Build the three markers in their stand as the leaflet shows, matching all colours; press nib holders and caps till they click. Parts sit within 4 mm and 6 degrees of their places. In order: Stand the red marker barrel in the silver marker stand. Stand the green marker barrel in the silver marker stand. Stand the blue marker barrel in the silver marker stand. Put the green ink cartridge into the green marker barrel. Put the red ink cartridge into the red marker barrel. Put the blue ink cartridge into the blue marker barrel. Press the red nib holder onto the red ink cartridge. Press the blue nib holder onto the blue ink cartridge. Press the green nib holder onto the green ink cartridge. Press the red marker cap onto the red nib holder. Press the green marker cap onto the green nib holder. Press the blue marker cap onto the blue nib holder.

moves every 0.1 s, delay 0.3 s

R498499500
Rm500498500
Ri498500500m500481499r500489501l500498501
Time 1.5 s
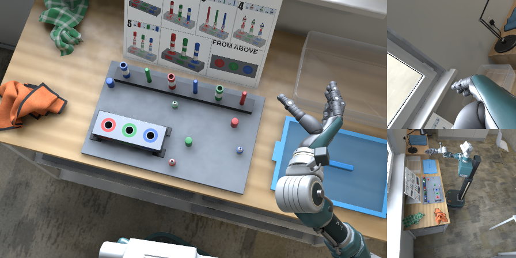C573 R558724338470516594595518527096t515488623i521606624m504606625r487607622l472604602e591772249

R498500499i496500500m500456485r500458494l502476507
Ri495500500m502446462r502437467l506446496
Rm502461457r503452448l507440467
Ri498500500m502485471l504464455
Rm501496488l501491467
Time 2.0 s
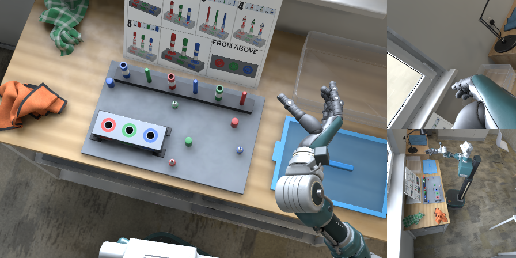C573 R558724338470516594595518527091t515488623i519605624m504581622r487588622l472596606e591772249

Rm500499494l500501488
Rm500500496r500501495l501501495
R499498500l501501497
R499493500r500500498e501494498
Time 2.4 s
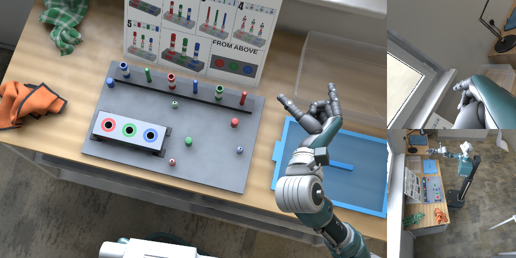C573 R558724337470516594595518527072t515488623i515605624m506544579r490540571l478538565e591772249

R498486499r500500499l500500499e500487498
R498479499e500481498
R498475499e500477500
R498472500e501475502
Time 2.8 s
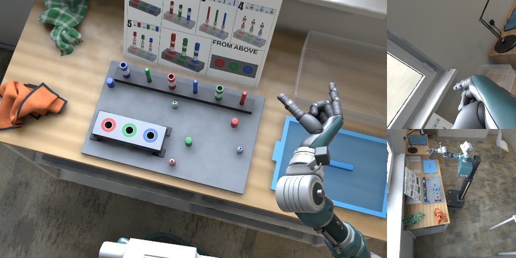C573 R558723338470516594595518527072t515488623i515606624m506544575r490540567l479539560e591771250

R498474500e501476501
R498477500e500478499
R499477499e500478498
R498476499e500478498
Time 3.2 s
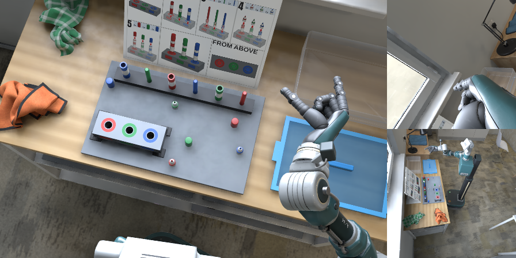C573 R558713337470516594595518527072t515488623i515606624m506544575r490540566l479539560e591762250

R498477499e501478498
R498480500e500480497
R498479500e500479498
R498477500e500478498
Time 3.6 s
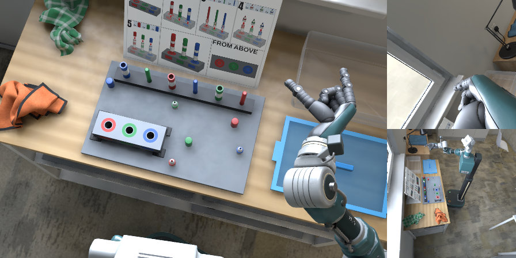C573 R558703337470516594595518527072t515488623i515606624m506544575r490540566l479539560e591752251

R498476499e501477499
R498478499e500480498
R498479499e500480497
R498482500e500481494
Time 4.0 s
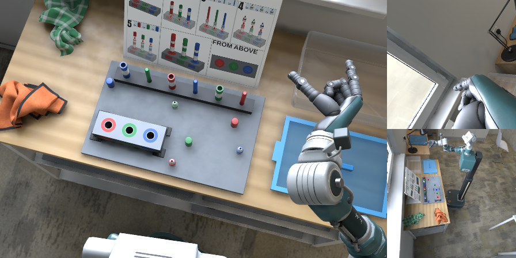C573 R558694338470516594595518527072t515488623i515606624m506544575r490540566l479539560e591743250

R498487500e501486494
hold
hold
R499499500
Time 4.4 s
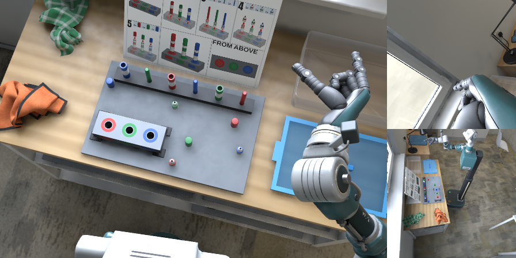C573 R558686338470516594595518527072t515488623i515606624m506544575r490540566l479539560e591734250

hold
R498498499
hold
B500506504
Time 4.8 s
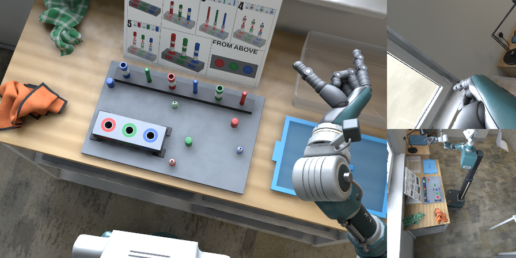C573 R558685338470516594595518527072t515488623i515606624m506544575r490540566l479539560e591733249

B498518511
B497533520
B495545527
B494555534
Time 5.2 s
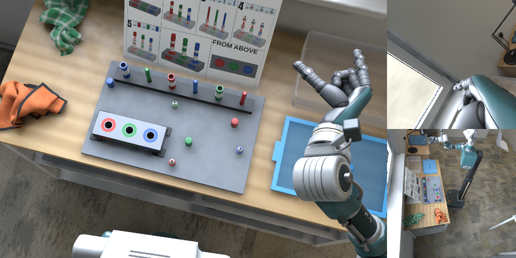C573 R558684338470516594594518528072t515488623i515606624m506544575r490540566l479539560e590733250

B493562538
B493565540
B493564539
B493560536
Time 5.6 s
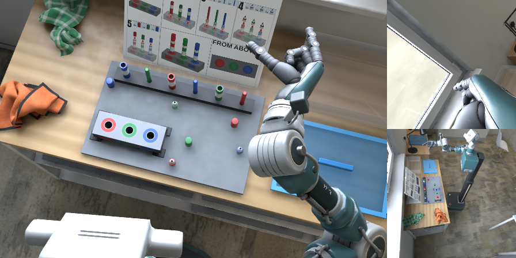C573 R533684350463517591592518534072t515488623i515606624m506544575r490540566l479539560e572732265

B494553532
B496543526
B497530519
B499516511
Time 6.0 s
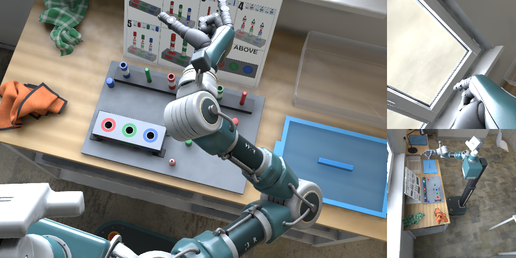C573 R494684365453516587588518544072t515488623i515606624m506544575r490540566l479539560e543733285

hold
hold
hold
hold
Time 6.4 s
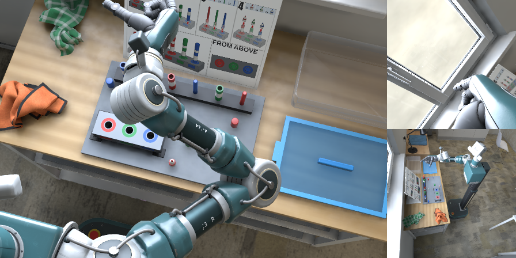C573 R473684372448517584585518549072t515488623i515606624m506544575r490540566l479539560e527733293

hold
hold
hold
hold
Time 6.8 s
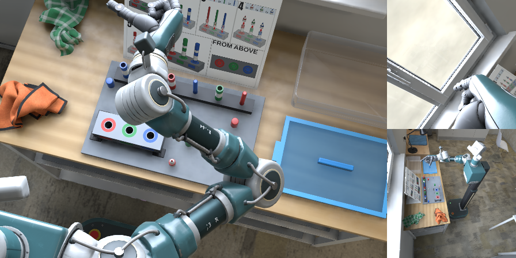C573 R475684371448516584585518549072t515488623i515606624m506544575r490540566l479539560e527733293

hold
hold
R499510497
R501522495499501499500
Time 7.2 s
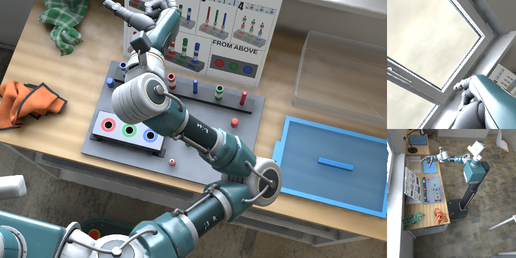C573 R474684371448516584585518549072t515488623i515606624m506544575r490540566l479539560e527733294

R504537491497503497500
R505547489494505495500e507517471
R505554488492507494500e505515472
R505555488490509493500e502514477
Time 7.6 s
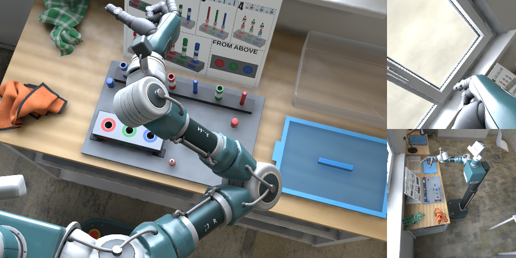C573 R475689371448517584585518549072t515488623i515606624m506544575r490540566l479539560e527735291

R504555488489510492500e499514481
R504555488489510491500e497513484
R504555489488510491500e496513486
R505556489488510491500e494513488
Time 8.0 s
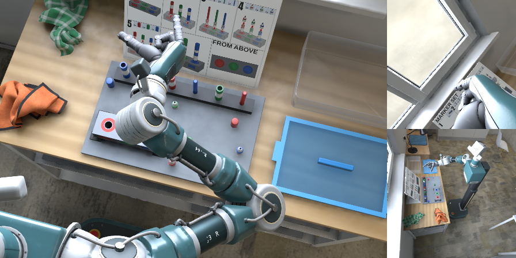C573 R478710366458530586591515539072t515488623i515606624m506544575r490540566l479539560e529742280

R505555489489510492500e493514488
R505556488490510492500e493514488
R505554489491509493500e494512486
R504552489492507494500e495510485
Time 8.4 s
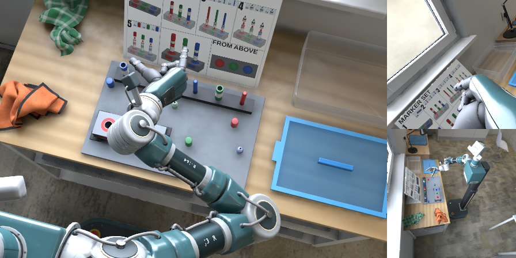C573 R481734362475548584597509524072t515488623i515606624m506544575r490540566l479539560e527748274

R503542491495504496500
R503530493
R502515496
hold
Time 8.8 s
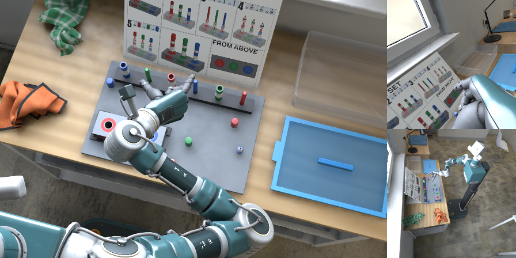C573 R484757357491560579599501511072t515488623i515606624m506544575r490540566l479539560e524753269

R498499500
hold
hold
hold
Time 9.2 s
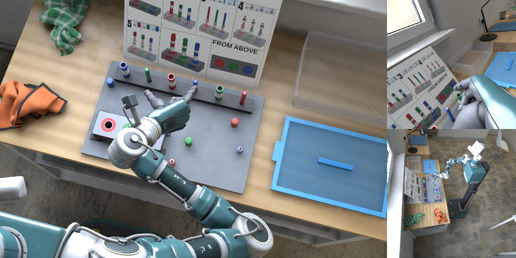C573 R485765356493561579600500509072t515488623i515606624m506544575r490540566l479539560e524755264

R498498499
hold
hold
hold
R499500497t500505501i500495501
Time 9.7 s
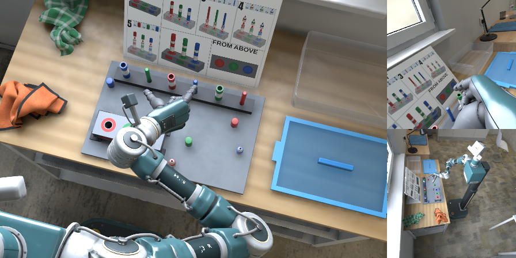C573 R485765356493562578600500509072t515488623i515606624m506544575r490540566l479539560e524755265

R499504497t500511502i500489502
R498518504t500512501i500488501
R497533512499500500500t500512500i500487500e494506500
R497542518t500510500i500489500e491508503
R497544519t500511500i500488500e489509504
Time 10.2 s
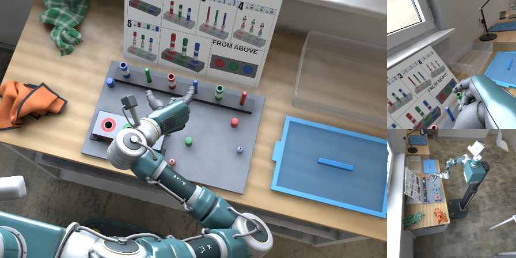C573 R485766355493561579600500509059t515496625i515597625m506544575r490540566l479539560e524755264

R497544519t500512500i500488500e487510505
R496541519t500510500i500488500e486510507
R497532518t500509500i500490500e487508509
R497521515t500509500i500495500e489505509
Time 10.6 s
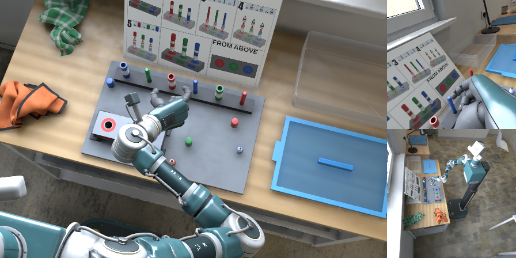C573 R484783363493562578600500509037t515510625i515581626m506544575r490540566l479539560e521758265

R498510509t500502499i500495499
Rt501513497i502484496m500500497r500500498l500501498
Rt500503500i500499500m500500499r499500500l500501500
Rt500509499i500494499m500500499r500500499l500500499
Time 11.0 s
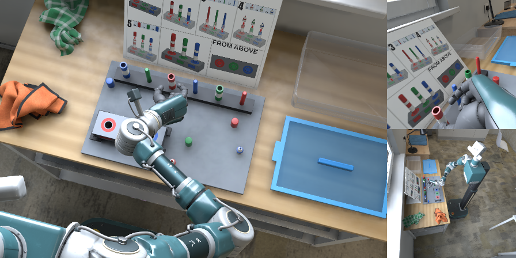C573 R483795370493562578600500509020t515522625i515570626m506544575r490540566l479539560e515762268

R500501500t499497501i498508502m500500502r500500501l500499501
R500505505
R499509511i499506501m500500501
R498511514500501499500
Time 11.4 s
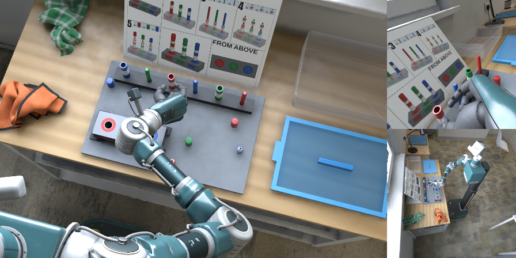C573 R483796371492562578600500510008t515530623i516562624m506544573r490540565l479539559e515762269

R498510513
R498508510
R498506507t500503500i500497500
R499504504t500505500i500495500
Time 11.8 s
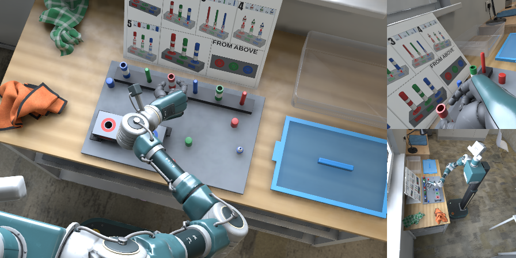C573 R484800375493562578600500509016t515525624i515569625m506544574r490540566l478539560e512763271

R499502503i500495500
Rt500504500i500494500
Rt500504500i500494500
Rt500501500i500498500
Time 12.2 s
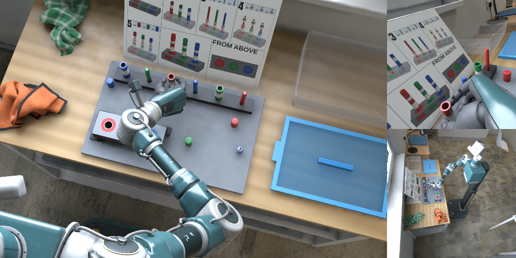C573 R483802378494562578600499509011t515529624i515565626m506543574r490540566l478539560e510764273

Rt501503499i501495498m500500499l501501499
R499498499t501507498i501492497m500500497r500500497l501500497
R499492499i501493498l501500497e505496502
R498484499t501508498m500500497r500500497
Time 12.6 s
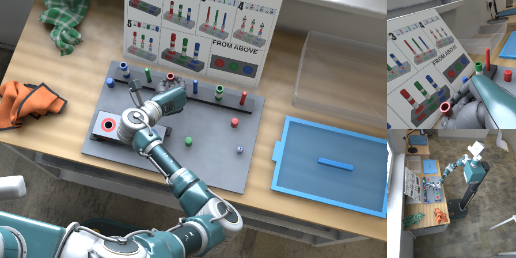C573 R483802379494562578600499509008t515530625i515562626m506543574r490540566l478539560e510764274

R495474497m500500497r500500497l500500497
R489469493500499500500i501493498m500500497
R475475483500497500500m500500497r500500497l500501498e500500499
R461485473500496500500e494505496
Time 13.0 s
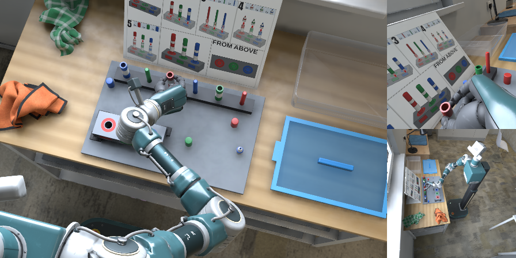C573 R483798378494562578600499509007t515531624i515561625m506544571r490540563l479539556e511763274

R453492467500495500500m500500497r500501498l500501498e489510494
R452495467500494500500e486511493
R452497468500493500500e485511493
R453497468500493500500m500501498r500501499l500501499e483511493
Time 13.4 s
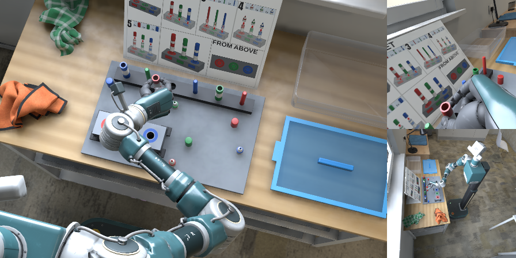C573 R472789370490563577599500513007t515531624i515561625m507544567r490540559l479540554e511763273

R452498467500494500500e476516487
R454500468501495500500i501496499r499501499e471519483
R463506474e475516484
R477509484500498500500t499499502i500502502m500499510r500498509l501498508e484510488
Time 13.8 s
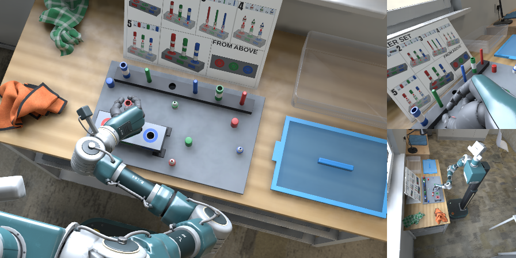C573 R452788357483563576598500522000t516536623i516556624m507545564r490541558l478541552e504768271

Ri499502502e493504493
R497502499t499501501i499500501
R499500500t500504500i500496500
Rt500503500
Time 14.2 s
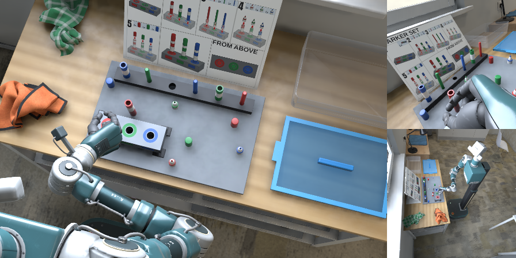C573 R439790348480563575597500526000t516537624i517555625m507544570r490540563l479539556e494774265

R501496497t500493500i499508500
R505490493t500486500i499516500e504500493
R515492494t500487500e508500483
R528501500499500500500e517496481
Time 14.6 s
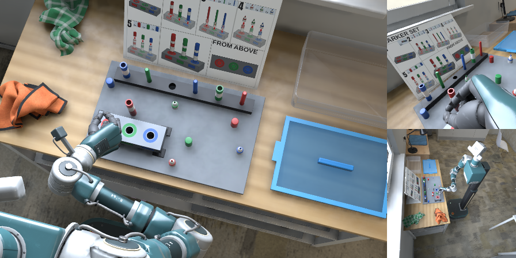C573 R439790348480563575596500526000t515539624i516553626m507544574r490540566l479539560e493774264

R537510506498500499500e526490487
R539515511e529487493
R529516513499500499500
R514515513
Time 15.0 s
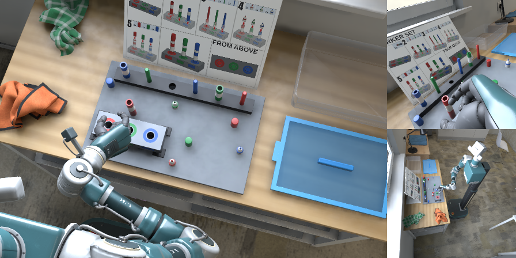C573 R448789347480564575596500526016t515525624i515569626m507544574r490540566l479539560e497774259

R502510509
R499504504
hold
hold
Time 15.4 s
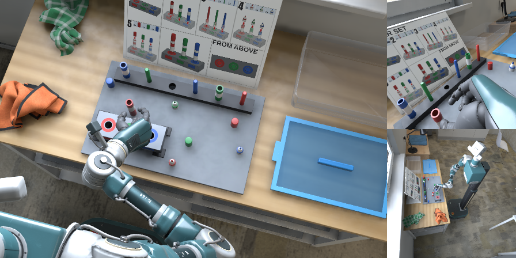C573 R458795352480565574596499526017t515525624i515569626m507544574r490540566l479539560e505770257

hold
hold
R496505504500501500500
R493510509
R492512512
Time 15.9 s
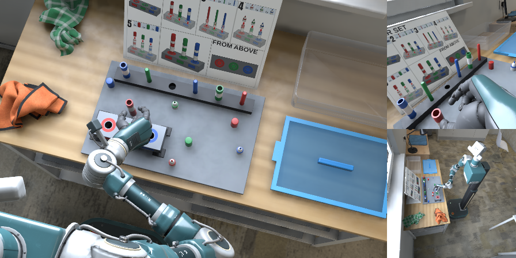C573 R458796353480565574596499526017t515525624i515569626m507544574r490540566l479539560e505770258

R494511511
R496508509
R497506507t500503500i500497500
R497504504t500506500i500495500e500499506
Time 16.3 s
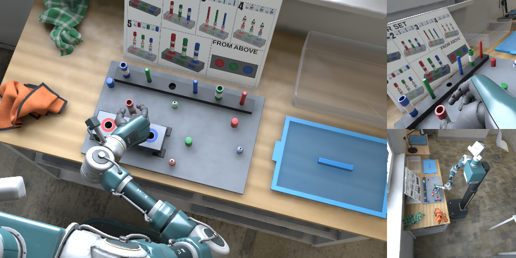C573 R456799356481565574597499526017t515525624i515569626m507544574r490540566l479539560e502772260

R498502502i500494500e501499504
Rt500505500i500494500
Rt500504500i500494500
Rt500501499i500498499
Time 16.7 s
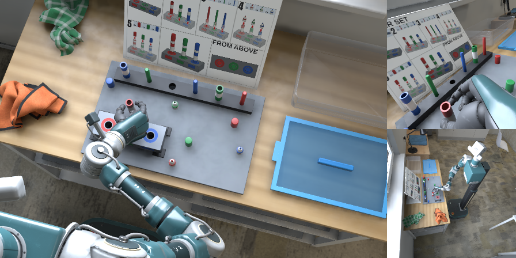C573 R455802359481565574597500525013t515528624i515566626m507544574r490540566l479539560e500772262

Rt500505498i501494498m500500499r500501498l500500499
Rt500507498i501493498m500500497r500500497l500500497
Ri501493498r500500497
R499496499t501507498m500500497r500500497l501500497
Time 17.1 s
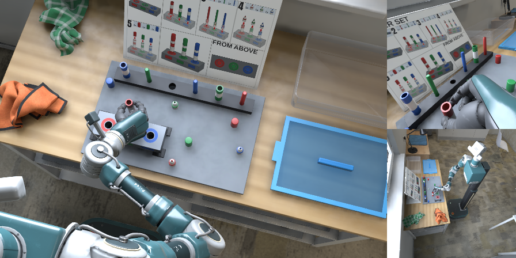C573 R455802360481565574597500526008t515530625i515562626m507544574r490540566l479539560e500772262

R499490499m500500497r500500497
R499483500m500500497r500500497l500501498
R499478500m500500497r500500497l500500498
R492475495e500499505
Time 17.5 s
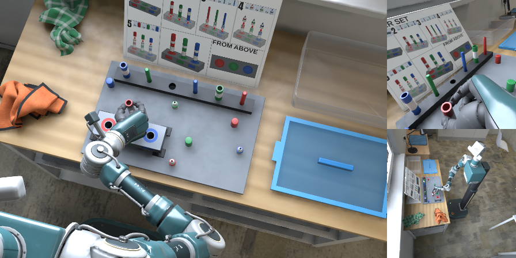C573 R455802360481565574597500526007t515531624i516561625m507544571r490540563l479539557e500772262

R481475486m500500497r500501498l500501498
R470479479
R463487474
R467497476r499501499e479508496
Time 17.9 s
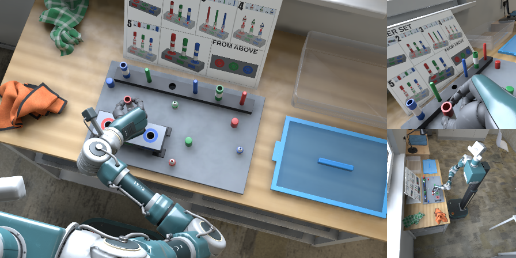C573 R454794359481565574597500526007t515531624i515561625m507544567r490540559l479540554e500772263

R477508483e488505496
R489511492
R495507497
hold
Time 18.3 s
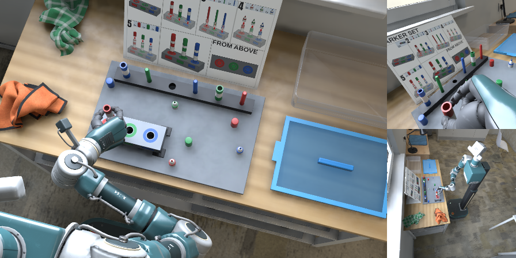C573 R441788350481565574597500526007t515531624i515561625m507544565r490541558l479541553e492775263

hold
hold
R500500500
R500501500499499501500
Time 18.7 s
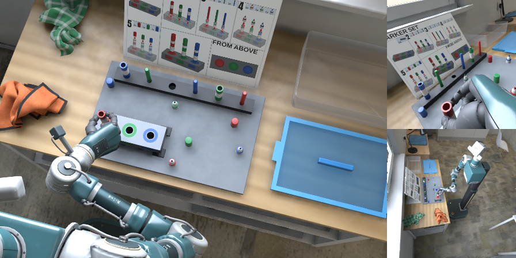C573 R439791348481565574597500525007t515531624i515561625m507544565r490541558l478541553e491776262

R500503500
R499505500499500500500
R499506499
R499505499
R499505499
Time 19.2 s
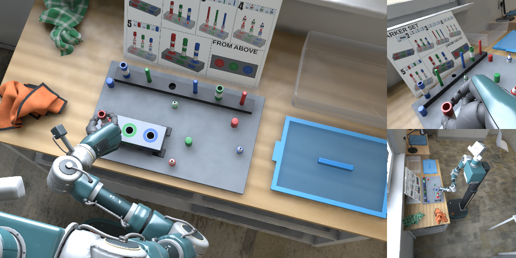C573 R439792348480565573596501526007t515531624i515561625m507544565r490541558l478541553e491776262

R499506500
R499506499
R499506499
R499506499
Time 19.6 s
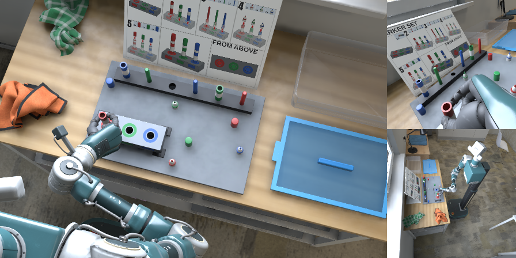C573 R439794348480566573597501526007t515531624i515561625m507544565r490541558l478541553e491776261

R498506499
R499506499
R499506499
R499506500t501506499i501494499r500501500
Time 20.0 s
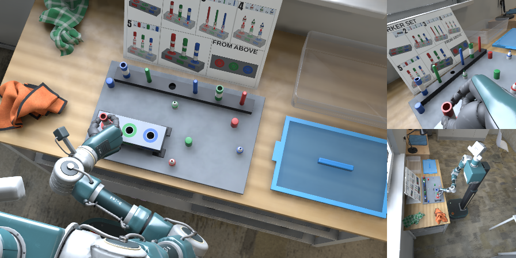C573 R439797348480566573597500526007t515531624i515561625m507544565r490541558l478541553e491776260

R498504500t500502500i500498500
R498503500t500499500i500500499r500499500
R499501499t500499500i500501500r500499500
Rt500498500i500502500
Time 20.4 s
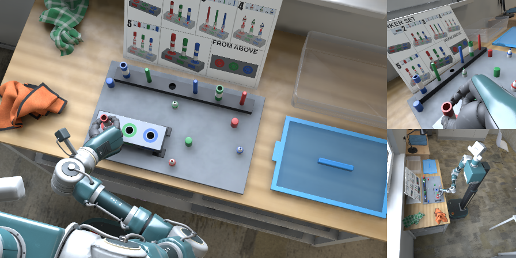C573 R439799348480566573597500526007t515531624i516561626m507544565r490542558l478541553e491776260

Rt500498500i500502500
Rt500496500i499505500m500500501
Rm500501503r500500502l500499503
Ri500504500m499500504l500499504
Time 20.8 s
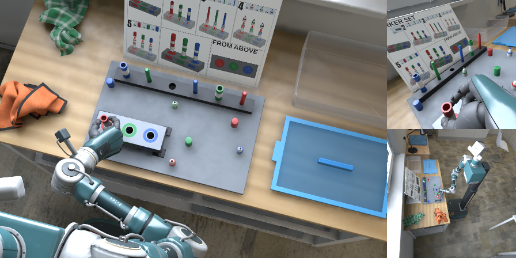C573 R439800348480566573597501526010t515529624i515563626m507544565r490541558l478541553e490776259

Rm499500504r500499506l500499502
R500495498l500500502
R501488496m500500502r500500504e505498502
R502480495m500500502r500500502l501500502e505498503
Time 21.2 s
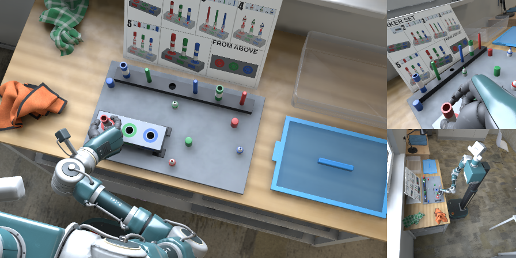C573 R439800348480566573597501526016t515526624i515568626m507545568r490541560l478540555e490776259

R502475496m500500502r500500502e504498503
R503472497500501500500m500500502l501500502e501499504
R504470498501502500500m500500502e500499505
R506464499501502500500m500500502e493502501
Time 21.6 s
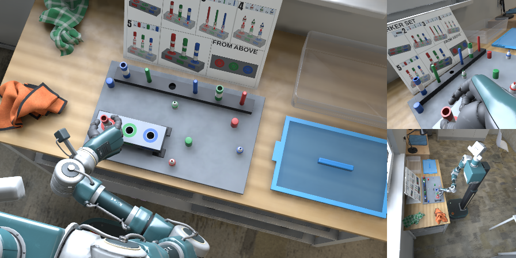C573 R440796347480566573597500526017t515525624i515569626m506544571r490540565l478540557e492776260

R508454500501503500500l500499501e482507493
R511448500500503500500e470510490
R514447500500504499500e471507499
R518448502501504499500e482502515
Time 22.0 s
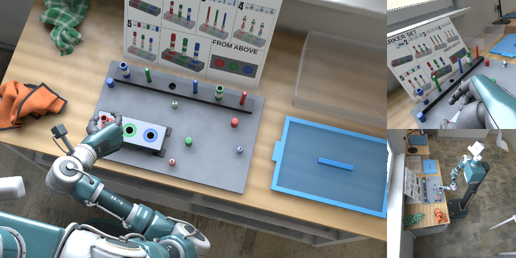C573 R442783346481565573597501524016t515525624i515569626m506544573r490540566l479540559e491776261

R521448504501504499500e492497528
R526452505501504500500e498494532
R530455505501505500500e500492531
R536461506501505500500e501493524
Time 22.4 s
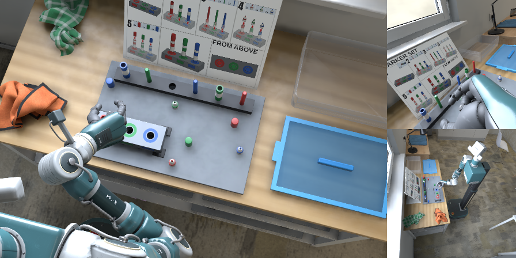C573 R448761346485565574598500520016t515525624i515569626m506544574r490540566l479539560e481778261

R541468507501504499500e504494517
R547478508501504499500e513495508
R551487508501505499500e521495500
R552498508501505500500e521498487
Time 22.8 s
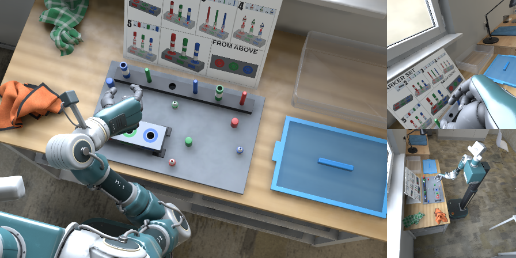C573 R461743349489565576599501514016t515525624i515569626m506544574r490540566l479539560e481775274

R551509508501505500500e510504476
R547520508501505500500e507506468
R543529507501505499500
R538538506501505499500
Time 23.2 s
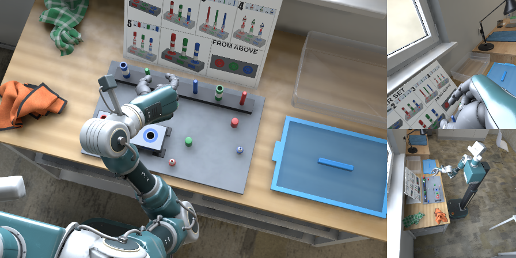C573 R482737352494564576600500508016t515525624i515569626m506544574r490540566l479539560e487774274

R532545505501505500500
R525549504501504500500e504502464
R520552504501504499500e502501468
R517554503501504499500e499501473
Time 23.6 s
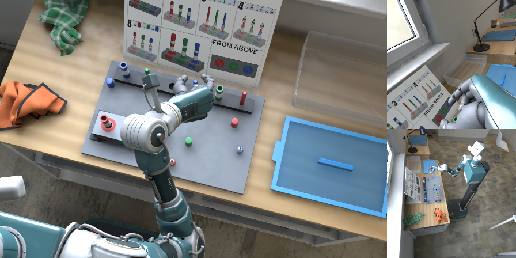C573 R501748356499564577600500502016t515525624i515569626m506544574r490540566l479539560e491776260

R514555503500504500500e495501479
R511555504500503500500e493501485
R508555505501503500500e492502490
R505548506e492502496
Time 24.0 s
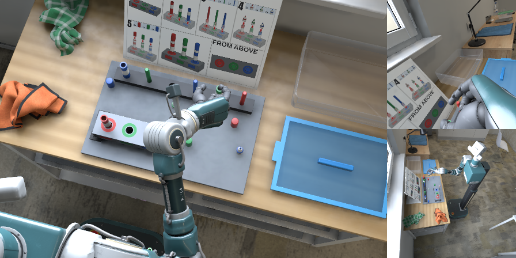C573 R511768358503563578600500496016t515525624i515569626m506544574r490540566l479539560e492777247

R503537507500501500500e494502502
R501523506e497501504
hold
hold
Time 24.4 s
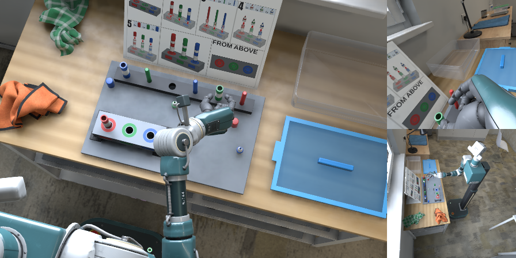C573 R516790360506562578600500492016t515525624i515569626m506544574r490540566l479539560e489777243

hold
R499500500
R499504506
R499508511500501499500
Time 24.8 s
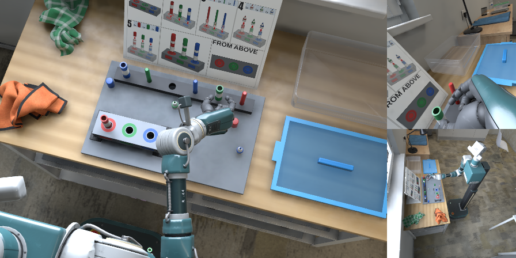C573 R517796362506562578600500492016t515525624i515569626m506544574r490540566l479539560e488778244

R499511513
R499510513
R500507510
R500506507t500502500i500497500
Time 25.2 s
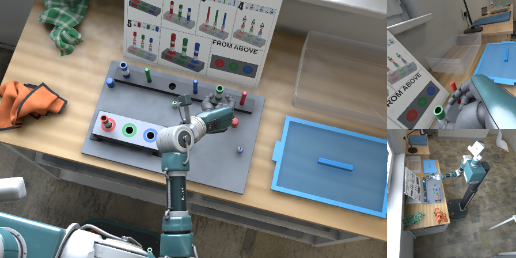C573 R517798364507563578600500491016t515525624i515569626m506544574r490540566l479539560e487778246

R499504504t500504500i500494500
R499502503t500504500
Rt500504500i500494500
Rt500504500i500494500
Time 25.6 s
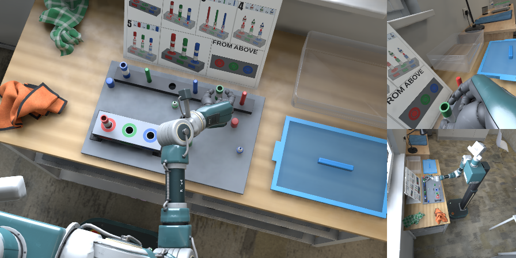C573 R517802369508563578600499491016t515526624i515569626m506544574r490540566l479539560e486778250

Ri500494500
Rt500502499i500496498
R499498499t500507498i501493497m500500498r500500497l501501498
R499493499t501508498m500500497
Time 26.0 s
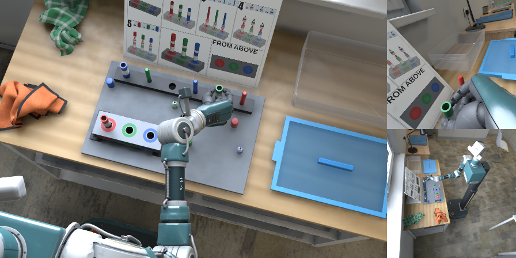C573 R517802370507562578600499491008t515530624i515562626m506544574r490540566l479539560e485778251

R499485499501500500500m500500497r500500497l501500497
R497477499t501508498m500500497r500500497l500500498e506498501
R493473497i501493498m500500497r500500497l500500498
R479475491500499500500m500500497r500500497l500500498
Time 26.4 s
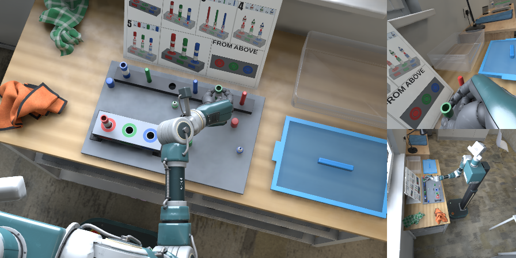C573 R517802369508563578600499491007t515530624i516560625m506544572r490540564l479540558e485778251

R463482485500498500500
R453489481500497500500m500500497r500501498l500501498e485503483
R451494480500496500500e498500483
R452497480500495500500e499500483
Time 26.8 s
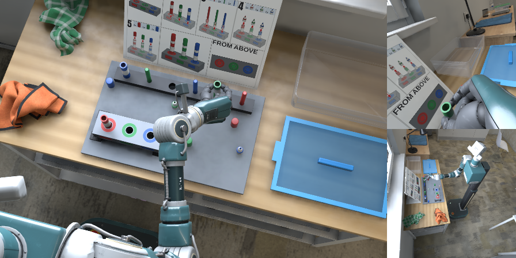C573 R514792368507562578600500491007t515530624i516560625m506544569r490540561l479540555e486778251

R452498480500495500500m500500498r500501499l500501498e491501483
R451497480500495500500e493500485
R450497480500495500500e499499489
R451498480500495500500r499501499e494500489
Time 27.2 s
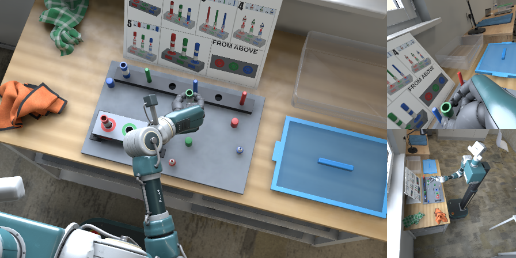C573 R495789360503562578600500497007t515530624i516560625m506545566r490541559l478540553e482779244

R452499480500495500500e494500492
R451500480500496500500e495500495
R454502481500497500500e499500499
R463506485e501500502
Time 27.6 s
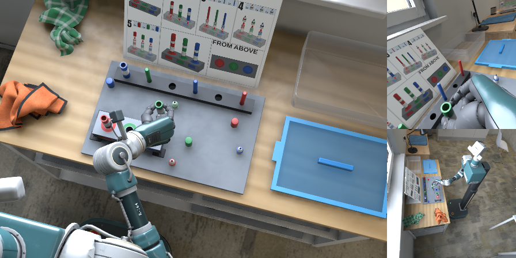C573 R474788352498562578600499503007t515530624i516560625m506545564r490542558l478541552e479779239

R476510491500498500500e501500501
R488509496e500501499
R495504498e500501499
hold
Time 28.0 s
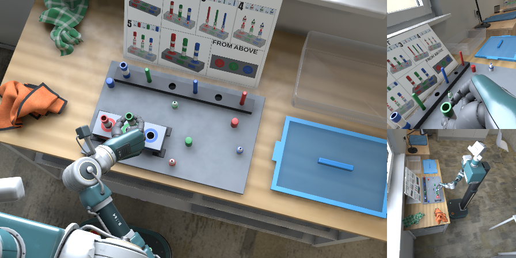C573 R456789344495562578600499507007t515530624i516560625m506545564r489542557l478541552e477779238

hold
hold
hold
hold
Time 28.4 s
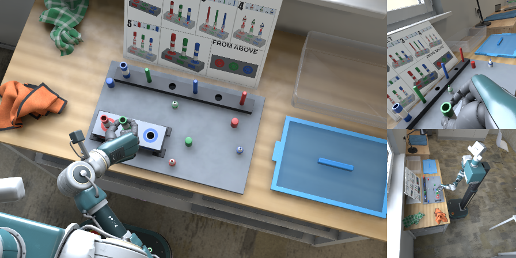C573 R453791343493562578600500509007t515530624i516560625m506545564r489542557l478541552e477779238

R500501500
hold
R499500500
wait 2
R500501500500500501500
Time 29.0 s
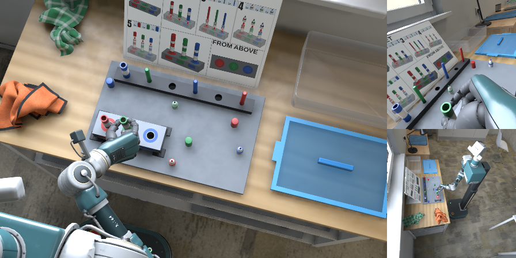C573 R453791344493562578600500509007t515530624i516560625m506545564r489542557l478541552e477779238

R501503501500500502500
R502504501500500502500
R500505500
R499506499
R499506499
R499506500
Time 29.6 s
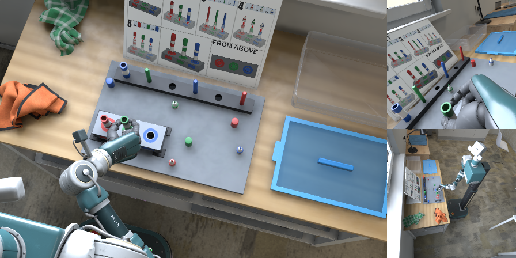C573 R454792344492562578600502509007t515530624i516560625m506545564r489542557l478541552e478779238

R499506500
R499506500
R499506499
R499506499
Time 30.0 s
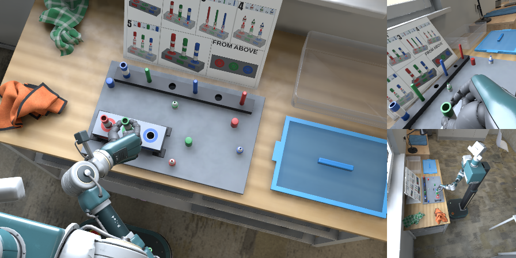C573 R454795344492562578600502509007t515530624i516560625m506545564r489542557l478541552e478779237

R499506500
R499505500
R499505500
R499506499t501506499i501495499
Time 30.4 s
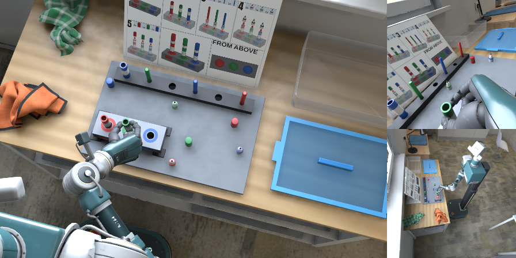C573 R454797344492562578600502509007t515530624i516560625m506545564r489542557l478541552e478779236

R499505500t500503499i500498499
R499503500t500499500i500500499
R499501500i500501500
Rt500498500i500501500
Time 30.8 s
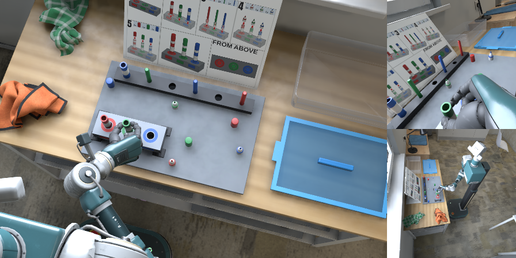C573 R454800344492562578600502509007t515530624i516561625m506545564r489542557l478541552e478779236

Rt500498500i500502500
Rt500496500i500505500m500500501
Ri499506500m500498503r500500503l501498503
Rm500498504r500500504
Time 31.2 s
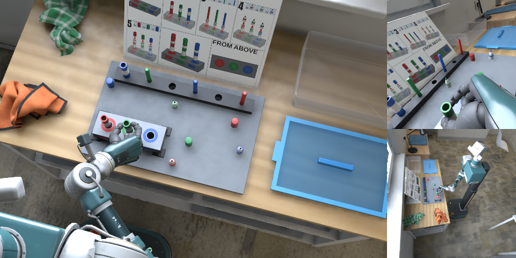C573 R454801344492562578600502509010t515529624i516562625m506545564r489542557l478541552e478779236

Ri500502500m500498504r500499503l500499505
R499494498m500501506r500500502e503499501
R499487497r500500502l500500504e503499501
R498478504m500501504r500500502e499501507
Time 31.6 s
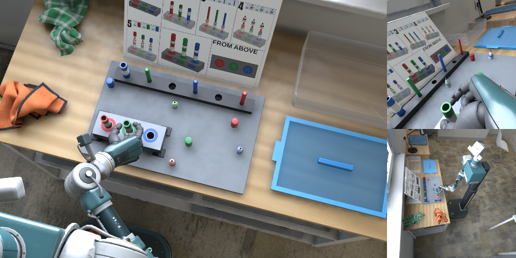C573 R454801344492562578600502509015t515525624i515568625m507543567r490542560l479540554e478779236

R497472515r500500502e493504518
R496471529501500499500r500500502e488505530
R495476539e486503538
R494488545r500499501e486501541
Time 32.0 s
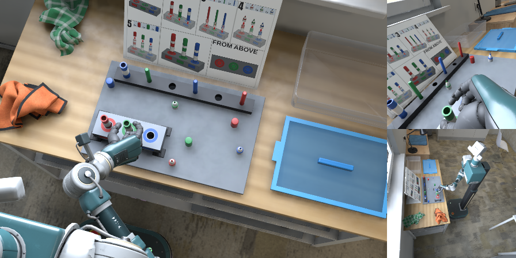C573 R454796344492562578600502509016t515525624i515569625m507543573r490542563l478539559e478779237

R494501547501500499500e487499540
R494514544r500499501e489498536
R495521541501500499500e491497532
R496521533e492496526
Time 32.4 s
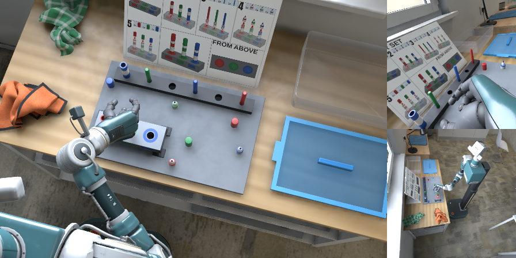C573 R453786359492562578600501509016t515525624i515569625m507543574r490541565l478539559e473780252

R496518524e494496519
R497511513
hold
hold
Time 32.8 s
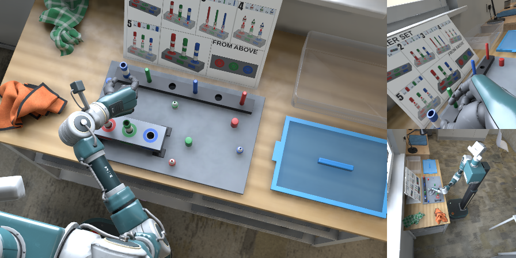C573 R451794376493561579600500509016t515525624i515569625m507543574r490540566l478539559e469779265

hold
hold
hold
R499505506
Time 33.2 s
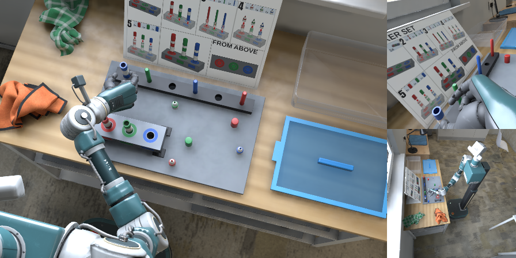C573 R450796380493561579600500509016t515525624i515569625m507543574r490540566l478539559e468778268

R498509512
R498511514
R497510513
R498508510
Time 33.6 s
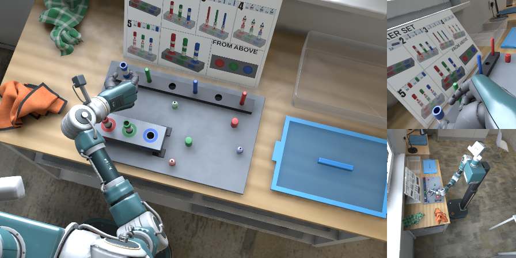C573 R450798381493561579600500509016t515525624i515569625m507543574r490540566l478539559e468778268

R498505507t500503500i499498500
R499503504t500505500i500496500
R499502502i500495500
Rt500504500i500495500
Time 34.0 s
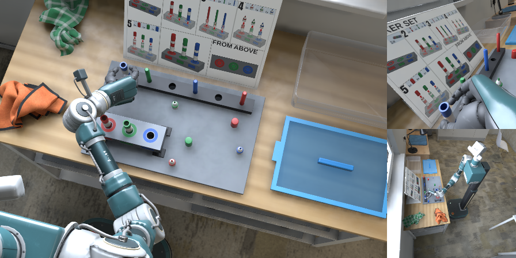C573 R450802386493561579600500509016t515525624i515569625m507543574r490540566l478539559e466777273

Rt500504500i500495500
Ri500495500
Rt500501500i500498500
Rt501505498i501494498m500500499r500500499l501500499
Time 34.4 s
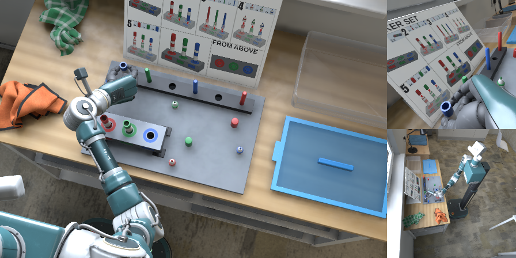C573 R450803387493561579600500509008t515530624i515564625m507543574r490540566l478539559e465777274

Rt501507498i501493498m500500497r500500497l501500497
Rt501509498i501492498
Rm500500497r500500497l501500497
Rm500500497r500500497
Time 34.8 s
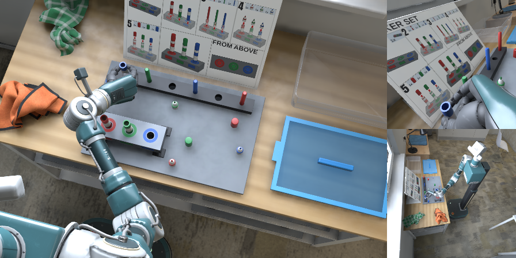C573 R450803387493561579600500509007t515531624i515562625m507543573r490540565l479539559e465777274

Rt500507498m500500497l500500498
Rm500500497r500500497l500500498
hold
R499496499m500500497r500501498l500501498
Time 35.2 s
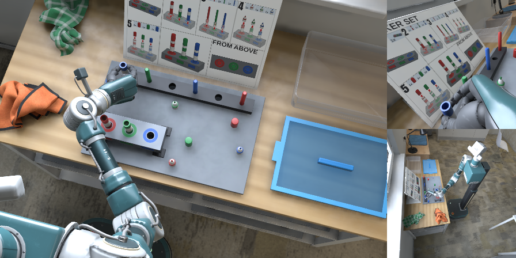C573 R450803387493561579600500509006t515532624i515562626m507544569r490540561l479540555e465777274

R499488499
R500479498
R500472495t501508498m500501499r500501499l500501500e504500501
R505473483
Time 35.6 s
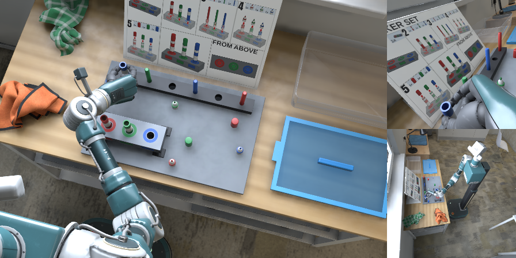C573 R450802387493561579600500509006t515532624i515562626m507544566r490540559l478540553e465777274

R512479467e518506476
R519488453e533505468
R520493448500500500500e537503464
R520496448e532501459
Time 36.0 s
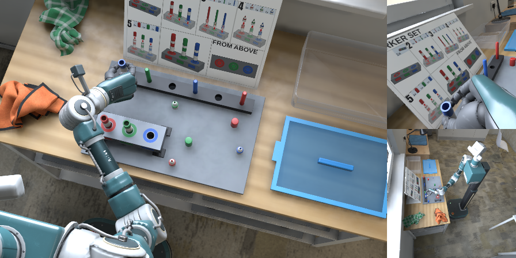C573 R451791383493561579600500509007t515532624i515562626m507545565r490542558l478541552e467777272

R519498449e521500451
R519498449
R520499448
R517503455
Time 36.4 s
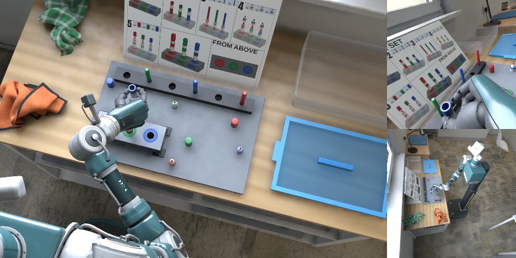C573 R460788362493561579600500509007t515532624i515562626m507545565r490542558l478541552e480779257

R512509467
R506510482
R502506493
R500502499
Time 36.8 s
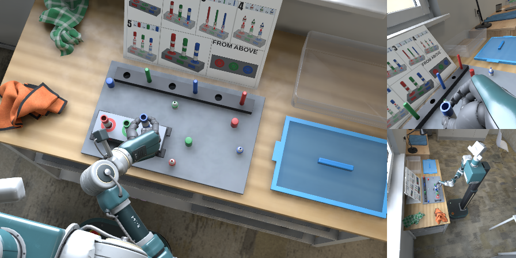C573 R467789342493561579600500509007t515532624i515562626m507545565r490542558l478541552e489776236

hold
hold
hold
hold
R499501500
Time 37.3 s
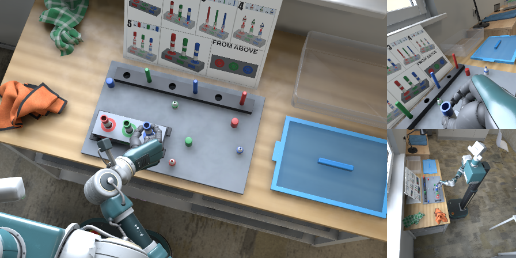C573 R469791339493561579600500509007t515532624i515562626m507545565r490542558l478541552e491775231

R499503500
R499505500
R499506500t502508498r500501500e504499501
R499506500
R500505500
R499505499
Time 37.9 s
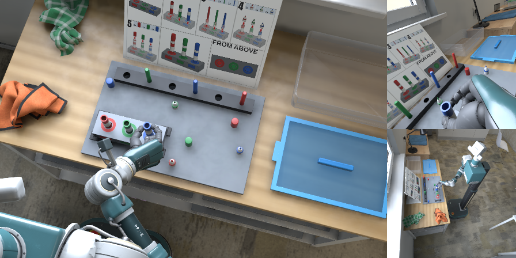C573 R469792340493561579600500509007t515532624i515562626m507545565r490542558l478541552e491775231

R499506499
R499506500
R499506500
R498506500
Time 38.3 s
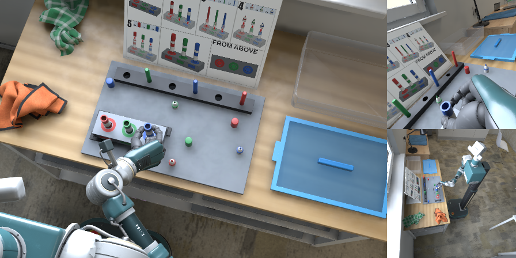C573 R469795340493561579600500509007t516532624i515562626m507545565r490542558l478541552e492775231

R498506499
R499506499
R499506499
R499505500t501505499i501495499
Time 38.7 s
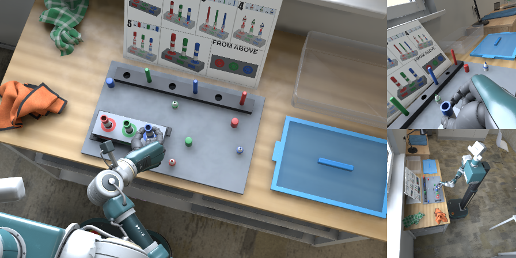C573 R469797340493561579600500509007t516532624i515562626m507545565r490542558l478541552e491775231

R499504500t500501500i500499500
Rt500499500i500501500
Rt500498500i500501500
Rt500498500i500502500
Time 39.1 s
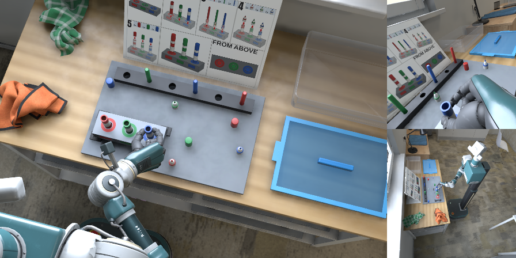C573 R469800339493561579600500509007t516531624i515562626m507545565r490542558l478541552e491775230

Rt500498500i499503500
Rt500495500i499506500m500500502r500500502l500500502
Rt500496500r500499505l500499504
Ri500502499m500498505r500500504
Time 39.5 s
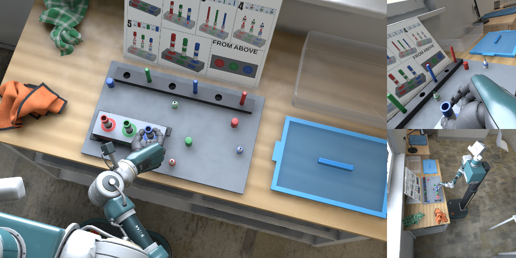C573 R469800340493561579600500509010t515529625i515564626m507545565r490542558l478541552e491775230

Rm499499504r500500502l501498503
R499498499r500500502l501499503
R499490496m500500502
R500481498500499500500m500500502r500500502
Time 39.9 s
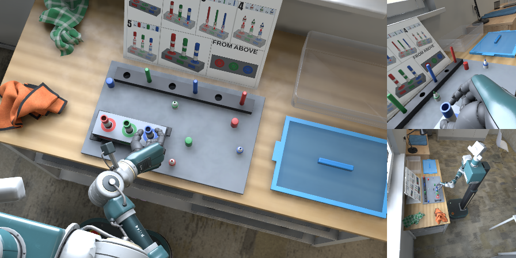C573 R469800340493561579600500509016t515525625i515569626m507544567r490542562l478540556e491775230

R501475514500497500500m500500502r500499501l500500501e507501514
R501475533500495500500t500503500i500497500m500500503r500498502e507504531
R501482548500493500500t500504500r500499501e506504541
R500491555499491500500t500508499i501494499m500501499r500500498l500500498e505502544
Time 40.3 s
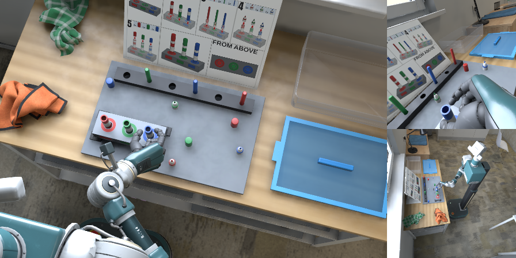C573 R469797339493561579600500509016t515525625i515569625m506543571r490542564l479539559e491774230

R501497557499491499500t500501500i500499500m500501501r500500501l501500500e505500546
R500500554500492499500t500504499i500496499m499500500r499500500l501500500e502499543
R498504543t500498500i500501500m500500502r500500502l500500501e498499534
R496508529500498500500m500500501r500500501
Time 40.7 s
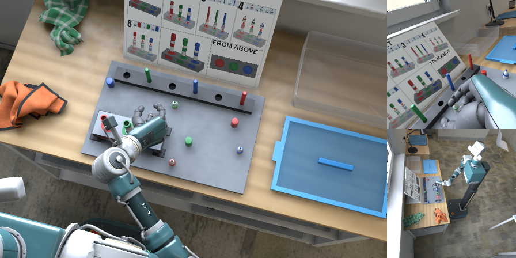C573 R469789356485562577598500519010t515529624i515566625m507543573r490540565l478539559e494776245

R496507514i500502501
hold
hold
hold
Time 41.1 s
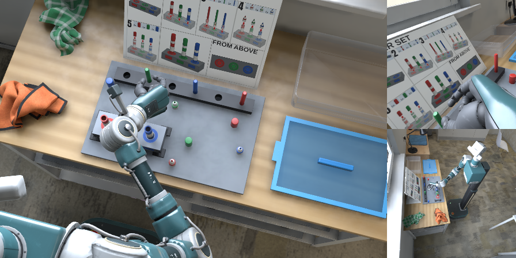C573 R469791375480562576597500526010t515530624i516565625m506543574r490540566l479539559e493776259

R497504505
R496509511
R495511513
R496510511
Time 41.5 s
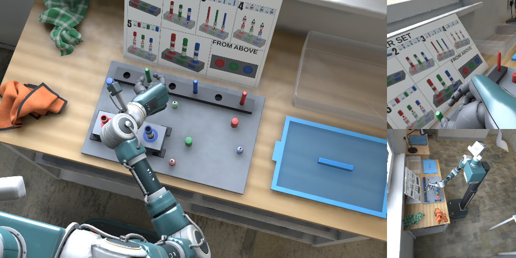C573 R469792376480562576597500526011t515529624i515566626m506543574r490540566l478539559e492776260

R496507509
R497505507t500502500i500497500
R497504505t500505500i500495500
Ri500495500
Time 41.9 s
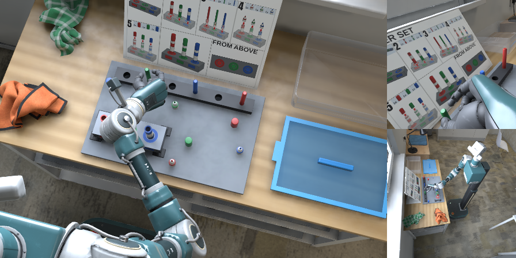C573 R468796380480562576597500526011t515529624i515566626m506543574r490540566l478539559e490776264

Rt500504500i500494500
Rt500503500i501494500
Rt500503500i501494500
R499500500t500503499i500496498r500500499
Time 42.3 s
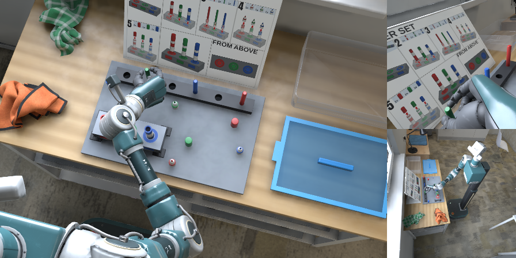C573 R467798383480562576597500526005t515533624i516562626m506543574r490540566l478539559e488776266

R499499500t501507498i501493497m500500497r500500497l501500498
R499493500
R499485499t500508498i501493498m500500497r500500497l501500497e505498503
R499477498m500500497r500500497
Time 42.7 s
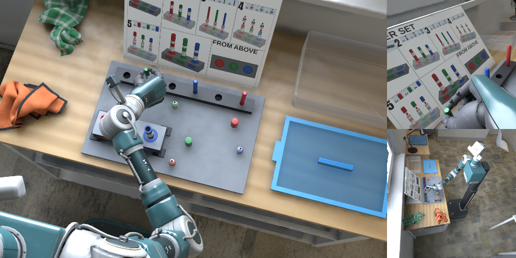C573 R467798383480562576597500526002t515533625i516558626m506544574r490540566l478539559e488776266

R498473496t501508498m500500497r500500497l500500498
R494469484i501492498m500500497r500500497l500500498
R489468471e504501487
R486472460t501507498m500500497r500501498l500501498e504502480
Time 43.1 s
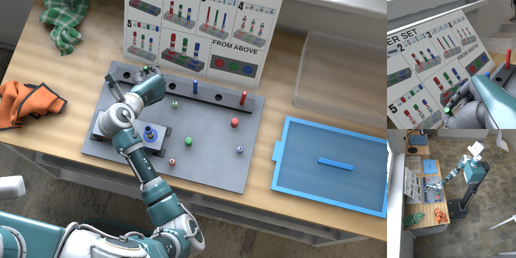C573 R467792383480562576597500526001t515534624i516558626m506544570r490540562l479539556e489775267

R485476456e502503477
R485478455e499504476
R484479456m500501498r499501499l500501499e497504476
R484480456e496503477
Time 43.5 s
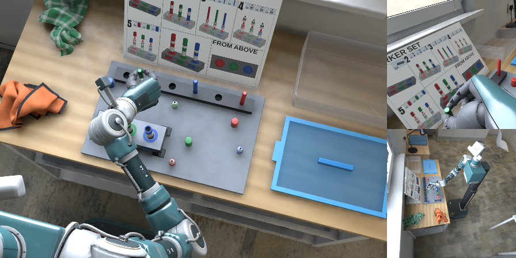C573 R463780373480562576597500526001t515535624i516558626m507544567r490540559l479540554e490776262

R484482457e496502477
R488492465e498501478
R491502476
R495505488
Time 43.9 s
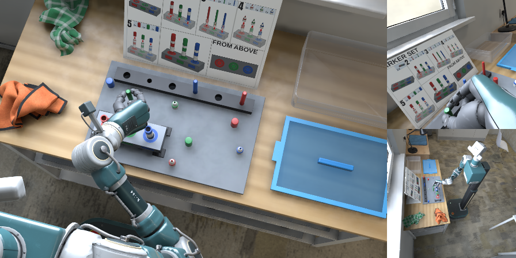C573 R457771354480562576597500526002t515534624i516558626m507545564r490541558l478541553e489777252

R497502495
hold
hold
R499500500
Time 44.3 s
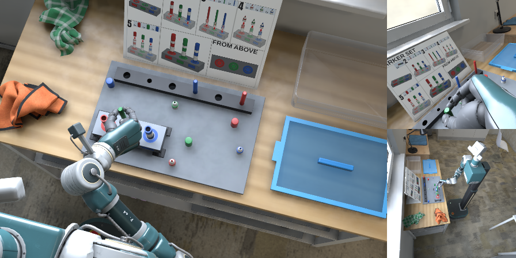C573 R454770344480562576597500526002t515534624i516558626m507545564r490541558l478541552e488777245

R499501499500499501500
R500503499
R500504499501500501500
R499504499
R499504499
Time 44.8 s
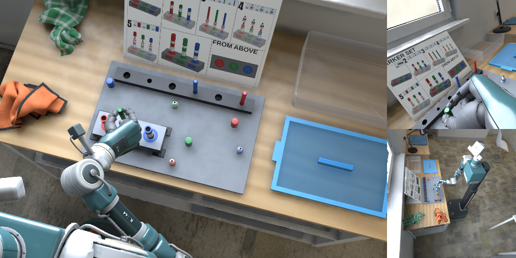C573 R454770344479562576597500526002t515534624i516558626m507545564r490541558l478541552e488777245

R499503499
R499503500
R498504500
R498505499
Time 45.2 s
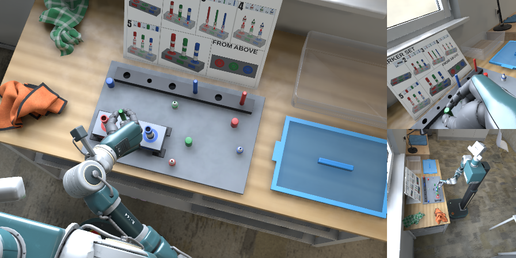C573 R454772343479561576597501526002t515534624i516558626m507545564r490541558l478541552e489777243

R499505499
R499505499
R499506500
R499506500
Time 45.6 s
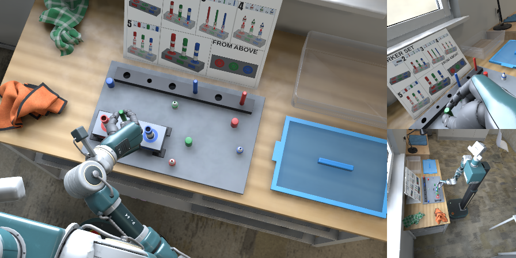C573 R454774343479561576597501526002t515534624i516558626m507545564r490541558l478541552e489777242

R499504500
R499501499
hold
hold
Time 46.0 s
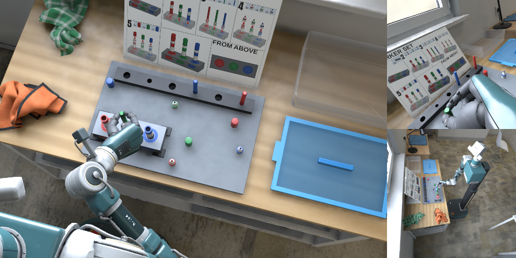C573 R454776343479561576597501526002t515534624i516558626m507545564r490541558l478541552e490777241

R499505499
R499512500e505499498
R499520500e506498496
R499526500e505498494
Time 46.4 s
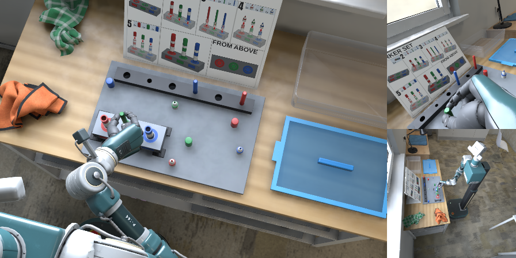C573 R454777343479561576597501526002t515534624i516558626m507545564r490541558l478541552e490777241

R499528499e503498492
R498527499e503498493
R499521499
R499515499t501505498i501494498
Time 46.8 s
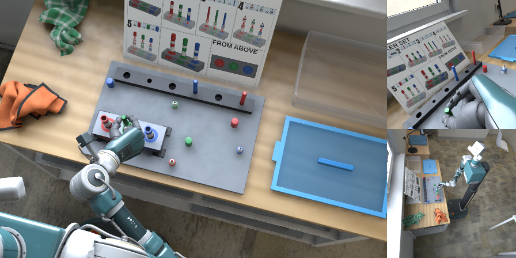C573 R454786344479561576597501526002t515534624i516558626m507545564r490541558l478541552e491776239

R499509499t500502499i500498499
Rt500499500i500501500
R499501500t500499500i500502500
Rt500498500i500502500
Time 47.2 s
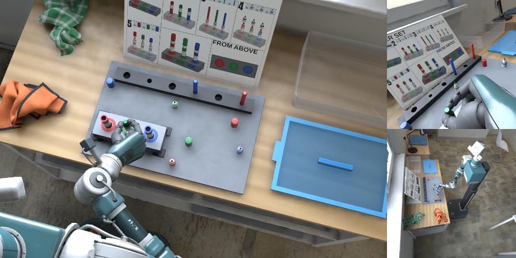C573 R454794343479561576597501526002t515534624i516558626m507545564r490541558l478541552e492776237

Rt500498500i499503500
Rt500495500i499507500m500500502r500500501l500500501
Rt500497500i499507499m500499505r500499504
Rt500498500m500500504r500499504l501497503
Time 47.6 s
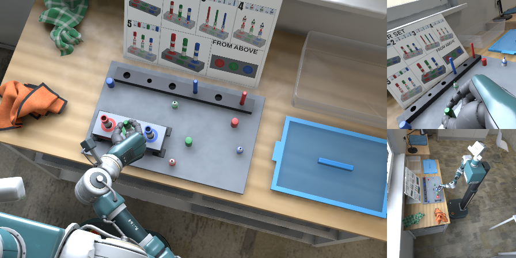C573 R454794343479561576597501526006t515532624i516560626m507545564r490541558l478541552e492776237

Ri500501500m500499506r500500504l501498504
Rm500498504r500501503l500499502
Rm500499504r500500502l500500502
R499499499i500499500r500500502
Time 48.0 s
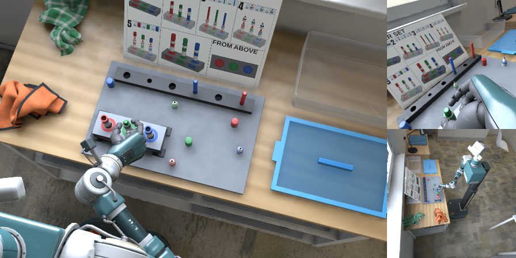C573 R454794343479561576597501526012t515529624i515567625m507545569r490540562l479539555e492776237

R503493496i500499500l501500502
R508486493m499501501r500500502
R518483494l500500502
R528484499l500500501e525490497
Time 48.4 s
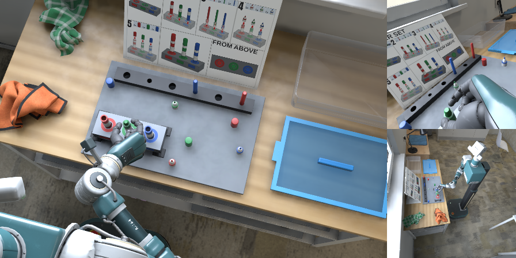C573 R454794343479561576596501526011t515528624i515566625m507543573r490541565l478539558e492776237

R540488504e535484498
R550491508e541479498
R555494509e543475496
R556497509499500500500e541472495
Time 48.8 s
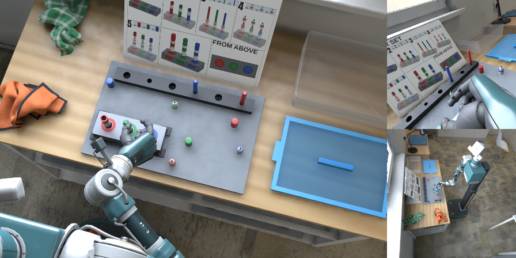C573 R463788342479561576596501526012t515528624i515566626m506544574r490541566l478539559e498773235

R556498509e538470495
R556498509500500499500e536468495
R556499509e533468495
R556500509e529468496
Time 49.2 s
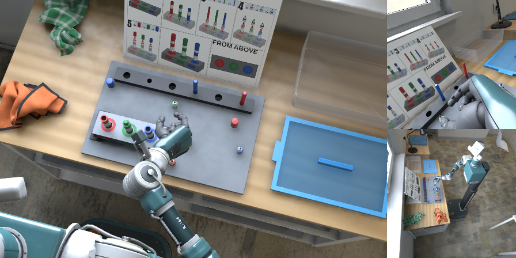C573 R486786346478562576596501527012t515528624i515566626m506544574r490541566l478539559e515763233

R556501509e525469497
R555502509e521471499
R555505509e517476501
R553507510e513482503
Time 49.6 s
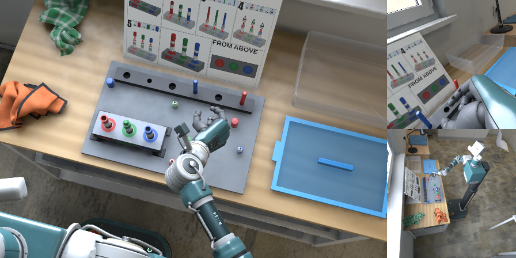C573 R510786350479561576596501527012t515528624i515566626m506544574r490541566l478539559e528751232

R539511513
R522513514499500499500
R507510510
R502504504500501499500
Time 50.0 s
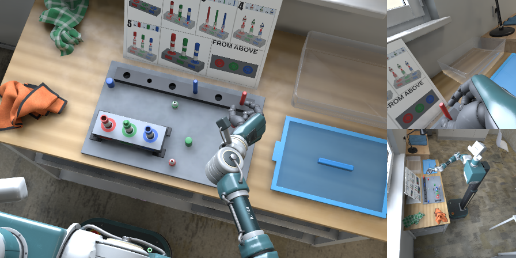C573 R533788354479561576596501527012t515528624i515566626m506544574r490541566l478539559e535741232

hold
hold
R496503505
R494508511
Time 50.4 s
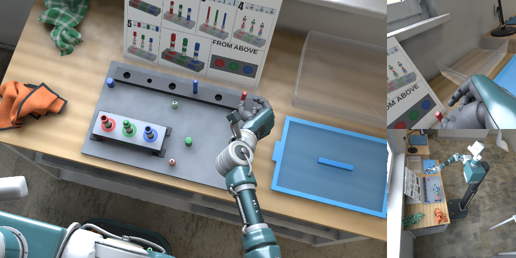C573 R537792358479562576596500526012t515528624i515566626m506544574r490541566l478539559e535743235

R494511514
R495510513
R496507510
R497505507t500502500i500497500
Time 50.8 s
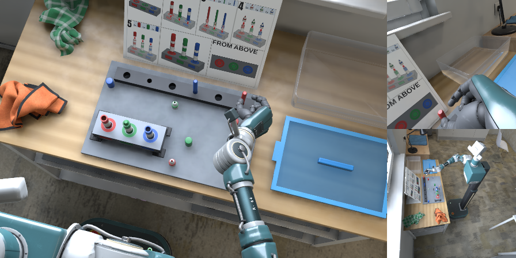C573 R536794361479562576597500526012t515528624i515566626m506544574r490541566l478539559e533746237

R498503504t500505500i500495500
R498502502i500494500
Rt500504500i500494500
Rt500504500i501494500
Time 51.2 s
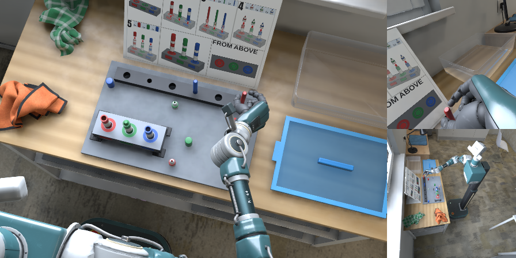C573 R535797365479562576597500526010t515529624i515564626m506544574r490541566l478539559e530750241

Rt500504500i501494500
Rt501503499i501496498
R499498499t501507498i501492497m500500497r500500497l501501498
R499492499t501507497i501493497
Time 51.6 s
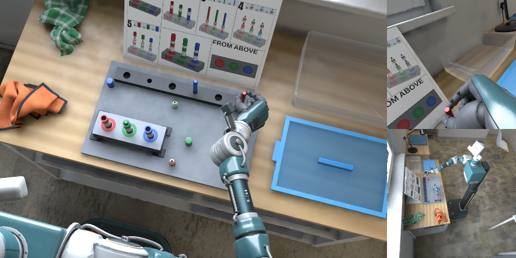C573 R534798365480562576597500526003t515534625i516558626m506544574r490541566l478539559e530751242

R499483499t500509498i501492498m500500497r500500497l501500497e508490499
R497473499m500500497r500500497l500500498e512485499
R491466498m500500497l500500498e512484499
R476465496t501508498m500500497r500500497l500500498e507490498
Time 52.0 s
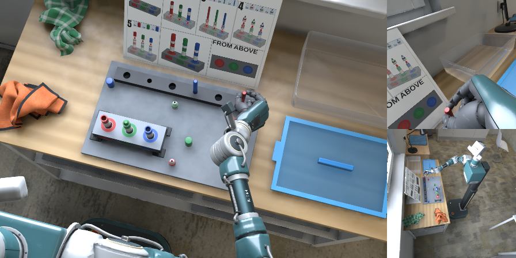C573 R534796365480562576597500526002t515534624i516557625m506544572r490541564l479540557e530750242

R460469493e501499499
R449476490m500500497r500501497l500501498e494508501
R445482490e489515504
R444486490e484520506
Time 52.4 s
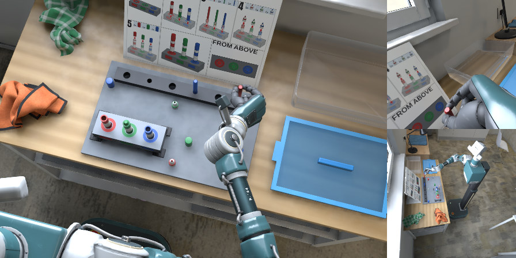C573 R528783364480562576597500526002t515534625i516557626m506544568r490541560l479540555e534745241

R444489490e481523509
R443490490e477525510
R443491490e473526512
R443491489e470526514
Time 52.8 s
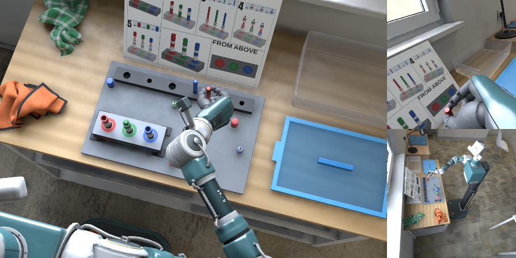C573 R506776360480562576597500526002t515534625i516557626m506544566r490541558l478541553e530751243

R443491489e467526515
R443492490e464525516
R443492490e461524517
R443492489e459522517
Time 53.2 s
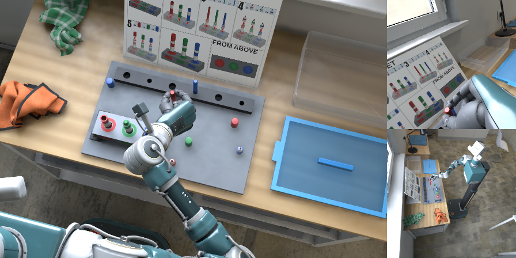C573 R483772356480562576597500526002t515534625i516557626m506544566r490541558l478541553e519762248

R443492489e457519516
R443493489e455516516
R445495490e456513514
R456502492e467509508
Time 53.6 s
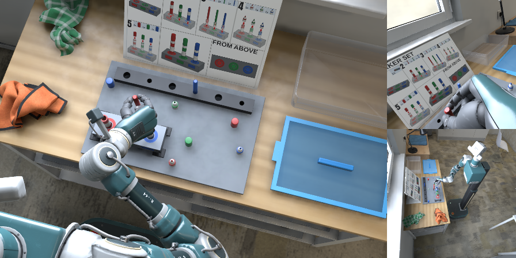C573 R460769351480562576597500526002t515534625i516557626m506544566r490541558l478541553e502772255

R471508494
R486508496
hold
hold
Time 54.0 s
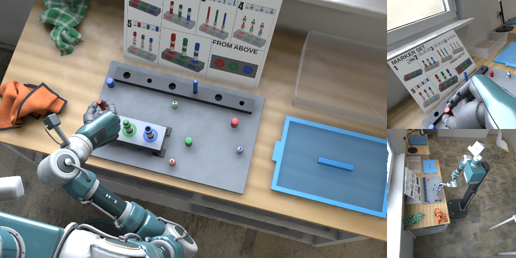C573 R440769348480562576597500526002t515534625i516557626m506544566r490541558l478541553e485777261

R499500500
hold
hold
hold
R498500500
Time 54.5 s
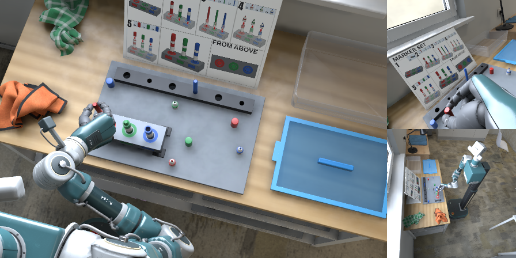C573 R438770348480562576597500526002t515534625i516557626m506544566r490541558l478541553e482778261

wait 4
R499500499
R500501498501500501500
R500503498
R500504498
R499503499
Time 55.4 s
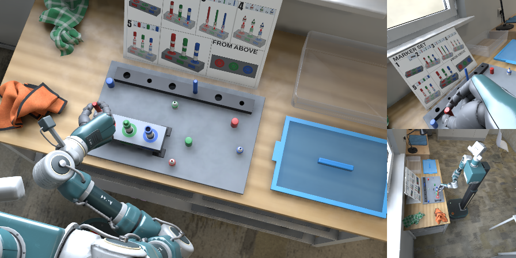C573 R438770348480562576597500526002t515534625i516557626m506544566r490541558l478541553e482778261

R498503499
R498503499
R499504499t502508497m500500499r500501499l500501499
R499504500
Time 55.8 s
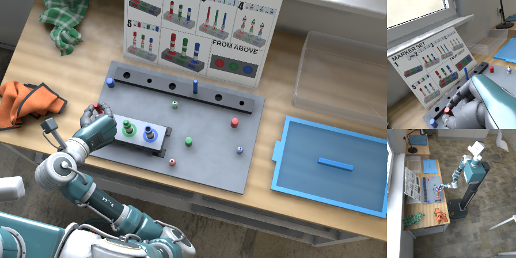C573 R439771347479561576597501526002t515534625i516557626m506544566r490541558l478541553e483778259

R499505500
R499505499
R499506499
R499506499
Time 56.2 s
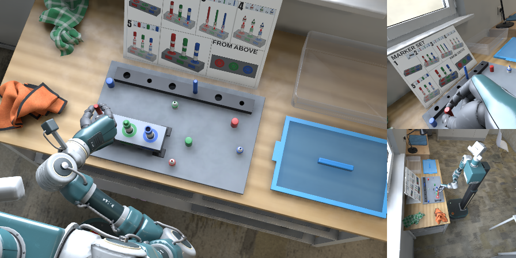C573 R439773348479561576597501526002t516534624i516557626m506545565r490542558l478542552e483778258

R499505499
hold
hold
hold
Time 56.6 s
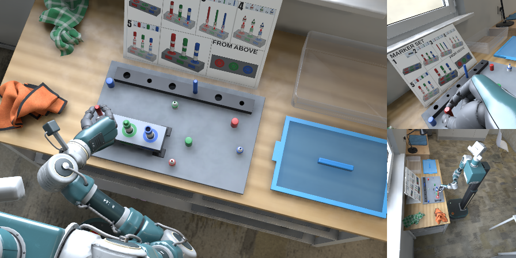C573 R439776348479561576597501526002t516534624i516557626m506545565r490542557l478542552e484778257

R498506499
R498512499e504499498
R499520499e506499496
R499526500e506499494
R499529499
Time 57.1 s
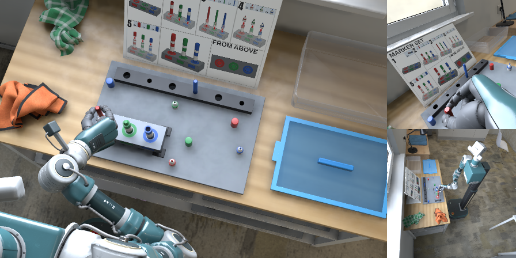C573 R439777347479561576597501526002t516534624i516557626m506545565r490542557l478542552e484778257

R499527499
R499522499
R499515499t501506499i501494498
R499508500t500502500i500498500
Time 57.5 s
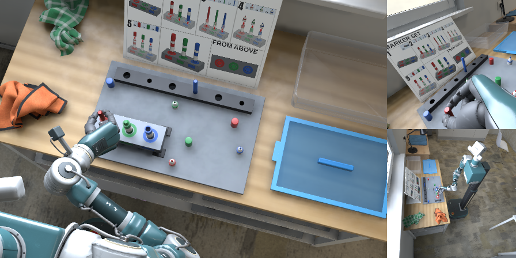C573 R439787348479561576597501526002t516534624i516557626m506545565r490542557l478542552e486778254

R499504500t500499500i500501500
Ri500501500
Rt500498499i500502499
Rt500498500i499503500
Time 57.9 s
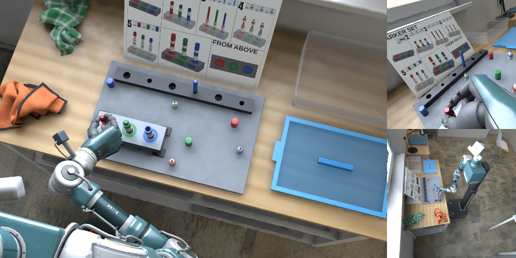C573 R439794347479561576597501526003t515533625i516557626m506545565r490542557l478542552e486778252

Rt500495500i499508500m500500502r500499501l500499501
Ri499509499m500501503r500500503l500498504
Rt500498500m500499507r500500504l500500503
Rr500499503l500500503
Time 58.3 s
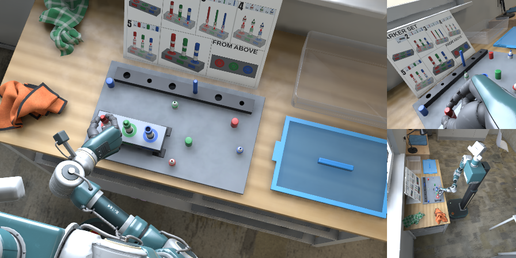C573 R439794348479561576597501526006t515531624i516559626m506545565r490542557l478542552e486778252

Ri500499500r500500502
Ri500497501m500500502r500500502l500500502
Rm500500502r500500502
Rr500500502
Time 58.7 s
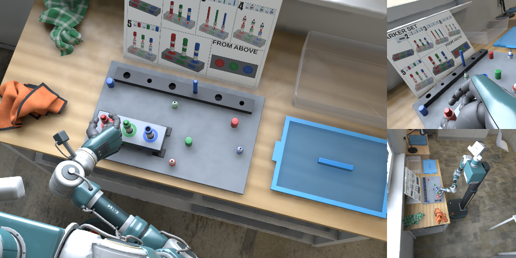C573 R439794348479561576597501526013t515528624i515568625m506544571r490542561l478541556e486778252

R499499499r500500502l501500501
R501494496
R505487493r500499501l501499501
R515483496r500499501e515496499
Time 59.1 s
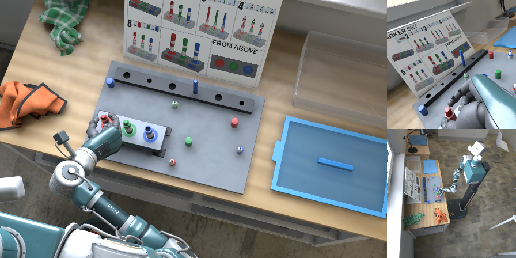C573 R439794348479561576597501526012t515528624i515566626m506543574r490541564l478541558e486778252

R526482501e523493501
R538486508499500500500l500499501e531489500
R545491512e536486499
R550495514e539483498
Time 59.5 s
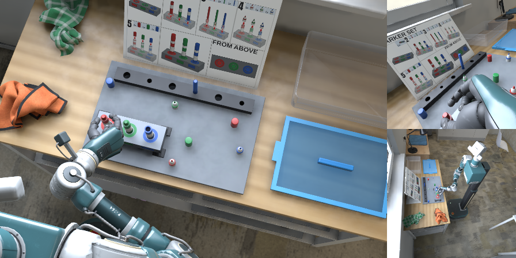C573 R442790346479561576597501526012t515528624i515565626m506543574r490541566l479540559e489777251

R551496515500500499500e538481497
R551497515e536479496
R551499515e535477495
R551501515e533476495
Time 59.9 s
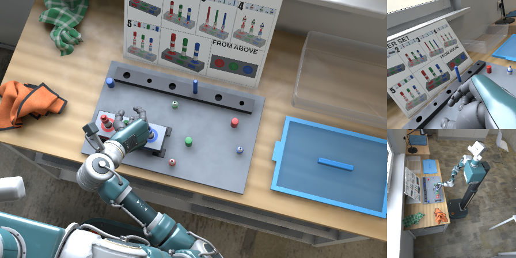C573 R460786350479562576597501526012t515528624i515565626m506543574r490540566l479539560e503772251

R551502515499500499500e530476496
R550504515e526477496
R549507515e522480497
R536511516e513488501
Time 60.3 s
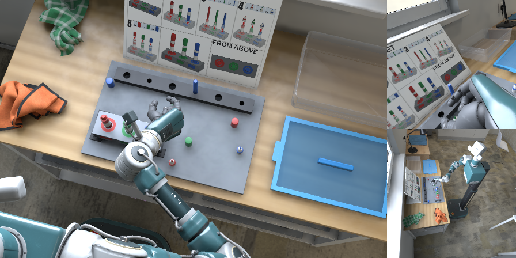C573 R481785357479562576597501526012t515528624i515565626m506543574r490540566l479539560e517763249

R520514516
R506510511
R500504505
hold
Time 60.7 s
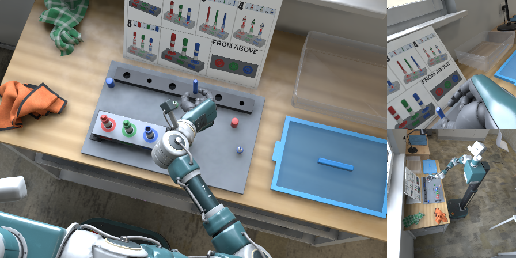C573 R501788364479563575596500526012t515528624i515565626m506543574r490540566l479539560e526755249

hold
hold
hold
R497505505
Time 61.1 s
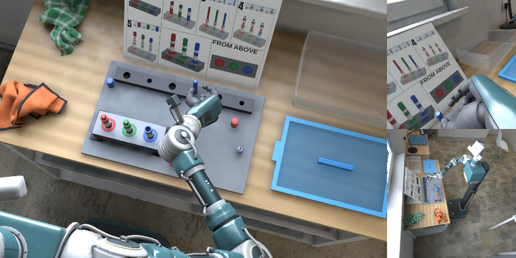C573 R503791367479563575596500526012t515528624i515565626m506543574r490540566l479539560e525756251

R495509510
R494511513501500499500
R495510512
R496508510
R497505507t500503500i500496500
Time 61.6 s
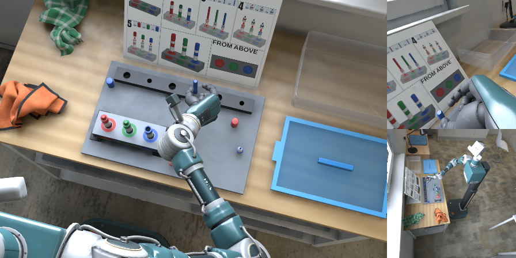C573 R502793369479563575597500526012t515528624i515565626m506543574r490540566l479539560e523758252

R497503504t500505500i501494500
R498502502i501493500
Rt500504500i501493500
Rt500504500i501493500
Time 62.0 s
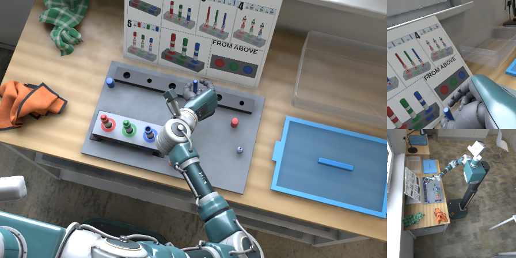C573 R501797373480562576596499526010t515529624i515565626m506543574r490540566l479539560e520760256

Rt500501500i500497499
Rt500505498i500494497m500500499r500500499l500500499
R499499500t501508497i501493496m500500497r500500497l501500497
R499492500t500509497i501492497
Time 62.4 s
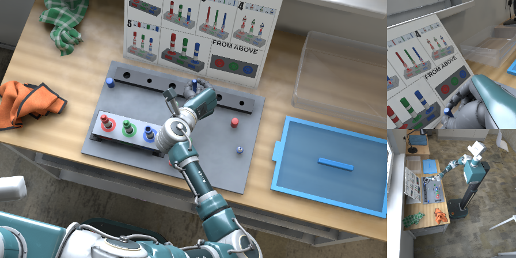C573 R501798374480562576596499526003t515533625i516558627m506543574r490540566l479539560e519761256

R498484499i501492498m500500497r500500497l501501497e507494502
R497474497t500507498m500500497r500500497e510491502
R495469494m500500497r500500497l500500498e509492501
R485468484t501507498m500500497r500500497l500500498e506495495
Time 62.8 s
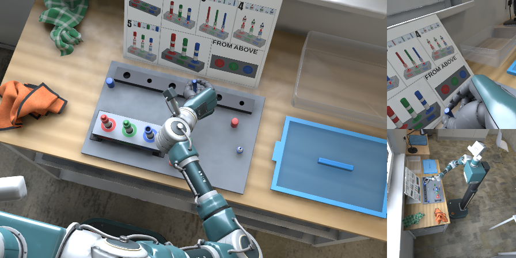C573 R501797374480562575597499526002t515533624i516556625m506544572r490540563l479539557e520761256

R474470473e503498491
R466474465m500500497r500501498l500501498e499502488
R465477463e496505488
R464479462e493507489
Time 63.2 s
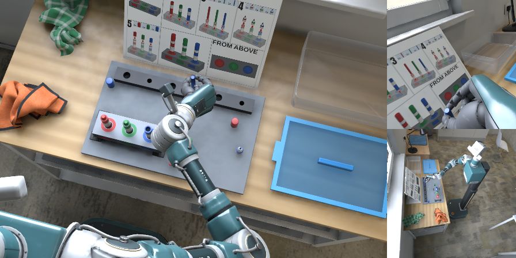C573 R498785371480562576597499526002t515533624i516556626m506544568r490540560l479540554e523758256

R464479462m500501499r499501499l500501499e490508491
R463480462e487511492
R464483463e484513493
R471492470e485511493
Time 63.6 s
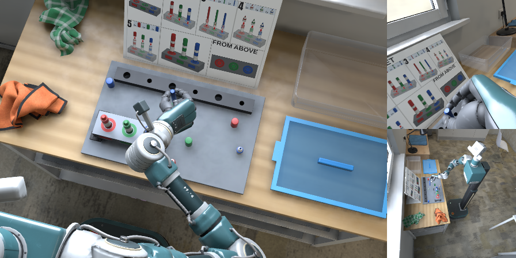C573 R485775357480562575597499526002t515533624i516556626m506544565r490541558l479541553e521760251

R479501479e489507492
R489504490
R495502496500500501500
hold
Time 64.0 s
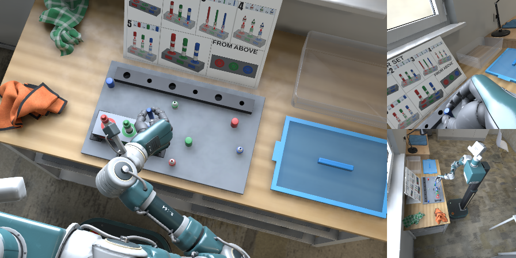C573 R471769342480563575597499526003t515533624i516556626m506545565r490542557l478541552e516764248

hold
R499500500
R499502499500500501500
R500503499
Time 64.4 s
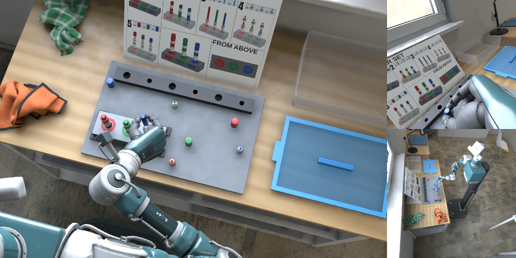C573 R469770340480562575597500526003t515533624i516556626m506545565r490542557l478541552e514765247

R500504499500500501500
R499504499
R499504499
R499503499
R499503499
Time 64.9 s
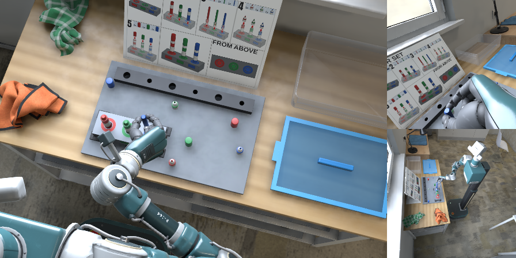C573 R469771340479562575597501526003t515533624i516556626m506545565r490542557l478541552e514765246

R498503499
R498504499
R499505500
R499506500
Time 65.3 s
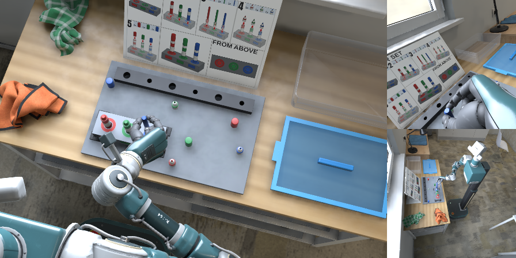C573 R469773339479562575597502526003t515533624i516556626m506545565r490542557l478541552e515765245

R499506499
R498506499
Rt502508499r500501500
hold
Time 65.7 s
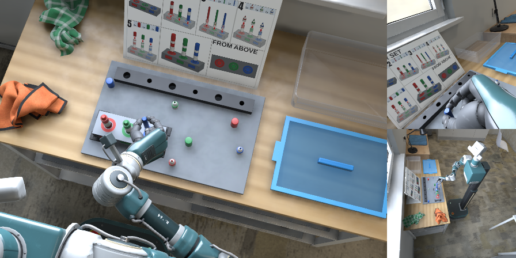C573 R469775340479562575597502526003t515533624i516556626m506545565r490542557l478541552e514765244

R499500499
hold
hold
hold
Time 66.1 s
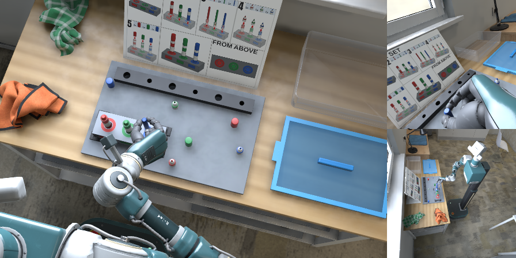C573 R469776340479562575597502526003t515533625i516556626m506545565r490542557l478541552e514765243

R499505500
R499512499
R499520499e502498495
R498525499e502498495
R499528500e500499495
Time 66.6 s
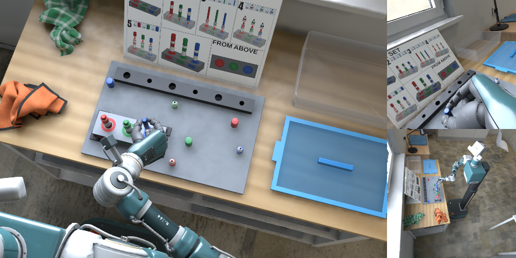C573 R469777340479562575597502526003t516533625i516556626m506545565r490543557l478541552e514765243

R499527499e499500494
R499522499
R499515499t500506498i501495498
R499508499t500502499i500498499
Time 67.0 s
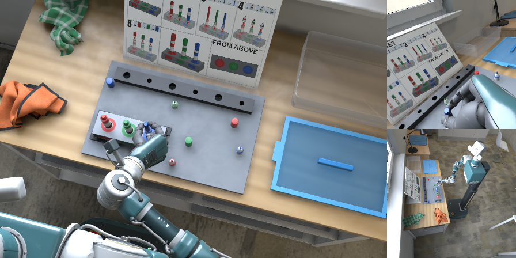C573 R469787340479562576597501526003t516533625i516556626m506545565r490543557l478541552e514765241

R498504500t500499500i500501500
Rt500499500i500501500
Rt501498500i500502500
R499500499t500498500i499503500
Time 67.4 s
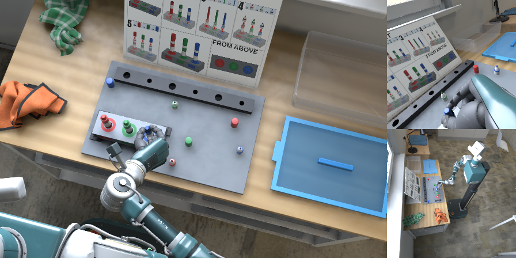C573 R469794339479562576597502526003t515533625i516557626m506545565r490543557l478541552e513765240

Rt500495500i499507500m500500501r500499501l500499501
Rt500496500i499509500m500498504r500500503l501498503
Rt500499500i499508500m500499503r500500504l501498503
Ri499506500m500498504r500500504l500499505
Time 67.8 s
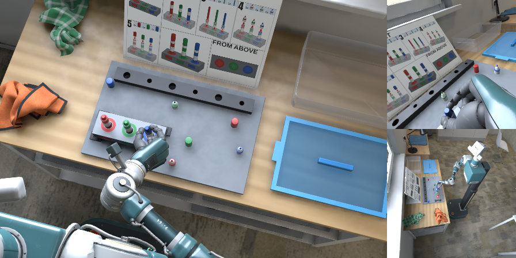C573 R469794339479562575597502526006t516530625i516559626m506545565r490543557l478541552e513765240

Ri500501500m500499504r500500503
Ri500498500l500500503
R500497497t499499500i500498500m500500502r500500502
R503493491m500500502l501500502
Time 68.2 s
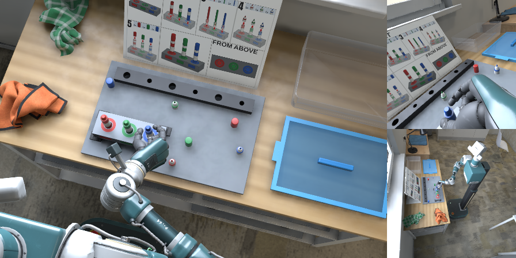C573 R469794339479562575597502526013t516528625i515568626m506543569r490542562l479539556e513765240

R508494483499500500500m500501502r500499501
R515502473498500499500r500499501
R520511467497500498500e523476477
R522518464496500497500m500501501r500499501e524473477
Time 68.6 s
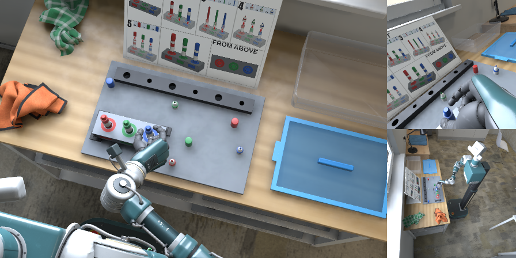C573 R469793338479562575597502526012t515527625i515567626m507542572r490542564l478539559e514765239

R522521465495500498500e521473479
R522524465495500498500e519473480
R520523473496500498500
R512522486
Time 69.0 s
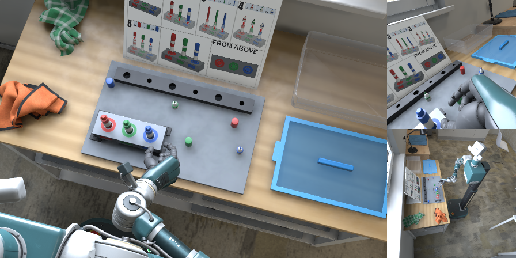C573 R477797326480566573597500526013t515527625i515567626m507543574r490541565l479539560e522756230

R505517498
hold
R499502501
hold
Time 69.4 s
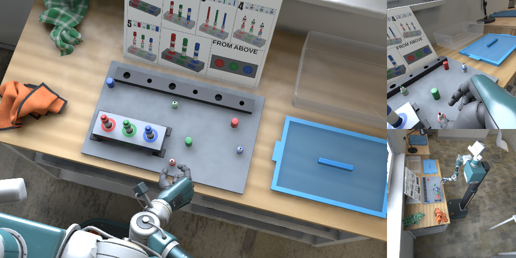C573 R485806315481570569596500526013t515527625i515567626m507544574r490540566l479539560e527748224

hold
R498505506
R496510512
R495513514
R496512512
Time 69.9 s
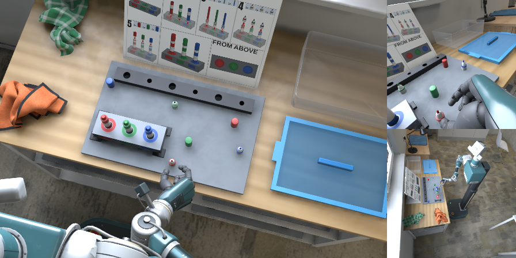C573 R486809315481570569597500526013t515527625i515567626m507544574r490540566l479539560e527749224

R497509510
R497506507t500504500i500496500
R498504504t500507500i500494500
R498503502i500494500
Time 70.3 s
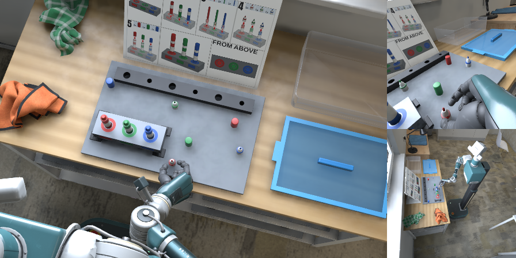C573 R484814320481570569597500526013t515527625i515567626m507544574r490540566l479539560e523754226

Rt500506500i501494500
Rt500502499i500498499
Rt500506498i501494498m500500499r500500499l500500499
Rt500508497i501492497m500500497r500500497l500500497
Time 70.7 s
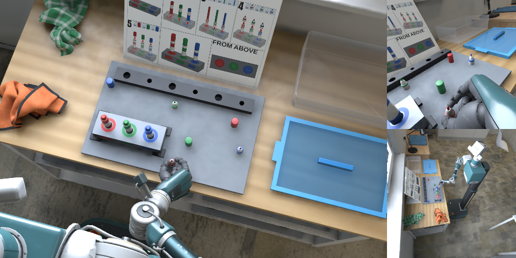C573 R484816322481570569597500526005t515533625i515562626m507544574r490540566l479539560e522756228

R499499500l501500497
R499490500m500500497r500500497e505496502
R498480501m500500497r500500497l501500497e508493502
R495466503m500500497e508493503
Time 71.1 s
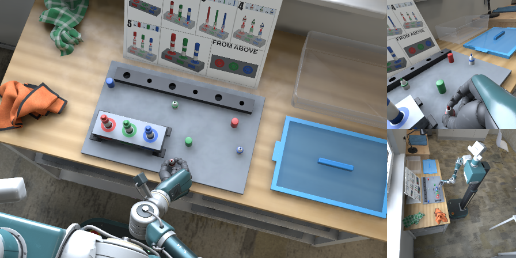C573 R484816322481570569597500526003t515535624i516560625m507544572r490540564l479539558e522756228

R490457506t501506498m500500497r500500497l500500498e505496504
R483454510t501504499i501496499m500500497r500501498l500501498e498504509
R476457513i501495499l500501499e489514514
R468464517t501505499i501494499r500501499l500501499e479524520
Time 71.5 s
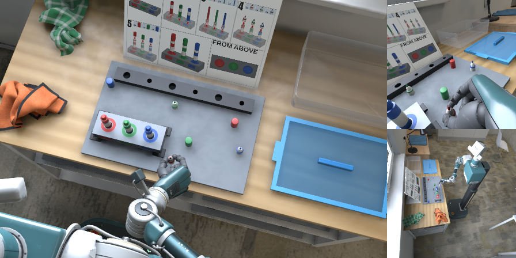C573 R483806323481570569597500526002t515535624i516560625m507544569r490540561l479539555e524754228

R462472521t501505499i501495499e470530526
R458480524501500499500t501504499i500497499r500501500e462532531
R457486524m500500501r500500501l500500501e459530533
R456491524e457526534
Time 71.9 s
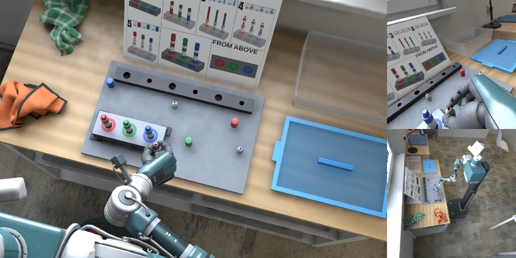C573 R472789329481570569597500526002t515535624i516559625m507544566r490541559l479540553e520759234

R455493525e456522534
R455494525e456517533
R457495523e459512531
R467502517e471506521
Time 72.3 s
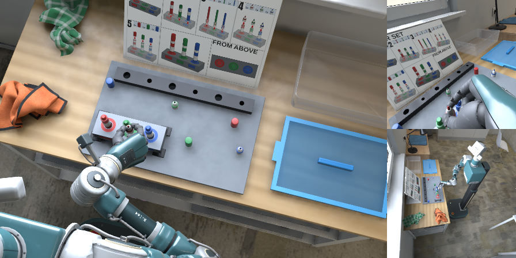C573 R455784339482570569597499526002t515535624i516560625m507544567r490541559l478540554e503772248

R479508510
R491507503
hold
R499500499
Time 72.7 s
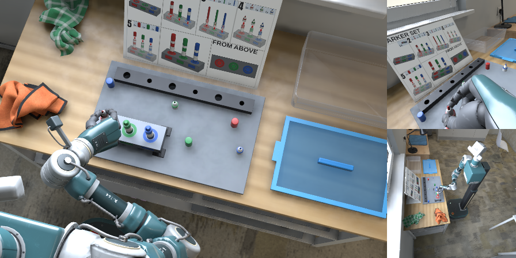C573 R440784348482570569597499526002t515535624i516560625m507544567r490541560l478540554e486777260

hold
hold
R499501499
R499502499
R499503499
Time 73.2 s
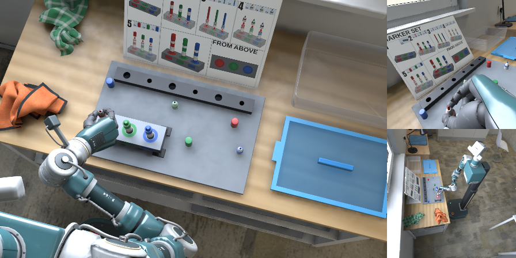C573 R438785348482570569597499526002t515535624i516560625m507544567r490541560l478540554e484778261

R499504499
R499505499
R499505499
R499504499
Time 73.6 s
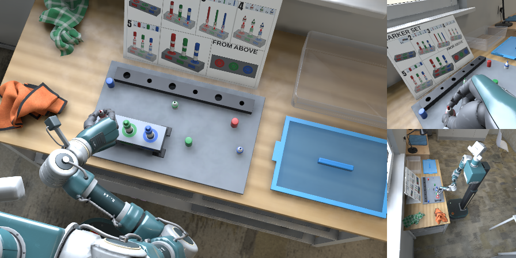C573 R439786348482570569597499526002t515535624i516560625m507544567r490541560l478540554e485778260

R499504499499500500500
hold
R498501500
hold
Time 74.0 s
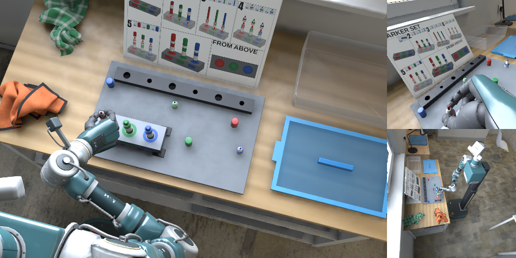C573 R439788348482570569597499526002t515535624i516560625m507544567r490541560l478540554e485778259

hold
R499500499
R499502499t500504499i501495498
R499505499t500505499i501494498
R499506499
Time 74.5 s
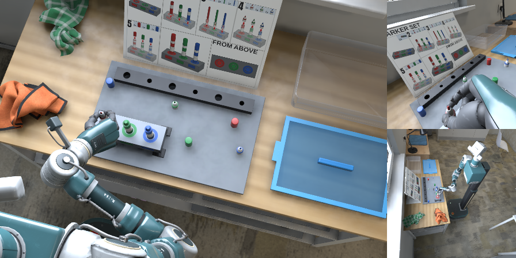C573 R438788348482570569597500526002t515535624i516560625m507544567r490541560l478540554e485778259

R499506499m500500499
R499507499500500500500t500506498i501494498r499501499l500500499
R499509499t499508498i501493498m500500498
R499511499t499509497i501491498m500501498r500501498l500501498
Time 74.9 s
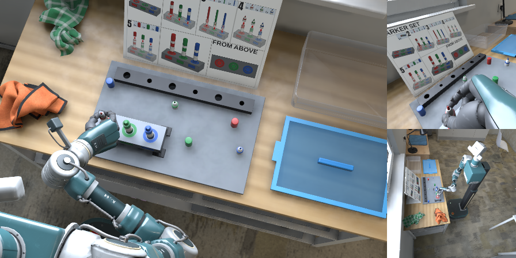C573 R438790348482570569597500526002t516535624i516559625m507544567r490541560l478540554e485778259

R499512500t498510497i501490497m500501498r500501498
R499514500t499512496i501489496m500500498r500501498l500501498
R499500500499500500500t498513496i501489496
hold
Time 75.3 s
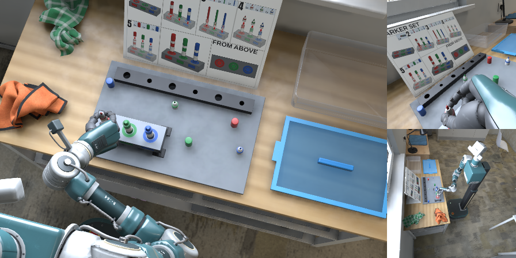C573 R438790348482569570597500526002t518535624i517558625m507545565r490542558l478541552e485778258

Rr500500499
Rt500512496
hold
hold
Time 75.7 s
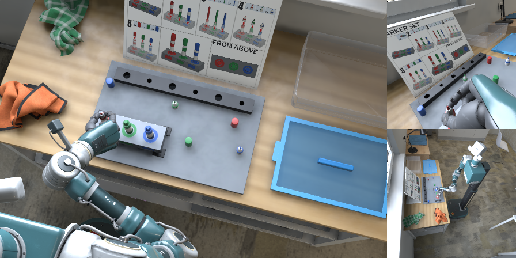C573 R438790348481569570597500526001t517535624i517558625m507544563r490543556l478542551e485778258

R499501499499500499500t500507498i500493498
R499500499t500501500i500499500
Rt500499500i500501500
R499500500t500499500i500501500
Rt500498500i500502500
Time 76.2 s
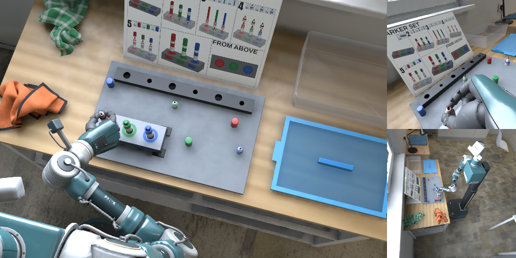C573 R439790348482570569597499526002t517535624i516559625m507544563r490543556l478542551e485778258

Rt500497500i500503500
Rt499493500i499507500m500500502r500499502l501499502
Ri499508500m500500504r500499504l500499503
Rt498496500i499504500m499500506r500497505l501498506
R499499499m499500506r500499506
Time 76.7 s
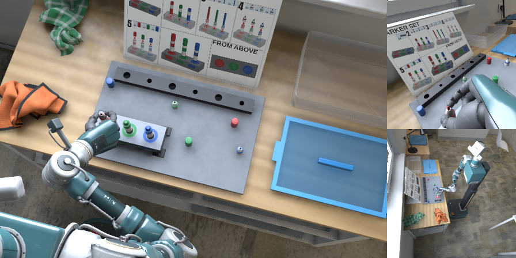C573 R439790348482570569597499526007t517532625i516562625m507544563r490543556l478542551e484778258

R501493496t499500500m500499505l500500503
R505485492i500499500m500499504r500501503l500500502
R510480490m500500502r500500502l500500502
R516480490m500500502e515496497
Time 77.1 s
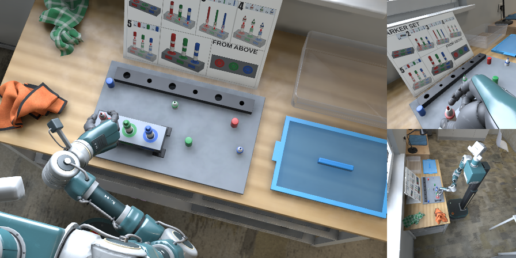C573 R439790348482570569597499526014t515527625i515568625m506544570r490540563l479539557e484778258

R526481489r500499501e525493493
R537481488e534489487
R546484486e542485480
R551487485501500500500e548479475
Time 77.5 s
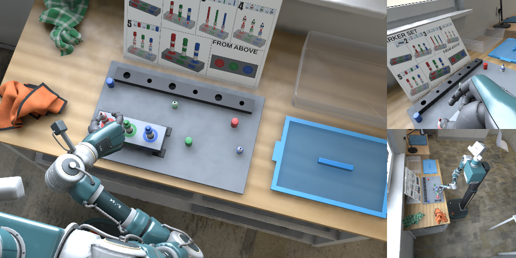C573 R444782344482570569597499526013t515527625i515567625m506543573r490540565l478540559e488777256

R553491485e552472470
R554494485501500500500e552465467
R554498485e552457465
R554500484501501500500e551448465
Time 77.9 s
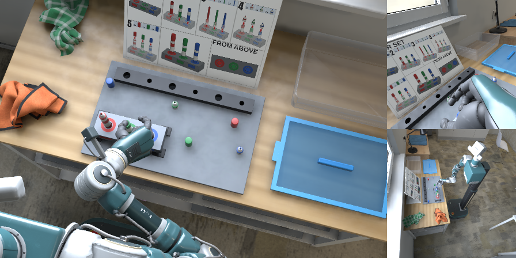C573 R464776339481569570597499526013t515527625i515567625m507543574r490540566l478540559e504771249

R554502484501501501500e549439468
R554505485e545432472
R553509485501500500500e538428478
R552512485e531428486
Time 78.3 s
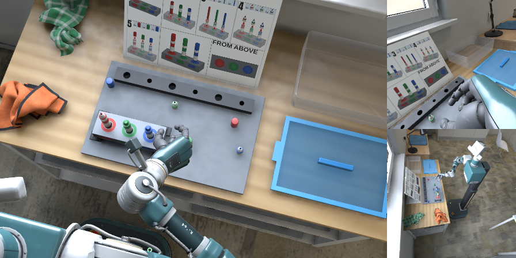C573 R487775333481568571597500526013t515527625i515567625m507543574r490540566l478540559e526754235

R551517485501500500500e524433495
R549522486
R542527489501500500500
R534529491e496499487
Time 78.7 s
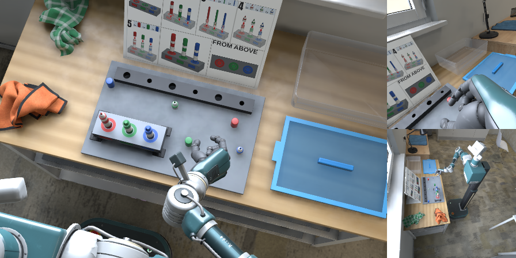C573 R509779327481567571597500526013t515527625i515567625m507543574r490540566l478540559e541726226

R528534492e487521474
R526542492500501500500e477540468
R522544497e470550472
R514539502e470549481
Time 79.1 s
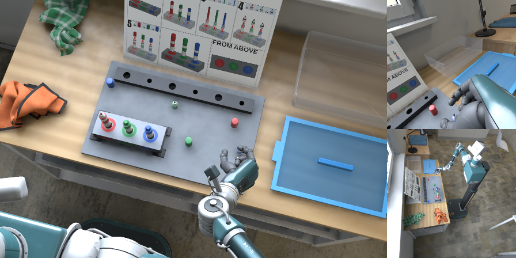C573 R526791323480566572596500527013t515527625i515567625m507543574r490540566l478540559e545713224

R505527506e477537491
R500513505
hold
R499500500
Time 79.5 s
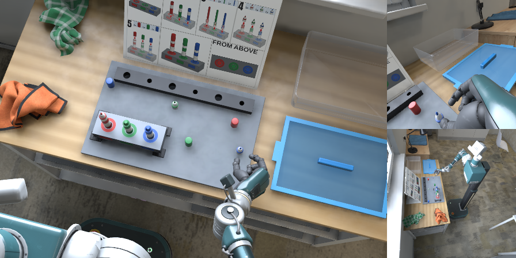C573 R534807322480566573597500526013t515527625i515567625m507543574r490540566l478540559e534731213

hold
R498501502
R497506508501500500500e490516501
R495510514e483525501
R494511515e481527502
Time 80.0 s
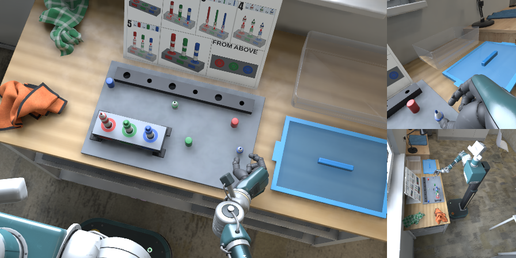C573 R534809323480566572597500526013t515527625i515567625m507543574r490540566l478540559e531736213

R495509513e483523503
R497508509e487518503
R498505507t500505500i500497500e491512503
R498503504
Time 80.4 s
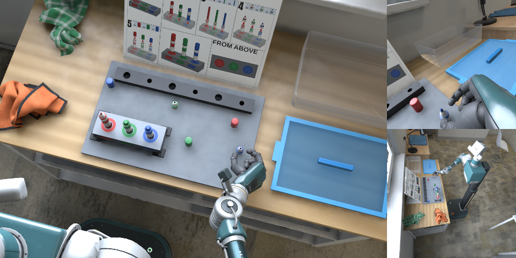C573 R533813328480565573597500526013t515527625i515567625m507543574r490540566l478540559e526744214

R498501502t500505500i500496500
Rt500505500i500496500
R499500500t500505500i500496500
Rt499500500i500498500
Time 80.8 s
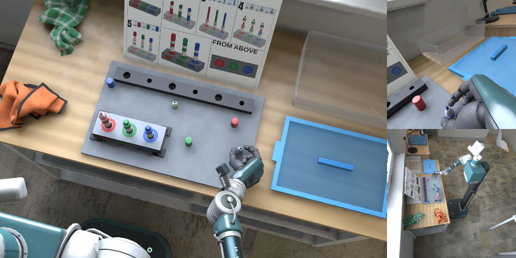C573 R532815331480565573597500526009t515530625i515565625m507543574r490540566l478540559e522750215

Rt500504498i500497499m500500499
R498496500t500505498i500496499m500500497r500500498l501500498
R496487500t500507498i501495498r500500497
R490478501t500505499i501495499m500500497r500500497l501500497
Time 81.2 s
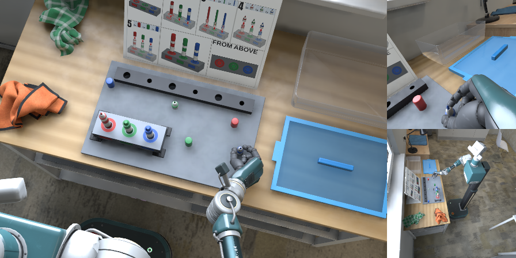C573 R532816331480565573597500526005t515533625i515562625m507543574r490540566l478540559e522750215

R476473504t500503500i500497500m500500497r500500497
R462472506r500501498l500500498e502499502
R454474507i500497499e497506504
R452476507t501505499i501496499r500501499e492512506
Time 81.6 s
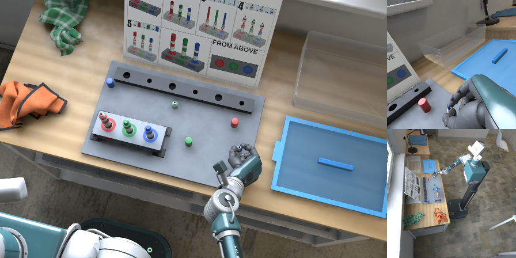C573 R529810331481565573597500526001t515536624i516560625m507543570r490540563l479540556e523748214

R451478507e486518507
R452479507e483521509
R452479508e480523511
R452479508e477524513
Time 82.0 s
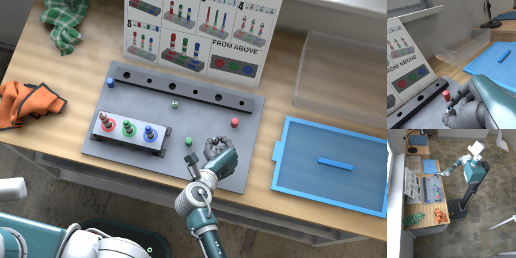C573 R511799334481566573597500526001t515536624i516560625m507543569r490541561l479540555e522750216

R451479507e474525515
R451480507e471526517
R451481507e467526519
R455485507e467522518
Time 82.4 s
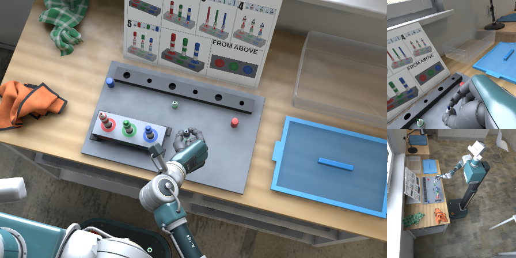C573 R491791337481566573597500526000t515537624i516561626m507543569r490541561l479540555e513760220

R465494505e474516513
R477501503
R489503501
hold
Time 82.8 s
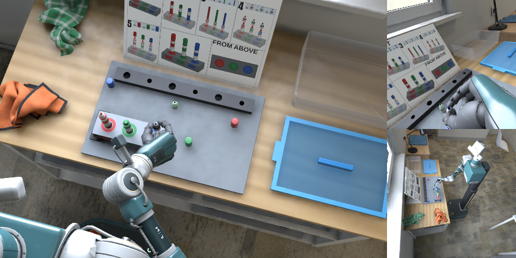C573 R472784340481566573597500526000t515537624i516561626m507543569r490541561l479540555e500770228

hold
hold
R498502500
R498503499
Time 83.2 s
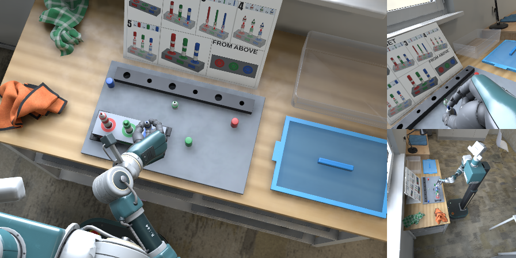C573 R469785341481566573597500526000t515537624i516561626m507543569r490541561l479540555e495773230

R498504499
R498505499
R499505500
R499505500
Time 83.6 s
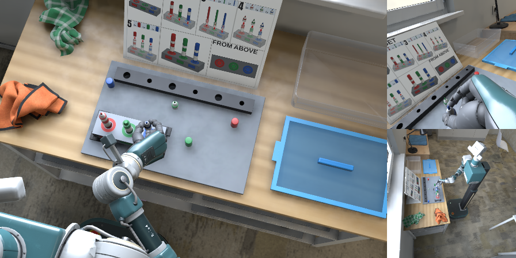C573 R468786340480565573597500526000t515537624i516561626m507543569r490541561l479540555e495773230

R499504500
R499505500
hold
R499501499
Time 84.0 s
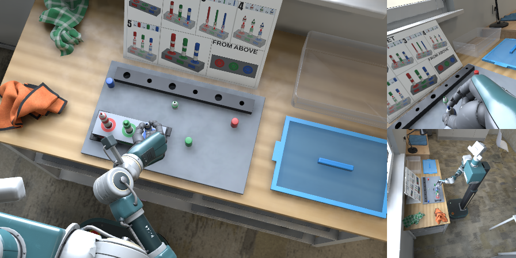C573 R468788340481566573597500526000t515537624i516561626m507543569r490541561l479540555e495773229

hold
hold
R499500500t501503499i500495498m500501499
R499502500t501504499i500494498l500501500
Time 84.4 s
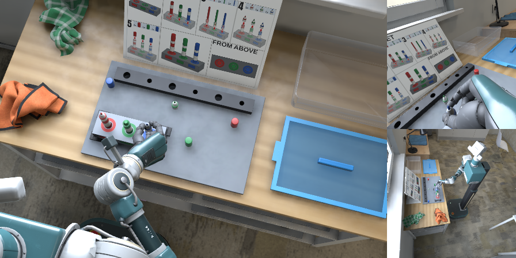C573 R468789340480565573597500526000t515537624i516561626m507543569r490541561l479540555e495773229

R499504500t501505498m500500499r500501499l500501499
R499506500m500500499
R499507500t500506498i501494498
R499508499t499508498i501493498m500500498r499501498l500500499
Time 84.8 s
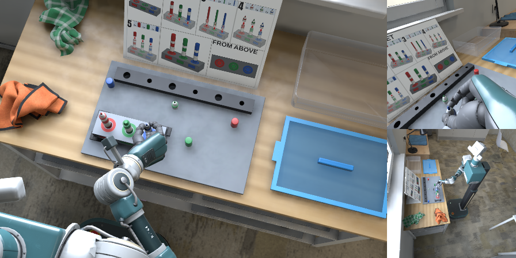C573 R468789340480565573597500526001t516536625i516560625m507544568r490541561l479540555e495773229

R498510499t498509498i501492498m500500497l500501498
R499512499t498510497i501491497r500501497
R498513500t497511497i501490497m500501498l500501498
R498515500t498513495i501489496m500501498
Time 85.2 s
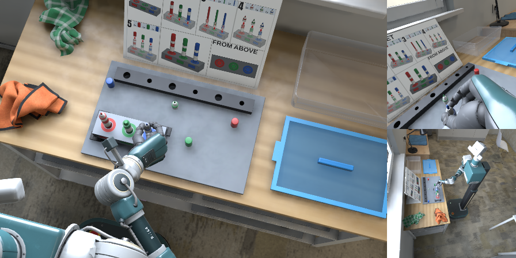C573 R468790340481565574597500526000t518536624i516559625m507544566r490542559l478541553e494773228

R499500500499500500500
hold
Rt499513496
hold
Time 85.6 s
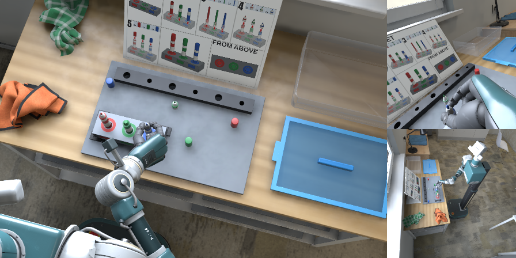C573 R468791341481564575597499526000t519537624i516558624m507545563r490543556l478542551e494773228

hold
hold
R498501499498500500500t500507498i501494498
R498500499t500501500i500499500
Rt500499500i500501500
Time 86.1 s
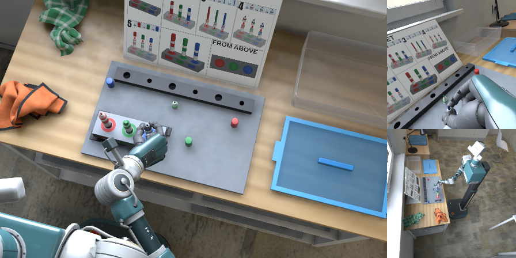C573 R468790341481564574597499526000t517537624i516559625m507545563r490543556l478542551e494773228

Rt500498500i500501500
Rt500498500i500502500
Rt500497500i500503500
Rt499492499i499507500m500500502r500498502l500499501
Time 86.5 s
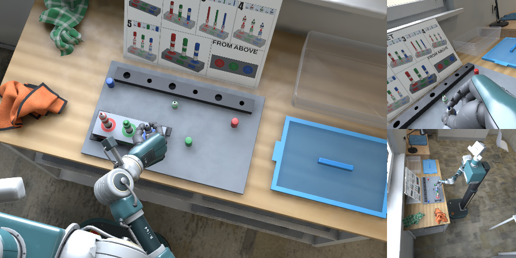C573 R468790340481565573597500526002t517536625i516560625m507545563r490543556l478542551e494773228

R499500500t499493500i499509501m500498506r500499504l501498505
Rt499495500m500499504r500499504l500499503
Rt499498500i500501500m499499507r500499507l501499505
Ri500497500m499500506r500499505l501499504
R499499500m500500502r500499504
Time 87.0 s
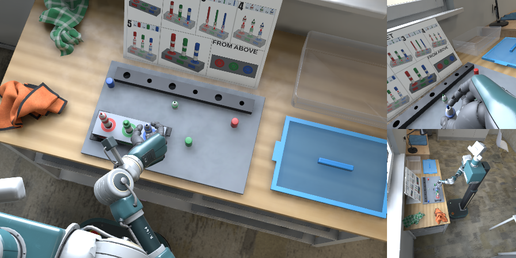C573 R468790340481566573597500526012t516529624i515567625m507544565r490541558l478541553e494773228

R500493497m500500502l500500502
R502486494m500500502l500500501
R508478498500498500500e514495501
R515474505500497500500e520493508
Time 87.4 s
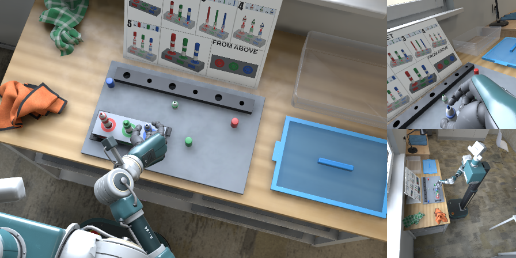C573 R468790340481566573597500526014t516527624i515567626m506543572r490540565l479539558e494773228

R524479517501496500500e527491514
R531490525501496500500e530489516
R533507528500495500500
R530522525500494500500
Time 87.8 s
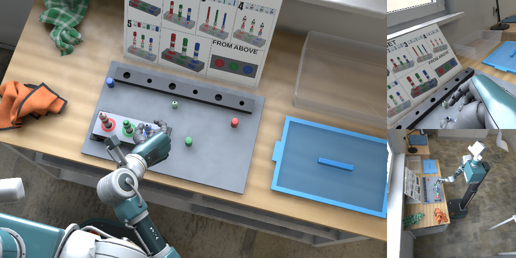C573 R472782340479566573596500528013t515527624i515567626m506543574r490540566l479539559e498772229

R522536519501494500500
R515543513501494500500e508494498
R508547510501495500500e502499499
R504547509501496500500e496503502
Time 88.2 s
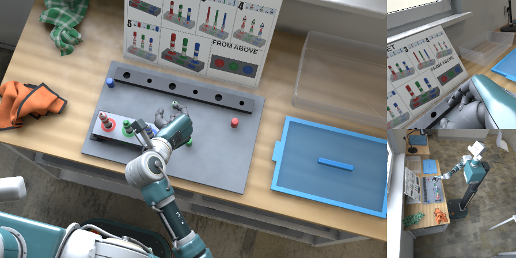C573 R484784351474565571594500535013t515527624i515567626m506543574r490540566l479539559e509767234

R499540508500497500500
R496528507
R496515505
hold
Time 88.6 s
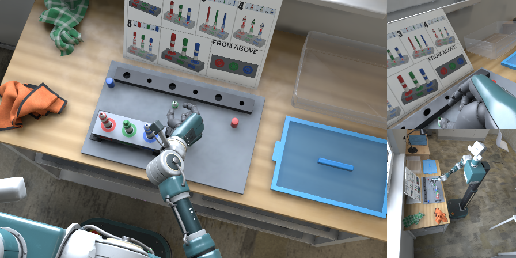C573 R489802356468564570591500541013t515527624i515567626m506543574r490540566l479539559e510767234

hold
hold
hold
R497504505
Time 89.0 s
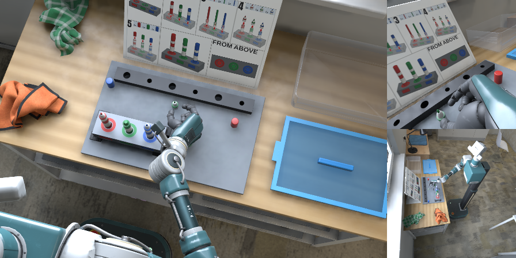C573 R489810358467564569590500543013t515527624i515567626m506543574r490540566l479539559e507769236

R495508510
R493511513
R493510511
R494508509
R496506506t500501500i500497500
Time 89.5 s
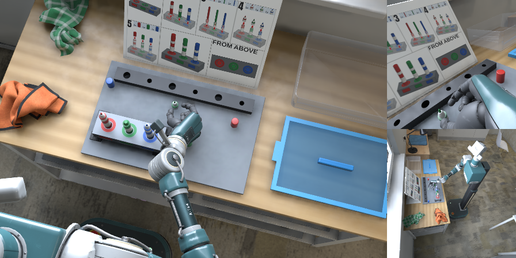C573 R488811360467564569590500543013t515527624i515567626m506543574r490540566l479539559e505770238

R497504504t499504500i500495500
R498502502i500495500
Rt500504500i501494500
Rt500503500i500494500
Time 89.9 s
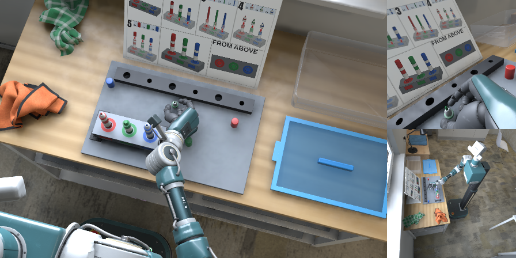C573 R486815365467564569590500543013t515527624i515566626m506543574r490540566l479539559e502772242

Rt500501500i500499499
Rt500503499i500496498m500500499r500501499
R499498499m500500497r500501498l500500498
R498489499500501500500t501504499i501496499r500500497
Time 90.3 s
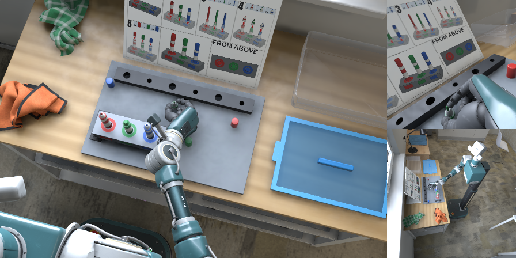C573 R486816365468564569590500543006t515531624i516560626m506543574r490540566l479539559e501772243

R497478498t500503499m500500497r500500497l500500497e507496500
R492465495500504500500i500498500m500500497e504498499
R487455492500508499500r499501498l500501498e496502499
R482451489500512500500e483508501
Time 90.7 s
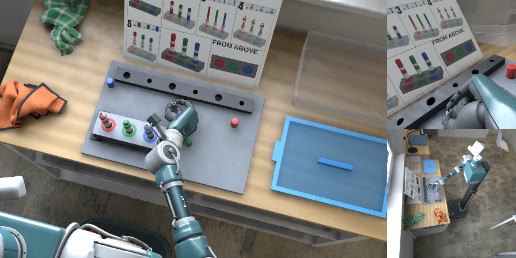C573 R486814365468564569591500542004t515532624i516558625m506544572r490540564l479539558e501772242

R479451488500515500500t500503500e472512505
R476453486500517500500i501497499m500500499e463515508
R472457483500517499500t501505499i501496499r500500499l501500499e456515511
R466467479500517499500t501506499i501495499m500500498r500501498e453513510
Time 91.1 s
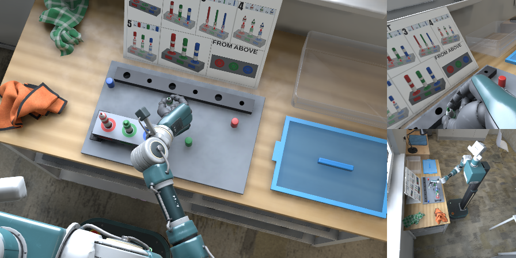C573 R482798362475564572594500533003t515532623i516557625m506544569r490541561l478540555e500773242

R459479475500517500500t501507498i500494498m500501498r500501498l500500498e461509512
R456494472501516500500m500501498r500501498l500501498e464506506
R457506473501513499500i501494498m500500498e464504498
R467516479500508499500
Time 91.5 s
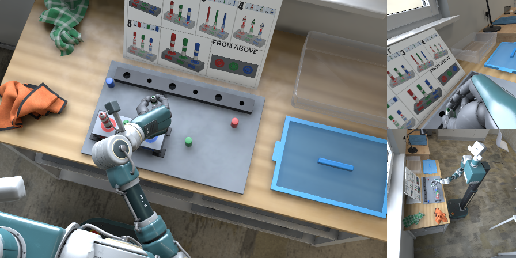C573 R471781356493565576600500510002t515533624i516557625m506544568r490541560l479540554e483779246

R479518487r500500499
R491513494500501500500
Rt501503499i500497499m500500501r500500501
Rl501499501
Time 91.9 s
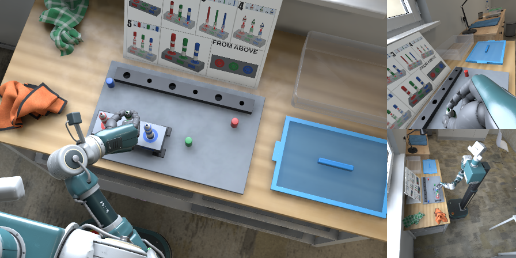C573 R456782345507564576600499492002t515534624i516557625m506544565r490542558l478541553e469781246

Rm500500502r500500502l501499502
R498499500
R497495500500500501500
R497492499
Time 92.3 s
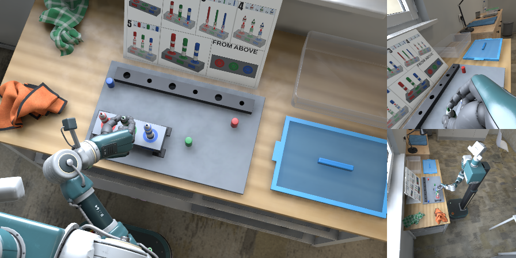C573 R454785344507564576600499491003t515533624i516557625m507544566r490542559l479541553e468781244

R498494499499500501500
R498498499
hold
hold
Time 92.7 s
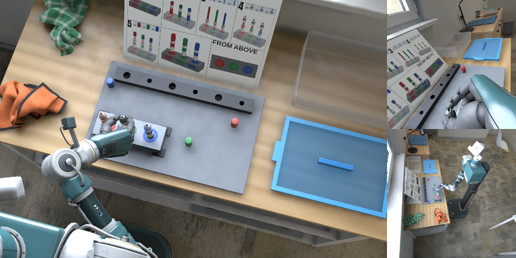C573 R453783344507564576600500491003t515533624i516557625m507544567r490542560l479540554e467781245

hold
R499501500
R499502500
R499503499
R499504499
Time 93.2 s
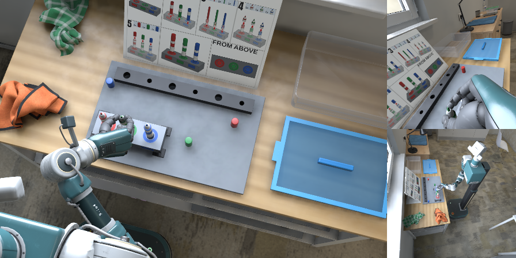C573 R453783344506565576600501491003t515533624i516557625m507544567r490542560l479540554e467781245

R499505499
R499505500
R499505500
R499505499
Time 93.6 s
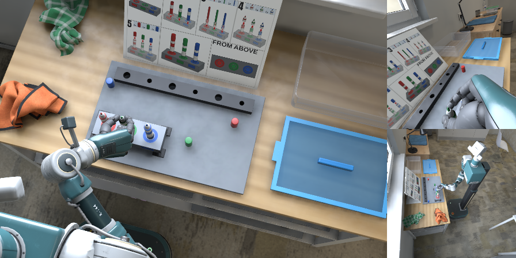C573 R453784344506565576600501491003t515533624i516557625m507544567r490542560l479540554e467781244

hold
hold
hold
R498501500t500505499i501496499m500500501r500499500
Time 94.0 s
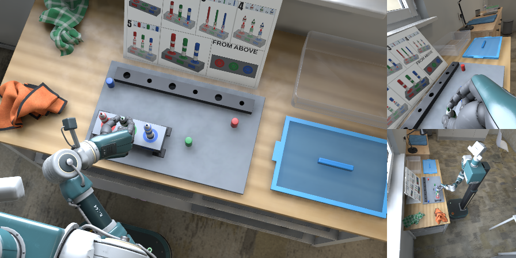C573 R453786344506565576600501491003t515533624i516557625m507544567r490542560l479540554e467781244

R498504500i501495499
R499506500m500500499r500500499
R499507499t500506499l500500499
R499509499t499508498i500494498m500500498r500501498e505500500
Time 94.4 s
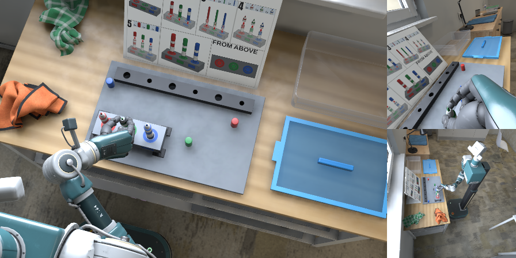C573 R453787344506565576600501491002t515533624i516557625m507544568r490541560l479540554e467781244

R499511500t499510497i500493498m500500497r500501498l500501498
R500513501t500512496i501493497r500501498
R499501501500500500500i501490496m500501498r500501498l500501498
R500493502501500500500t501510497
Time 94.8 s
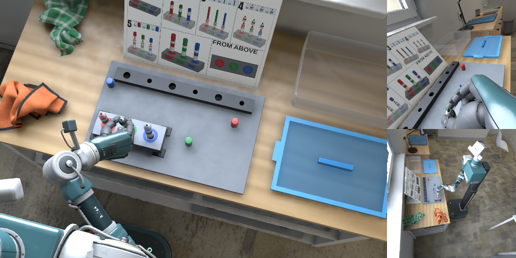C573 R453787344507564577600501491002t516533624i517555625m507544566r490542559l479540553e468780243

R499493500500500500500
Ri501494498m500500499
hold
hold
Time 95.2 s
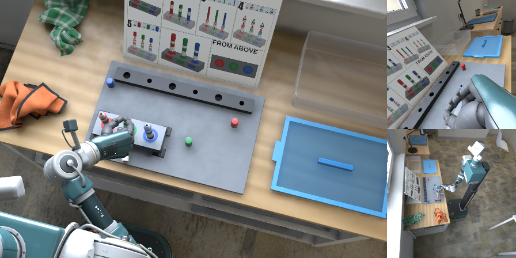C573 R453788344506564577600501491000t516540622i517550623m507545563r490543556l478542551e468781244

Ri501493497
R498501499t501504499i501495498m500500499r499501499l500501499
R498503499t499499502i499502502m499499512r500497510l501497509
R499505499r500497510l501497509
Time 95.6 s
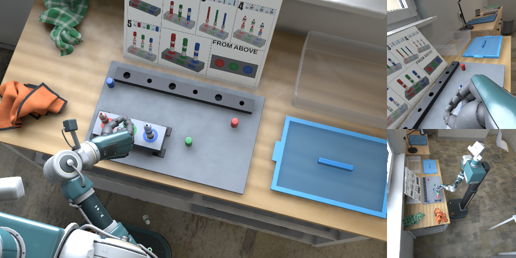C573 R453788344507564576600501491000t516540622i517550623m507545563r490543556l478542551e468781244

R499506500t500502501i500499501
R499506500t500504500m500500502
R499506499t500505500
R499506499t501505498i501494498l500500499
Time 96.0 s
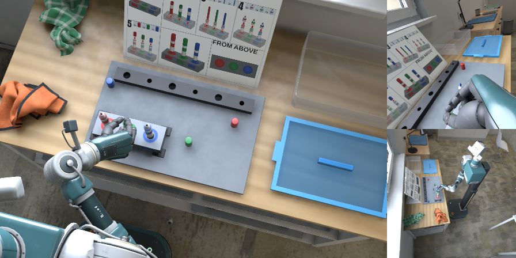C573 R453789344507564576600501491000t515538624i516553626m506544573r490540565l479539559e468780243

R499506499t501505498m500500497r500500497l500500498
R499506500t501506498i502492498l500500497
R499508500t501511497i502489496m500500497r500500497
R499510500t501514495i502486494m500500497r500500497l501501497
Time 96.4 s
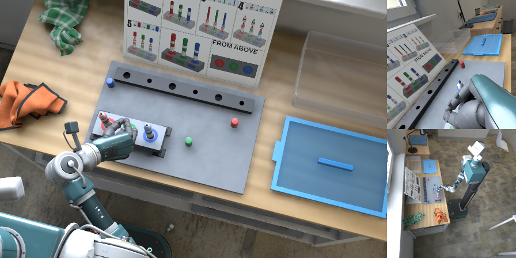C573 R453791344507564577600501491000t515540624i517551626m506543574r490540566l479539559e468780243

R499511499t500515495m501500497r500500497
R499513499t500517494i502487494m501500497r500500497l501501498
R498515500i502486494m500500497r500501497l500501498
R499515501m500500497l500500498
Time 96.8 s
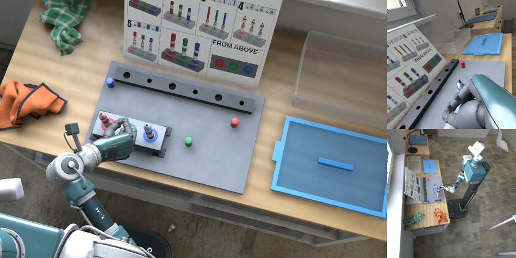C573 R453792344507563578600501491000t517539625i518549625m506544569r490540562l479540555e468780242

R499501501500500500500t497510497i495490496m500500497r500501498l500501498
R500504500497500500500t501512496i501490496m500501498r500501499
Rt501515495i502490496
Rt501516495i502488495
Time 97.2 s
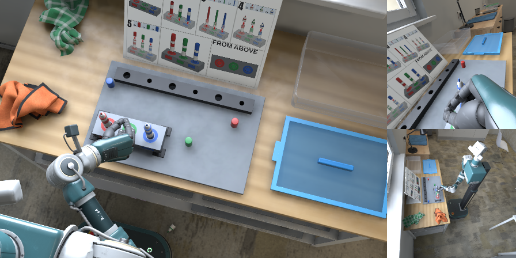C573 R453792344507561579600501491000t515538625i517548624m507544566r490541558l479540553e468780242

Rt501517494r499501499
Ri502487494m500500499l500500499
Rr500501499
R499504500498499500500t501515495i501489495
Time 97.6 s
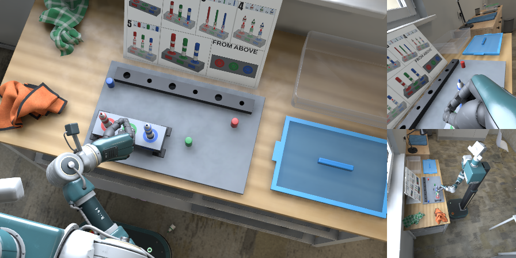C573 R453792344507563578600501491000t515539625i517548625m506545564r490542558l479541552e468780242

R499500500t500504497i499497498m500499504r500499502l501499503
R499496500499500500500t501492500i499511501m500498508r500499504
Rt501487500i498520502m500500507r500498508l500499505
Ri497516501m500500506l500499503
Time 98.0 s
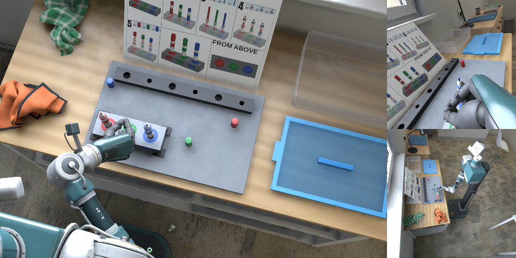C573 R453793344506564577600500492000t514540625i517550625m506545563r490543557l478541551e468780242

Rm500500504r500499505
Ri499501499m500500502l500500502
Rm500500501l500500502
hold
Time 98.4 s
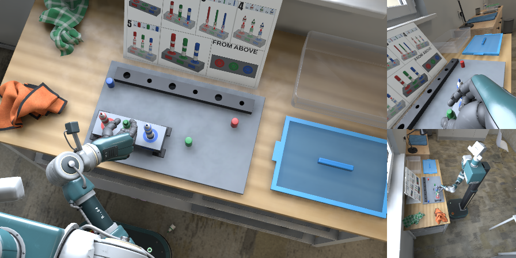C573 R453792344506564576600501491012t515528624i515567626m507543573r490540565l478540556e468780242

Rl500500501
hold
Rl501500501
R499497500
R500492500
R500490500t500506500i501495500
hold
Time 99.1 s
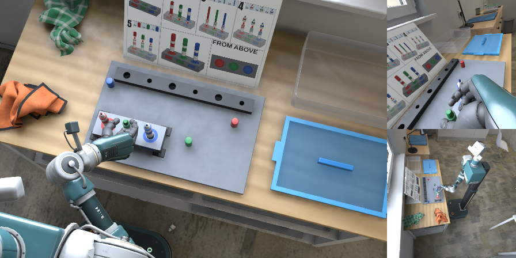C573 R453792344506564576600501491013t515527624i515567625m507543574r490540566l478539559e468780242

R499498500t500505500i500495500
Rt500505500i500495500
Rt500505500i500495500
Rt500505500i501494500
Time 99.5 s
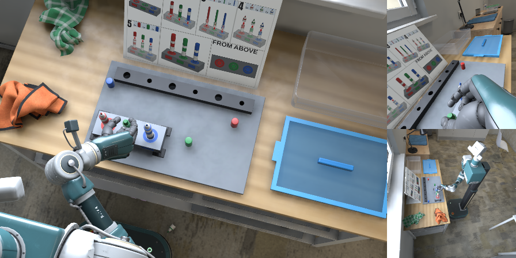C573 R453789344506564576600501491007t515531625i516563626m507543574r490540566l479539559e467780243

Rt500505500i501494500
Rt500505500i501494500
Rt500505500
Rt500505498i501494498m500500499r500500499
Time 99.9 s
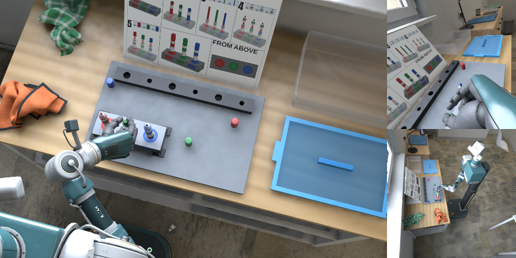C573 R453789344506564576600501491000t515537625i516557626m507543574r490540566l479539559e467780243

Rt500509497i501490497m500500497r500500497l500500497
Rt500506498i501494498
Rm500500497r500500497
R499501500m500500497r500500497l500501498
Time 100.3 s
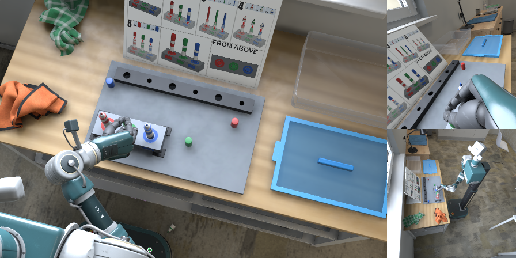C573 R453789344506564576600501491000t515541625i517552626m507543574r490540566l479539559e467780243

R499503500r500501498
R499505500t501505498l500500499
R499506499r500501499
R499506499t501504498i501495498
R499506499t500504498
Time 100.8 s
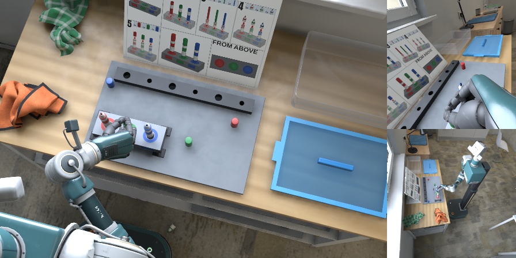C573 R453790344506564576600501491000t515541625i517552626m507543569r490540561l479540555e467780243

R499507500t500508497i501492497
R499509500t500513496i502488496m500501498r500501499l500501499
R499511500t500514495i502487495m500500497r500501497l500501498
R499512500i501486495m500500497
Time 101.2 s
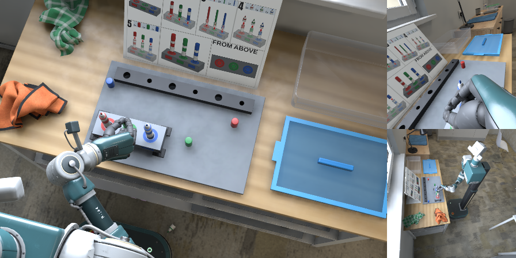C573 R453792344506564577600501491000t516541624i517552625m507543569r490541561l478540555e468780242

R499514500t498514495m500500497r499501497l500501498
R499516500l500501498
R499519500m500501498
R499501501498500500500t499513496i502490496
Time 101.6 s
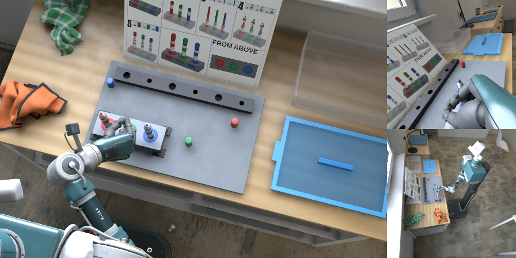C573 R453792344507563578600501491000t518541624i519551626m507544566r490542558l478541553e468780242

Rt498512497i501492497m500501500
Rt499515495i501488495m500500501l501499501
R499502501l501500500
hold
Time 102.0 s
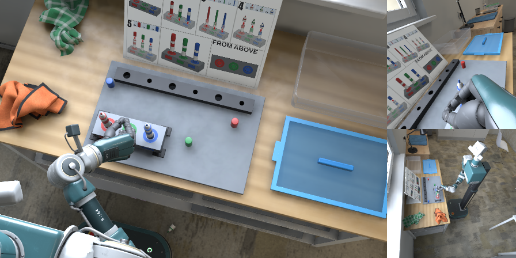C573 R453792344506562578600501491000t517540625i518550625m507545563r490543557l478542551e468780241

Rt500514495m500500499
R499502500498500499500t500511496i502489496m499500500
R499500500t499501498i500499499m500499504r500499504l500500502
R499500500498500500500t499490500i499511500m500498508r501497505l500499504
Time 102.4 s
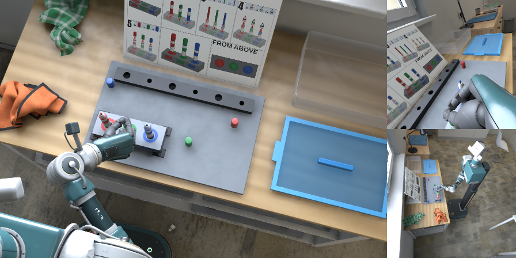C573 R453791344507563578600501491000t516541625i517551626m507545564r490543557l478542551e467780241

R499500500t499486500i498518501m500499508r500499505l501498505
Ri498515500m500500503r500500503l500499503
Ri499511500m500500502r500500502
Ri500503499m500500502r500500502l500500502
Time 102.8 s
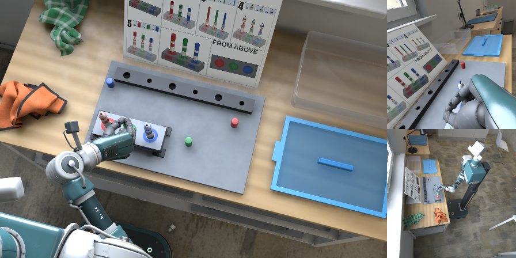C573 R453791344507564576600500491000t516539624i516553625m506543568r490541560l478541554e467780242

Ri500499500r500500502
R499497498r500500502
R499489494
R502479491500499499500l500499501
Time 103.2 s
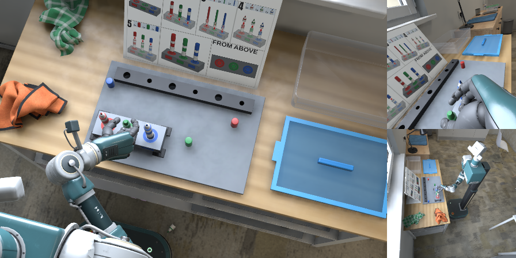C573 R453791344507565576600500491014t515527624i515569625m506543573r490541564l478540557e467780242

R510470490499496496500e513499497
R520468490497492493500e525498497
R532475491495489490500l501500501e539495494
R539485492495487488500e550491488
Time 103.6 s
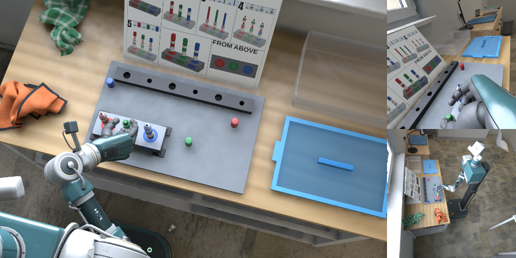C573 R454787342507565576600500491013t515527624i515567625m506543574r490541565l478540559e467780241

R541492491495487487500e556486484
R539496490494486487500e557480482
R537498489494486487500e557475480
R536499489494486487500t500496500i500503500e557469479
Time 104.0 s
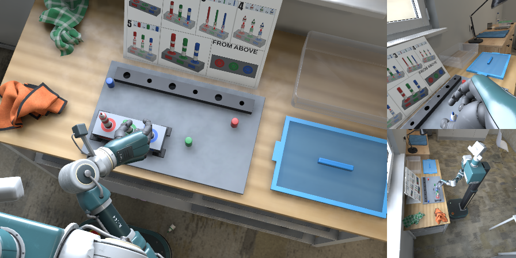C573 R466777339504568573599487506013t515527624i515567625m506543574r490541566l479539560e481778238

R534500488494487487500e556463480
R533501488494487487500
R531502487494486487500t500499500
R530502486494486488500
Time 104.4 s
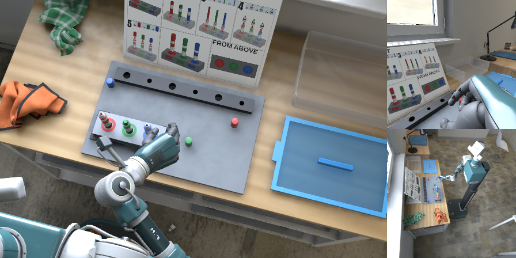C573 R482776334503574567592471527015t515526624i515568625m506543574r490541566l479539560e505769230

R529503485494487488500
R529503484494487487500e543434493
R528504483494486487500
R526504482494486487500
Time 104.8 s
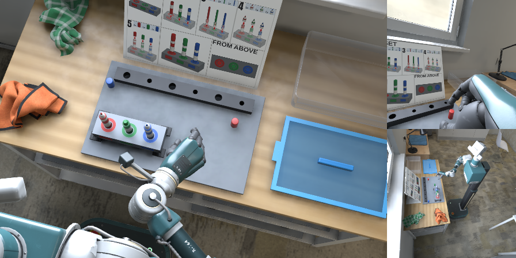C573 R495777329504579561578459547019t515523624i515570625m506543574r490541566l479539560e526749222

R524505481494487487500
R522504480494486487500
R521505478494486487500
R520507477494486487500
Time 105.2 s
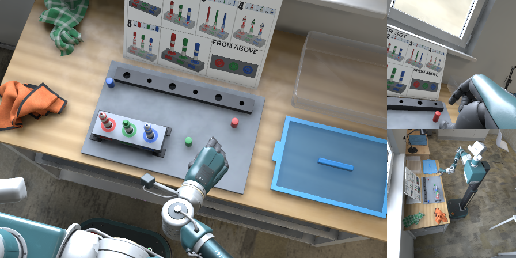C573 R508779321508583556558451565019t515523624i515570625m506543574r490541566l479539560e541722221

R518508475494487488500
R515508473494487487500
R512508472494487487500
R509510471494486487500
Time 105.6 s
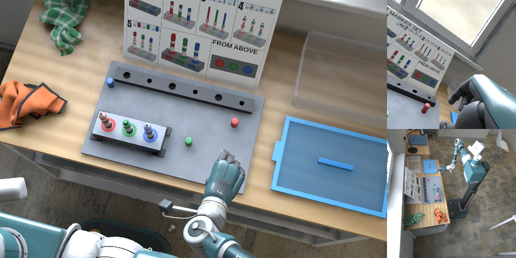C573 R517781312513585551534448578019t515523624i515570625m506543574r490541566l479539560e549696231

R507510470494486487500
R504512469494486487500
R502513469494487487500
R499515469494487488500
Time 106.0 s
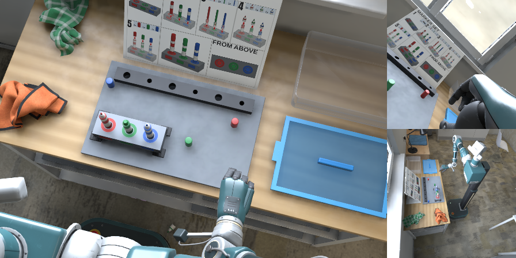C573 R523785301519586547509451587019t515523624i515570625m506543574r490541566l479539560e549684240

R497517470493486488500
R495520471493486487500
R493522472494486487500
R491525473494486487500
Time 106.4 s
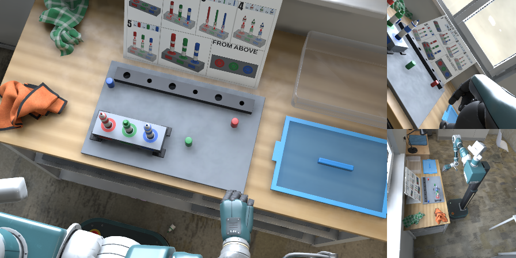C573 R525790288526586544484459590019t515523624i515570625m506543574r490541566l479539560e549683242

R490528475494486488500
R488531478494486488500
R487534480494486487500
R485537483494487487500
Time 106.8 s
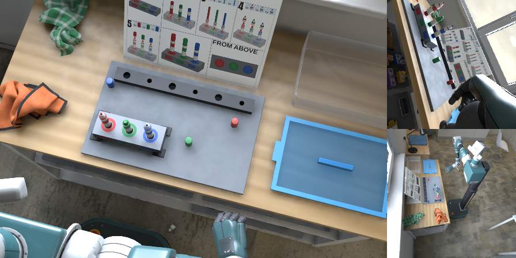C573 R522799277533585542459473587019t515523624i515570625m506543574r490541566l479539560e549689238

R484541486494487488500
R484540489494488490500
R486535492496492493500
R490526496
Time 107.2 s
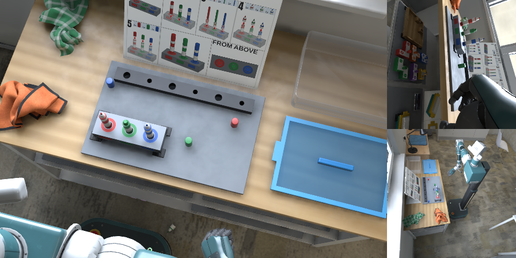C573 R518813268540581542439489579019t515523624i515570625m506543574r490541566l479539560e547701226

R494514498
hold
hold
hold
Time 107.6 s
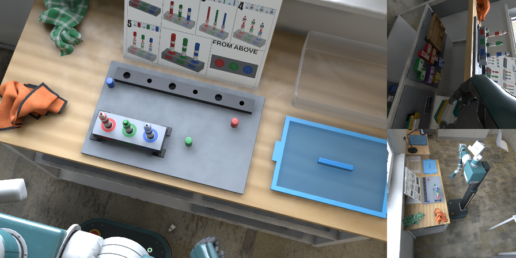C573 R513828265544579543430500572019t515523624i515570625m506543574r490541566l479539560e541714215

hold
R500499500
hold
R500499501
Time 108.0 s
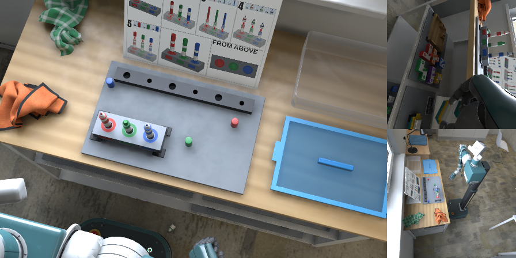C573 R512829265544579543430500572019t515523624i515570625m506543574r490541566l479539560e541715215

hold
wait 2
B500502500
B500511500
B500525500
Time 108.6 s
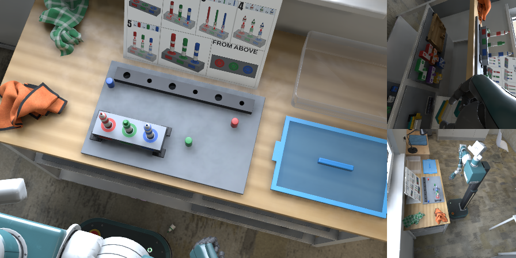C573 R513829265544579542430500572019t515523624i515570625m506543574r490541566l479539560e541715215

B500540500
B500552500
B500560500
B500564500
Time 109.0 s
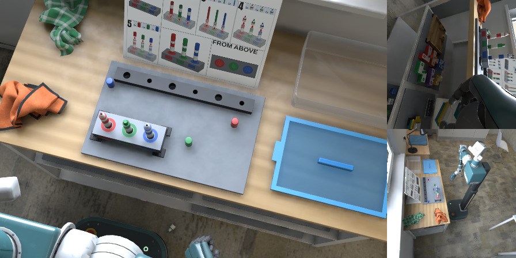C573 R507829266544579543430500572019t515523624i515570625m506543574r490541566l479539560e537715216

B500564500
B500560500
B500551499
B500540500
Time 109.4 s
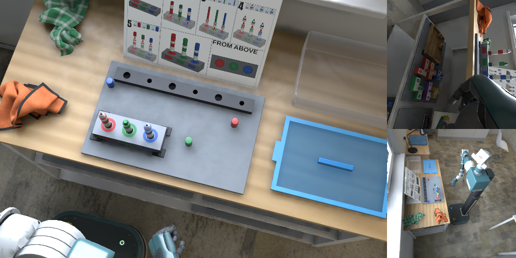C573 R482829273544579542430500572019t515523624i515570625m506543574r490541566l479539560e514715222

B500527500
B500512500
hold
hold
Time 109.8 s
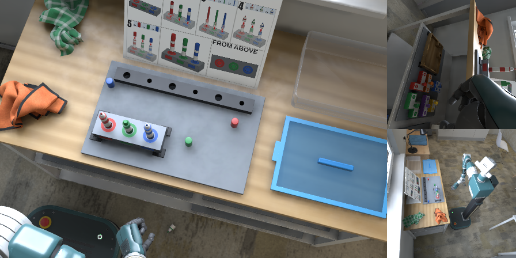C573 R463829278544579542430500572019t515523624i515570625m506543574r490541566l479539560e493715227

hold
hold
hold
hold
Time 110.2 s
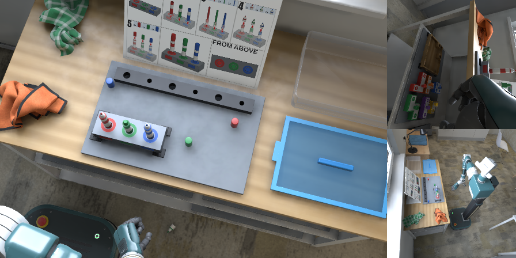C573 R463829278544579543430500572019t515523624i515570625m506543574r490541566l479539560e490715228

hold
hold
hold
R499501500
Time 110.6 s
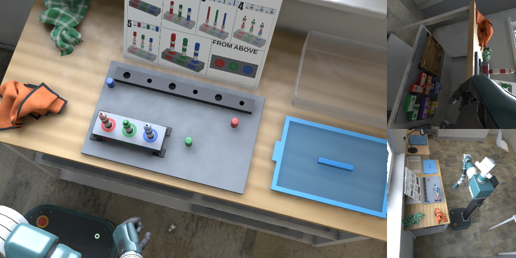C573 R462829278544579542430500572019t515523624i515570625m506543574r490541566l479539560e490715228

R499504501e500504500
R499508501e500508501
R499511500e501511501
R499514500e501514500
R499517500e501517501
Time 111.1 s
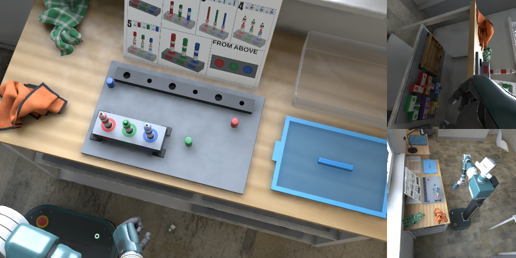C573 R462830278544579542430500572019t515523624i515570625m506543574r490541566l479539560e490715228

R500520501e500520500
R500523501e499523499
R499527500e498526498
R499525500e498525498
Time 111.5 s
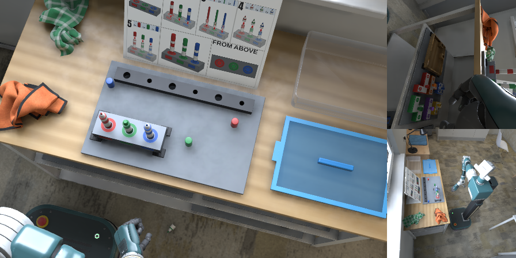C573 R462837278544579542430500572019t515523624i515570625m506543574r490541566l479539560e490721228

R499522500e500522499
R499521500e501521501
R499522501e500523501
R499521501e500521500
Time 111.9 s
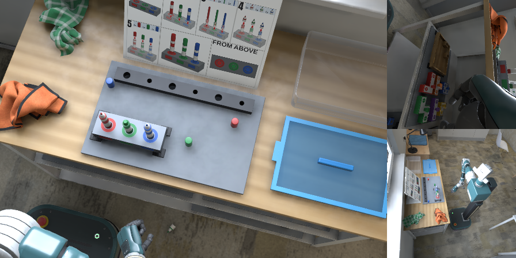C573 R462847278544579542430500572019t515523624i515570625m506543574r490541566l479539560e489731227

R499521501e500521500
R499520500e501520501
R499521500e500521500
R499520500e500520500
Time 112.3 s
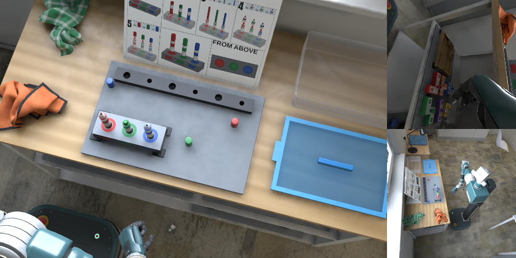C573 R462856278544579542430500572019t515523624i515570625m506543574r490541566l479539560e489741227

R499520501e500520500
R500520501e500520500
R500518500e501519501
R499520500e501520500
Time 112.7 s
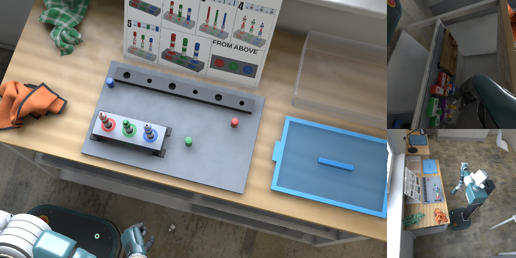C573 R462865278544579542430500572019t515523624i515570625m506543574r490541566l479539560e489749227

R499523500e500523500
R499523500e499523500
R499519500e500520500
R499520501e500521500
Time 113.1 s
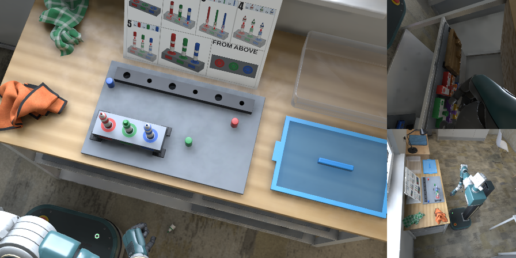C573 R462873278544579542430500572019t515523624i515570625m506543574r490541566l479539560e489757227

R500522501e500522500
R500522500e500522500
R499520500e501521501
R499521500e501522501
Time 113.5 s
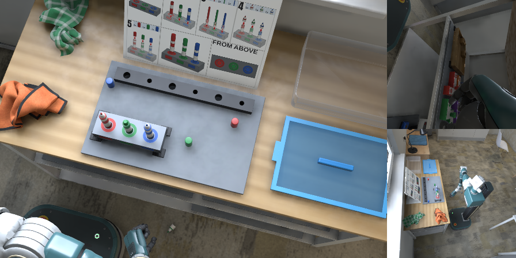C573 R462882278544579542430500572019t515523624i515570625m506543574r490541566l479539560e489766227

R499523501e500523500
R500522500e500523500
R499522500e500522500
R499522500e500522500
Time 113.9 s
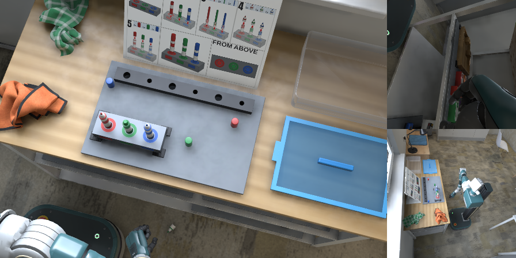C573 R462891278544579542430500572019t515523624i515570625m506543574r490541566l479539560e489775227

R499521501e500521500
R500520500e500521500
R500520500e501521501
R499522500e500523501
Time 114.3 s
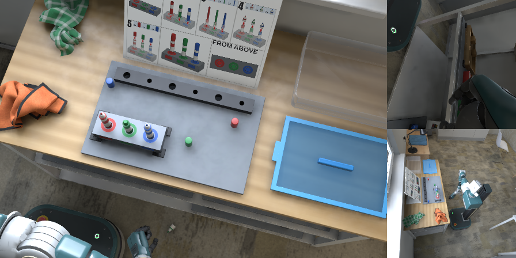C573 R462901278544579542430500572019t515523624i515570625m506543574r490541566l479539560e489785227

R499521501e500522500
R500522500e499523499
R500522500e500522500
R499522500e500522500
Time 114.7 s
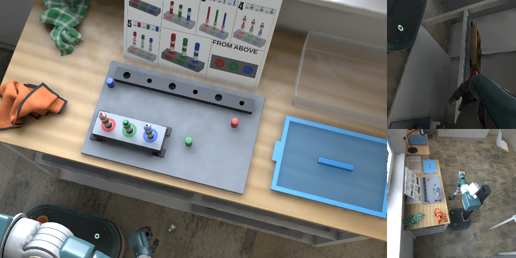C573 R462909278544579542430500572019t515523624i515570625m506543574r490541566l479539560e490794227

R499521501e500522500
R499521500e500522500
R500520500e501521501
R500518500e503518503
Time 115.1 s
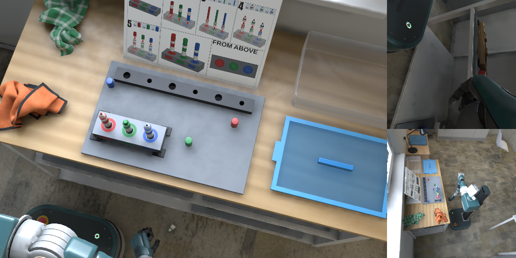C573 R462918278544579542430500572019t515523624i515570625m506543574r490541566l479539560e489803227

R500514500e503515503
R500510500e501511501
R499507500e500507500
hold
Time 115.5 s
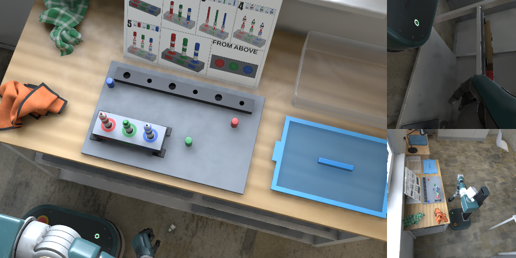C573 R462926278544579542430500572019t515523624i515570625m506543574r490541566l479539560e490811228

hold
hold
hold
R500504500e500504500
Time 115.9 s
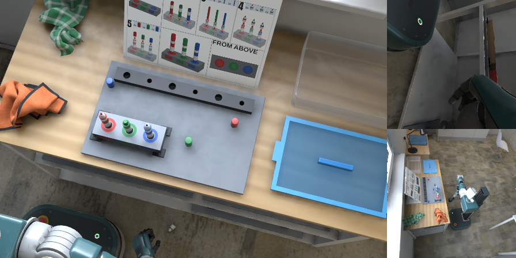C573 R462929278544579542430500572019t515523624i515570625m506543574r490541566l479539560e490814228

R500509501e500509500
R499514500e500515500
R499519500e500519500
R500523500e499524498
R500527501e497527497
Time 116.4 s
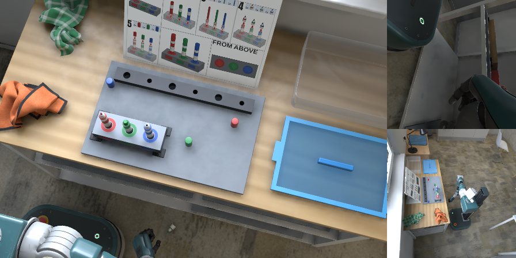C573 R462931278544579542430500572019t515523624i515570625m506543574r490541566l479539560e490816228

R500526500e498526498
R500524500e499524499
R499522500e500523500
R499522500e500523500
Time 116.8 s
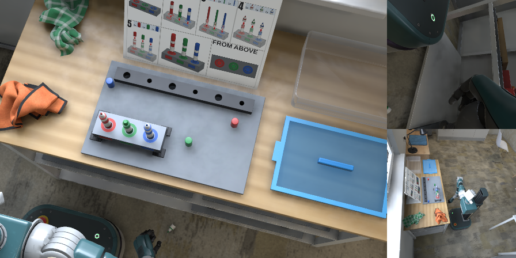C573 R462941278544579542430500572019t515523624i515570625m506543574r490541566l479539560e490825227

R499522501e500523500
R500521500e500522501
R500520500e500520500
R500519500e500520500
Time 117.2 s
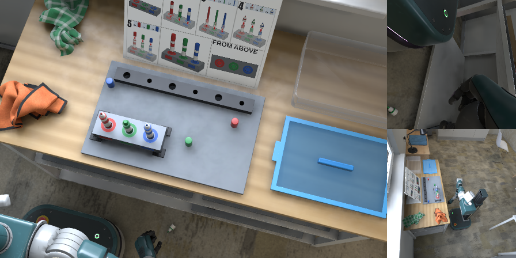C573 R462951278544579542430500572019t515523624i515570625m506543574r490541566l479539560e489835227

R499521501e500522499
R500522501e500523500
R500522500e500523500
R500523500e500523500
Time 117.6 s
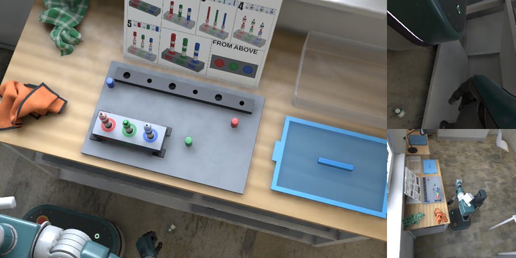C573 R462959278544579542430500572019t515523624i515570625m506543574r490541566l479539560e489844227

R499522500e500523500
R499522500e500523500
R500522500e500523500
R500523500e500524500
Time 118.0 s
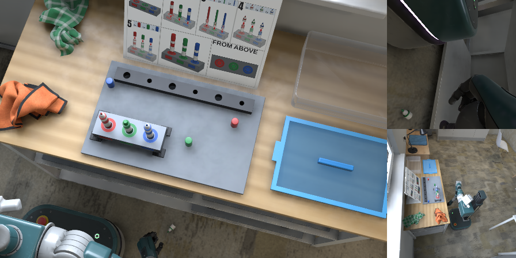C573 R462969278544579542430500572019t515523624i515570625m506543574r490541566l479539560e489853227

R500522500e500523501
R500519500e501520501
R500515500e503516503
R499510500e502511502
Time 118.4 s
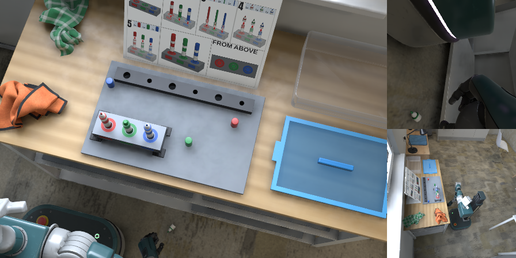C573 R462978278544579542430500572019t515523624i515570625m506543574r490541566l479539560e489862227

hold
hold
R503512504
R508525510500499500500
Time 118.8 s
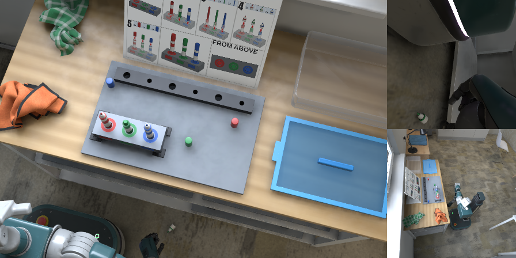C573 R462983278544579542430500572019t515523624i515570625m506543574r490541566l479539560e490869228

R512535514500497500500
R513538516500494500500
R512534515
R510527513
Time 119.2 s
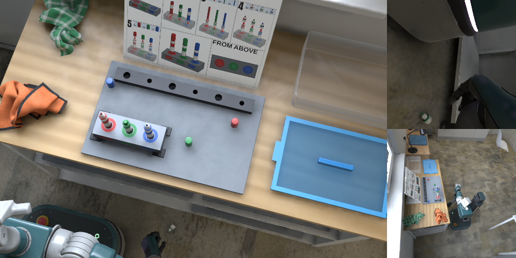C573 R464990281544579543430500571019t515523624i515570625m506543574r490541566l479539560e488873227

R506515507499499500500
hold
hold
hold
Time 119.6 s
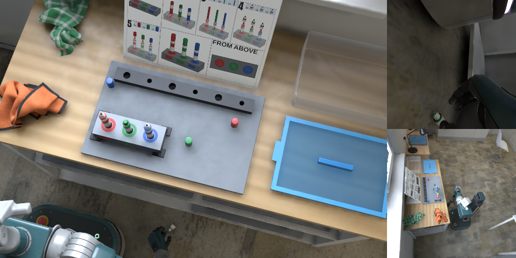C573 R468999286541579545426500567019t515523624i515570625m506543574r490541566l479539560e484885227

R500500500
hold
R501502501
R502504502
R502505503
R502505502
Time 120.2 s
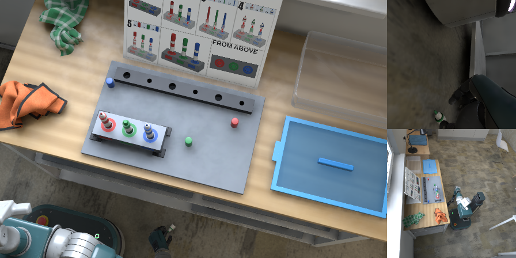C573 R469999286541579545426500567019t515523624i515570625m506543574r490541566l479539560e484886228

R502504502
R502504502501499499500
R502505503
R502505503500500500500
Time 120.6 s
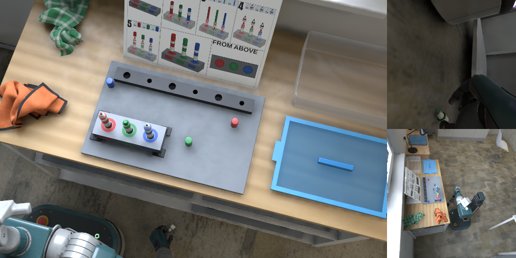C573 R470999287541579545426500567019t515523624i515570625m506543574r490541566l479539560e483888228

R503505503
R502504503
R502504503
R502504503
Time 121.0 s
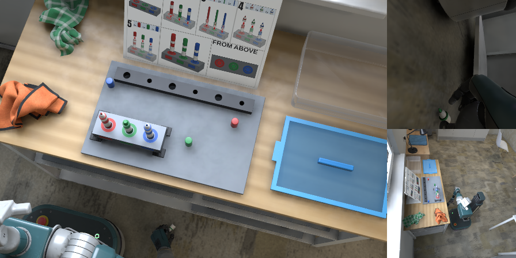C573 R471999289541579546425500566019t515523624i515570625m506543574r490541566l479539560e482890229

R502505502
R502505502
R503504502
R502504503
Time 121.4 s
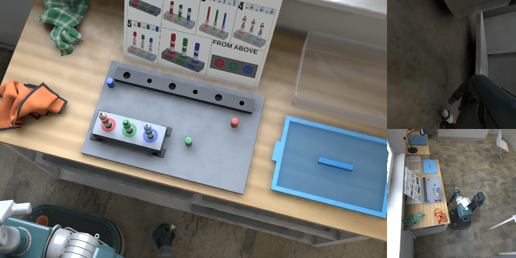C573 R472999290541579546425500567019t515523624i515570625m506543574r490541566l479539560e482892230

R502503502
R501502501
hold
hold
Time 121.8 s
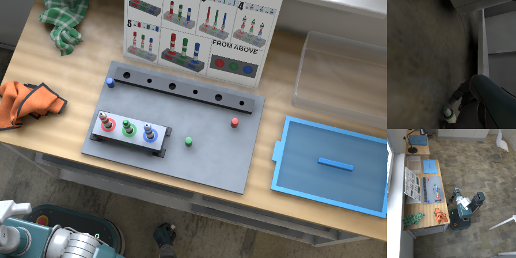C573 R473999291541579546425500567019t515523624i515570625m506543574r490541566l479539560e481893231

Rt500505500i500495500
Rt500506500
Ri500495500
Rt500505500i500494500
Rt500504500i500494500
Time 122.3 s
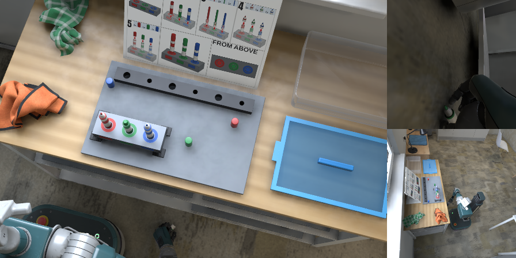C573 R473999291541579546425500567017t515524624i515569626m506543574r490541566l479539560e481894232

Rt500504500i500494500
Rt500505500i501494500
Rt500505500i501494500
Rt500502499i501496499
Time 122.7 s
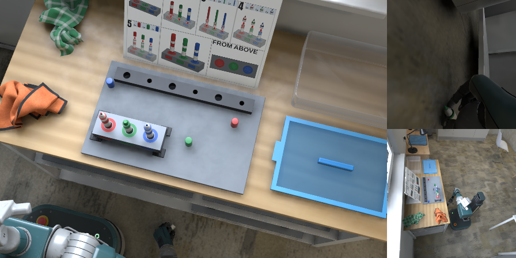C573 R473999291541579546425500567007t515531625i515562626m506543574r490541566l479539560e481894232

Rt500506498i501492497m500500498r500500499l500500498
R500500500t501507497i501491496m500500497r500500497
Rt501509497i501491497m500500497l501500497
Rt501509498i501492498m500500497r500500497
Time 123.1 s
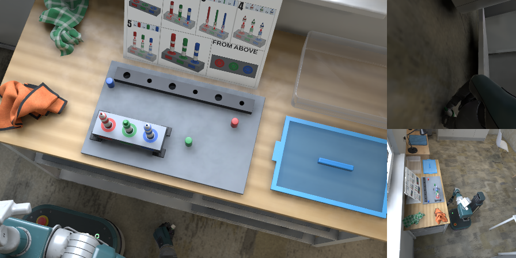C573 R473999291541579546425500567003t515533625i516559627m506543574r490541566l479539560e481894232

Rt501506499i501495499m500500497r500500497l500500498
Rm500500497l500500498
Rm500501498r500501498l500501498
hold
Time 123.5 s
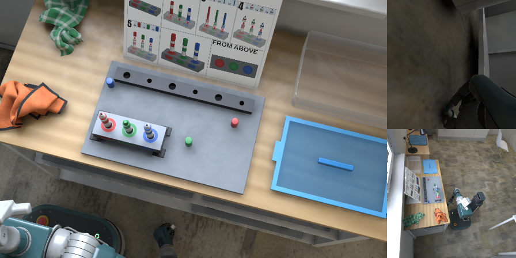C573 R473999291541579546425500567002t515533624i516557626m506543571r490541562l479539557e481894232

R500497500r500501500
R499492499
R498484497
R494475493
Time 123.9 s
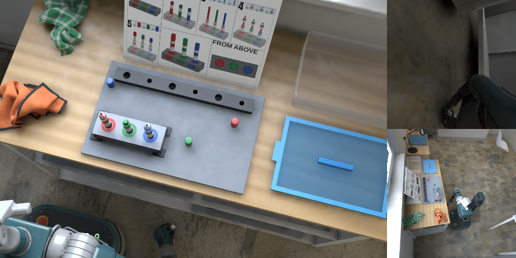C573 R473999291541579546425500567003t515533625i516557626m506544568r490541560l479540554e481894232

R491468489
R486467483
R483468480
R482468479
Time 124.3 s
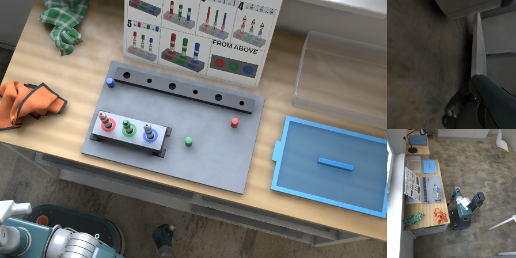C573 R471999289541579545425500567003t515533625i516557626m506544568r490542560l479540554e483888230

R484469481t501507498
R489473486t501508498i500493498
R493480492i501493498m500500499r500500499
R497490496l500500499
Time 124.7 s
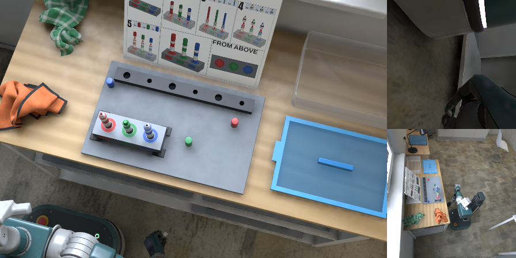C573 R464991281541579545425500567003t515533625i516557626m506544568r490542560l479540554e488876228

Rt501506498i501494498
hold
Rm500499501r499500501l500500501
Rt501506499
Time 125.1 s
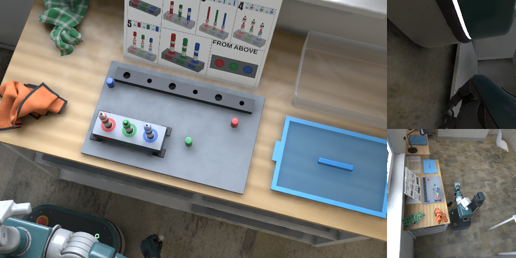C573 R462984278541579546425500567003t515533624i516558626m506544567r490541559l479540554e491868230

hold
R500498501
R500496501e500496499
R500492500e499493498
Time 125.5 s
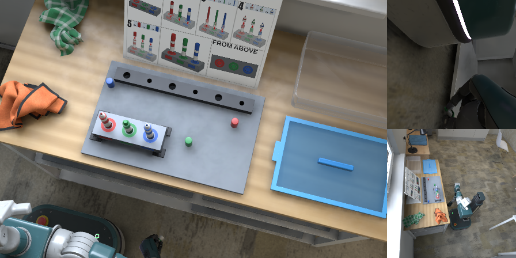C573 R462984278541579546425500567003t515533625i516557626m506544568r490541560l478540554e491868230

R499489499e499489498
R499485500e499486499
R500482501e500483499
R500479501e501480501
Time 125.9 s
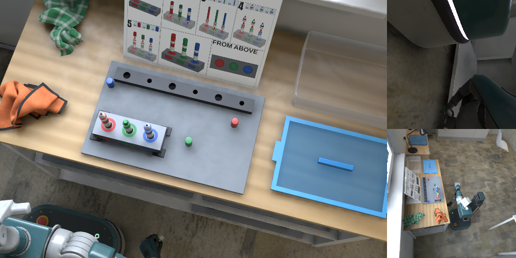C573 R462982278541579546425500567003t515533625i516557626m507544568r490541560l478540555e491867229

R500477500e501478502
R500473500e501474502
R500474500e501475501
R500477500e500478500
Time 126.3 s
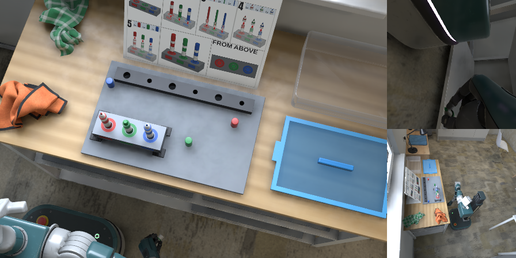C573 R462974278541579546425500566003t515533625i516557626m506544568r490541560l478540555e491860229

R499478500e500479500
R499478500e500479500
R500479500e500480499
R500481500e500481499
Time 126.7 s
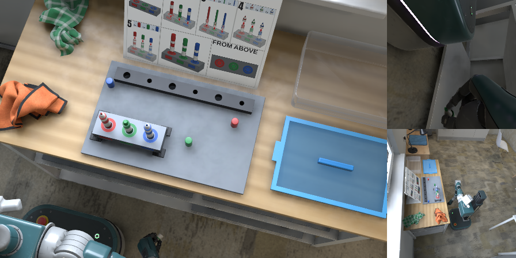C573 R462964278541579546425500566003t515533625i516557626m506544568r490541560l478540555e492849230

R499481500e500482500
R500482501e499483500
R500479500e500479500
R499478500e500479500
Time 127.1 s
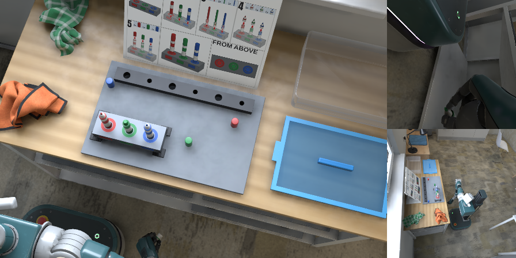C573 R462955278541579546425500566003t515533625i516557626m506544568r490541560l478540555e492841230

R499480500e499481499
R500480500e499480499
R500477500e500477499
R500478500e500479500
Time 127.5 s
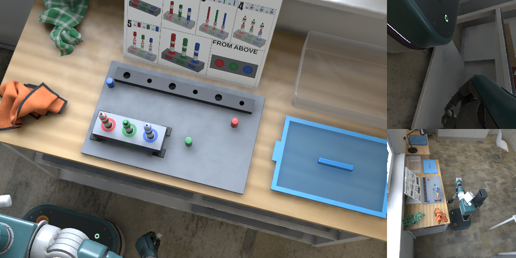C573 R462947278541579546425500566003t515533625i516557626m506544568r490541560l478540555e492833230

R499478500e500479500
R500478501e500479500
R499478500e500479500
R499479500e500480500
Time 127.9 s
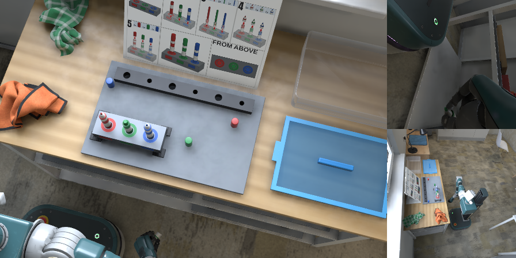C573 R462938278541579546425500566003t515533625i516557626m506544568r490541560l478540555e492824230

R499479500e500480500
R500481501e499481499
R500479500e499479499
R500477500e500477499
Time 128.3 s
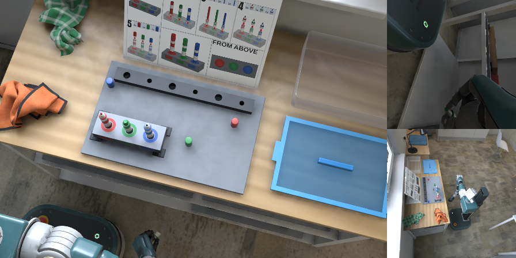C573 R462929278541579546425500567003t515533625i516557626m506544568r490541560l478540555e492815230

R499479500e500479500
R499478500e500478501
R500476501e500477500
R500477500e500478499
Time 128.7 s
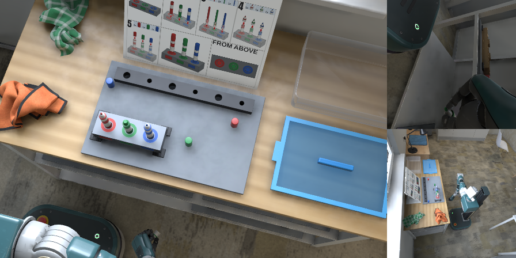C573 R462920278541579546425500566003t515533625i516557626m506544568r490541560l478540555e492806230

R499480500e500481500
R499480500e500480501
R500479501e499479500
R500476500e500477499
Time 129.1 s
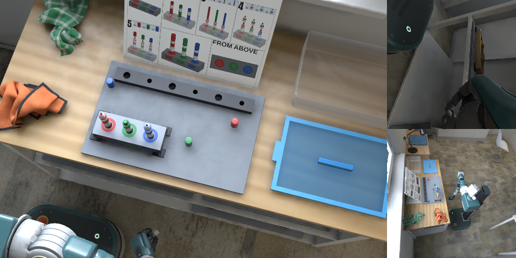C573 R462911278541579546425500567003t515533625i516557626m506544568r490541560l478540555e492797230

R499480500e500480499
R499481500e500481500
R500480501e499481500
R499478500e500478500
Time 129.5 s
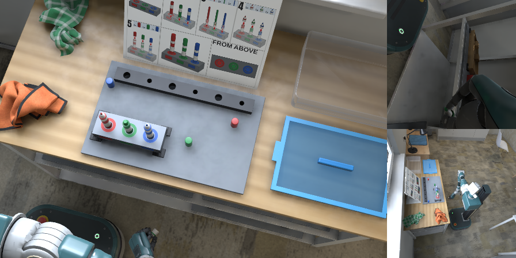C573 R462902278541579546425500566003t515533625i516557626m506544568r490541560l478540555e492788230

R499478500e500478500
R499478500e500478499
R500479501e500479499
R499482500i501495499e499482499
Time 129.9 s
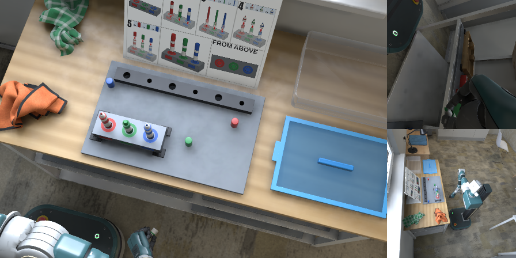C573 R462894278541579546425500566003t515533625i516557626m506544568r490541560l478540555e492780230

R499486500e497485497
R499489500e498489497
R500493500e500492499
R499496500e501496501
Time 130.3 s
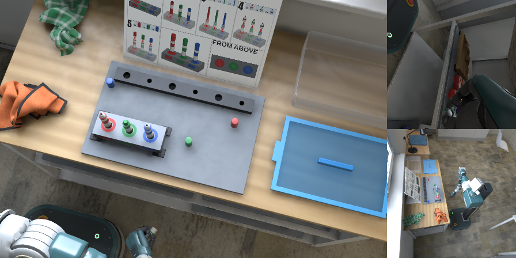C573 R462886278541579546425500566002t515533625i516558626m506544568r490541560l478540555e491772230

hold
hold
hold
R500497500
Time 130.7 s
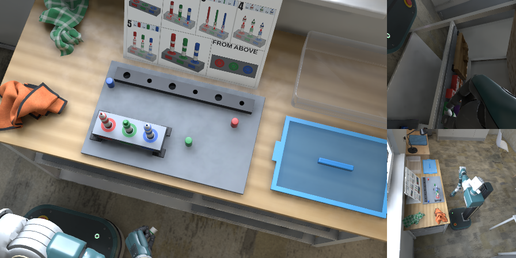C573 R462884278541579546425500567002t516533625i516558626m506544568r490541560l478540555e491769229

R500493500e500493500
R499488501e500488499
R499482501e500483500
R499478500e501479501
R500473500e502474503
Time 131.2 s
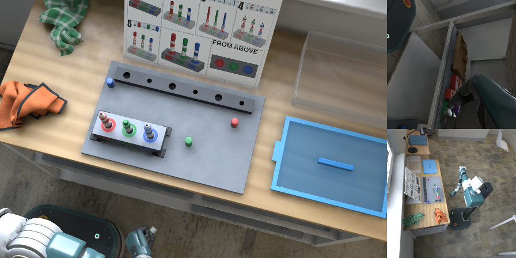C573 R462882278541579546425500567002t516533625i516558626m506544568r490541560l478540555e491767229

R500474500e502475502
R499480500e501480501
R499483500e499484500
R499479501e500480500
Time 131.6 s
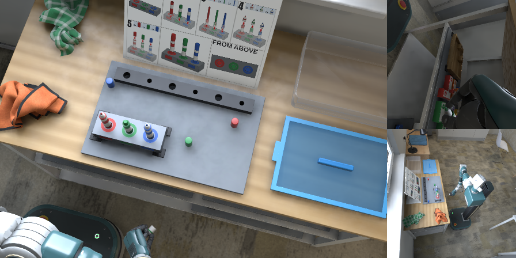C573 R462872278541579546425500566002t516533625i516558626m506544568r490541560l478540555e491759230

R499478500e500479500
R499480500e500480500
R500479501e500479500
R499479500e500479500
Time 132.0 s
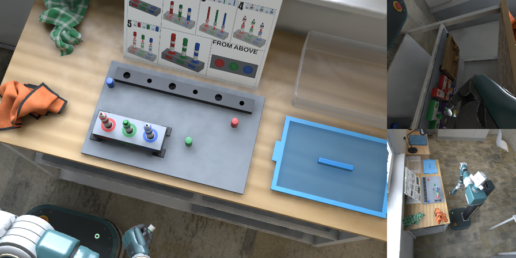C573 R462864278541579546425500566002t516533625i516558626m506544568r490541560l478540555e492750230

R499479500e500480500
R499480500e500481500
R499481500e500481500
R499481501e499481500
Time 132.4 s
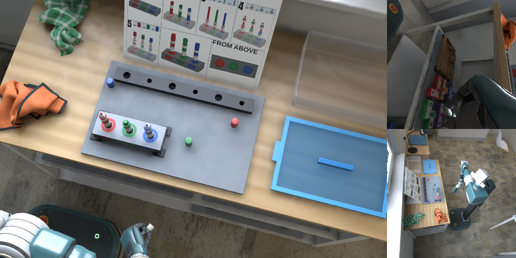C573 R462856278541579546425500566002t516533625i516558626m506544568r490541560l478540555e492742230

R499478501e500478500
R499477500e500477500
R499477500e500477500
R499476501e500477500
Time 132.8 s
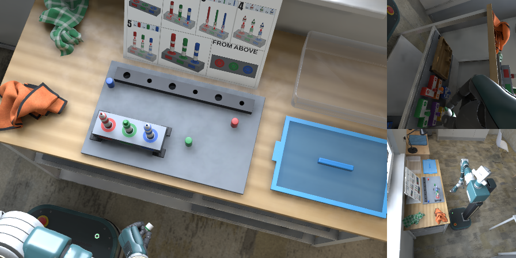C573 R462848278541579546425500566002t516533625i516558626m506544568r490541560l478540555e492734230

R499478501e500478500
R500477500e500477500
R500478500e499478499
R499482500e498481497
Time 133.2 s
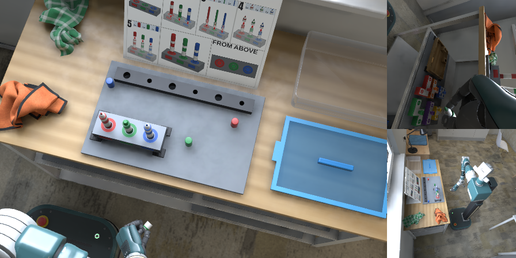C573 R462838278541579546425500567002t516533625i516558626m506544568r490541560l478540555e492724230

R499488501e497488497
R499493500e499492498
hold
hold
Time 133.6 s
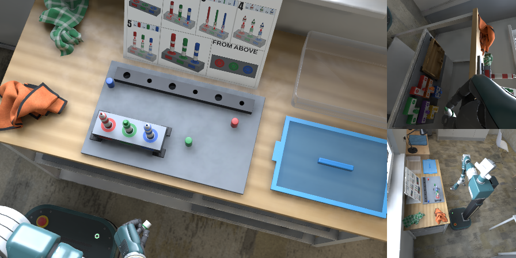C573 R462830278541579546425500567002t516533625i516558626m506544568r490541560l478540555e491716230

hold
hold
R499499501 B500499500
B500495500
B500488500
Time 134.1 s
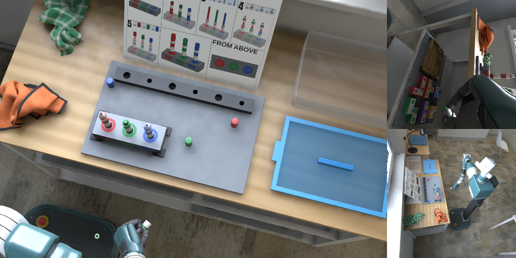C573 R462829278541579546425500567002t516533625i516558626m506544568r490541560l478540555e491714229

B500480500
B500472500
B500464500
B500459500
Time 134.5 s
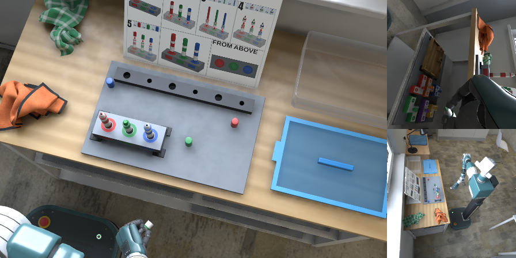C573 R465829277541579546425500567002t516533625i516558626m506544568r490541560l478540555e493714229

B500455500
B500453500
B500452500
B500454500
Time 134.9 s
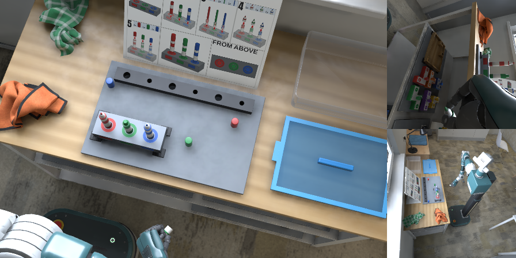C573 R480829273541579546425500567002t516533625i516558626m506544568r490541560l478540555e506714225

B500457499
B500462500
B500467500
B500474500
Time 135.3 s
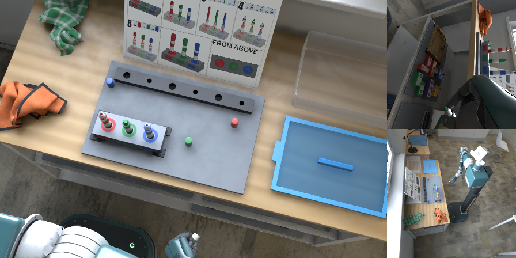C573 R498829268541579546425500566002t516533625i516558626m506544568r490541560l478540555e525714220

B500482500
B500491500
hold
hold
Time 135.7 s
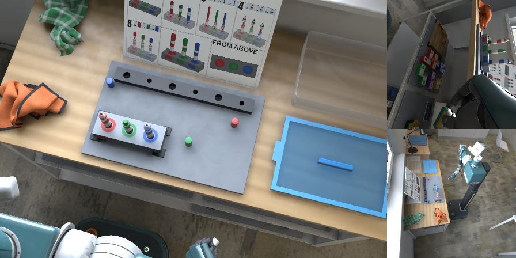C573 R511829265541579546425500567002t516533625i516558626m506544568r490541560l478540555e538714216

hold
hold
hold
hold
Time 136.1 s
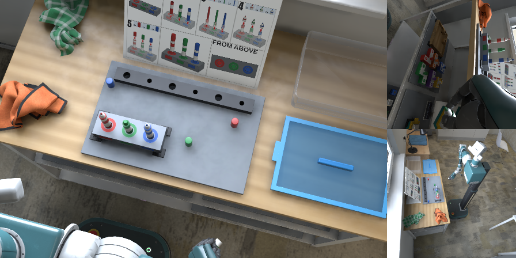C573 R512829265541579546425500567002t516533625i516558626m506544568r490541560l478540555e541714216

hold
R500498501
R503488502500501501500
R507476504501502502500
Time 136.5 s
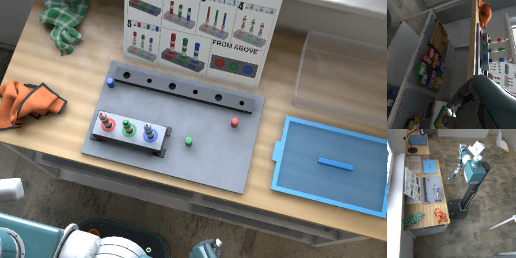C573 R512829265541579546425500567002t516533625i516558626m506544568r490541560l478540555e540714216

R511466508503507506500
R513463511505511510500
R513463513506513512500
R512465514506514512500t502506499i501493498
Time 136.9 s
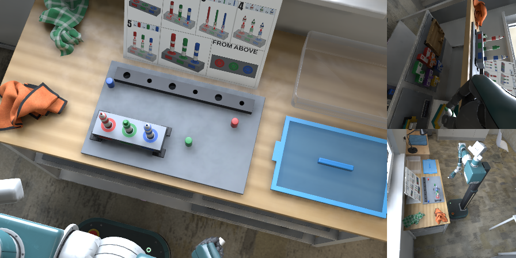C573 R514823265540579546427498568002t516533625i516558626m506544568r490541560l478540555e543709219

R510467516507514512500t502506498i501493497
R509470518507514512500t502507498i501492497m500501499r500500499l501500499
R509472520507514512500t501508497m500501498
R508474521507514512500i501492498r500501498l500500498
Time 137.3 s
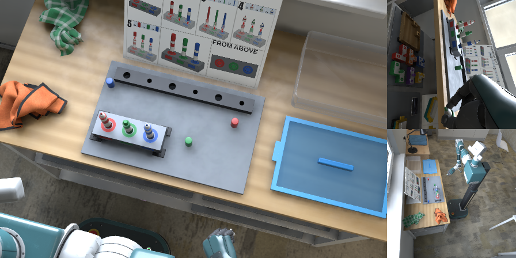C573 R519808271535582545443481580002t516533625i516558626m506544568r490541560l478540555e547697230

R506477522507514512500m500500498l500501499
R505480523506514512500t500507499i501493498
R504481525506513512500t500505499i501495498m500499500l501500500
R502483526506513512500m500500502r500499501l501499501
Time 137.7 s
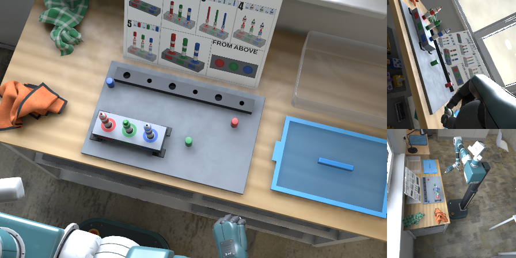C573 R523797279529584547464464586003t517533624i516557626m507545566r490542559l478541553e548689237

R500485526507514512500t500506498m500500502
R498486526507514512500r500500501
R496487526507513512500
R494488527507513512500
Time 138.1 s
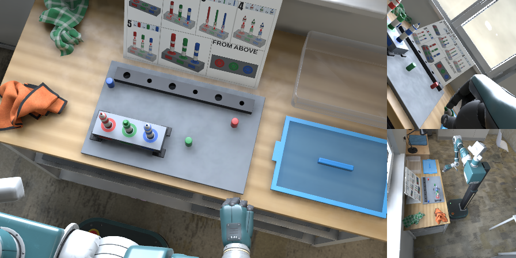C573 R524790290523584549488453587003t516533625i516558626m507544567r490542559l479540553e548685240

R492490526506514512500
R490490525506514512500
R488491524506513513500
R486491524507513512500
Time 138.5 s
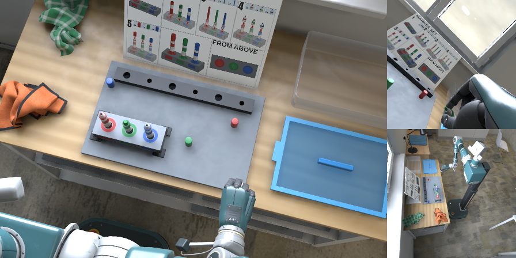C573 R523784301518583553514445582003t516533624i516558626m507544567r490542560l479540554e548687237

R484491523507513512500
R482491522506513512500
R480493520506513512500
R479493519507514512500e482556479
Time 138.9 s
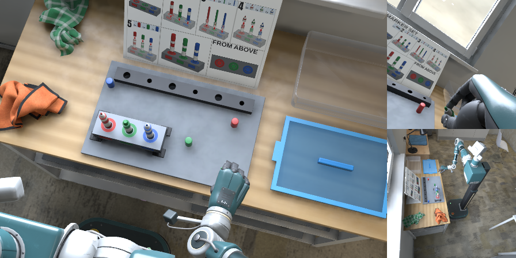C573 R518781311514581557539442572003t516533624i516558626m507544567r490542560l479540554e547696231

R478494518507514512500
R476494518506513513500
R474494517506513513500
R473494517507513512500
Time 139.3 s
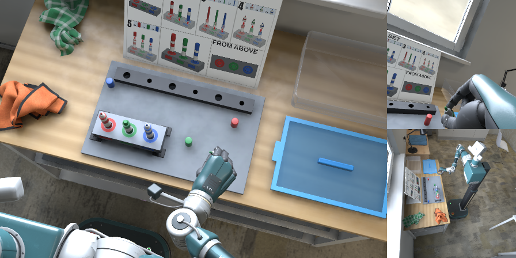C573 R511778320511578562562446557003t516533624i516558626m507544567r490542560l479540554e542716222

R472495515507513512500
R472496515506513512500
R471496514506513512500e457549518
R470496514507514512500e455544522
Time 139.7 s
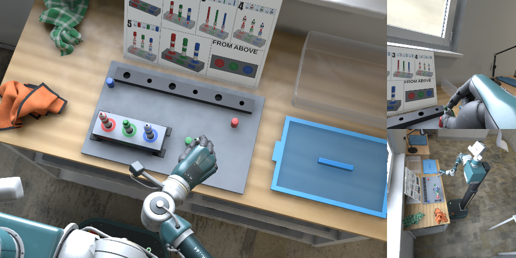C573 R500775327510574567580454539003t516533624i516558626m507544567r490542560l479540554e529742220

R468496513507514513500
R467497513506513513500
R465498512506513512500
R464498512506513512500e447524525
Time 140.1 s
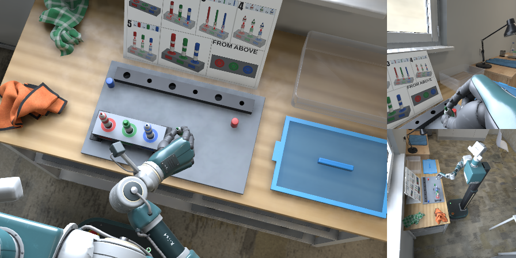C573 R489774333511569572593467518003t516533624i516558626m507544567r490542560l479540554e511764227

R462499511506513512500e448519525
R460501511506513512500e448514524
R456506512505511510500e449509521
R455511512504507507500e456504518
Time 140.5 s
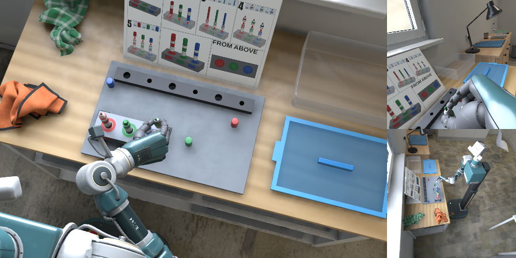C573 R474773338512565575599484498003t516533624i516558626m507544567r490542560l479540554e488776237

R465517508502503504500
R478520504
R490514501500500500500
hold
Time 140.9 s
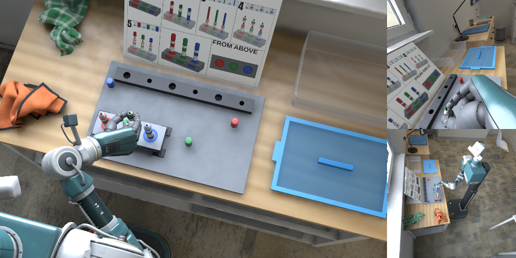C573 R457776343515561578599497484003t516533624i516558626m507544567r490542560l479540554e468780246

R499500500
hold
hold
R500502499
R501504498501500499500
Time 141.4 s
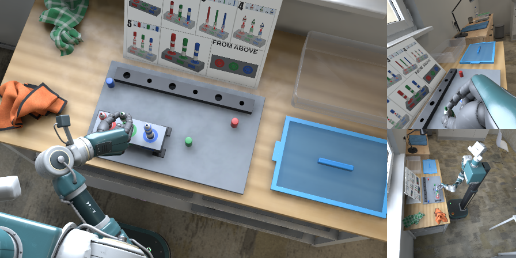C573 R453781344515561578599497483003t516533624i516558626m507544567r490542560l479540554e464781247

R501506498
R500506498
R499506499
R499506500
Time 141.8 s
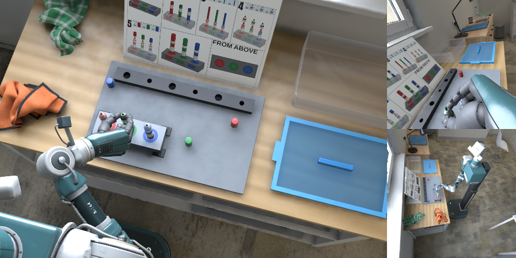C573 R454782344515561578599497483003t516533624i516558626m507544567r490542560l479540554e464781246

R499506500
R499506499
R499505499
R499505500
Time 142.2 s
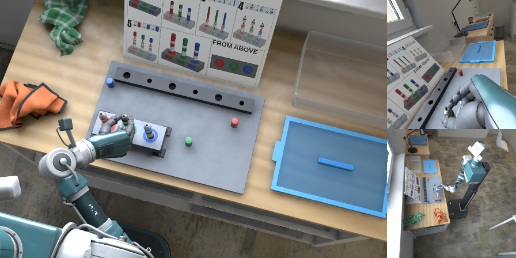C573 R454784344515561578599497483003t516533624i516558626m507544567r490542560l479540554e465781245

R499505500
R499505500
R499505499
R499499499t498504499i500493498m500500501r500500501l500500501
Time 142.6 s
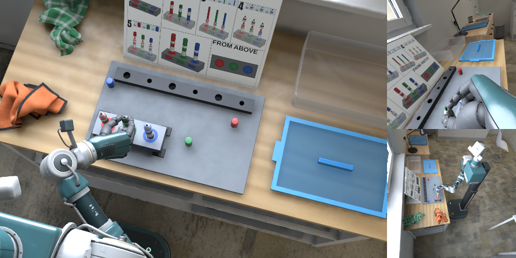C573 R454787344515561578599497483003t516533624i516558626m507544567r490542560l479540554e465780244

hold
hold
hold
hold
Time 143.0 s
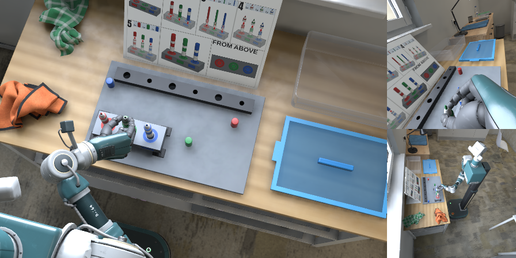C573 R454787344515560578599497483003t517534624i516558626m507544568r490542560l479540554e465780244

hold
R499498500
R498496500
hold
R497498500
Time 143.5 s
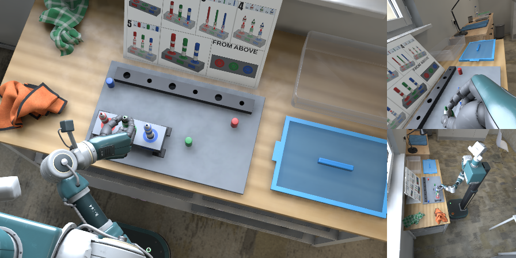C573 R454787344515561578599497483003t517533624i516558626m507544568r490542561l478540555e465780244

hold
hold
hold
R499500499502500501500
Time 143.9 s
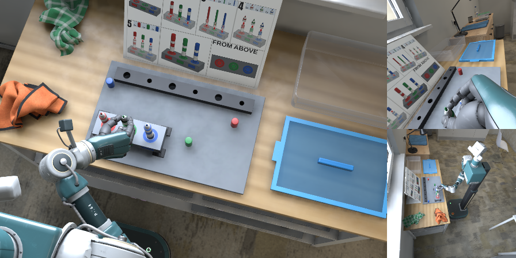C573 R454786344515561578599497483003t515533624i516557626m507544568r490542561l478540555e465781244

R499500498504500504500
R499500498504500505500
hold
R499500500
R499502500
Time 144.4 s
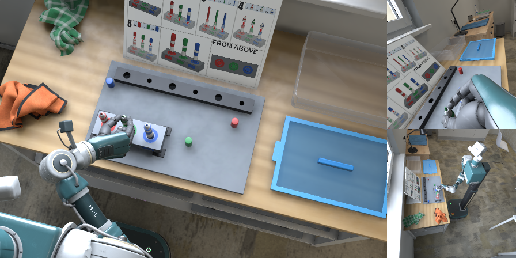C573 R453786344514559580599500483003t515533624i516557626m507544568r490542561l478540555e465780243

R499503500
R499504499
R499504499
R499504499
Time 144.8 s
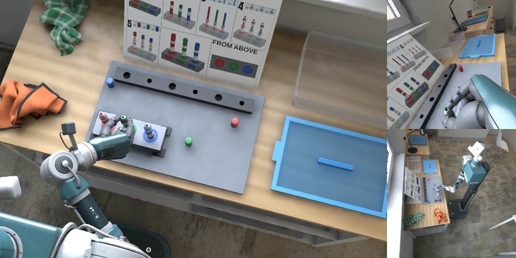C573 R453786344512558581599503483003t515533624i516557626m507544568r490542561l478540555e465780243

R499503500
R499503500
R499502500
hold
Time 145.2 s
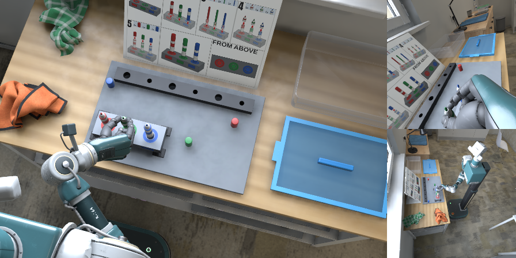C573 R453788344512558581599502483003t515533624i516557626m507544568r490542561l478540555e465780242

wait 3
R499500499
hold
R498500499
hold
hold
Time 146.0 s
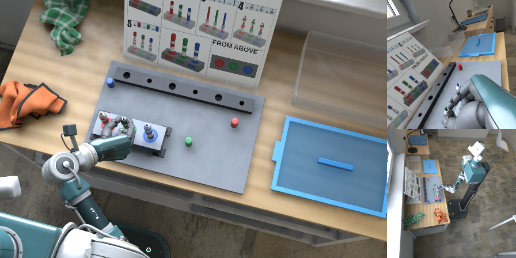C573 R453789344512558581599502483003t515533624i516557626m507544568r490542561l478540555e465780242

hold
R500501500t500507498
R500504500i501493498m500500499r500500499
R500506499l500500499
R499506499
R499507499t500508498i501492497m500500499r500500499
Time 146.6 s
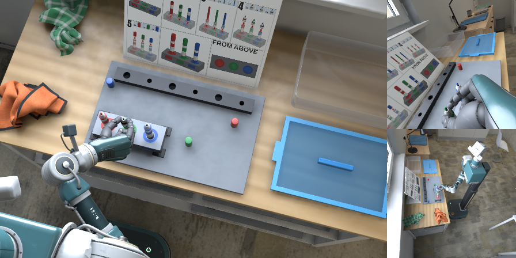C573 R453789344512558581599503483003t515533624i516558626m507544568r490542561l478540555e465780242

R499509500t500510498i502491497m500500498r500501498l501501499
R499511500t499511497i501490497m500500497r500501498l501501498
R499512500t498512496i502488496r500501498
R499514499t499514496i502487496m500501498r500501498l500501498
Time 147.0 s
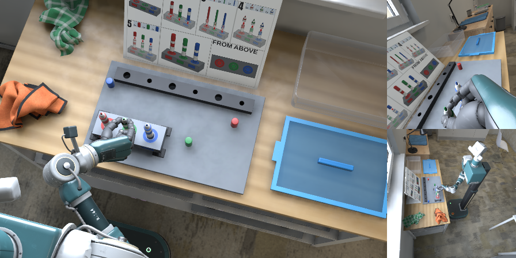C573 R454790343512557581599503483003t517533624i516557625m507544567r490542559l478540554e465780241

R499500501499500500500i502487495
R498499501498500500500
Rm500500499
hold
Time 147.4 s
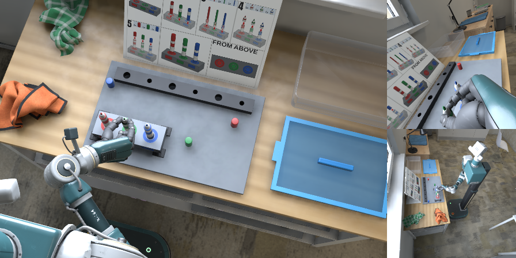C573 R454791343513556582599502483003t519533625i518556626m507545564r490543557l479542551e466780241

hold
hold
R499500499499500500500t500509497i500492497
Rt500501500i500499500
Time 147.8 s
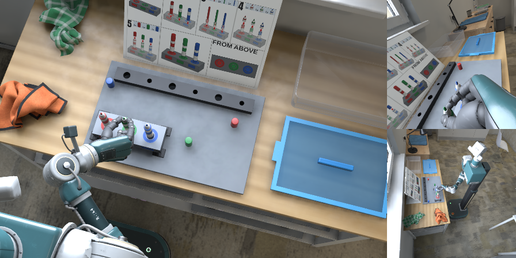C573 R454790344513557581599502483003t517533625i518556626m507545563r490543556l478542551e465780241

Rt500499500i500501500
Rt500498500
Rt500498500i500502500
R499500500t500498500i500503500
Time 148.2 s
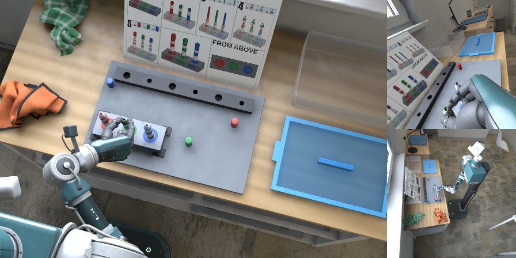C573 R454790343513558581599502483004t517532625i517558626m507545563r490543556l478542551e465780241

Rt499493500i499509500m500499503r500499502l500499502
Rt499495499i498510499m500498507r500499503l501498503
Rt499498499i498506499m500498507r500498506l501498505
Rt499501500i499501500m500500506r500499504l500499504
R499494497t499498500i499501500m500500502r499501503
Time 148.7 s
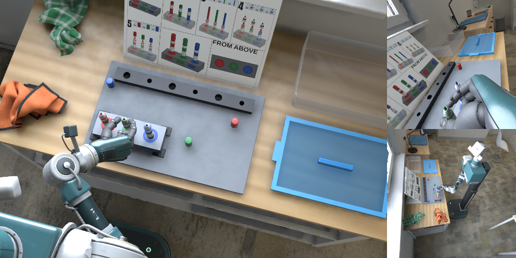C573 R454790343513558581599502483012t516527625i517564626m507544565r490543558l478541552e465780241

R500486493i500501500m500500502r500500502l500500502
R504480491m499500502r500500502
R510477493500499500500l500500502
R522474496499498500500m500500502r500500502e517499499
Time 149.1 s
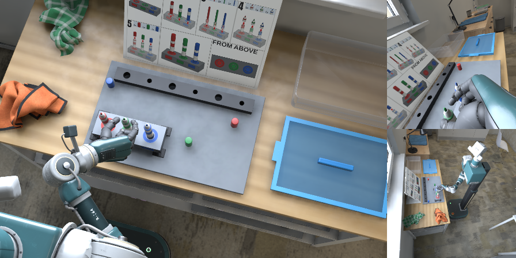C573 R454789343513558581599502483016t515525624i515568625m507543571r490542563l478540557e465780241

R533472498499497500500r500499501e526498499
R543475499499497500500r500499501l501499501e533496497
R549482499499496499500r500499501e539494493
R553488499499496499500e544491489
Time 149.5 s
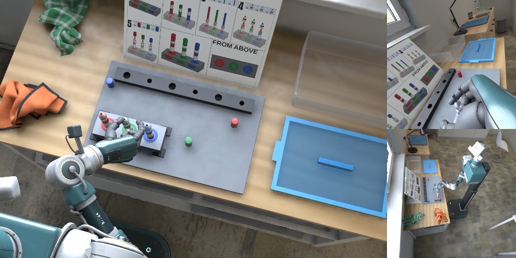C573 R460779340511559580599502485017t515524624i515569625m506543574r490541565l478540559e468780239

R554493499499496499500e547486485
R554499499499495499500e548481481
R554504499499495499500e548477478
R553509498498495500500e545474477
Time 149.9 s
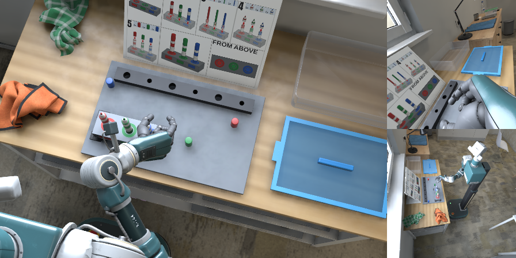C573 R481772340506560580600502491017t515524624i515569625m507543574r490540566l479539560e483778237

R552514499498495500500e541471477
R548522499499496499500e535471478
R544529499499496499500
R538537499499496499500
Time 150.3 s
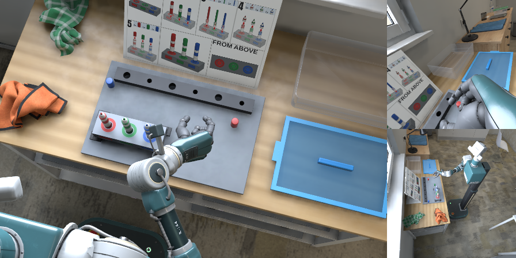C573 R503774340501562579600501498017t515524624i515569625m507543574r490540566l479539560e503769228

R532542500499496499500
R525547501499496499500e503496496
R519550502499497500500e499502502
R512545505499498500500
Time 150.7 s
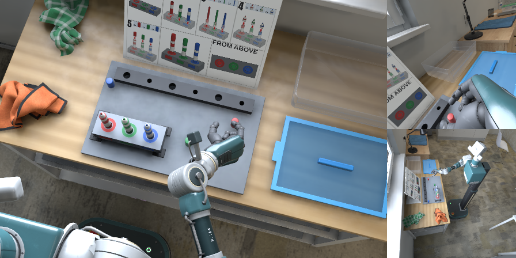C573 R521787340496563578600500505017t515524624i515569625m507543574r490540566l479539560e514758221

R505535508
R501520507
R499508503
hold
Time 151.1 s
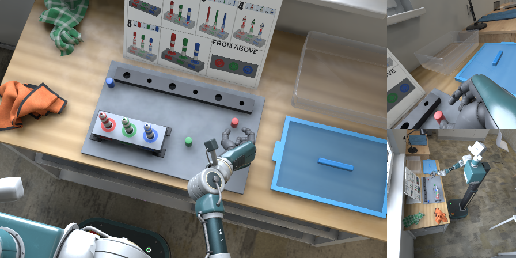C573 R529806341493564577600500509017t515524624i515569625m507543574r490540566l479539560e513759221

hold
R499503505
R498508512
R498511515
R498510513
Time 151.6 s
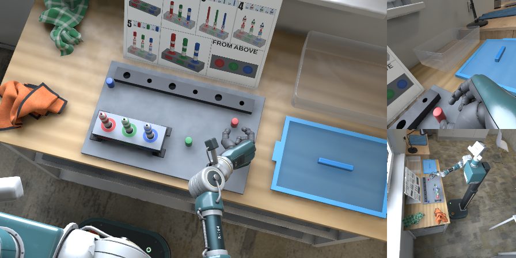C573 R529810343493564577600500509017t515524624i515569625m507543574r490540566l479539560e511762223

R498508510e499504511
R498506507t500502500i500498500
R499504504500500499500t500504500i500496500
R499502502t500504500
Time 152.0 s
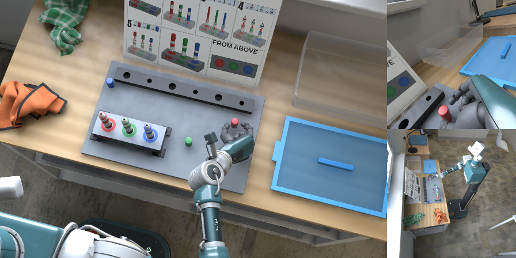C573 R529814348493564577600500509017t515524624i515569625m507543574r490540566l479539560e509765228

Rt500504500i500496500
Rt500504500i500496500
Ri500496500
Rt500503500i500495500
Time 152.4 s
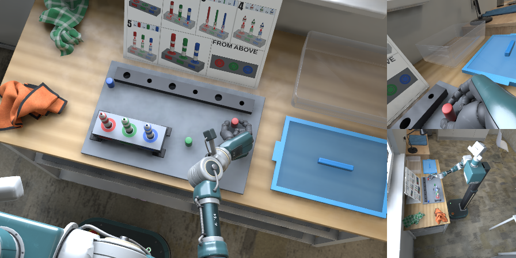C573 R529816350494564577600499509012t515527624i516566625m507543574r490540566l479539560e508766231

Rt500502499i500497499
Rt500506498i501494498m500500498r500500497l500501498
R499498500i501494498m500500497l501500497
R498489500t501507498i501494498m500500497r500500497l501500497
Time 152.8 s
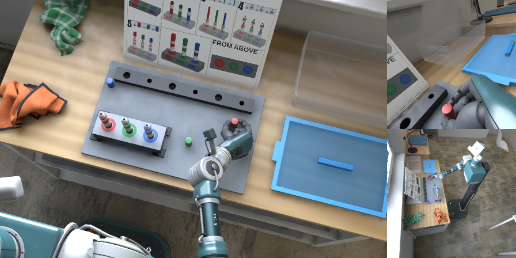C573 R529816351494564577600500509008t515530624i515563626m507543574r490540566l479539560e508766231

R496477499m500500497r500500497l501500497
R490464499m500500497r500500497e513490495
R483455499t500506499m500500497r500500497l500500498
R474454499
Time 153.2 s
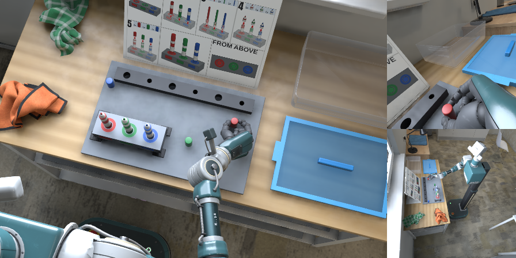C573 R528815351494564577600500509007t515531624i516562625m507543571r490540563l479539557e508766231

R467457499m500500497r500501498l500501498e500500501
R460463499e495505505
R456469499e488510508
R451476498m500501498r499501499l500501499e481514510
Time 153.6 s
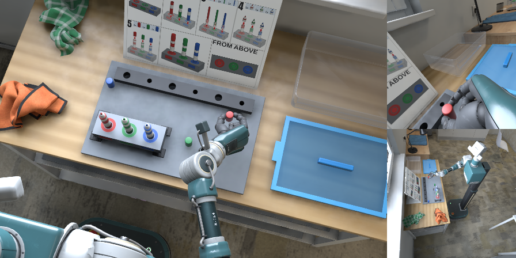C573 R522798350494564577600499509007t515531624i516562625m507543568r490540560l479539554e512763229

R449480498
R447484499
R446488498e469517514
R446490498e468515514
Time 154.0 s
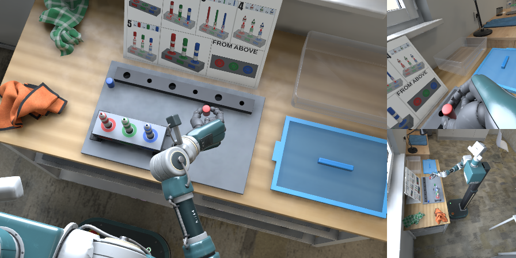C573 R505785350494564577600500508007t515531624i516562625m507544565r490541558l479540553e507767232

R447491498e466514514
R446492498e463513514
R445494498e462511514
R445495498e462509513
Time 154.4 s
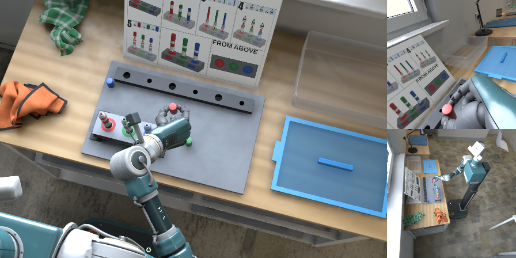C573 R483780349494564577600499508008t515531624i516562625m507544564r490542558l478541552e494774238

R446495498e461507512
R446494498e461504512
R448495498e463502511
R459501498e473501507
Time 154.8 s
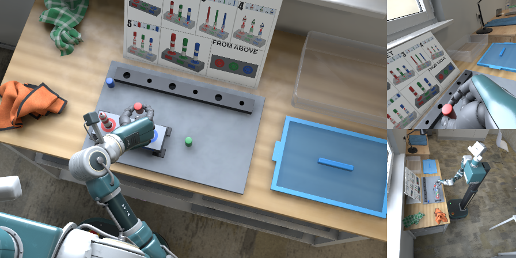C573 R461777348494564577600499508008t515531624i516562625m507544564r490542558l478541552e478779244

R473508498
R487507499
R495503499
hold
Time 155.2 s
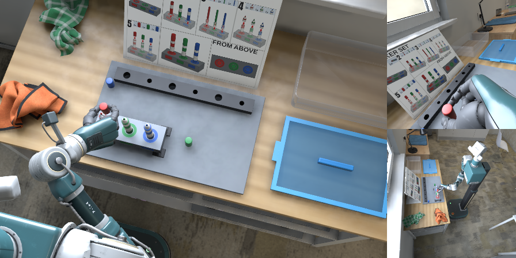C573 R441776348494564577600499508008t515531624i516562625m507544564r490542558l478541552e463780248

Rt501507499r500501499
hold
R500503499
R501507499
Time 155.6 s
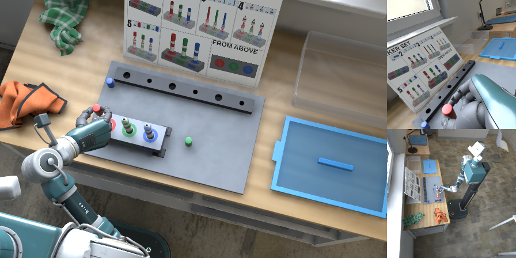C573 R438778348494564577600499508008t515531624i516562625m507544564r490542558l478541552e461781248

R501510499
R500511499
R499512499
R498511499500500501500
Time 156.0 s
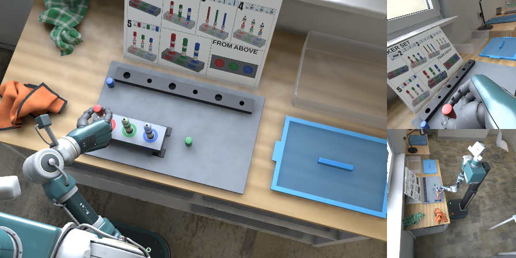C573 R438779348494564577600500509007t515531625i516562625m507544564r490542557l478541552e462781248

R499507499
R499503500
hold
hold
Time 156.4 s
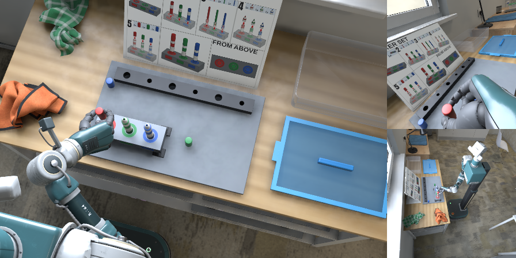C573 R438784347493564577600500509007t515531625i516562625m507544564r490542557l478541552e463780246

Rt502508497i501493498
R499501499t502514495i502487496
R499502499t502519493i503482494
R499504499i503481494m500500499
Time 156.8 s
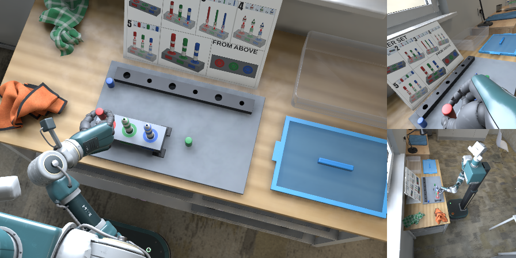C573 R438785348493564577600500509007t515531625i516562625m507544564r490542557l478541552e463780246

R499504500r500501499l500501499
R499504500m500501499
R499504500
R499505499
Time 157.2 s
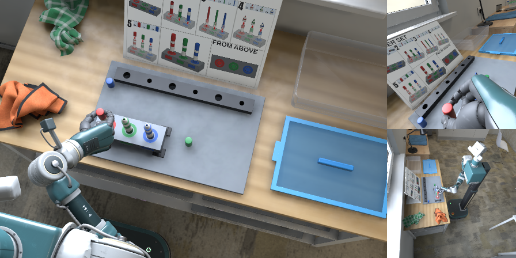C573 R438785347493564577600501509006t516533624i516562625m507544564r490542557l478541552e463780245

R499506499
R499507499
R499508500t500514496i502485495
R499506500t499505498i500494498
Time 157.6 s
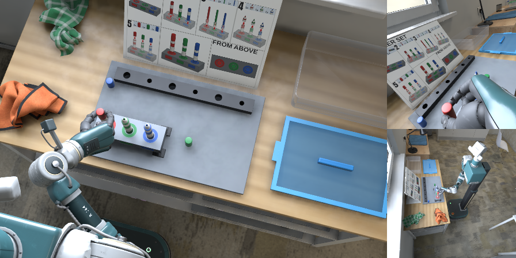C573 R438786347493563577600500509006t517533624i516562626m507545563r490543556l478542551e463780245

R499504500t499500500i499500500
R499503500t499499500i500501500e503500502
Rt499499500i500502500
Rt499498500i500502500
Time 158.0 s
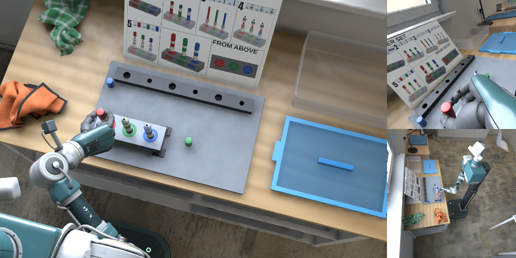C573 R438787347493563577600500509007t518532624i517562626m507545563r490543556l478542551e464780245

Rt499495500i500505500m500500501r500500501l500500501
Rt499495500m500499505r500498503l501498503
Rt498496501i499503500m500500506r500499503l501497504
R499499499m499500506r500497504l500499504
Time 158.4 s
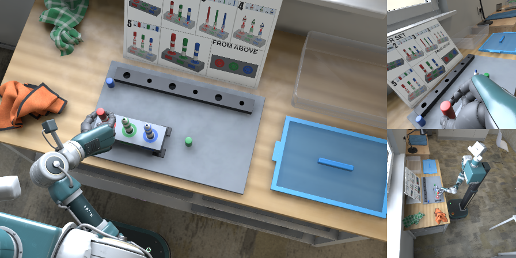C573 R438788348493564577600500509010t517530624i516565626m507545563r490543556l478542551e464780245

R500493497t499499500m499499505r500497504l500500503
R501486493m500500502l500500503
R504479491m500500502r500500502
R507476491m500500502r500500502l500500502
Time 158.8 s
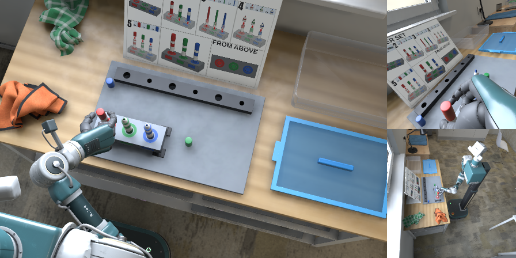C573 R438788347493564577600500509018t515525625i515569626m507545569r490541560l478540555e464780245

R514470492499500499500r500501502e506500501
R522465490m500500502l501500501e510500502
R532466488m500500501r500501501e517500499
R539473487500500500500l501499501e524499493
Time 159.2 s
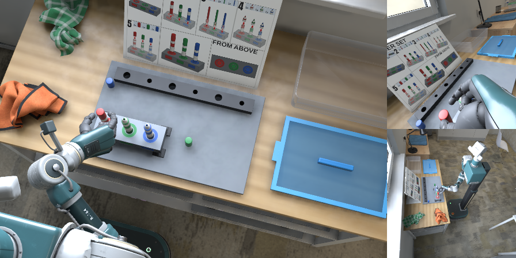C573 R440780344493564577600501509018t515524624i515570626m506544572r490539564l478540558e464780244

R545482485499500500500e531496487
R548490484e537493480
R549500483e542489472
R547508484499500499500e544484466
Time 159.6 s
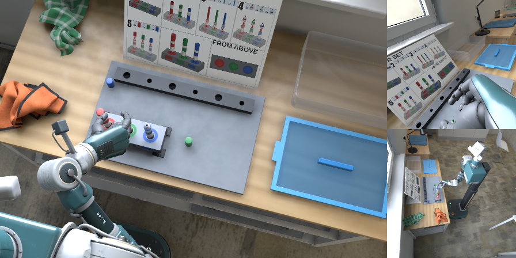C573 R453767340493565576600500509018t515524624i515570626m506544574r490540566l479539560e471780243

R544518485e544478462
R541526486e541473460
R535535488499501500500e534473462
R529541490e525475469
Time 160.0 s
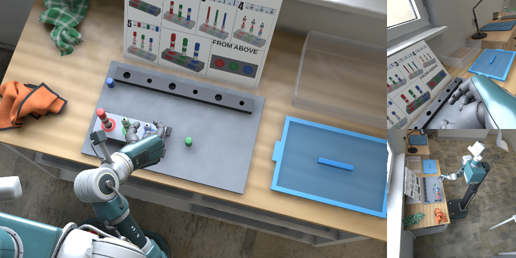C573 R473766333493566575600500509018t515524624i515570626m506544574r490540566l479539560e488776232

R523546492e517480476
R518549494499500499500e509487483
R513550497e502494491
R510550500e498499497
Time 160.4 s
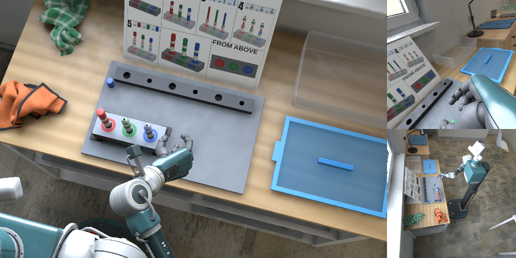C573 R488780328493567574600500509018t515524624i515570626m506544574r490540566l479539560e502765218

R506543504e495504502
R503532506e494506506
R500518505
R499507502499500500500
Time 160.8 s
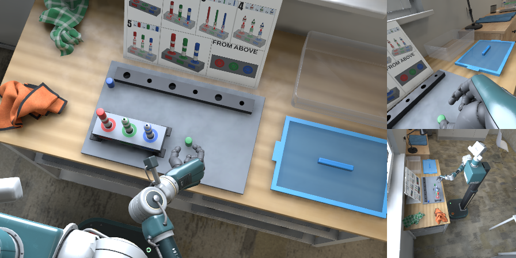C573 R495800327493567574600500509018t515524624i515570626m506544574r490540566l479539560e503762213

hold
R499499500
hold
hold
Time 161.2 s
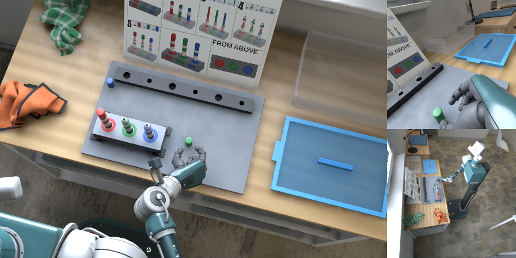C573 R496809329493567574600500509018t515524624i515570626m506544574r490540566l479539560e501764215

R499504506
R499509512
R498512515
R498511513
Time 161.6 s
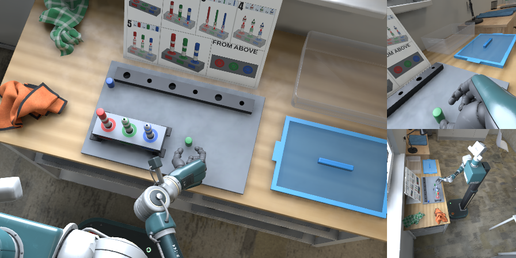C573 R496809329493568573600500509018t515524624i515570626m506544574r490540566l479539560e501764215

R498509510
R498507508501500500500t500502500i500496500
R499505505t500504500i500494500
R499502502t500504500i500493499
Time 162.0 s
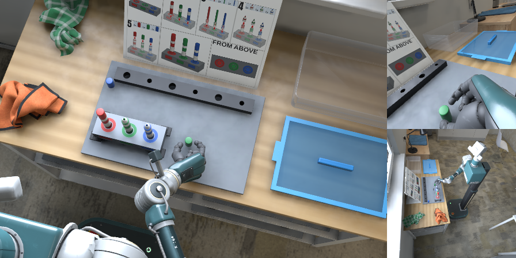C573 R496814335493568573600500509018t515524624i515570626m506544574r490540566l479539560e499767219

Rt499504500i500493499
R499500500t500504500i501494500
Rt500500499i501500500
Rt501504499i501496499m500500499r500500499l500500499
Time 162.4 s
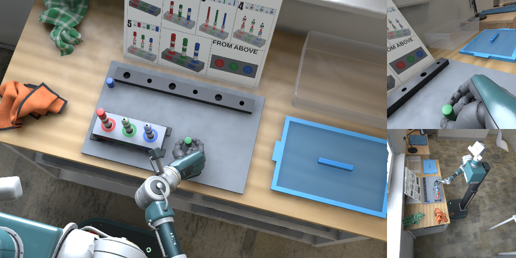C573 R495816336493567574600500509011t515528624i515563625m506544574r490540566l479539560e498769221

R499498500t500507498i500494497m500500497r500500497l500500497
R498488500i500494498e505498500
R496475500i501494498m500500497r500500497l501500497e506497500
R490461501500502499500t501507499m500500497r500500497e502500502
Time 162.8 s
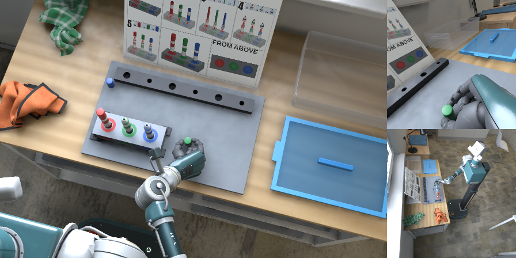C573 R495816337493567574600500509009t515529624i516561625m506544573r490540565l479539559e498769222

R484452503500503499500m500500497r500500497l501501498e495504506
R479447504500504500500m500500497r500501497l500500498e488509512
R476447504500505500500e481513517
R472450505500505500500m500500497l500501498e474517524
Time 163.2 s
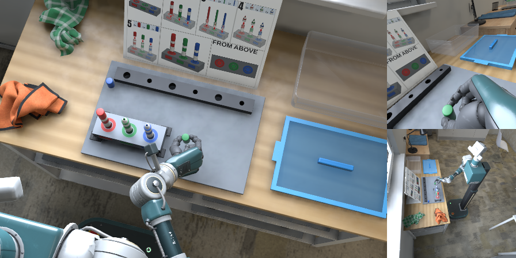C573 R493804337495567574600499508008t515530624i516561625m506544569r490540561l479539556e499768222

R467454506500505500500e467518530
R459463507500506500500r499501499e459518535
R452473509500506500500e454515535
R446487510500505499500e452511531
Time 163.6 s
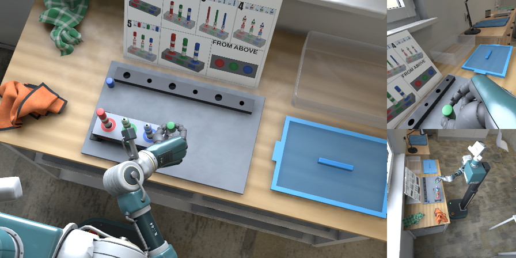C573 R483783339500568574600500501008t515530624i516561625m507544566r490541559l479540553e491774228

R446498509501504500500e455507524
R457508507e468503513
R472512504500501500500e482501505
R486510501
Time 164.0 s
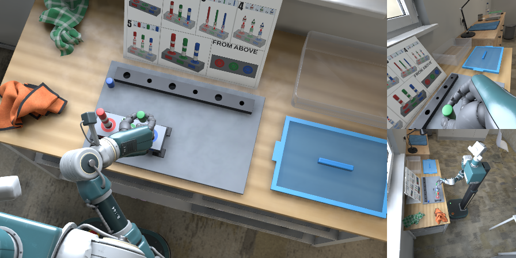C573 R464774342506568573600499493008t515530624i516561625m507544565r490541558l479541553e473780243

hold
hold
hold
R499503500
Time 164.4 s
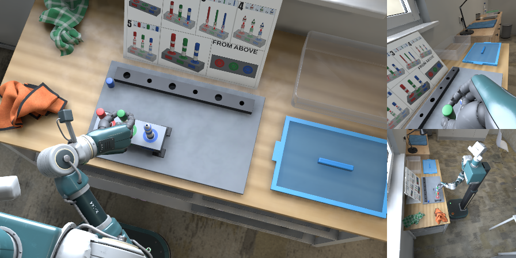C573 R453778344507568573600499491008t515530624i516561625m507544565r490541558l479541553e463781246

R499506499501500501500
R500509499
R500510499500500500500
R499512500
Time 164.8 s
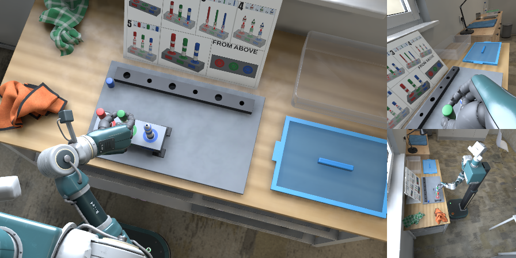C573 R453778344507568573600500491008t515530624i516561625m507544565r490541558l479541553e463781246

R498512500
R499508499t502507498r500501499l500501499
hold
hold
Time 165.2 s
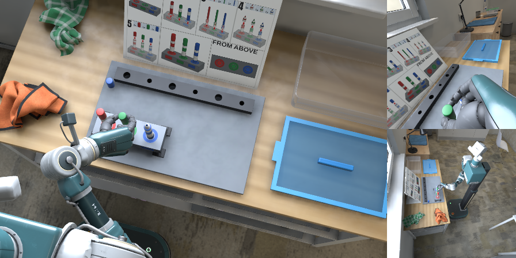C573 R454783344506567574600500491008t515530624i516561625m507544565r490541558l479541553e464780244

hold
R498500500t501511497i501489497
R498502500t501518494i502483494
R499503500t501519494i503482493m500501499
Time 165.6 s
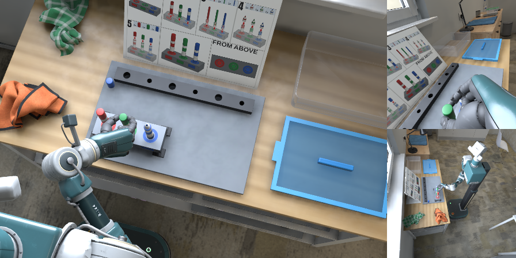C573 R454784344506567574600500491008t517530624i516561625m507544565r490542557l478542552e465780243

R499504500i503482493m500501498r500501499l500500499
R499504500
R499504499
R499504499
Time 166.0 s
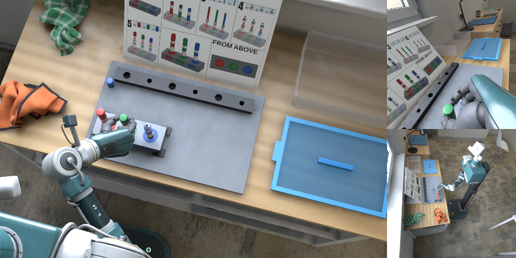C573 R454785344506567574600500491007t517531624i516561625m507545564r490542557l478542552e464780243

R499505499
R499507500
R499508500
Rt499509497i502491497
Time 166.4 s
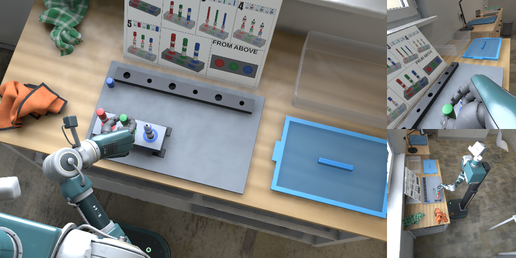C573 R454786344506567574600500491007t517531624i516560625m507545563r490543556l478542551e465780243

R499504500t499500500i500501500
R499502500t499499500
Rt499499500i499502500
Rt499498500i499502500
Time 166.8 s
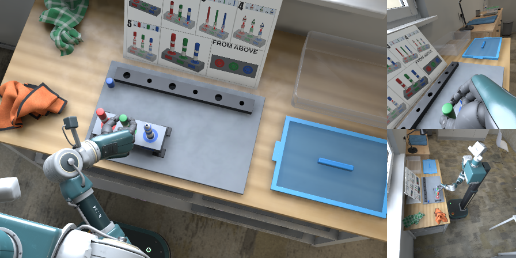C573 R454787344506567574600500491007t519531624i516560625m507545563r490543556l478542551e465780242

Rt499497500i500503500
Rt499497500i500504500m500500501r500500501l500500501
Rt499497500i500504500m500498504r500499502l501498503
Rt498498500i500504500m500500506r500498506l501497503
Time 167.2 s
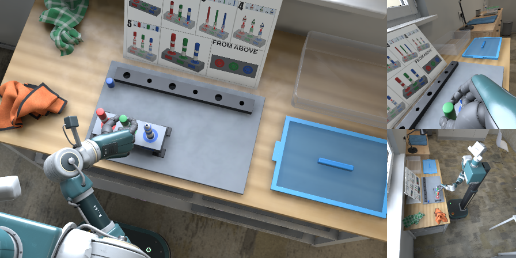C573 R454787344506567574600500491011t518528624i515563625m507545563r490543556l478542551e465780242

Rm500500506r500499504l500499502
R498496498i500501501m500500506l501499503
R498488496m500499504r500500502l500501504e502500502
R497482498500497500500m500499503
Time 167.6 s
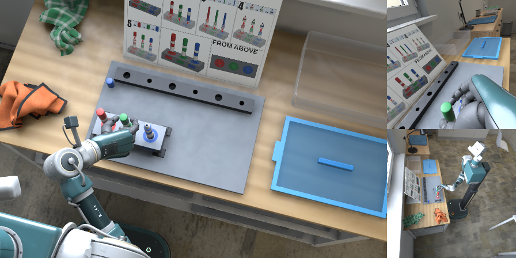C573 R454787344506567574600500491016t516525624i515568625m507544568r490541561l478539554e465780242

R497482505500492499500r500500502l500500503
R497487512499487498500r500500502
R497491517498483498500r500500502
R497493520498481498500
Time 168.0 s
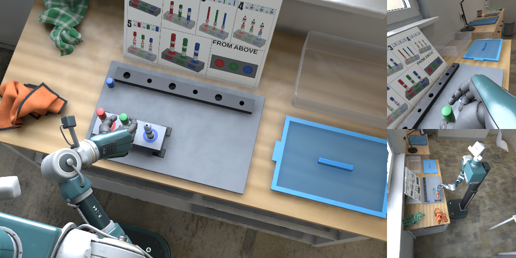C573 R453782343504567574600500494016t516525624i515569626m507543573r490541563l478540558e465780243

R497495520499480498500r500499501e534496517
R497496519499480498500r500499501e538494518
R497497519499480498500e534493515
R497498518499480498500e529492512
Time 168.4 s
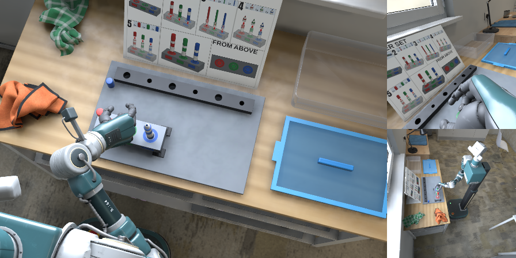C573 R452779351489569571598497518016t516525624i515569626m507543574r490541565l478539560e472780247

R496500517499480497500e530491512
R497500517499481497500e530490513
R498501517498481498500
R498501516498480498500
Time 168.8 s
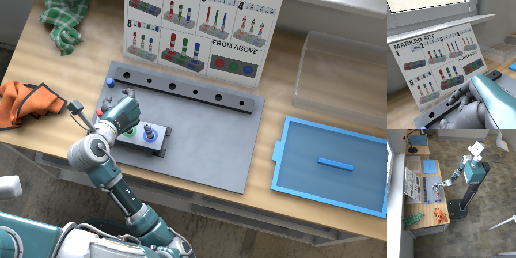C573 R450778358471571564589495545016t516525624i515569626m507543574r490540566l478539560e486778253

R497502516499480498500
R497503516499480498500
R497504516498481498500
R497505516498480498500e528479520
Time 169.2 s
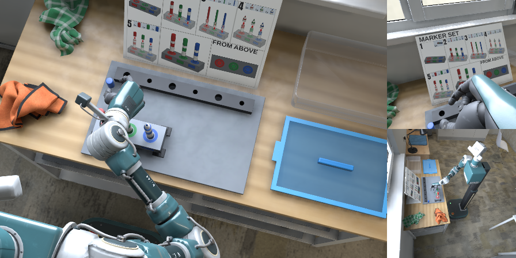C573 R449779365458574552573493568016t516525624i515569626m507543574r490540566l478539560e497773259

R496506515499480498500e527478521
R497507515499480498500e524477521
R497508514498481498500
R497509514498481498500
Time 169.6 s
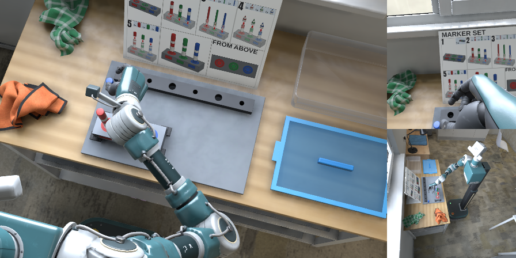C573 R447781372447576537551494586016t516525624i515569626m507543574r490540566l478539560e508766266

R497510513498480498500
R497512513499480498500
R497513512499480498500
R497515510498481497500
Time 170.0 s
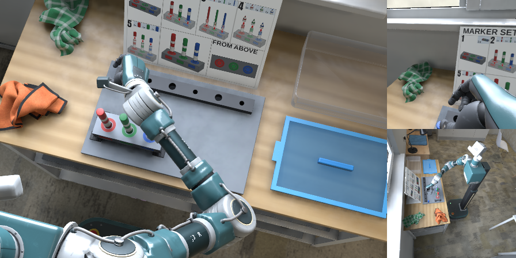C573 R446784377441579520525495597016t516525624i515569626m507543574r490540566l478539560e516757275

R498516510498481497500
R497518509499480498500
R496518509499480498500
R495520508499481498500
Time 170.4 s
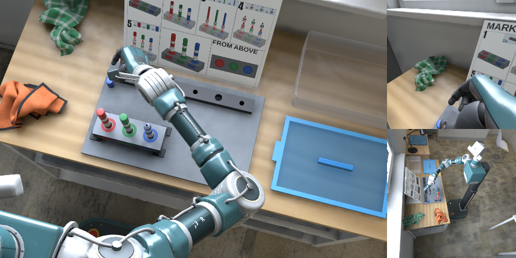C573 R445790381441581501498497600016t516525624i515569626m507543574r490540566l478539560e520748286

R494522506499481497500
R493524504499483498500
R492524501499489499500
R493520498500495499500
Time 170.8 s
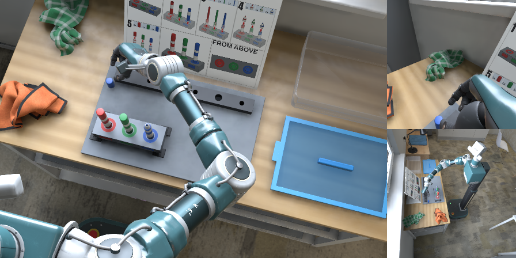C573 R444798385445582484470499595016t516525624i515569626m507543574r490540566l478539560e515744296

R496511497
hold
hold
R498499500500500500500
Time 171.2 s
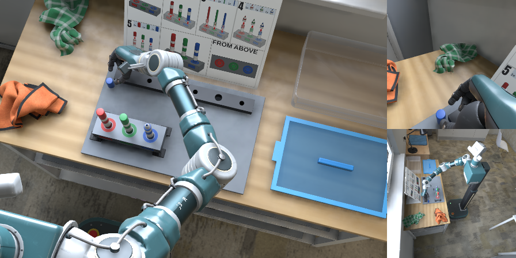C573 R442807385449583476457501590016t516525624i515569626m507543574r490540566l478539560e506748301

hold
hold
R497506499
R495512499
R492515497
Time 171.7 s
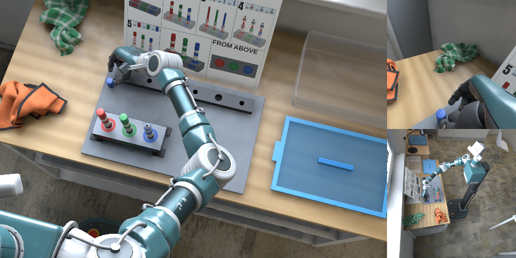C573 R442808385449583476457500590016t516525624i515569626m507543574r490540566l478539560e506748301

R491513497
R492511496
R494508497t499501501i499496500
R496505498t499504501i500494500
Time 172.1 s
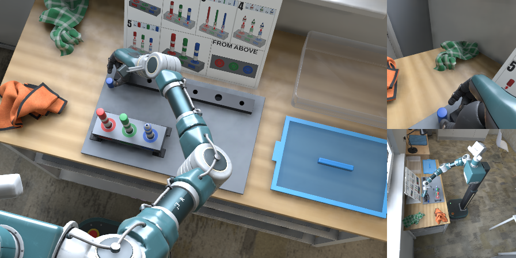C573 R441811385449583476457500590016t516525624i515569626m507543574r490540566l478539560e503750301

R497503498i500494500
Rt500506500i501493500
Rt500506500i501493500
Rt500503499i500497499
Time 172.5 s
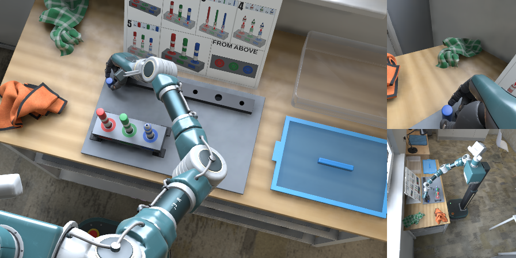C573 R438815384449583476457500590013t515526625i515566626m507543574r490540566l478539560e501752301

Rt501506498i501493498r500500499l501500499
R499498499t501509497i501491497m500500497r500500497l501500497
R499488499i501492497
R500476498500501500500t500509498i501491498m500500497r500500497l501500497
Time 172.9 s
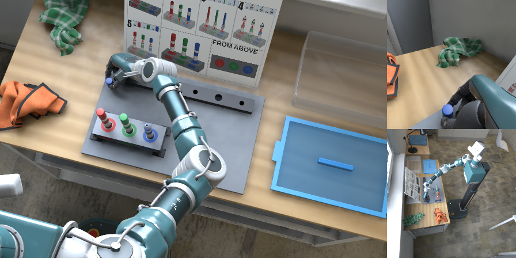C573 R438816384449583476457500590008t515529625i515561626m507543574r490540566l478539560e501752301

R503466495500507500500i501491498m500500497r500500497e528485494
R505461492500514500500m500500497r500500497l500500498
R506462489500518500500
R505466487500519500500t501509498m500500497r500501498l500501498
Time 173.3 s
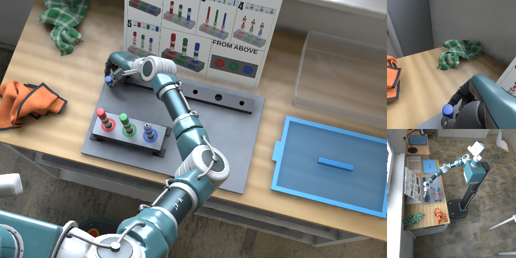C573 R438811384449583476458500591007t515530625i515561626m507543571r490540563l479539556e503750300

R506471485499519500500
R507473485499519501500
R509477483499520501500m500501498r499501499l500501499
R510480482500520500500
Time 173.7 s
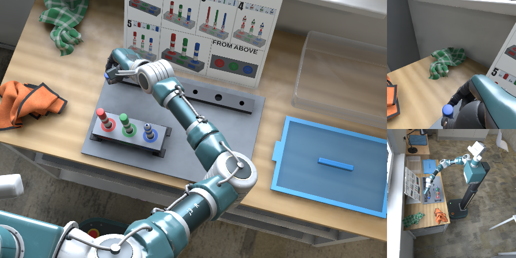C573 R441796380446583488479500598007t515530625i515560626m507543567r490540560l479539554e518743294

R511483481500519500500
R511486481500519500500r500501499
R512488479500519500500
R512490478500520500500
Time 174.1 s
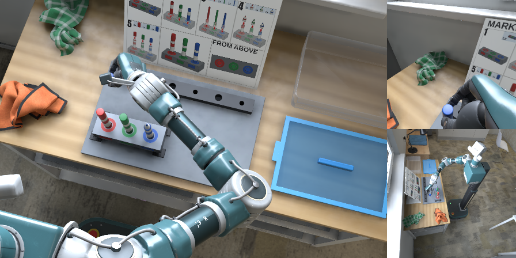C573 R445786374444583504507500600008t515530625i515560626m507544565r490541558l478541553e524745284

R513491478499520499500
R513493477499519499500e501506481
R514494476499519500500e502505482
R515495475500519500500e500506481
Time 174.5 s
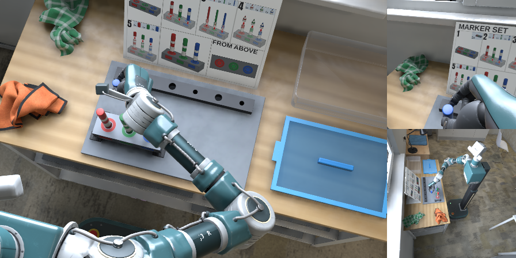C573 R450781366447583519534500594008t515530625i515560626m507544565r490542558l478541552e525749274

R516495474500519499500e499507481
R516495473499519499500e498506482
R518495470499519500500e500504481
R519495469499518500500e502502479
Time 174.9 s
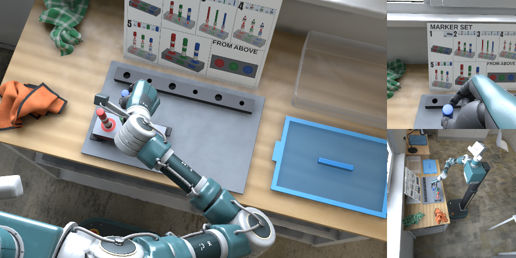C573 R457778357454583533559500581008t515530625i515560626m507544565r490542558l478541552e525752266

R516502473499513499500e504499479
R511508480499507499500
R505508490
hold
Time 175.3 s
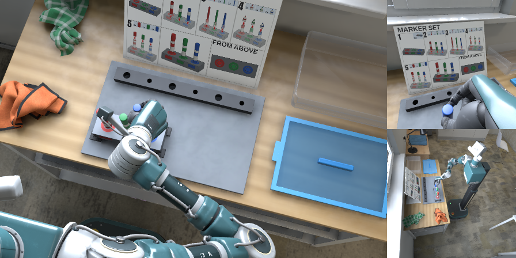C573 R465775346464583544578501563008t515530625i515560626m507544565r490542558l478541552e525754258

R499501499
hold
hold
R499502498
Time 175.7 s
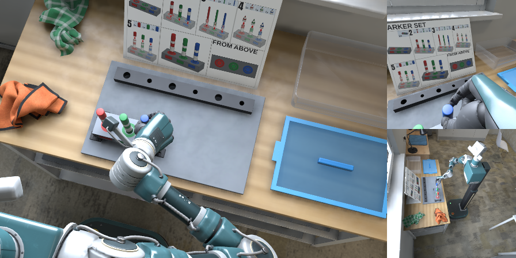C573 R469777341468583545582500557008t515530625i515560626m507544565r490542558l478541552e526753253

R500506496
R500509497
R499510498
R498511499
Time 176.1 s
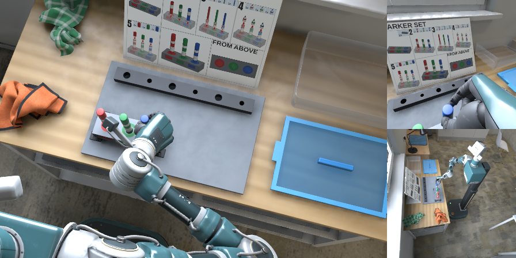C573 R469778341468583545582501558008t515530625i515560626m507544565r490542558l478541552e527753252

R498512499501500500500
R499508499
hold
hold
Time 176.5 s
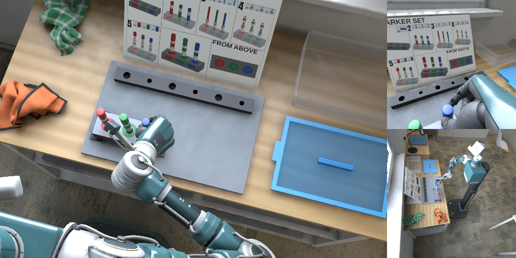C573 R469782340468583545582500558008t515530625i515560626m507544565r490542558l478541552e526753250

hold
Rt502511497i502489496
R498501500t503517495i503483494
R499502500t503522493i504479492r500501499l500500499
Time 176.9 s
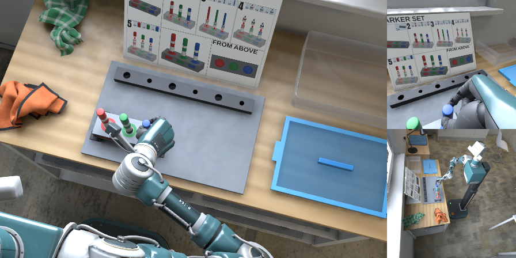C573 R469784340468583546582500558008t515530625i515561626m507544565r490542558l478541552e526754249

R499503499m500500499
R499503499i503479491r500501499l500501499
R499504499t502522493
R499504499
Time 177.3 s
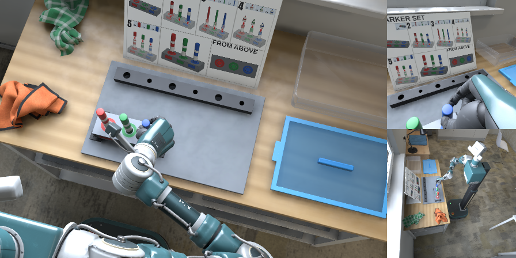C573 R469785340468583546582500558007t516530625i517560626m507544564r490543557l478541552e526754249

R499505499
R499507500
R499508500
R499508499t500517495i502485495m500500499r500500499
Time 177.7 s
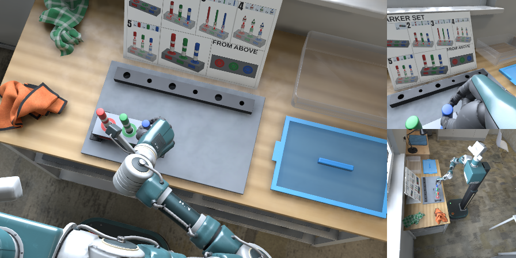C573 R469786340467582546582500558007t516530625i516559625m507544564r490543557l478542551e526754248

R499506499t500506499i501495499r500500499
R499505499t499500500i500501500m500500501r500500501
Rt499499500i500501500m500500501r500500501
R498500500t500498500i500501500
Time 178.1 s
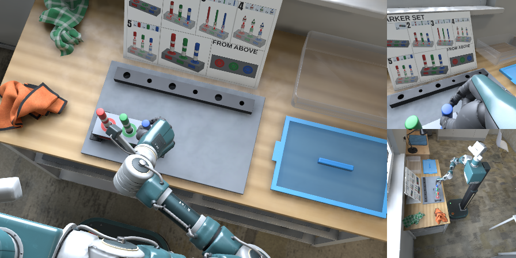C573 R469786340467582547582500558007t517530625i516559626m507544563r490543556l478542551e526754248

Rt500498500i500502500
Rt500495499i500506499m500500501r500499501l500499501
Rt499495499i499508499m500498504r500498504l500500503
Rt499498500i499506500m500497505r500500504l500499504
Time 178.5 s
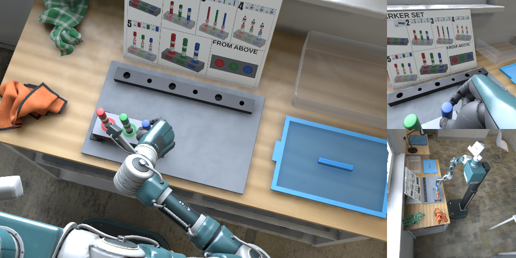C573 R469787340468583546582500558011t517527625i516562626m507544564r490543557l478542551e525754248

Rt499500500m499499507r500499504l501497504
R500494498t499496500i500505500m499501506r500500503l501498504e505495502
R502484495m500500503l501499503
R502471496m500501502r500500502
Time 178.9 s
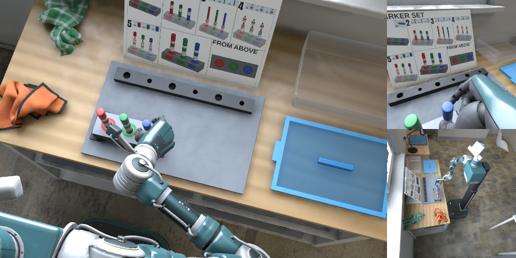C573 R469787340468583546582500558018t516523625i515569625m507542569r490542561l478541555e525754248

R499459499r500500502l500500502
R496456503e502496520
R496463504r500499501e501496521
R497477503r500499501
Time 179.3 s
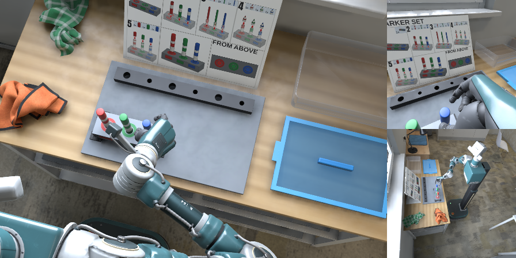C573 R470779339468583546582500558024t515519624i515574625m506543573r490541564l479539558e528752249

R499490500
R499497499
hold
hold
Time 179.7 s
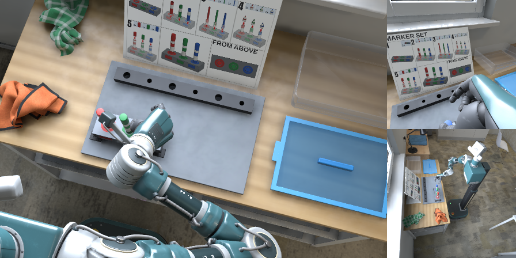C573 R469766340468583546582500558025t515519624i515574625m506543574r490540566l478539560e528752257

hold
hold
hold
hold
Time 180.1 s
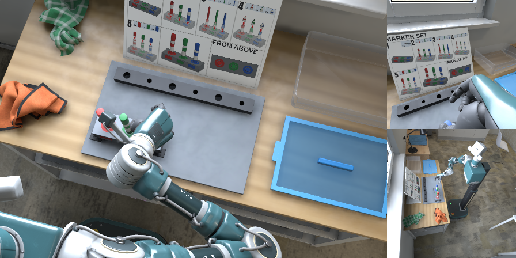C573 R469766340468583546582500558025t515519624i515574625m506543574r490540566l478539560e528751257

hold
hold
hold
hold
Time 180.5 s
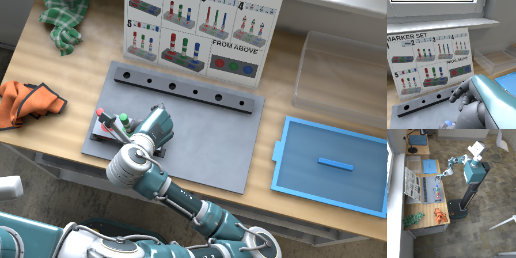C573 R469766340468583546582500558025t515519624i515574625m506543574r490540566l478539560e528751257

done
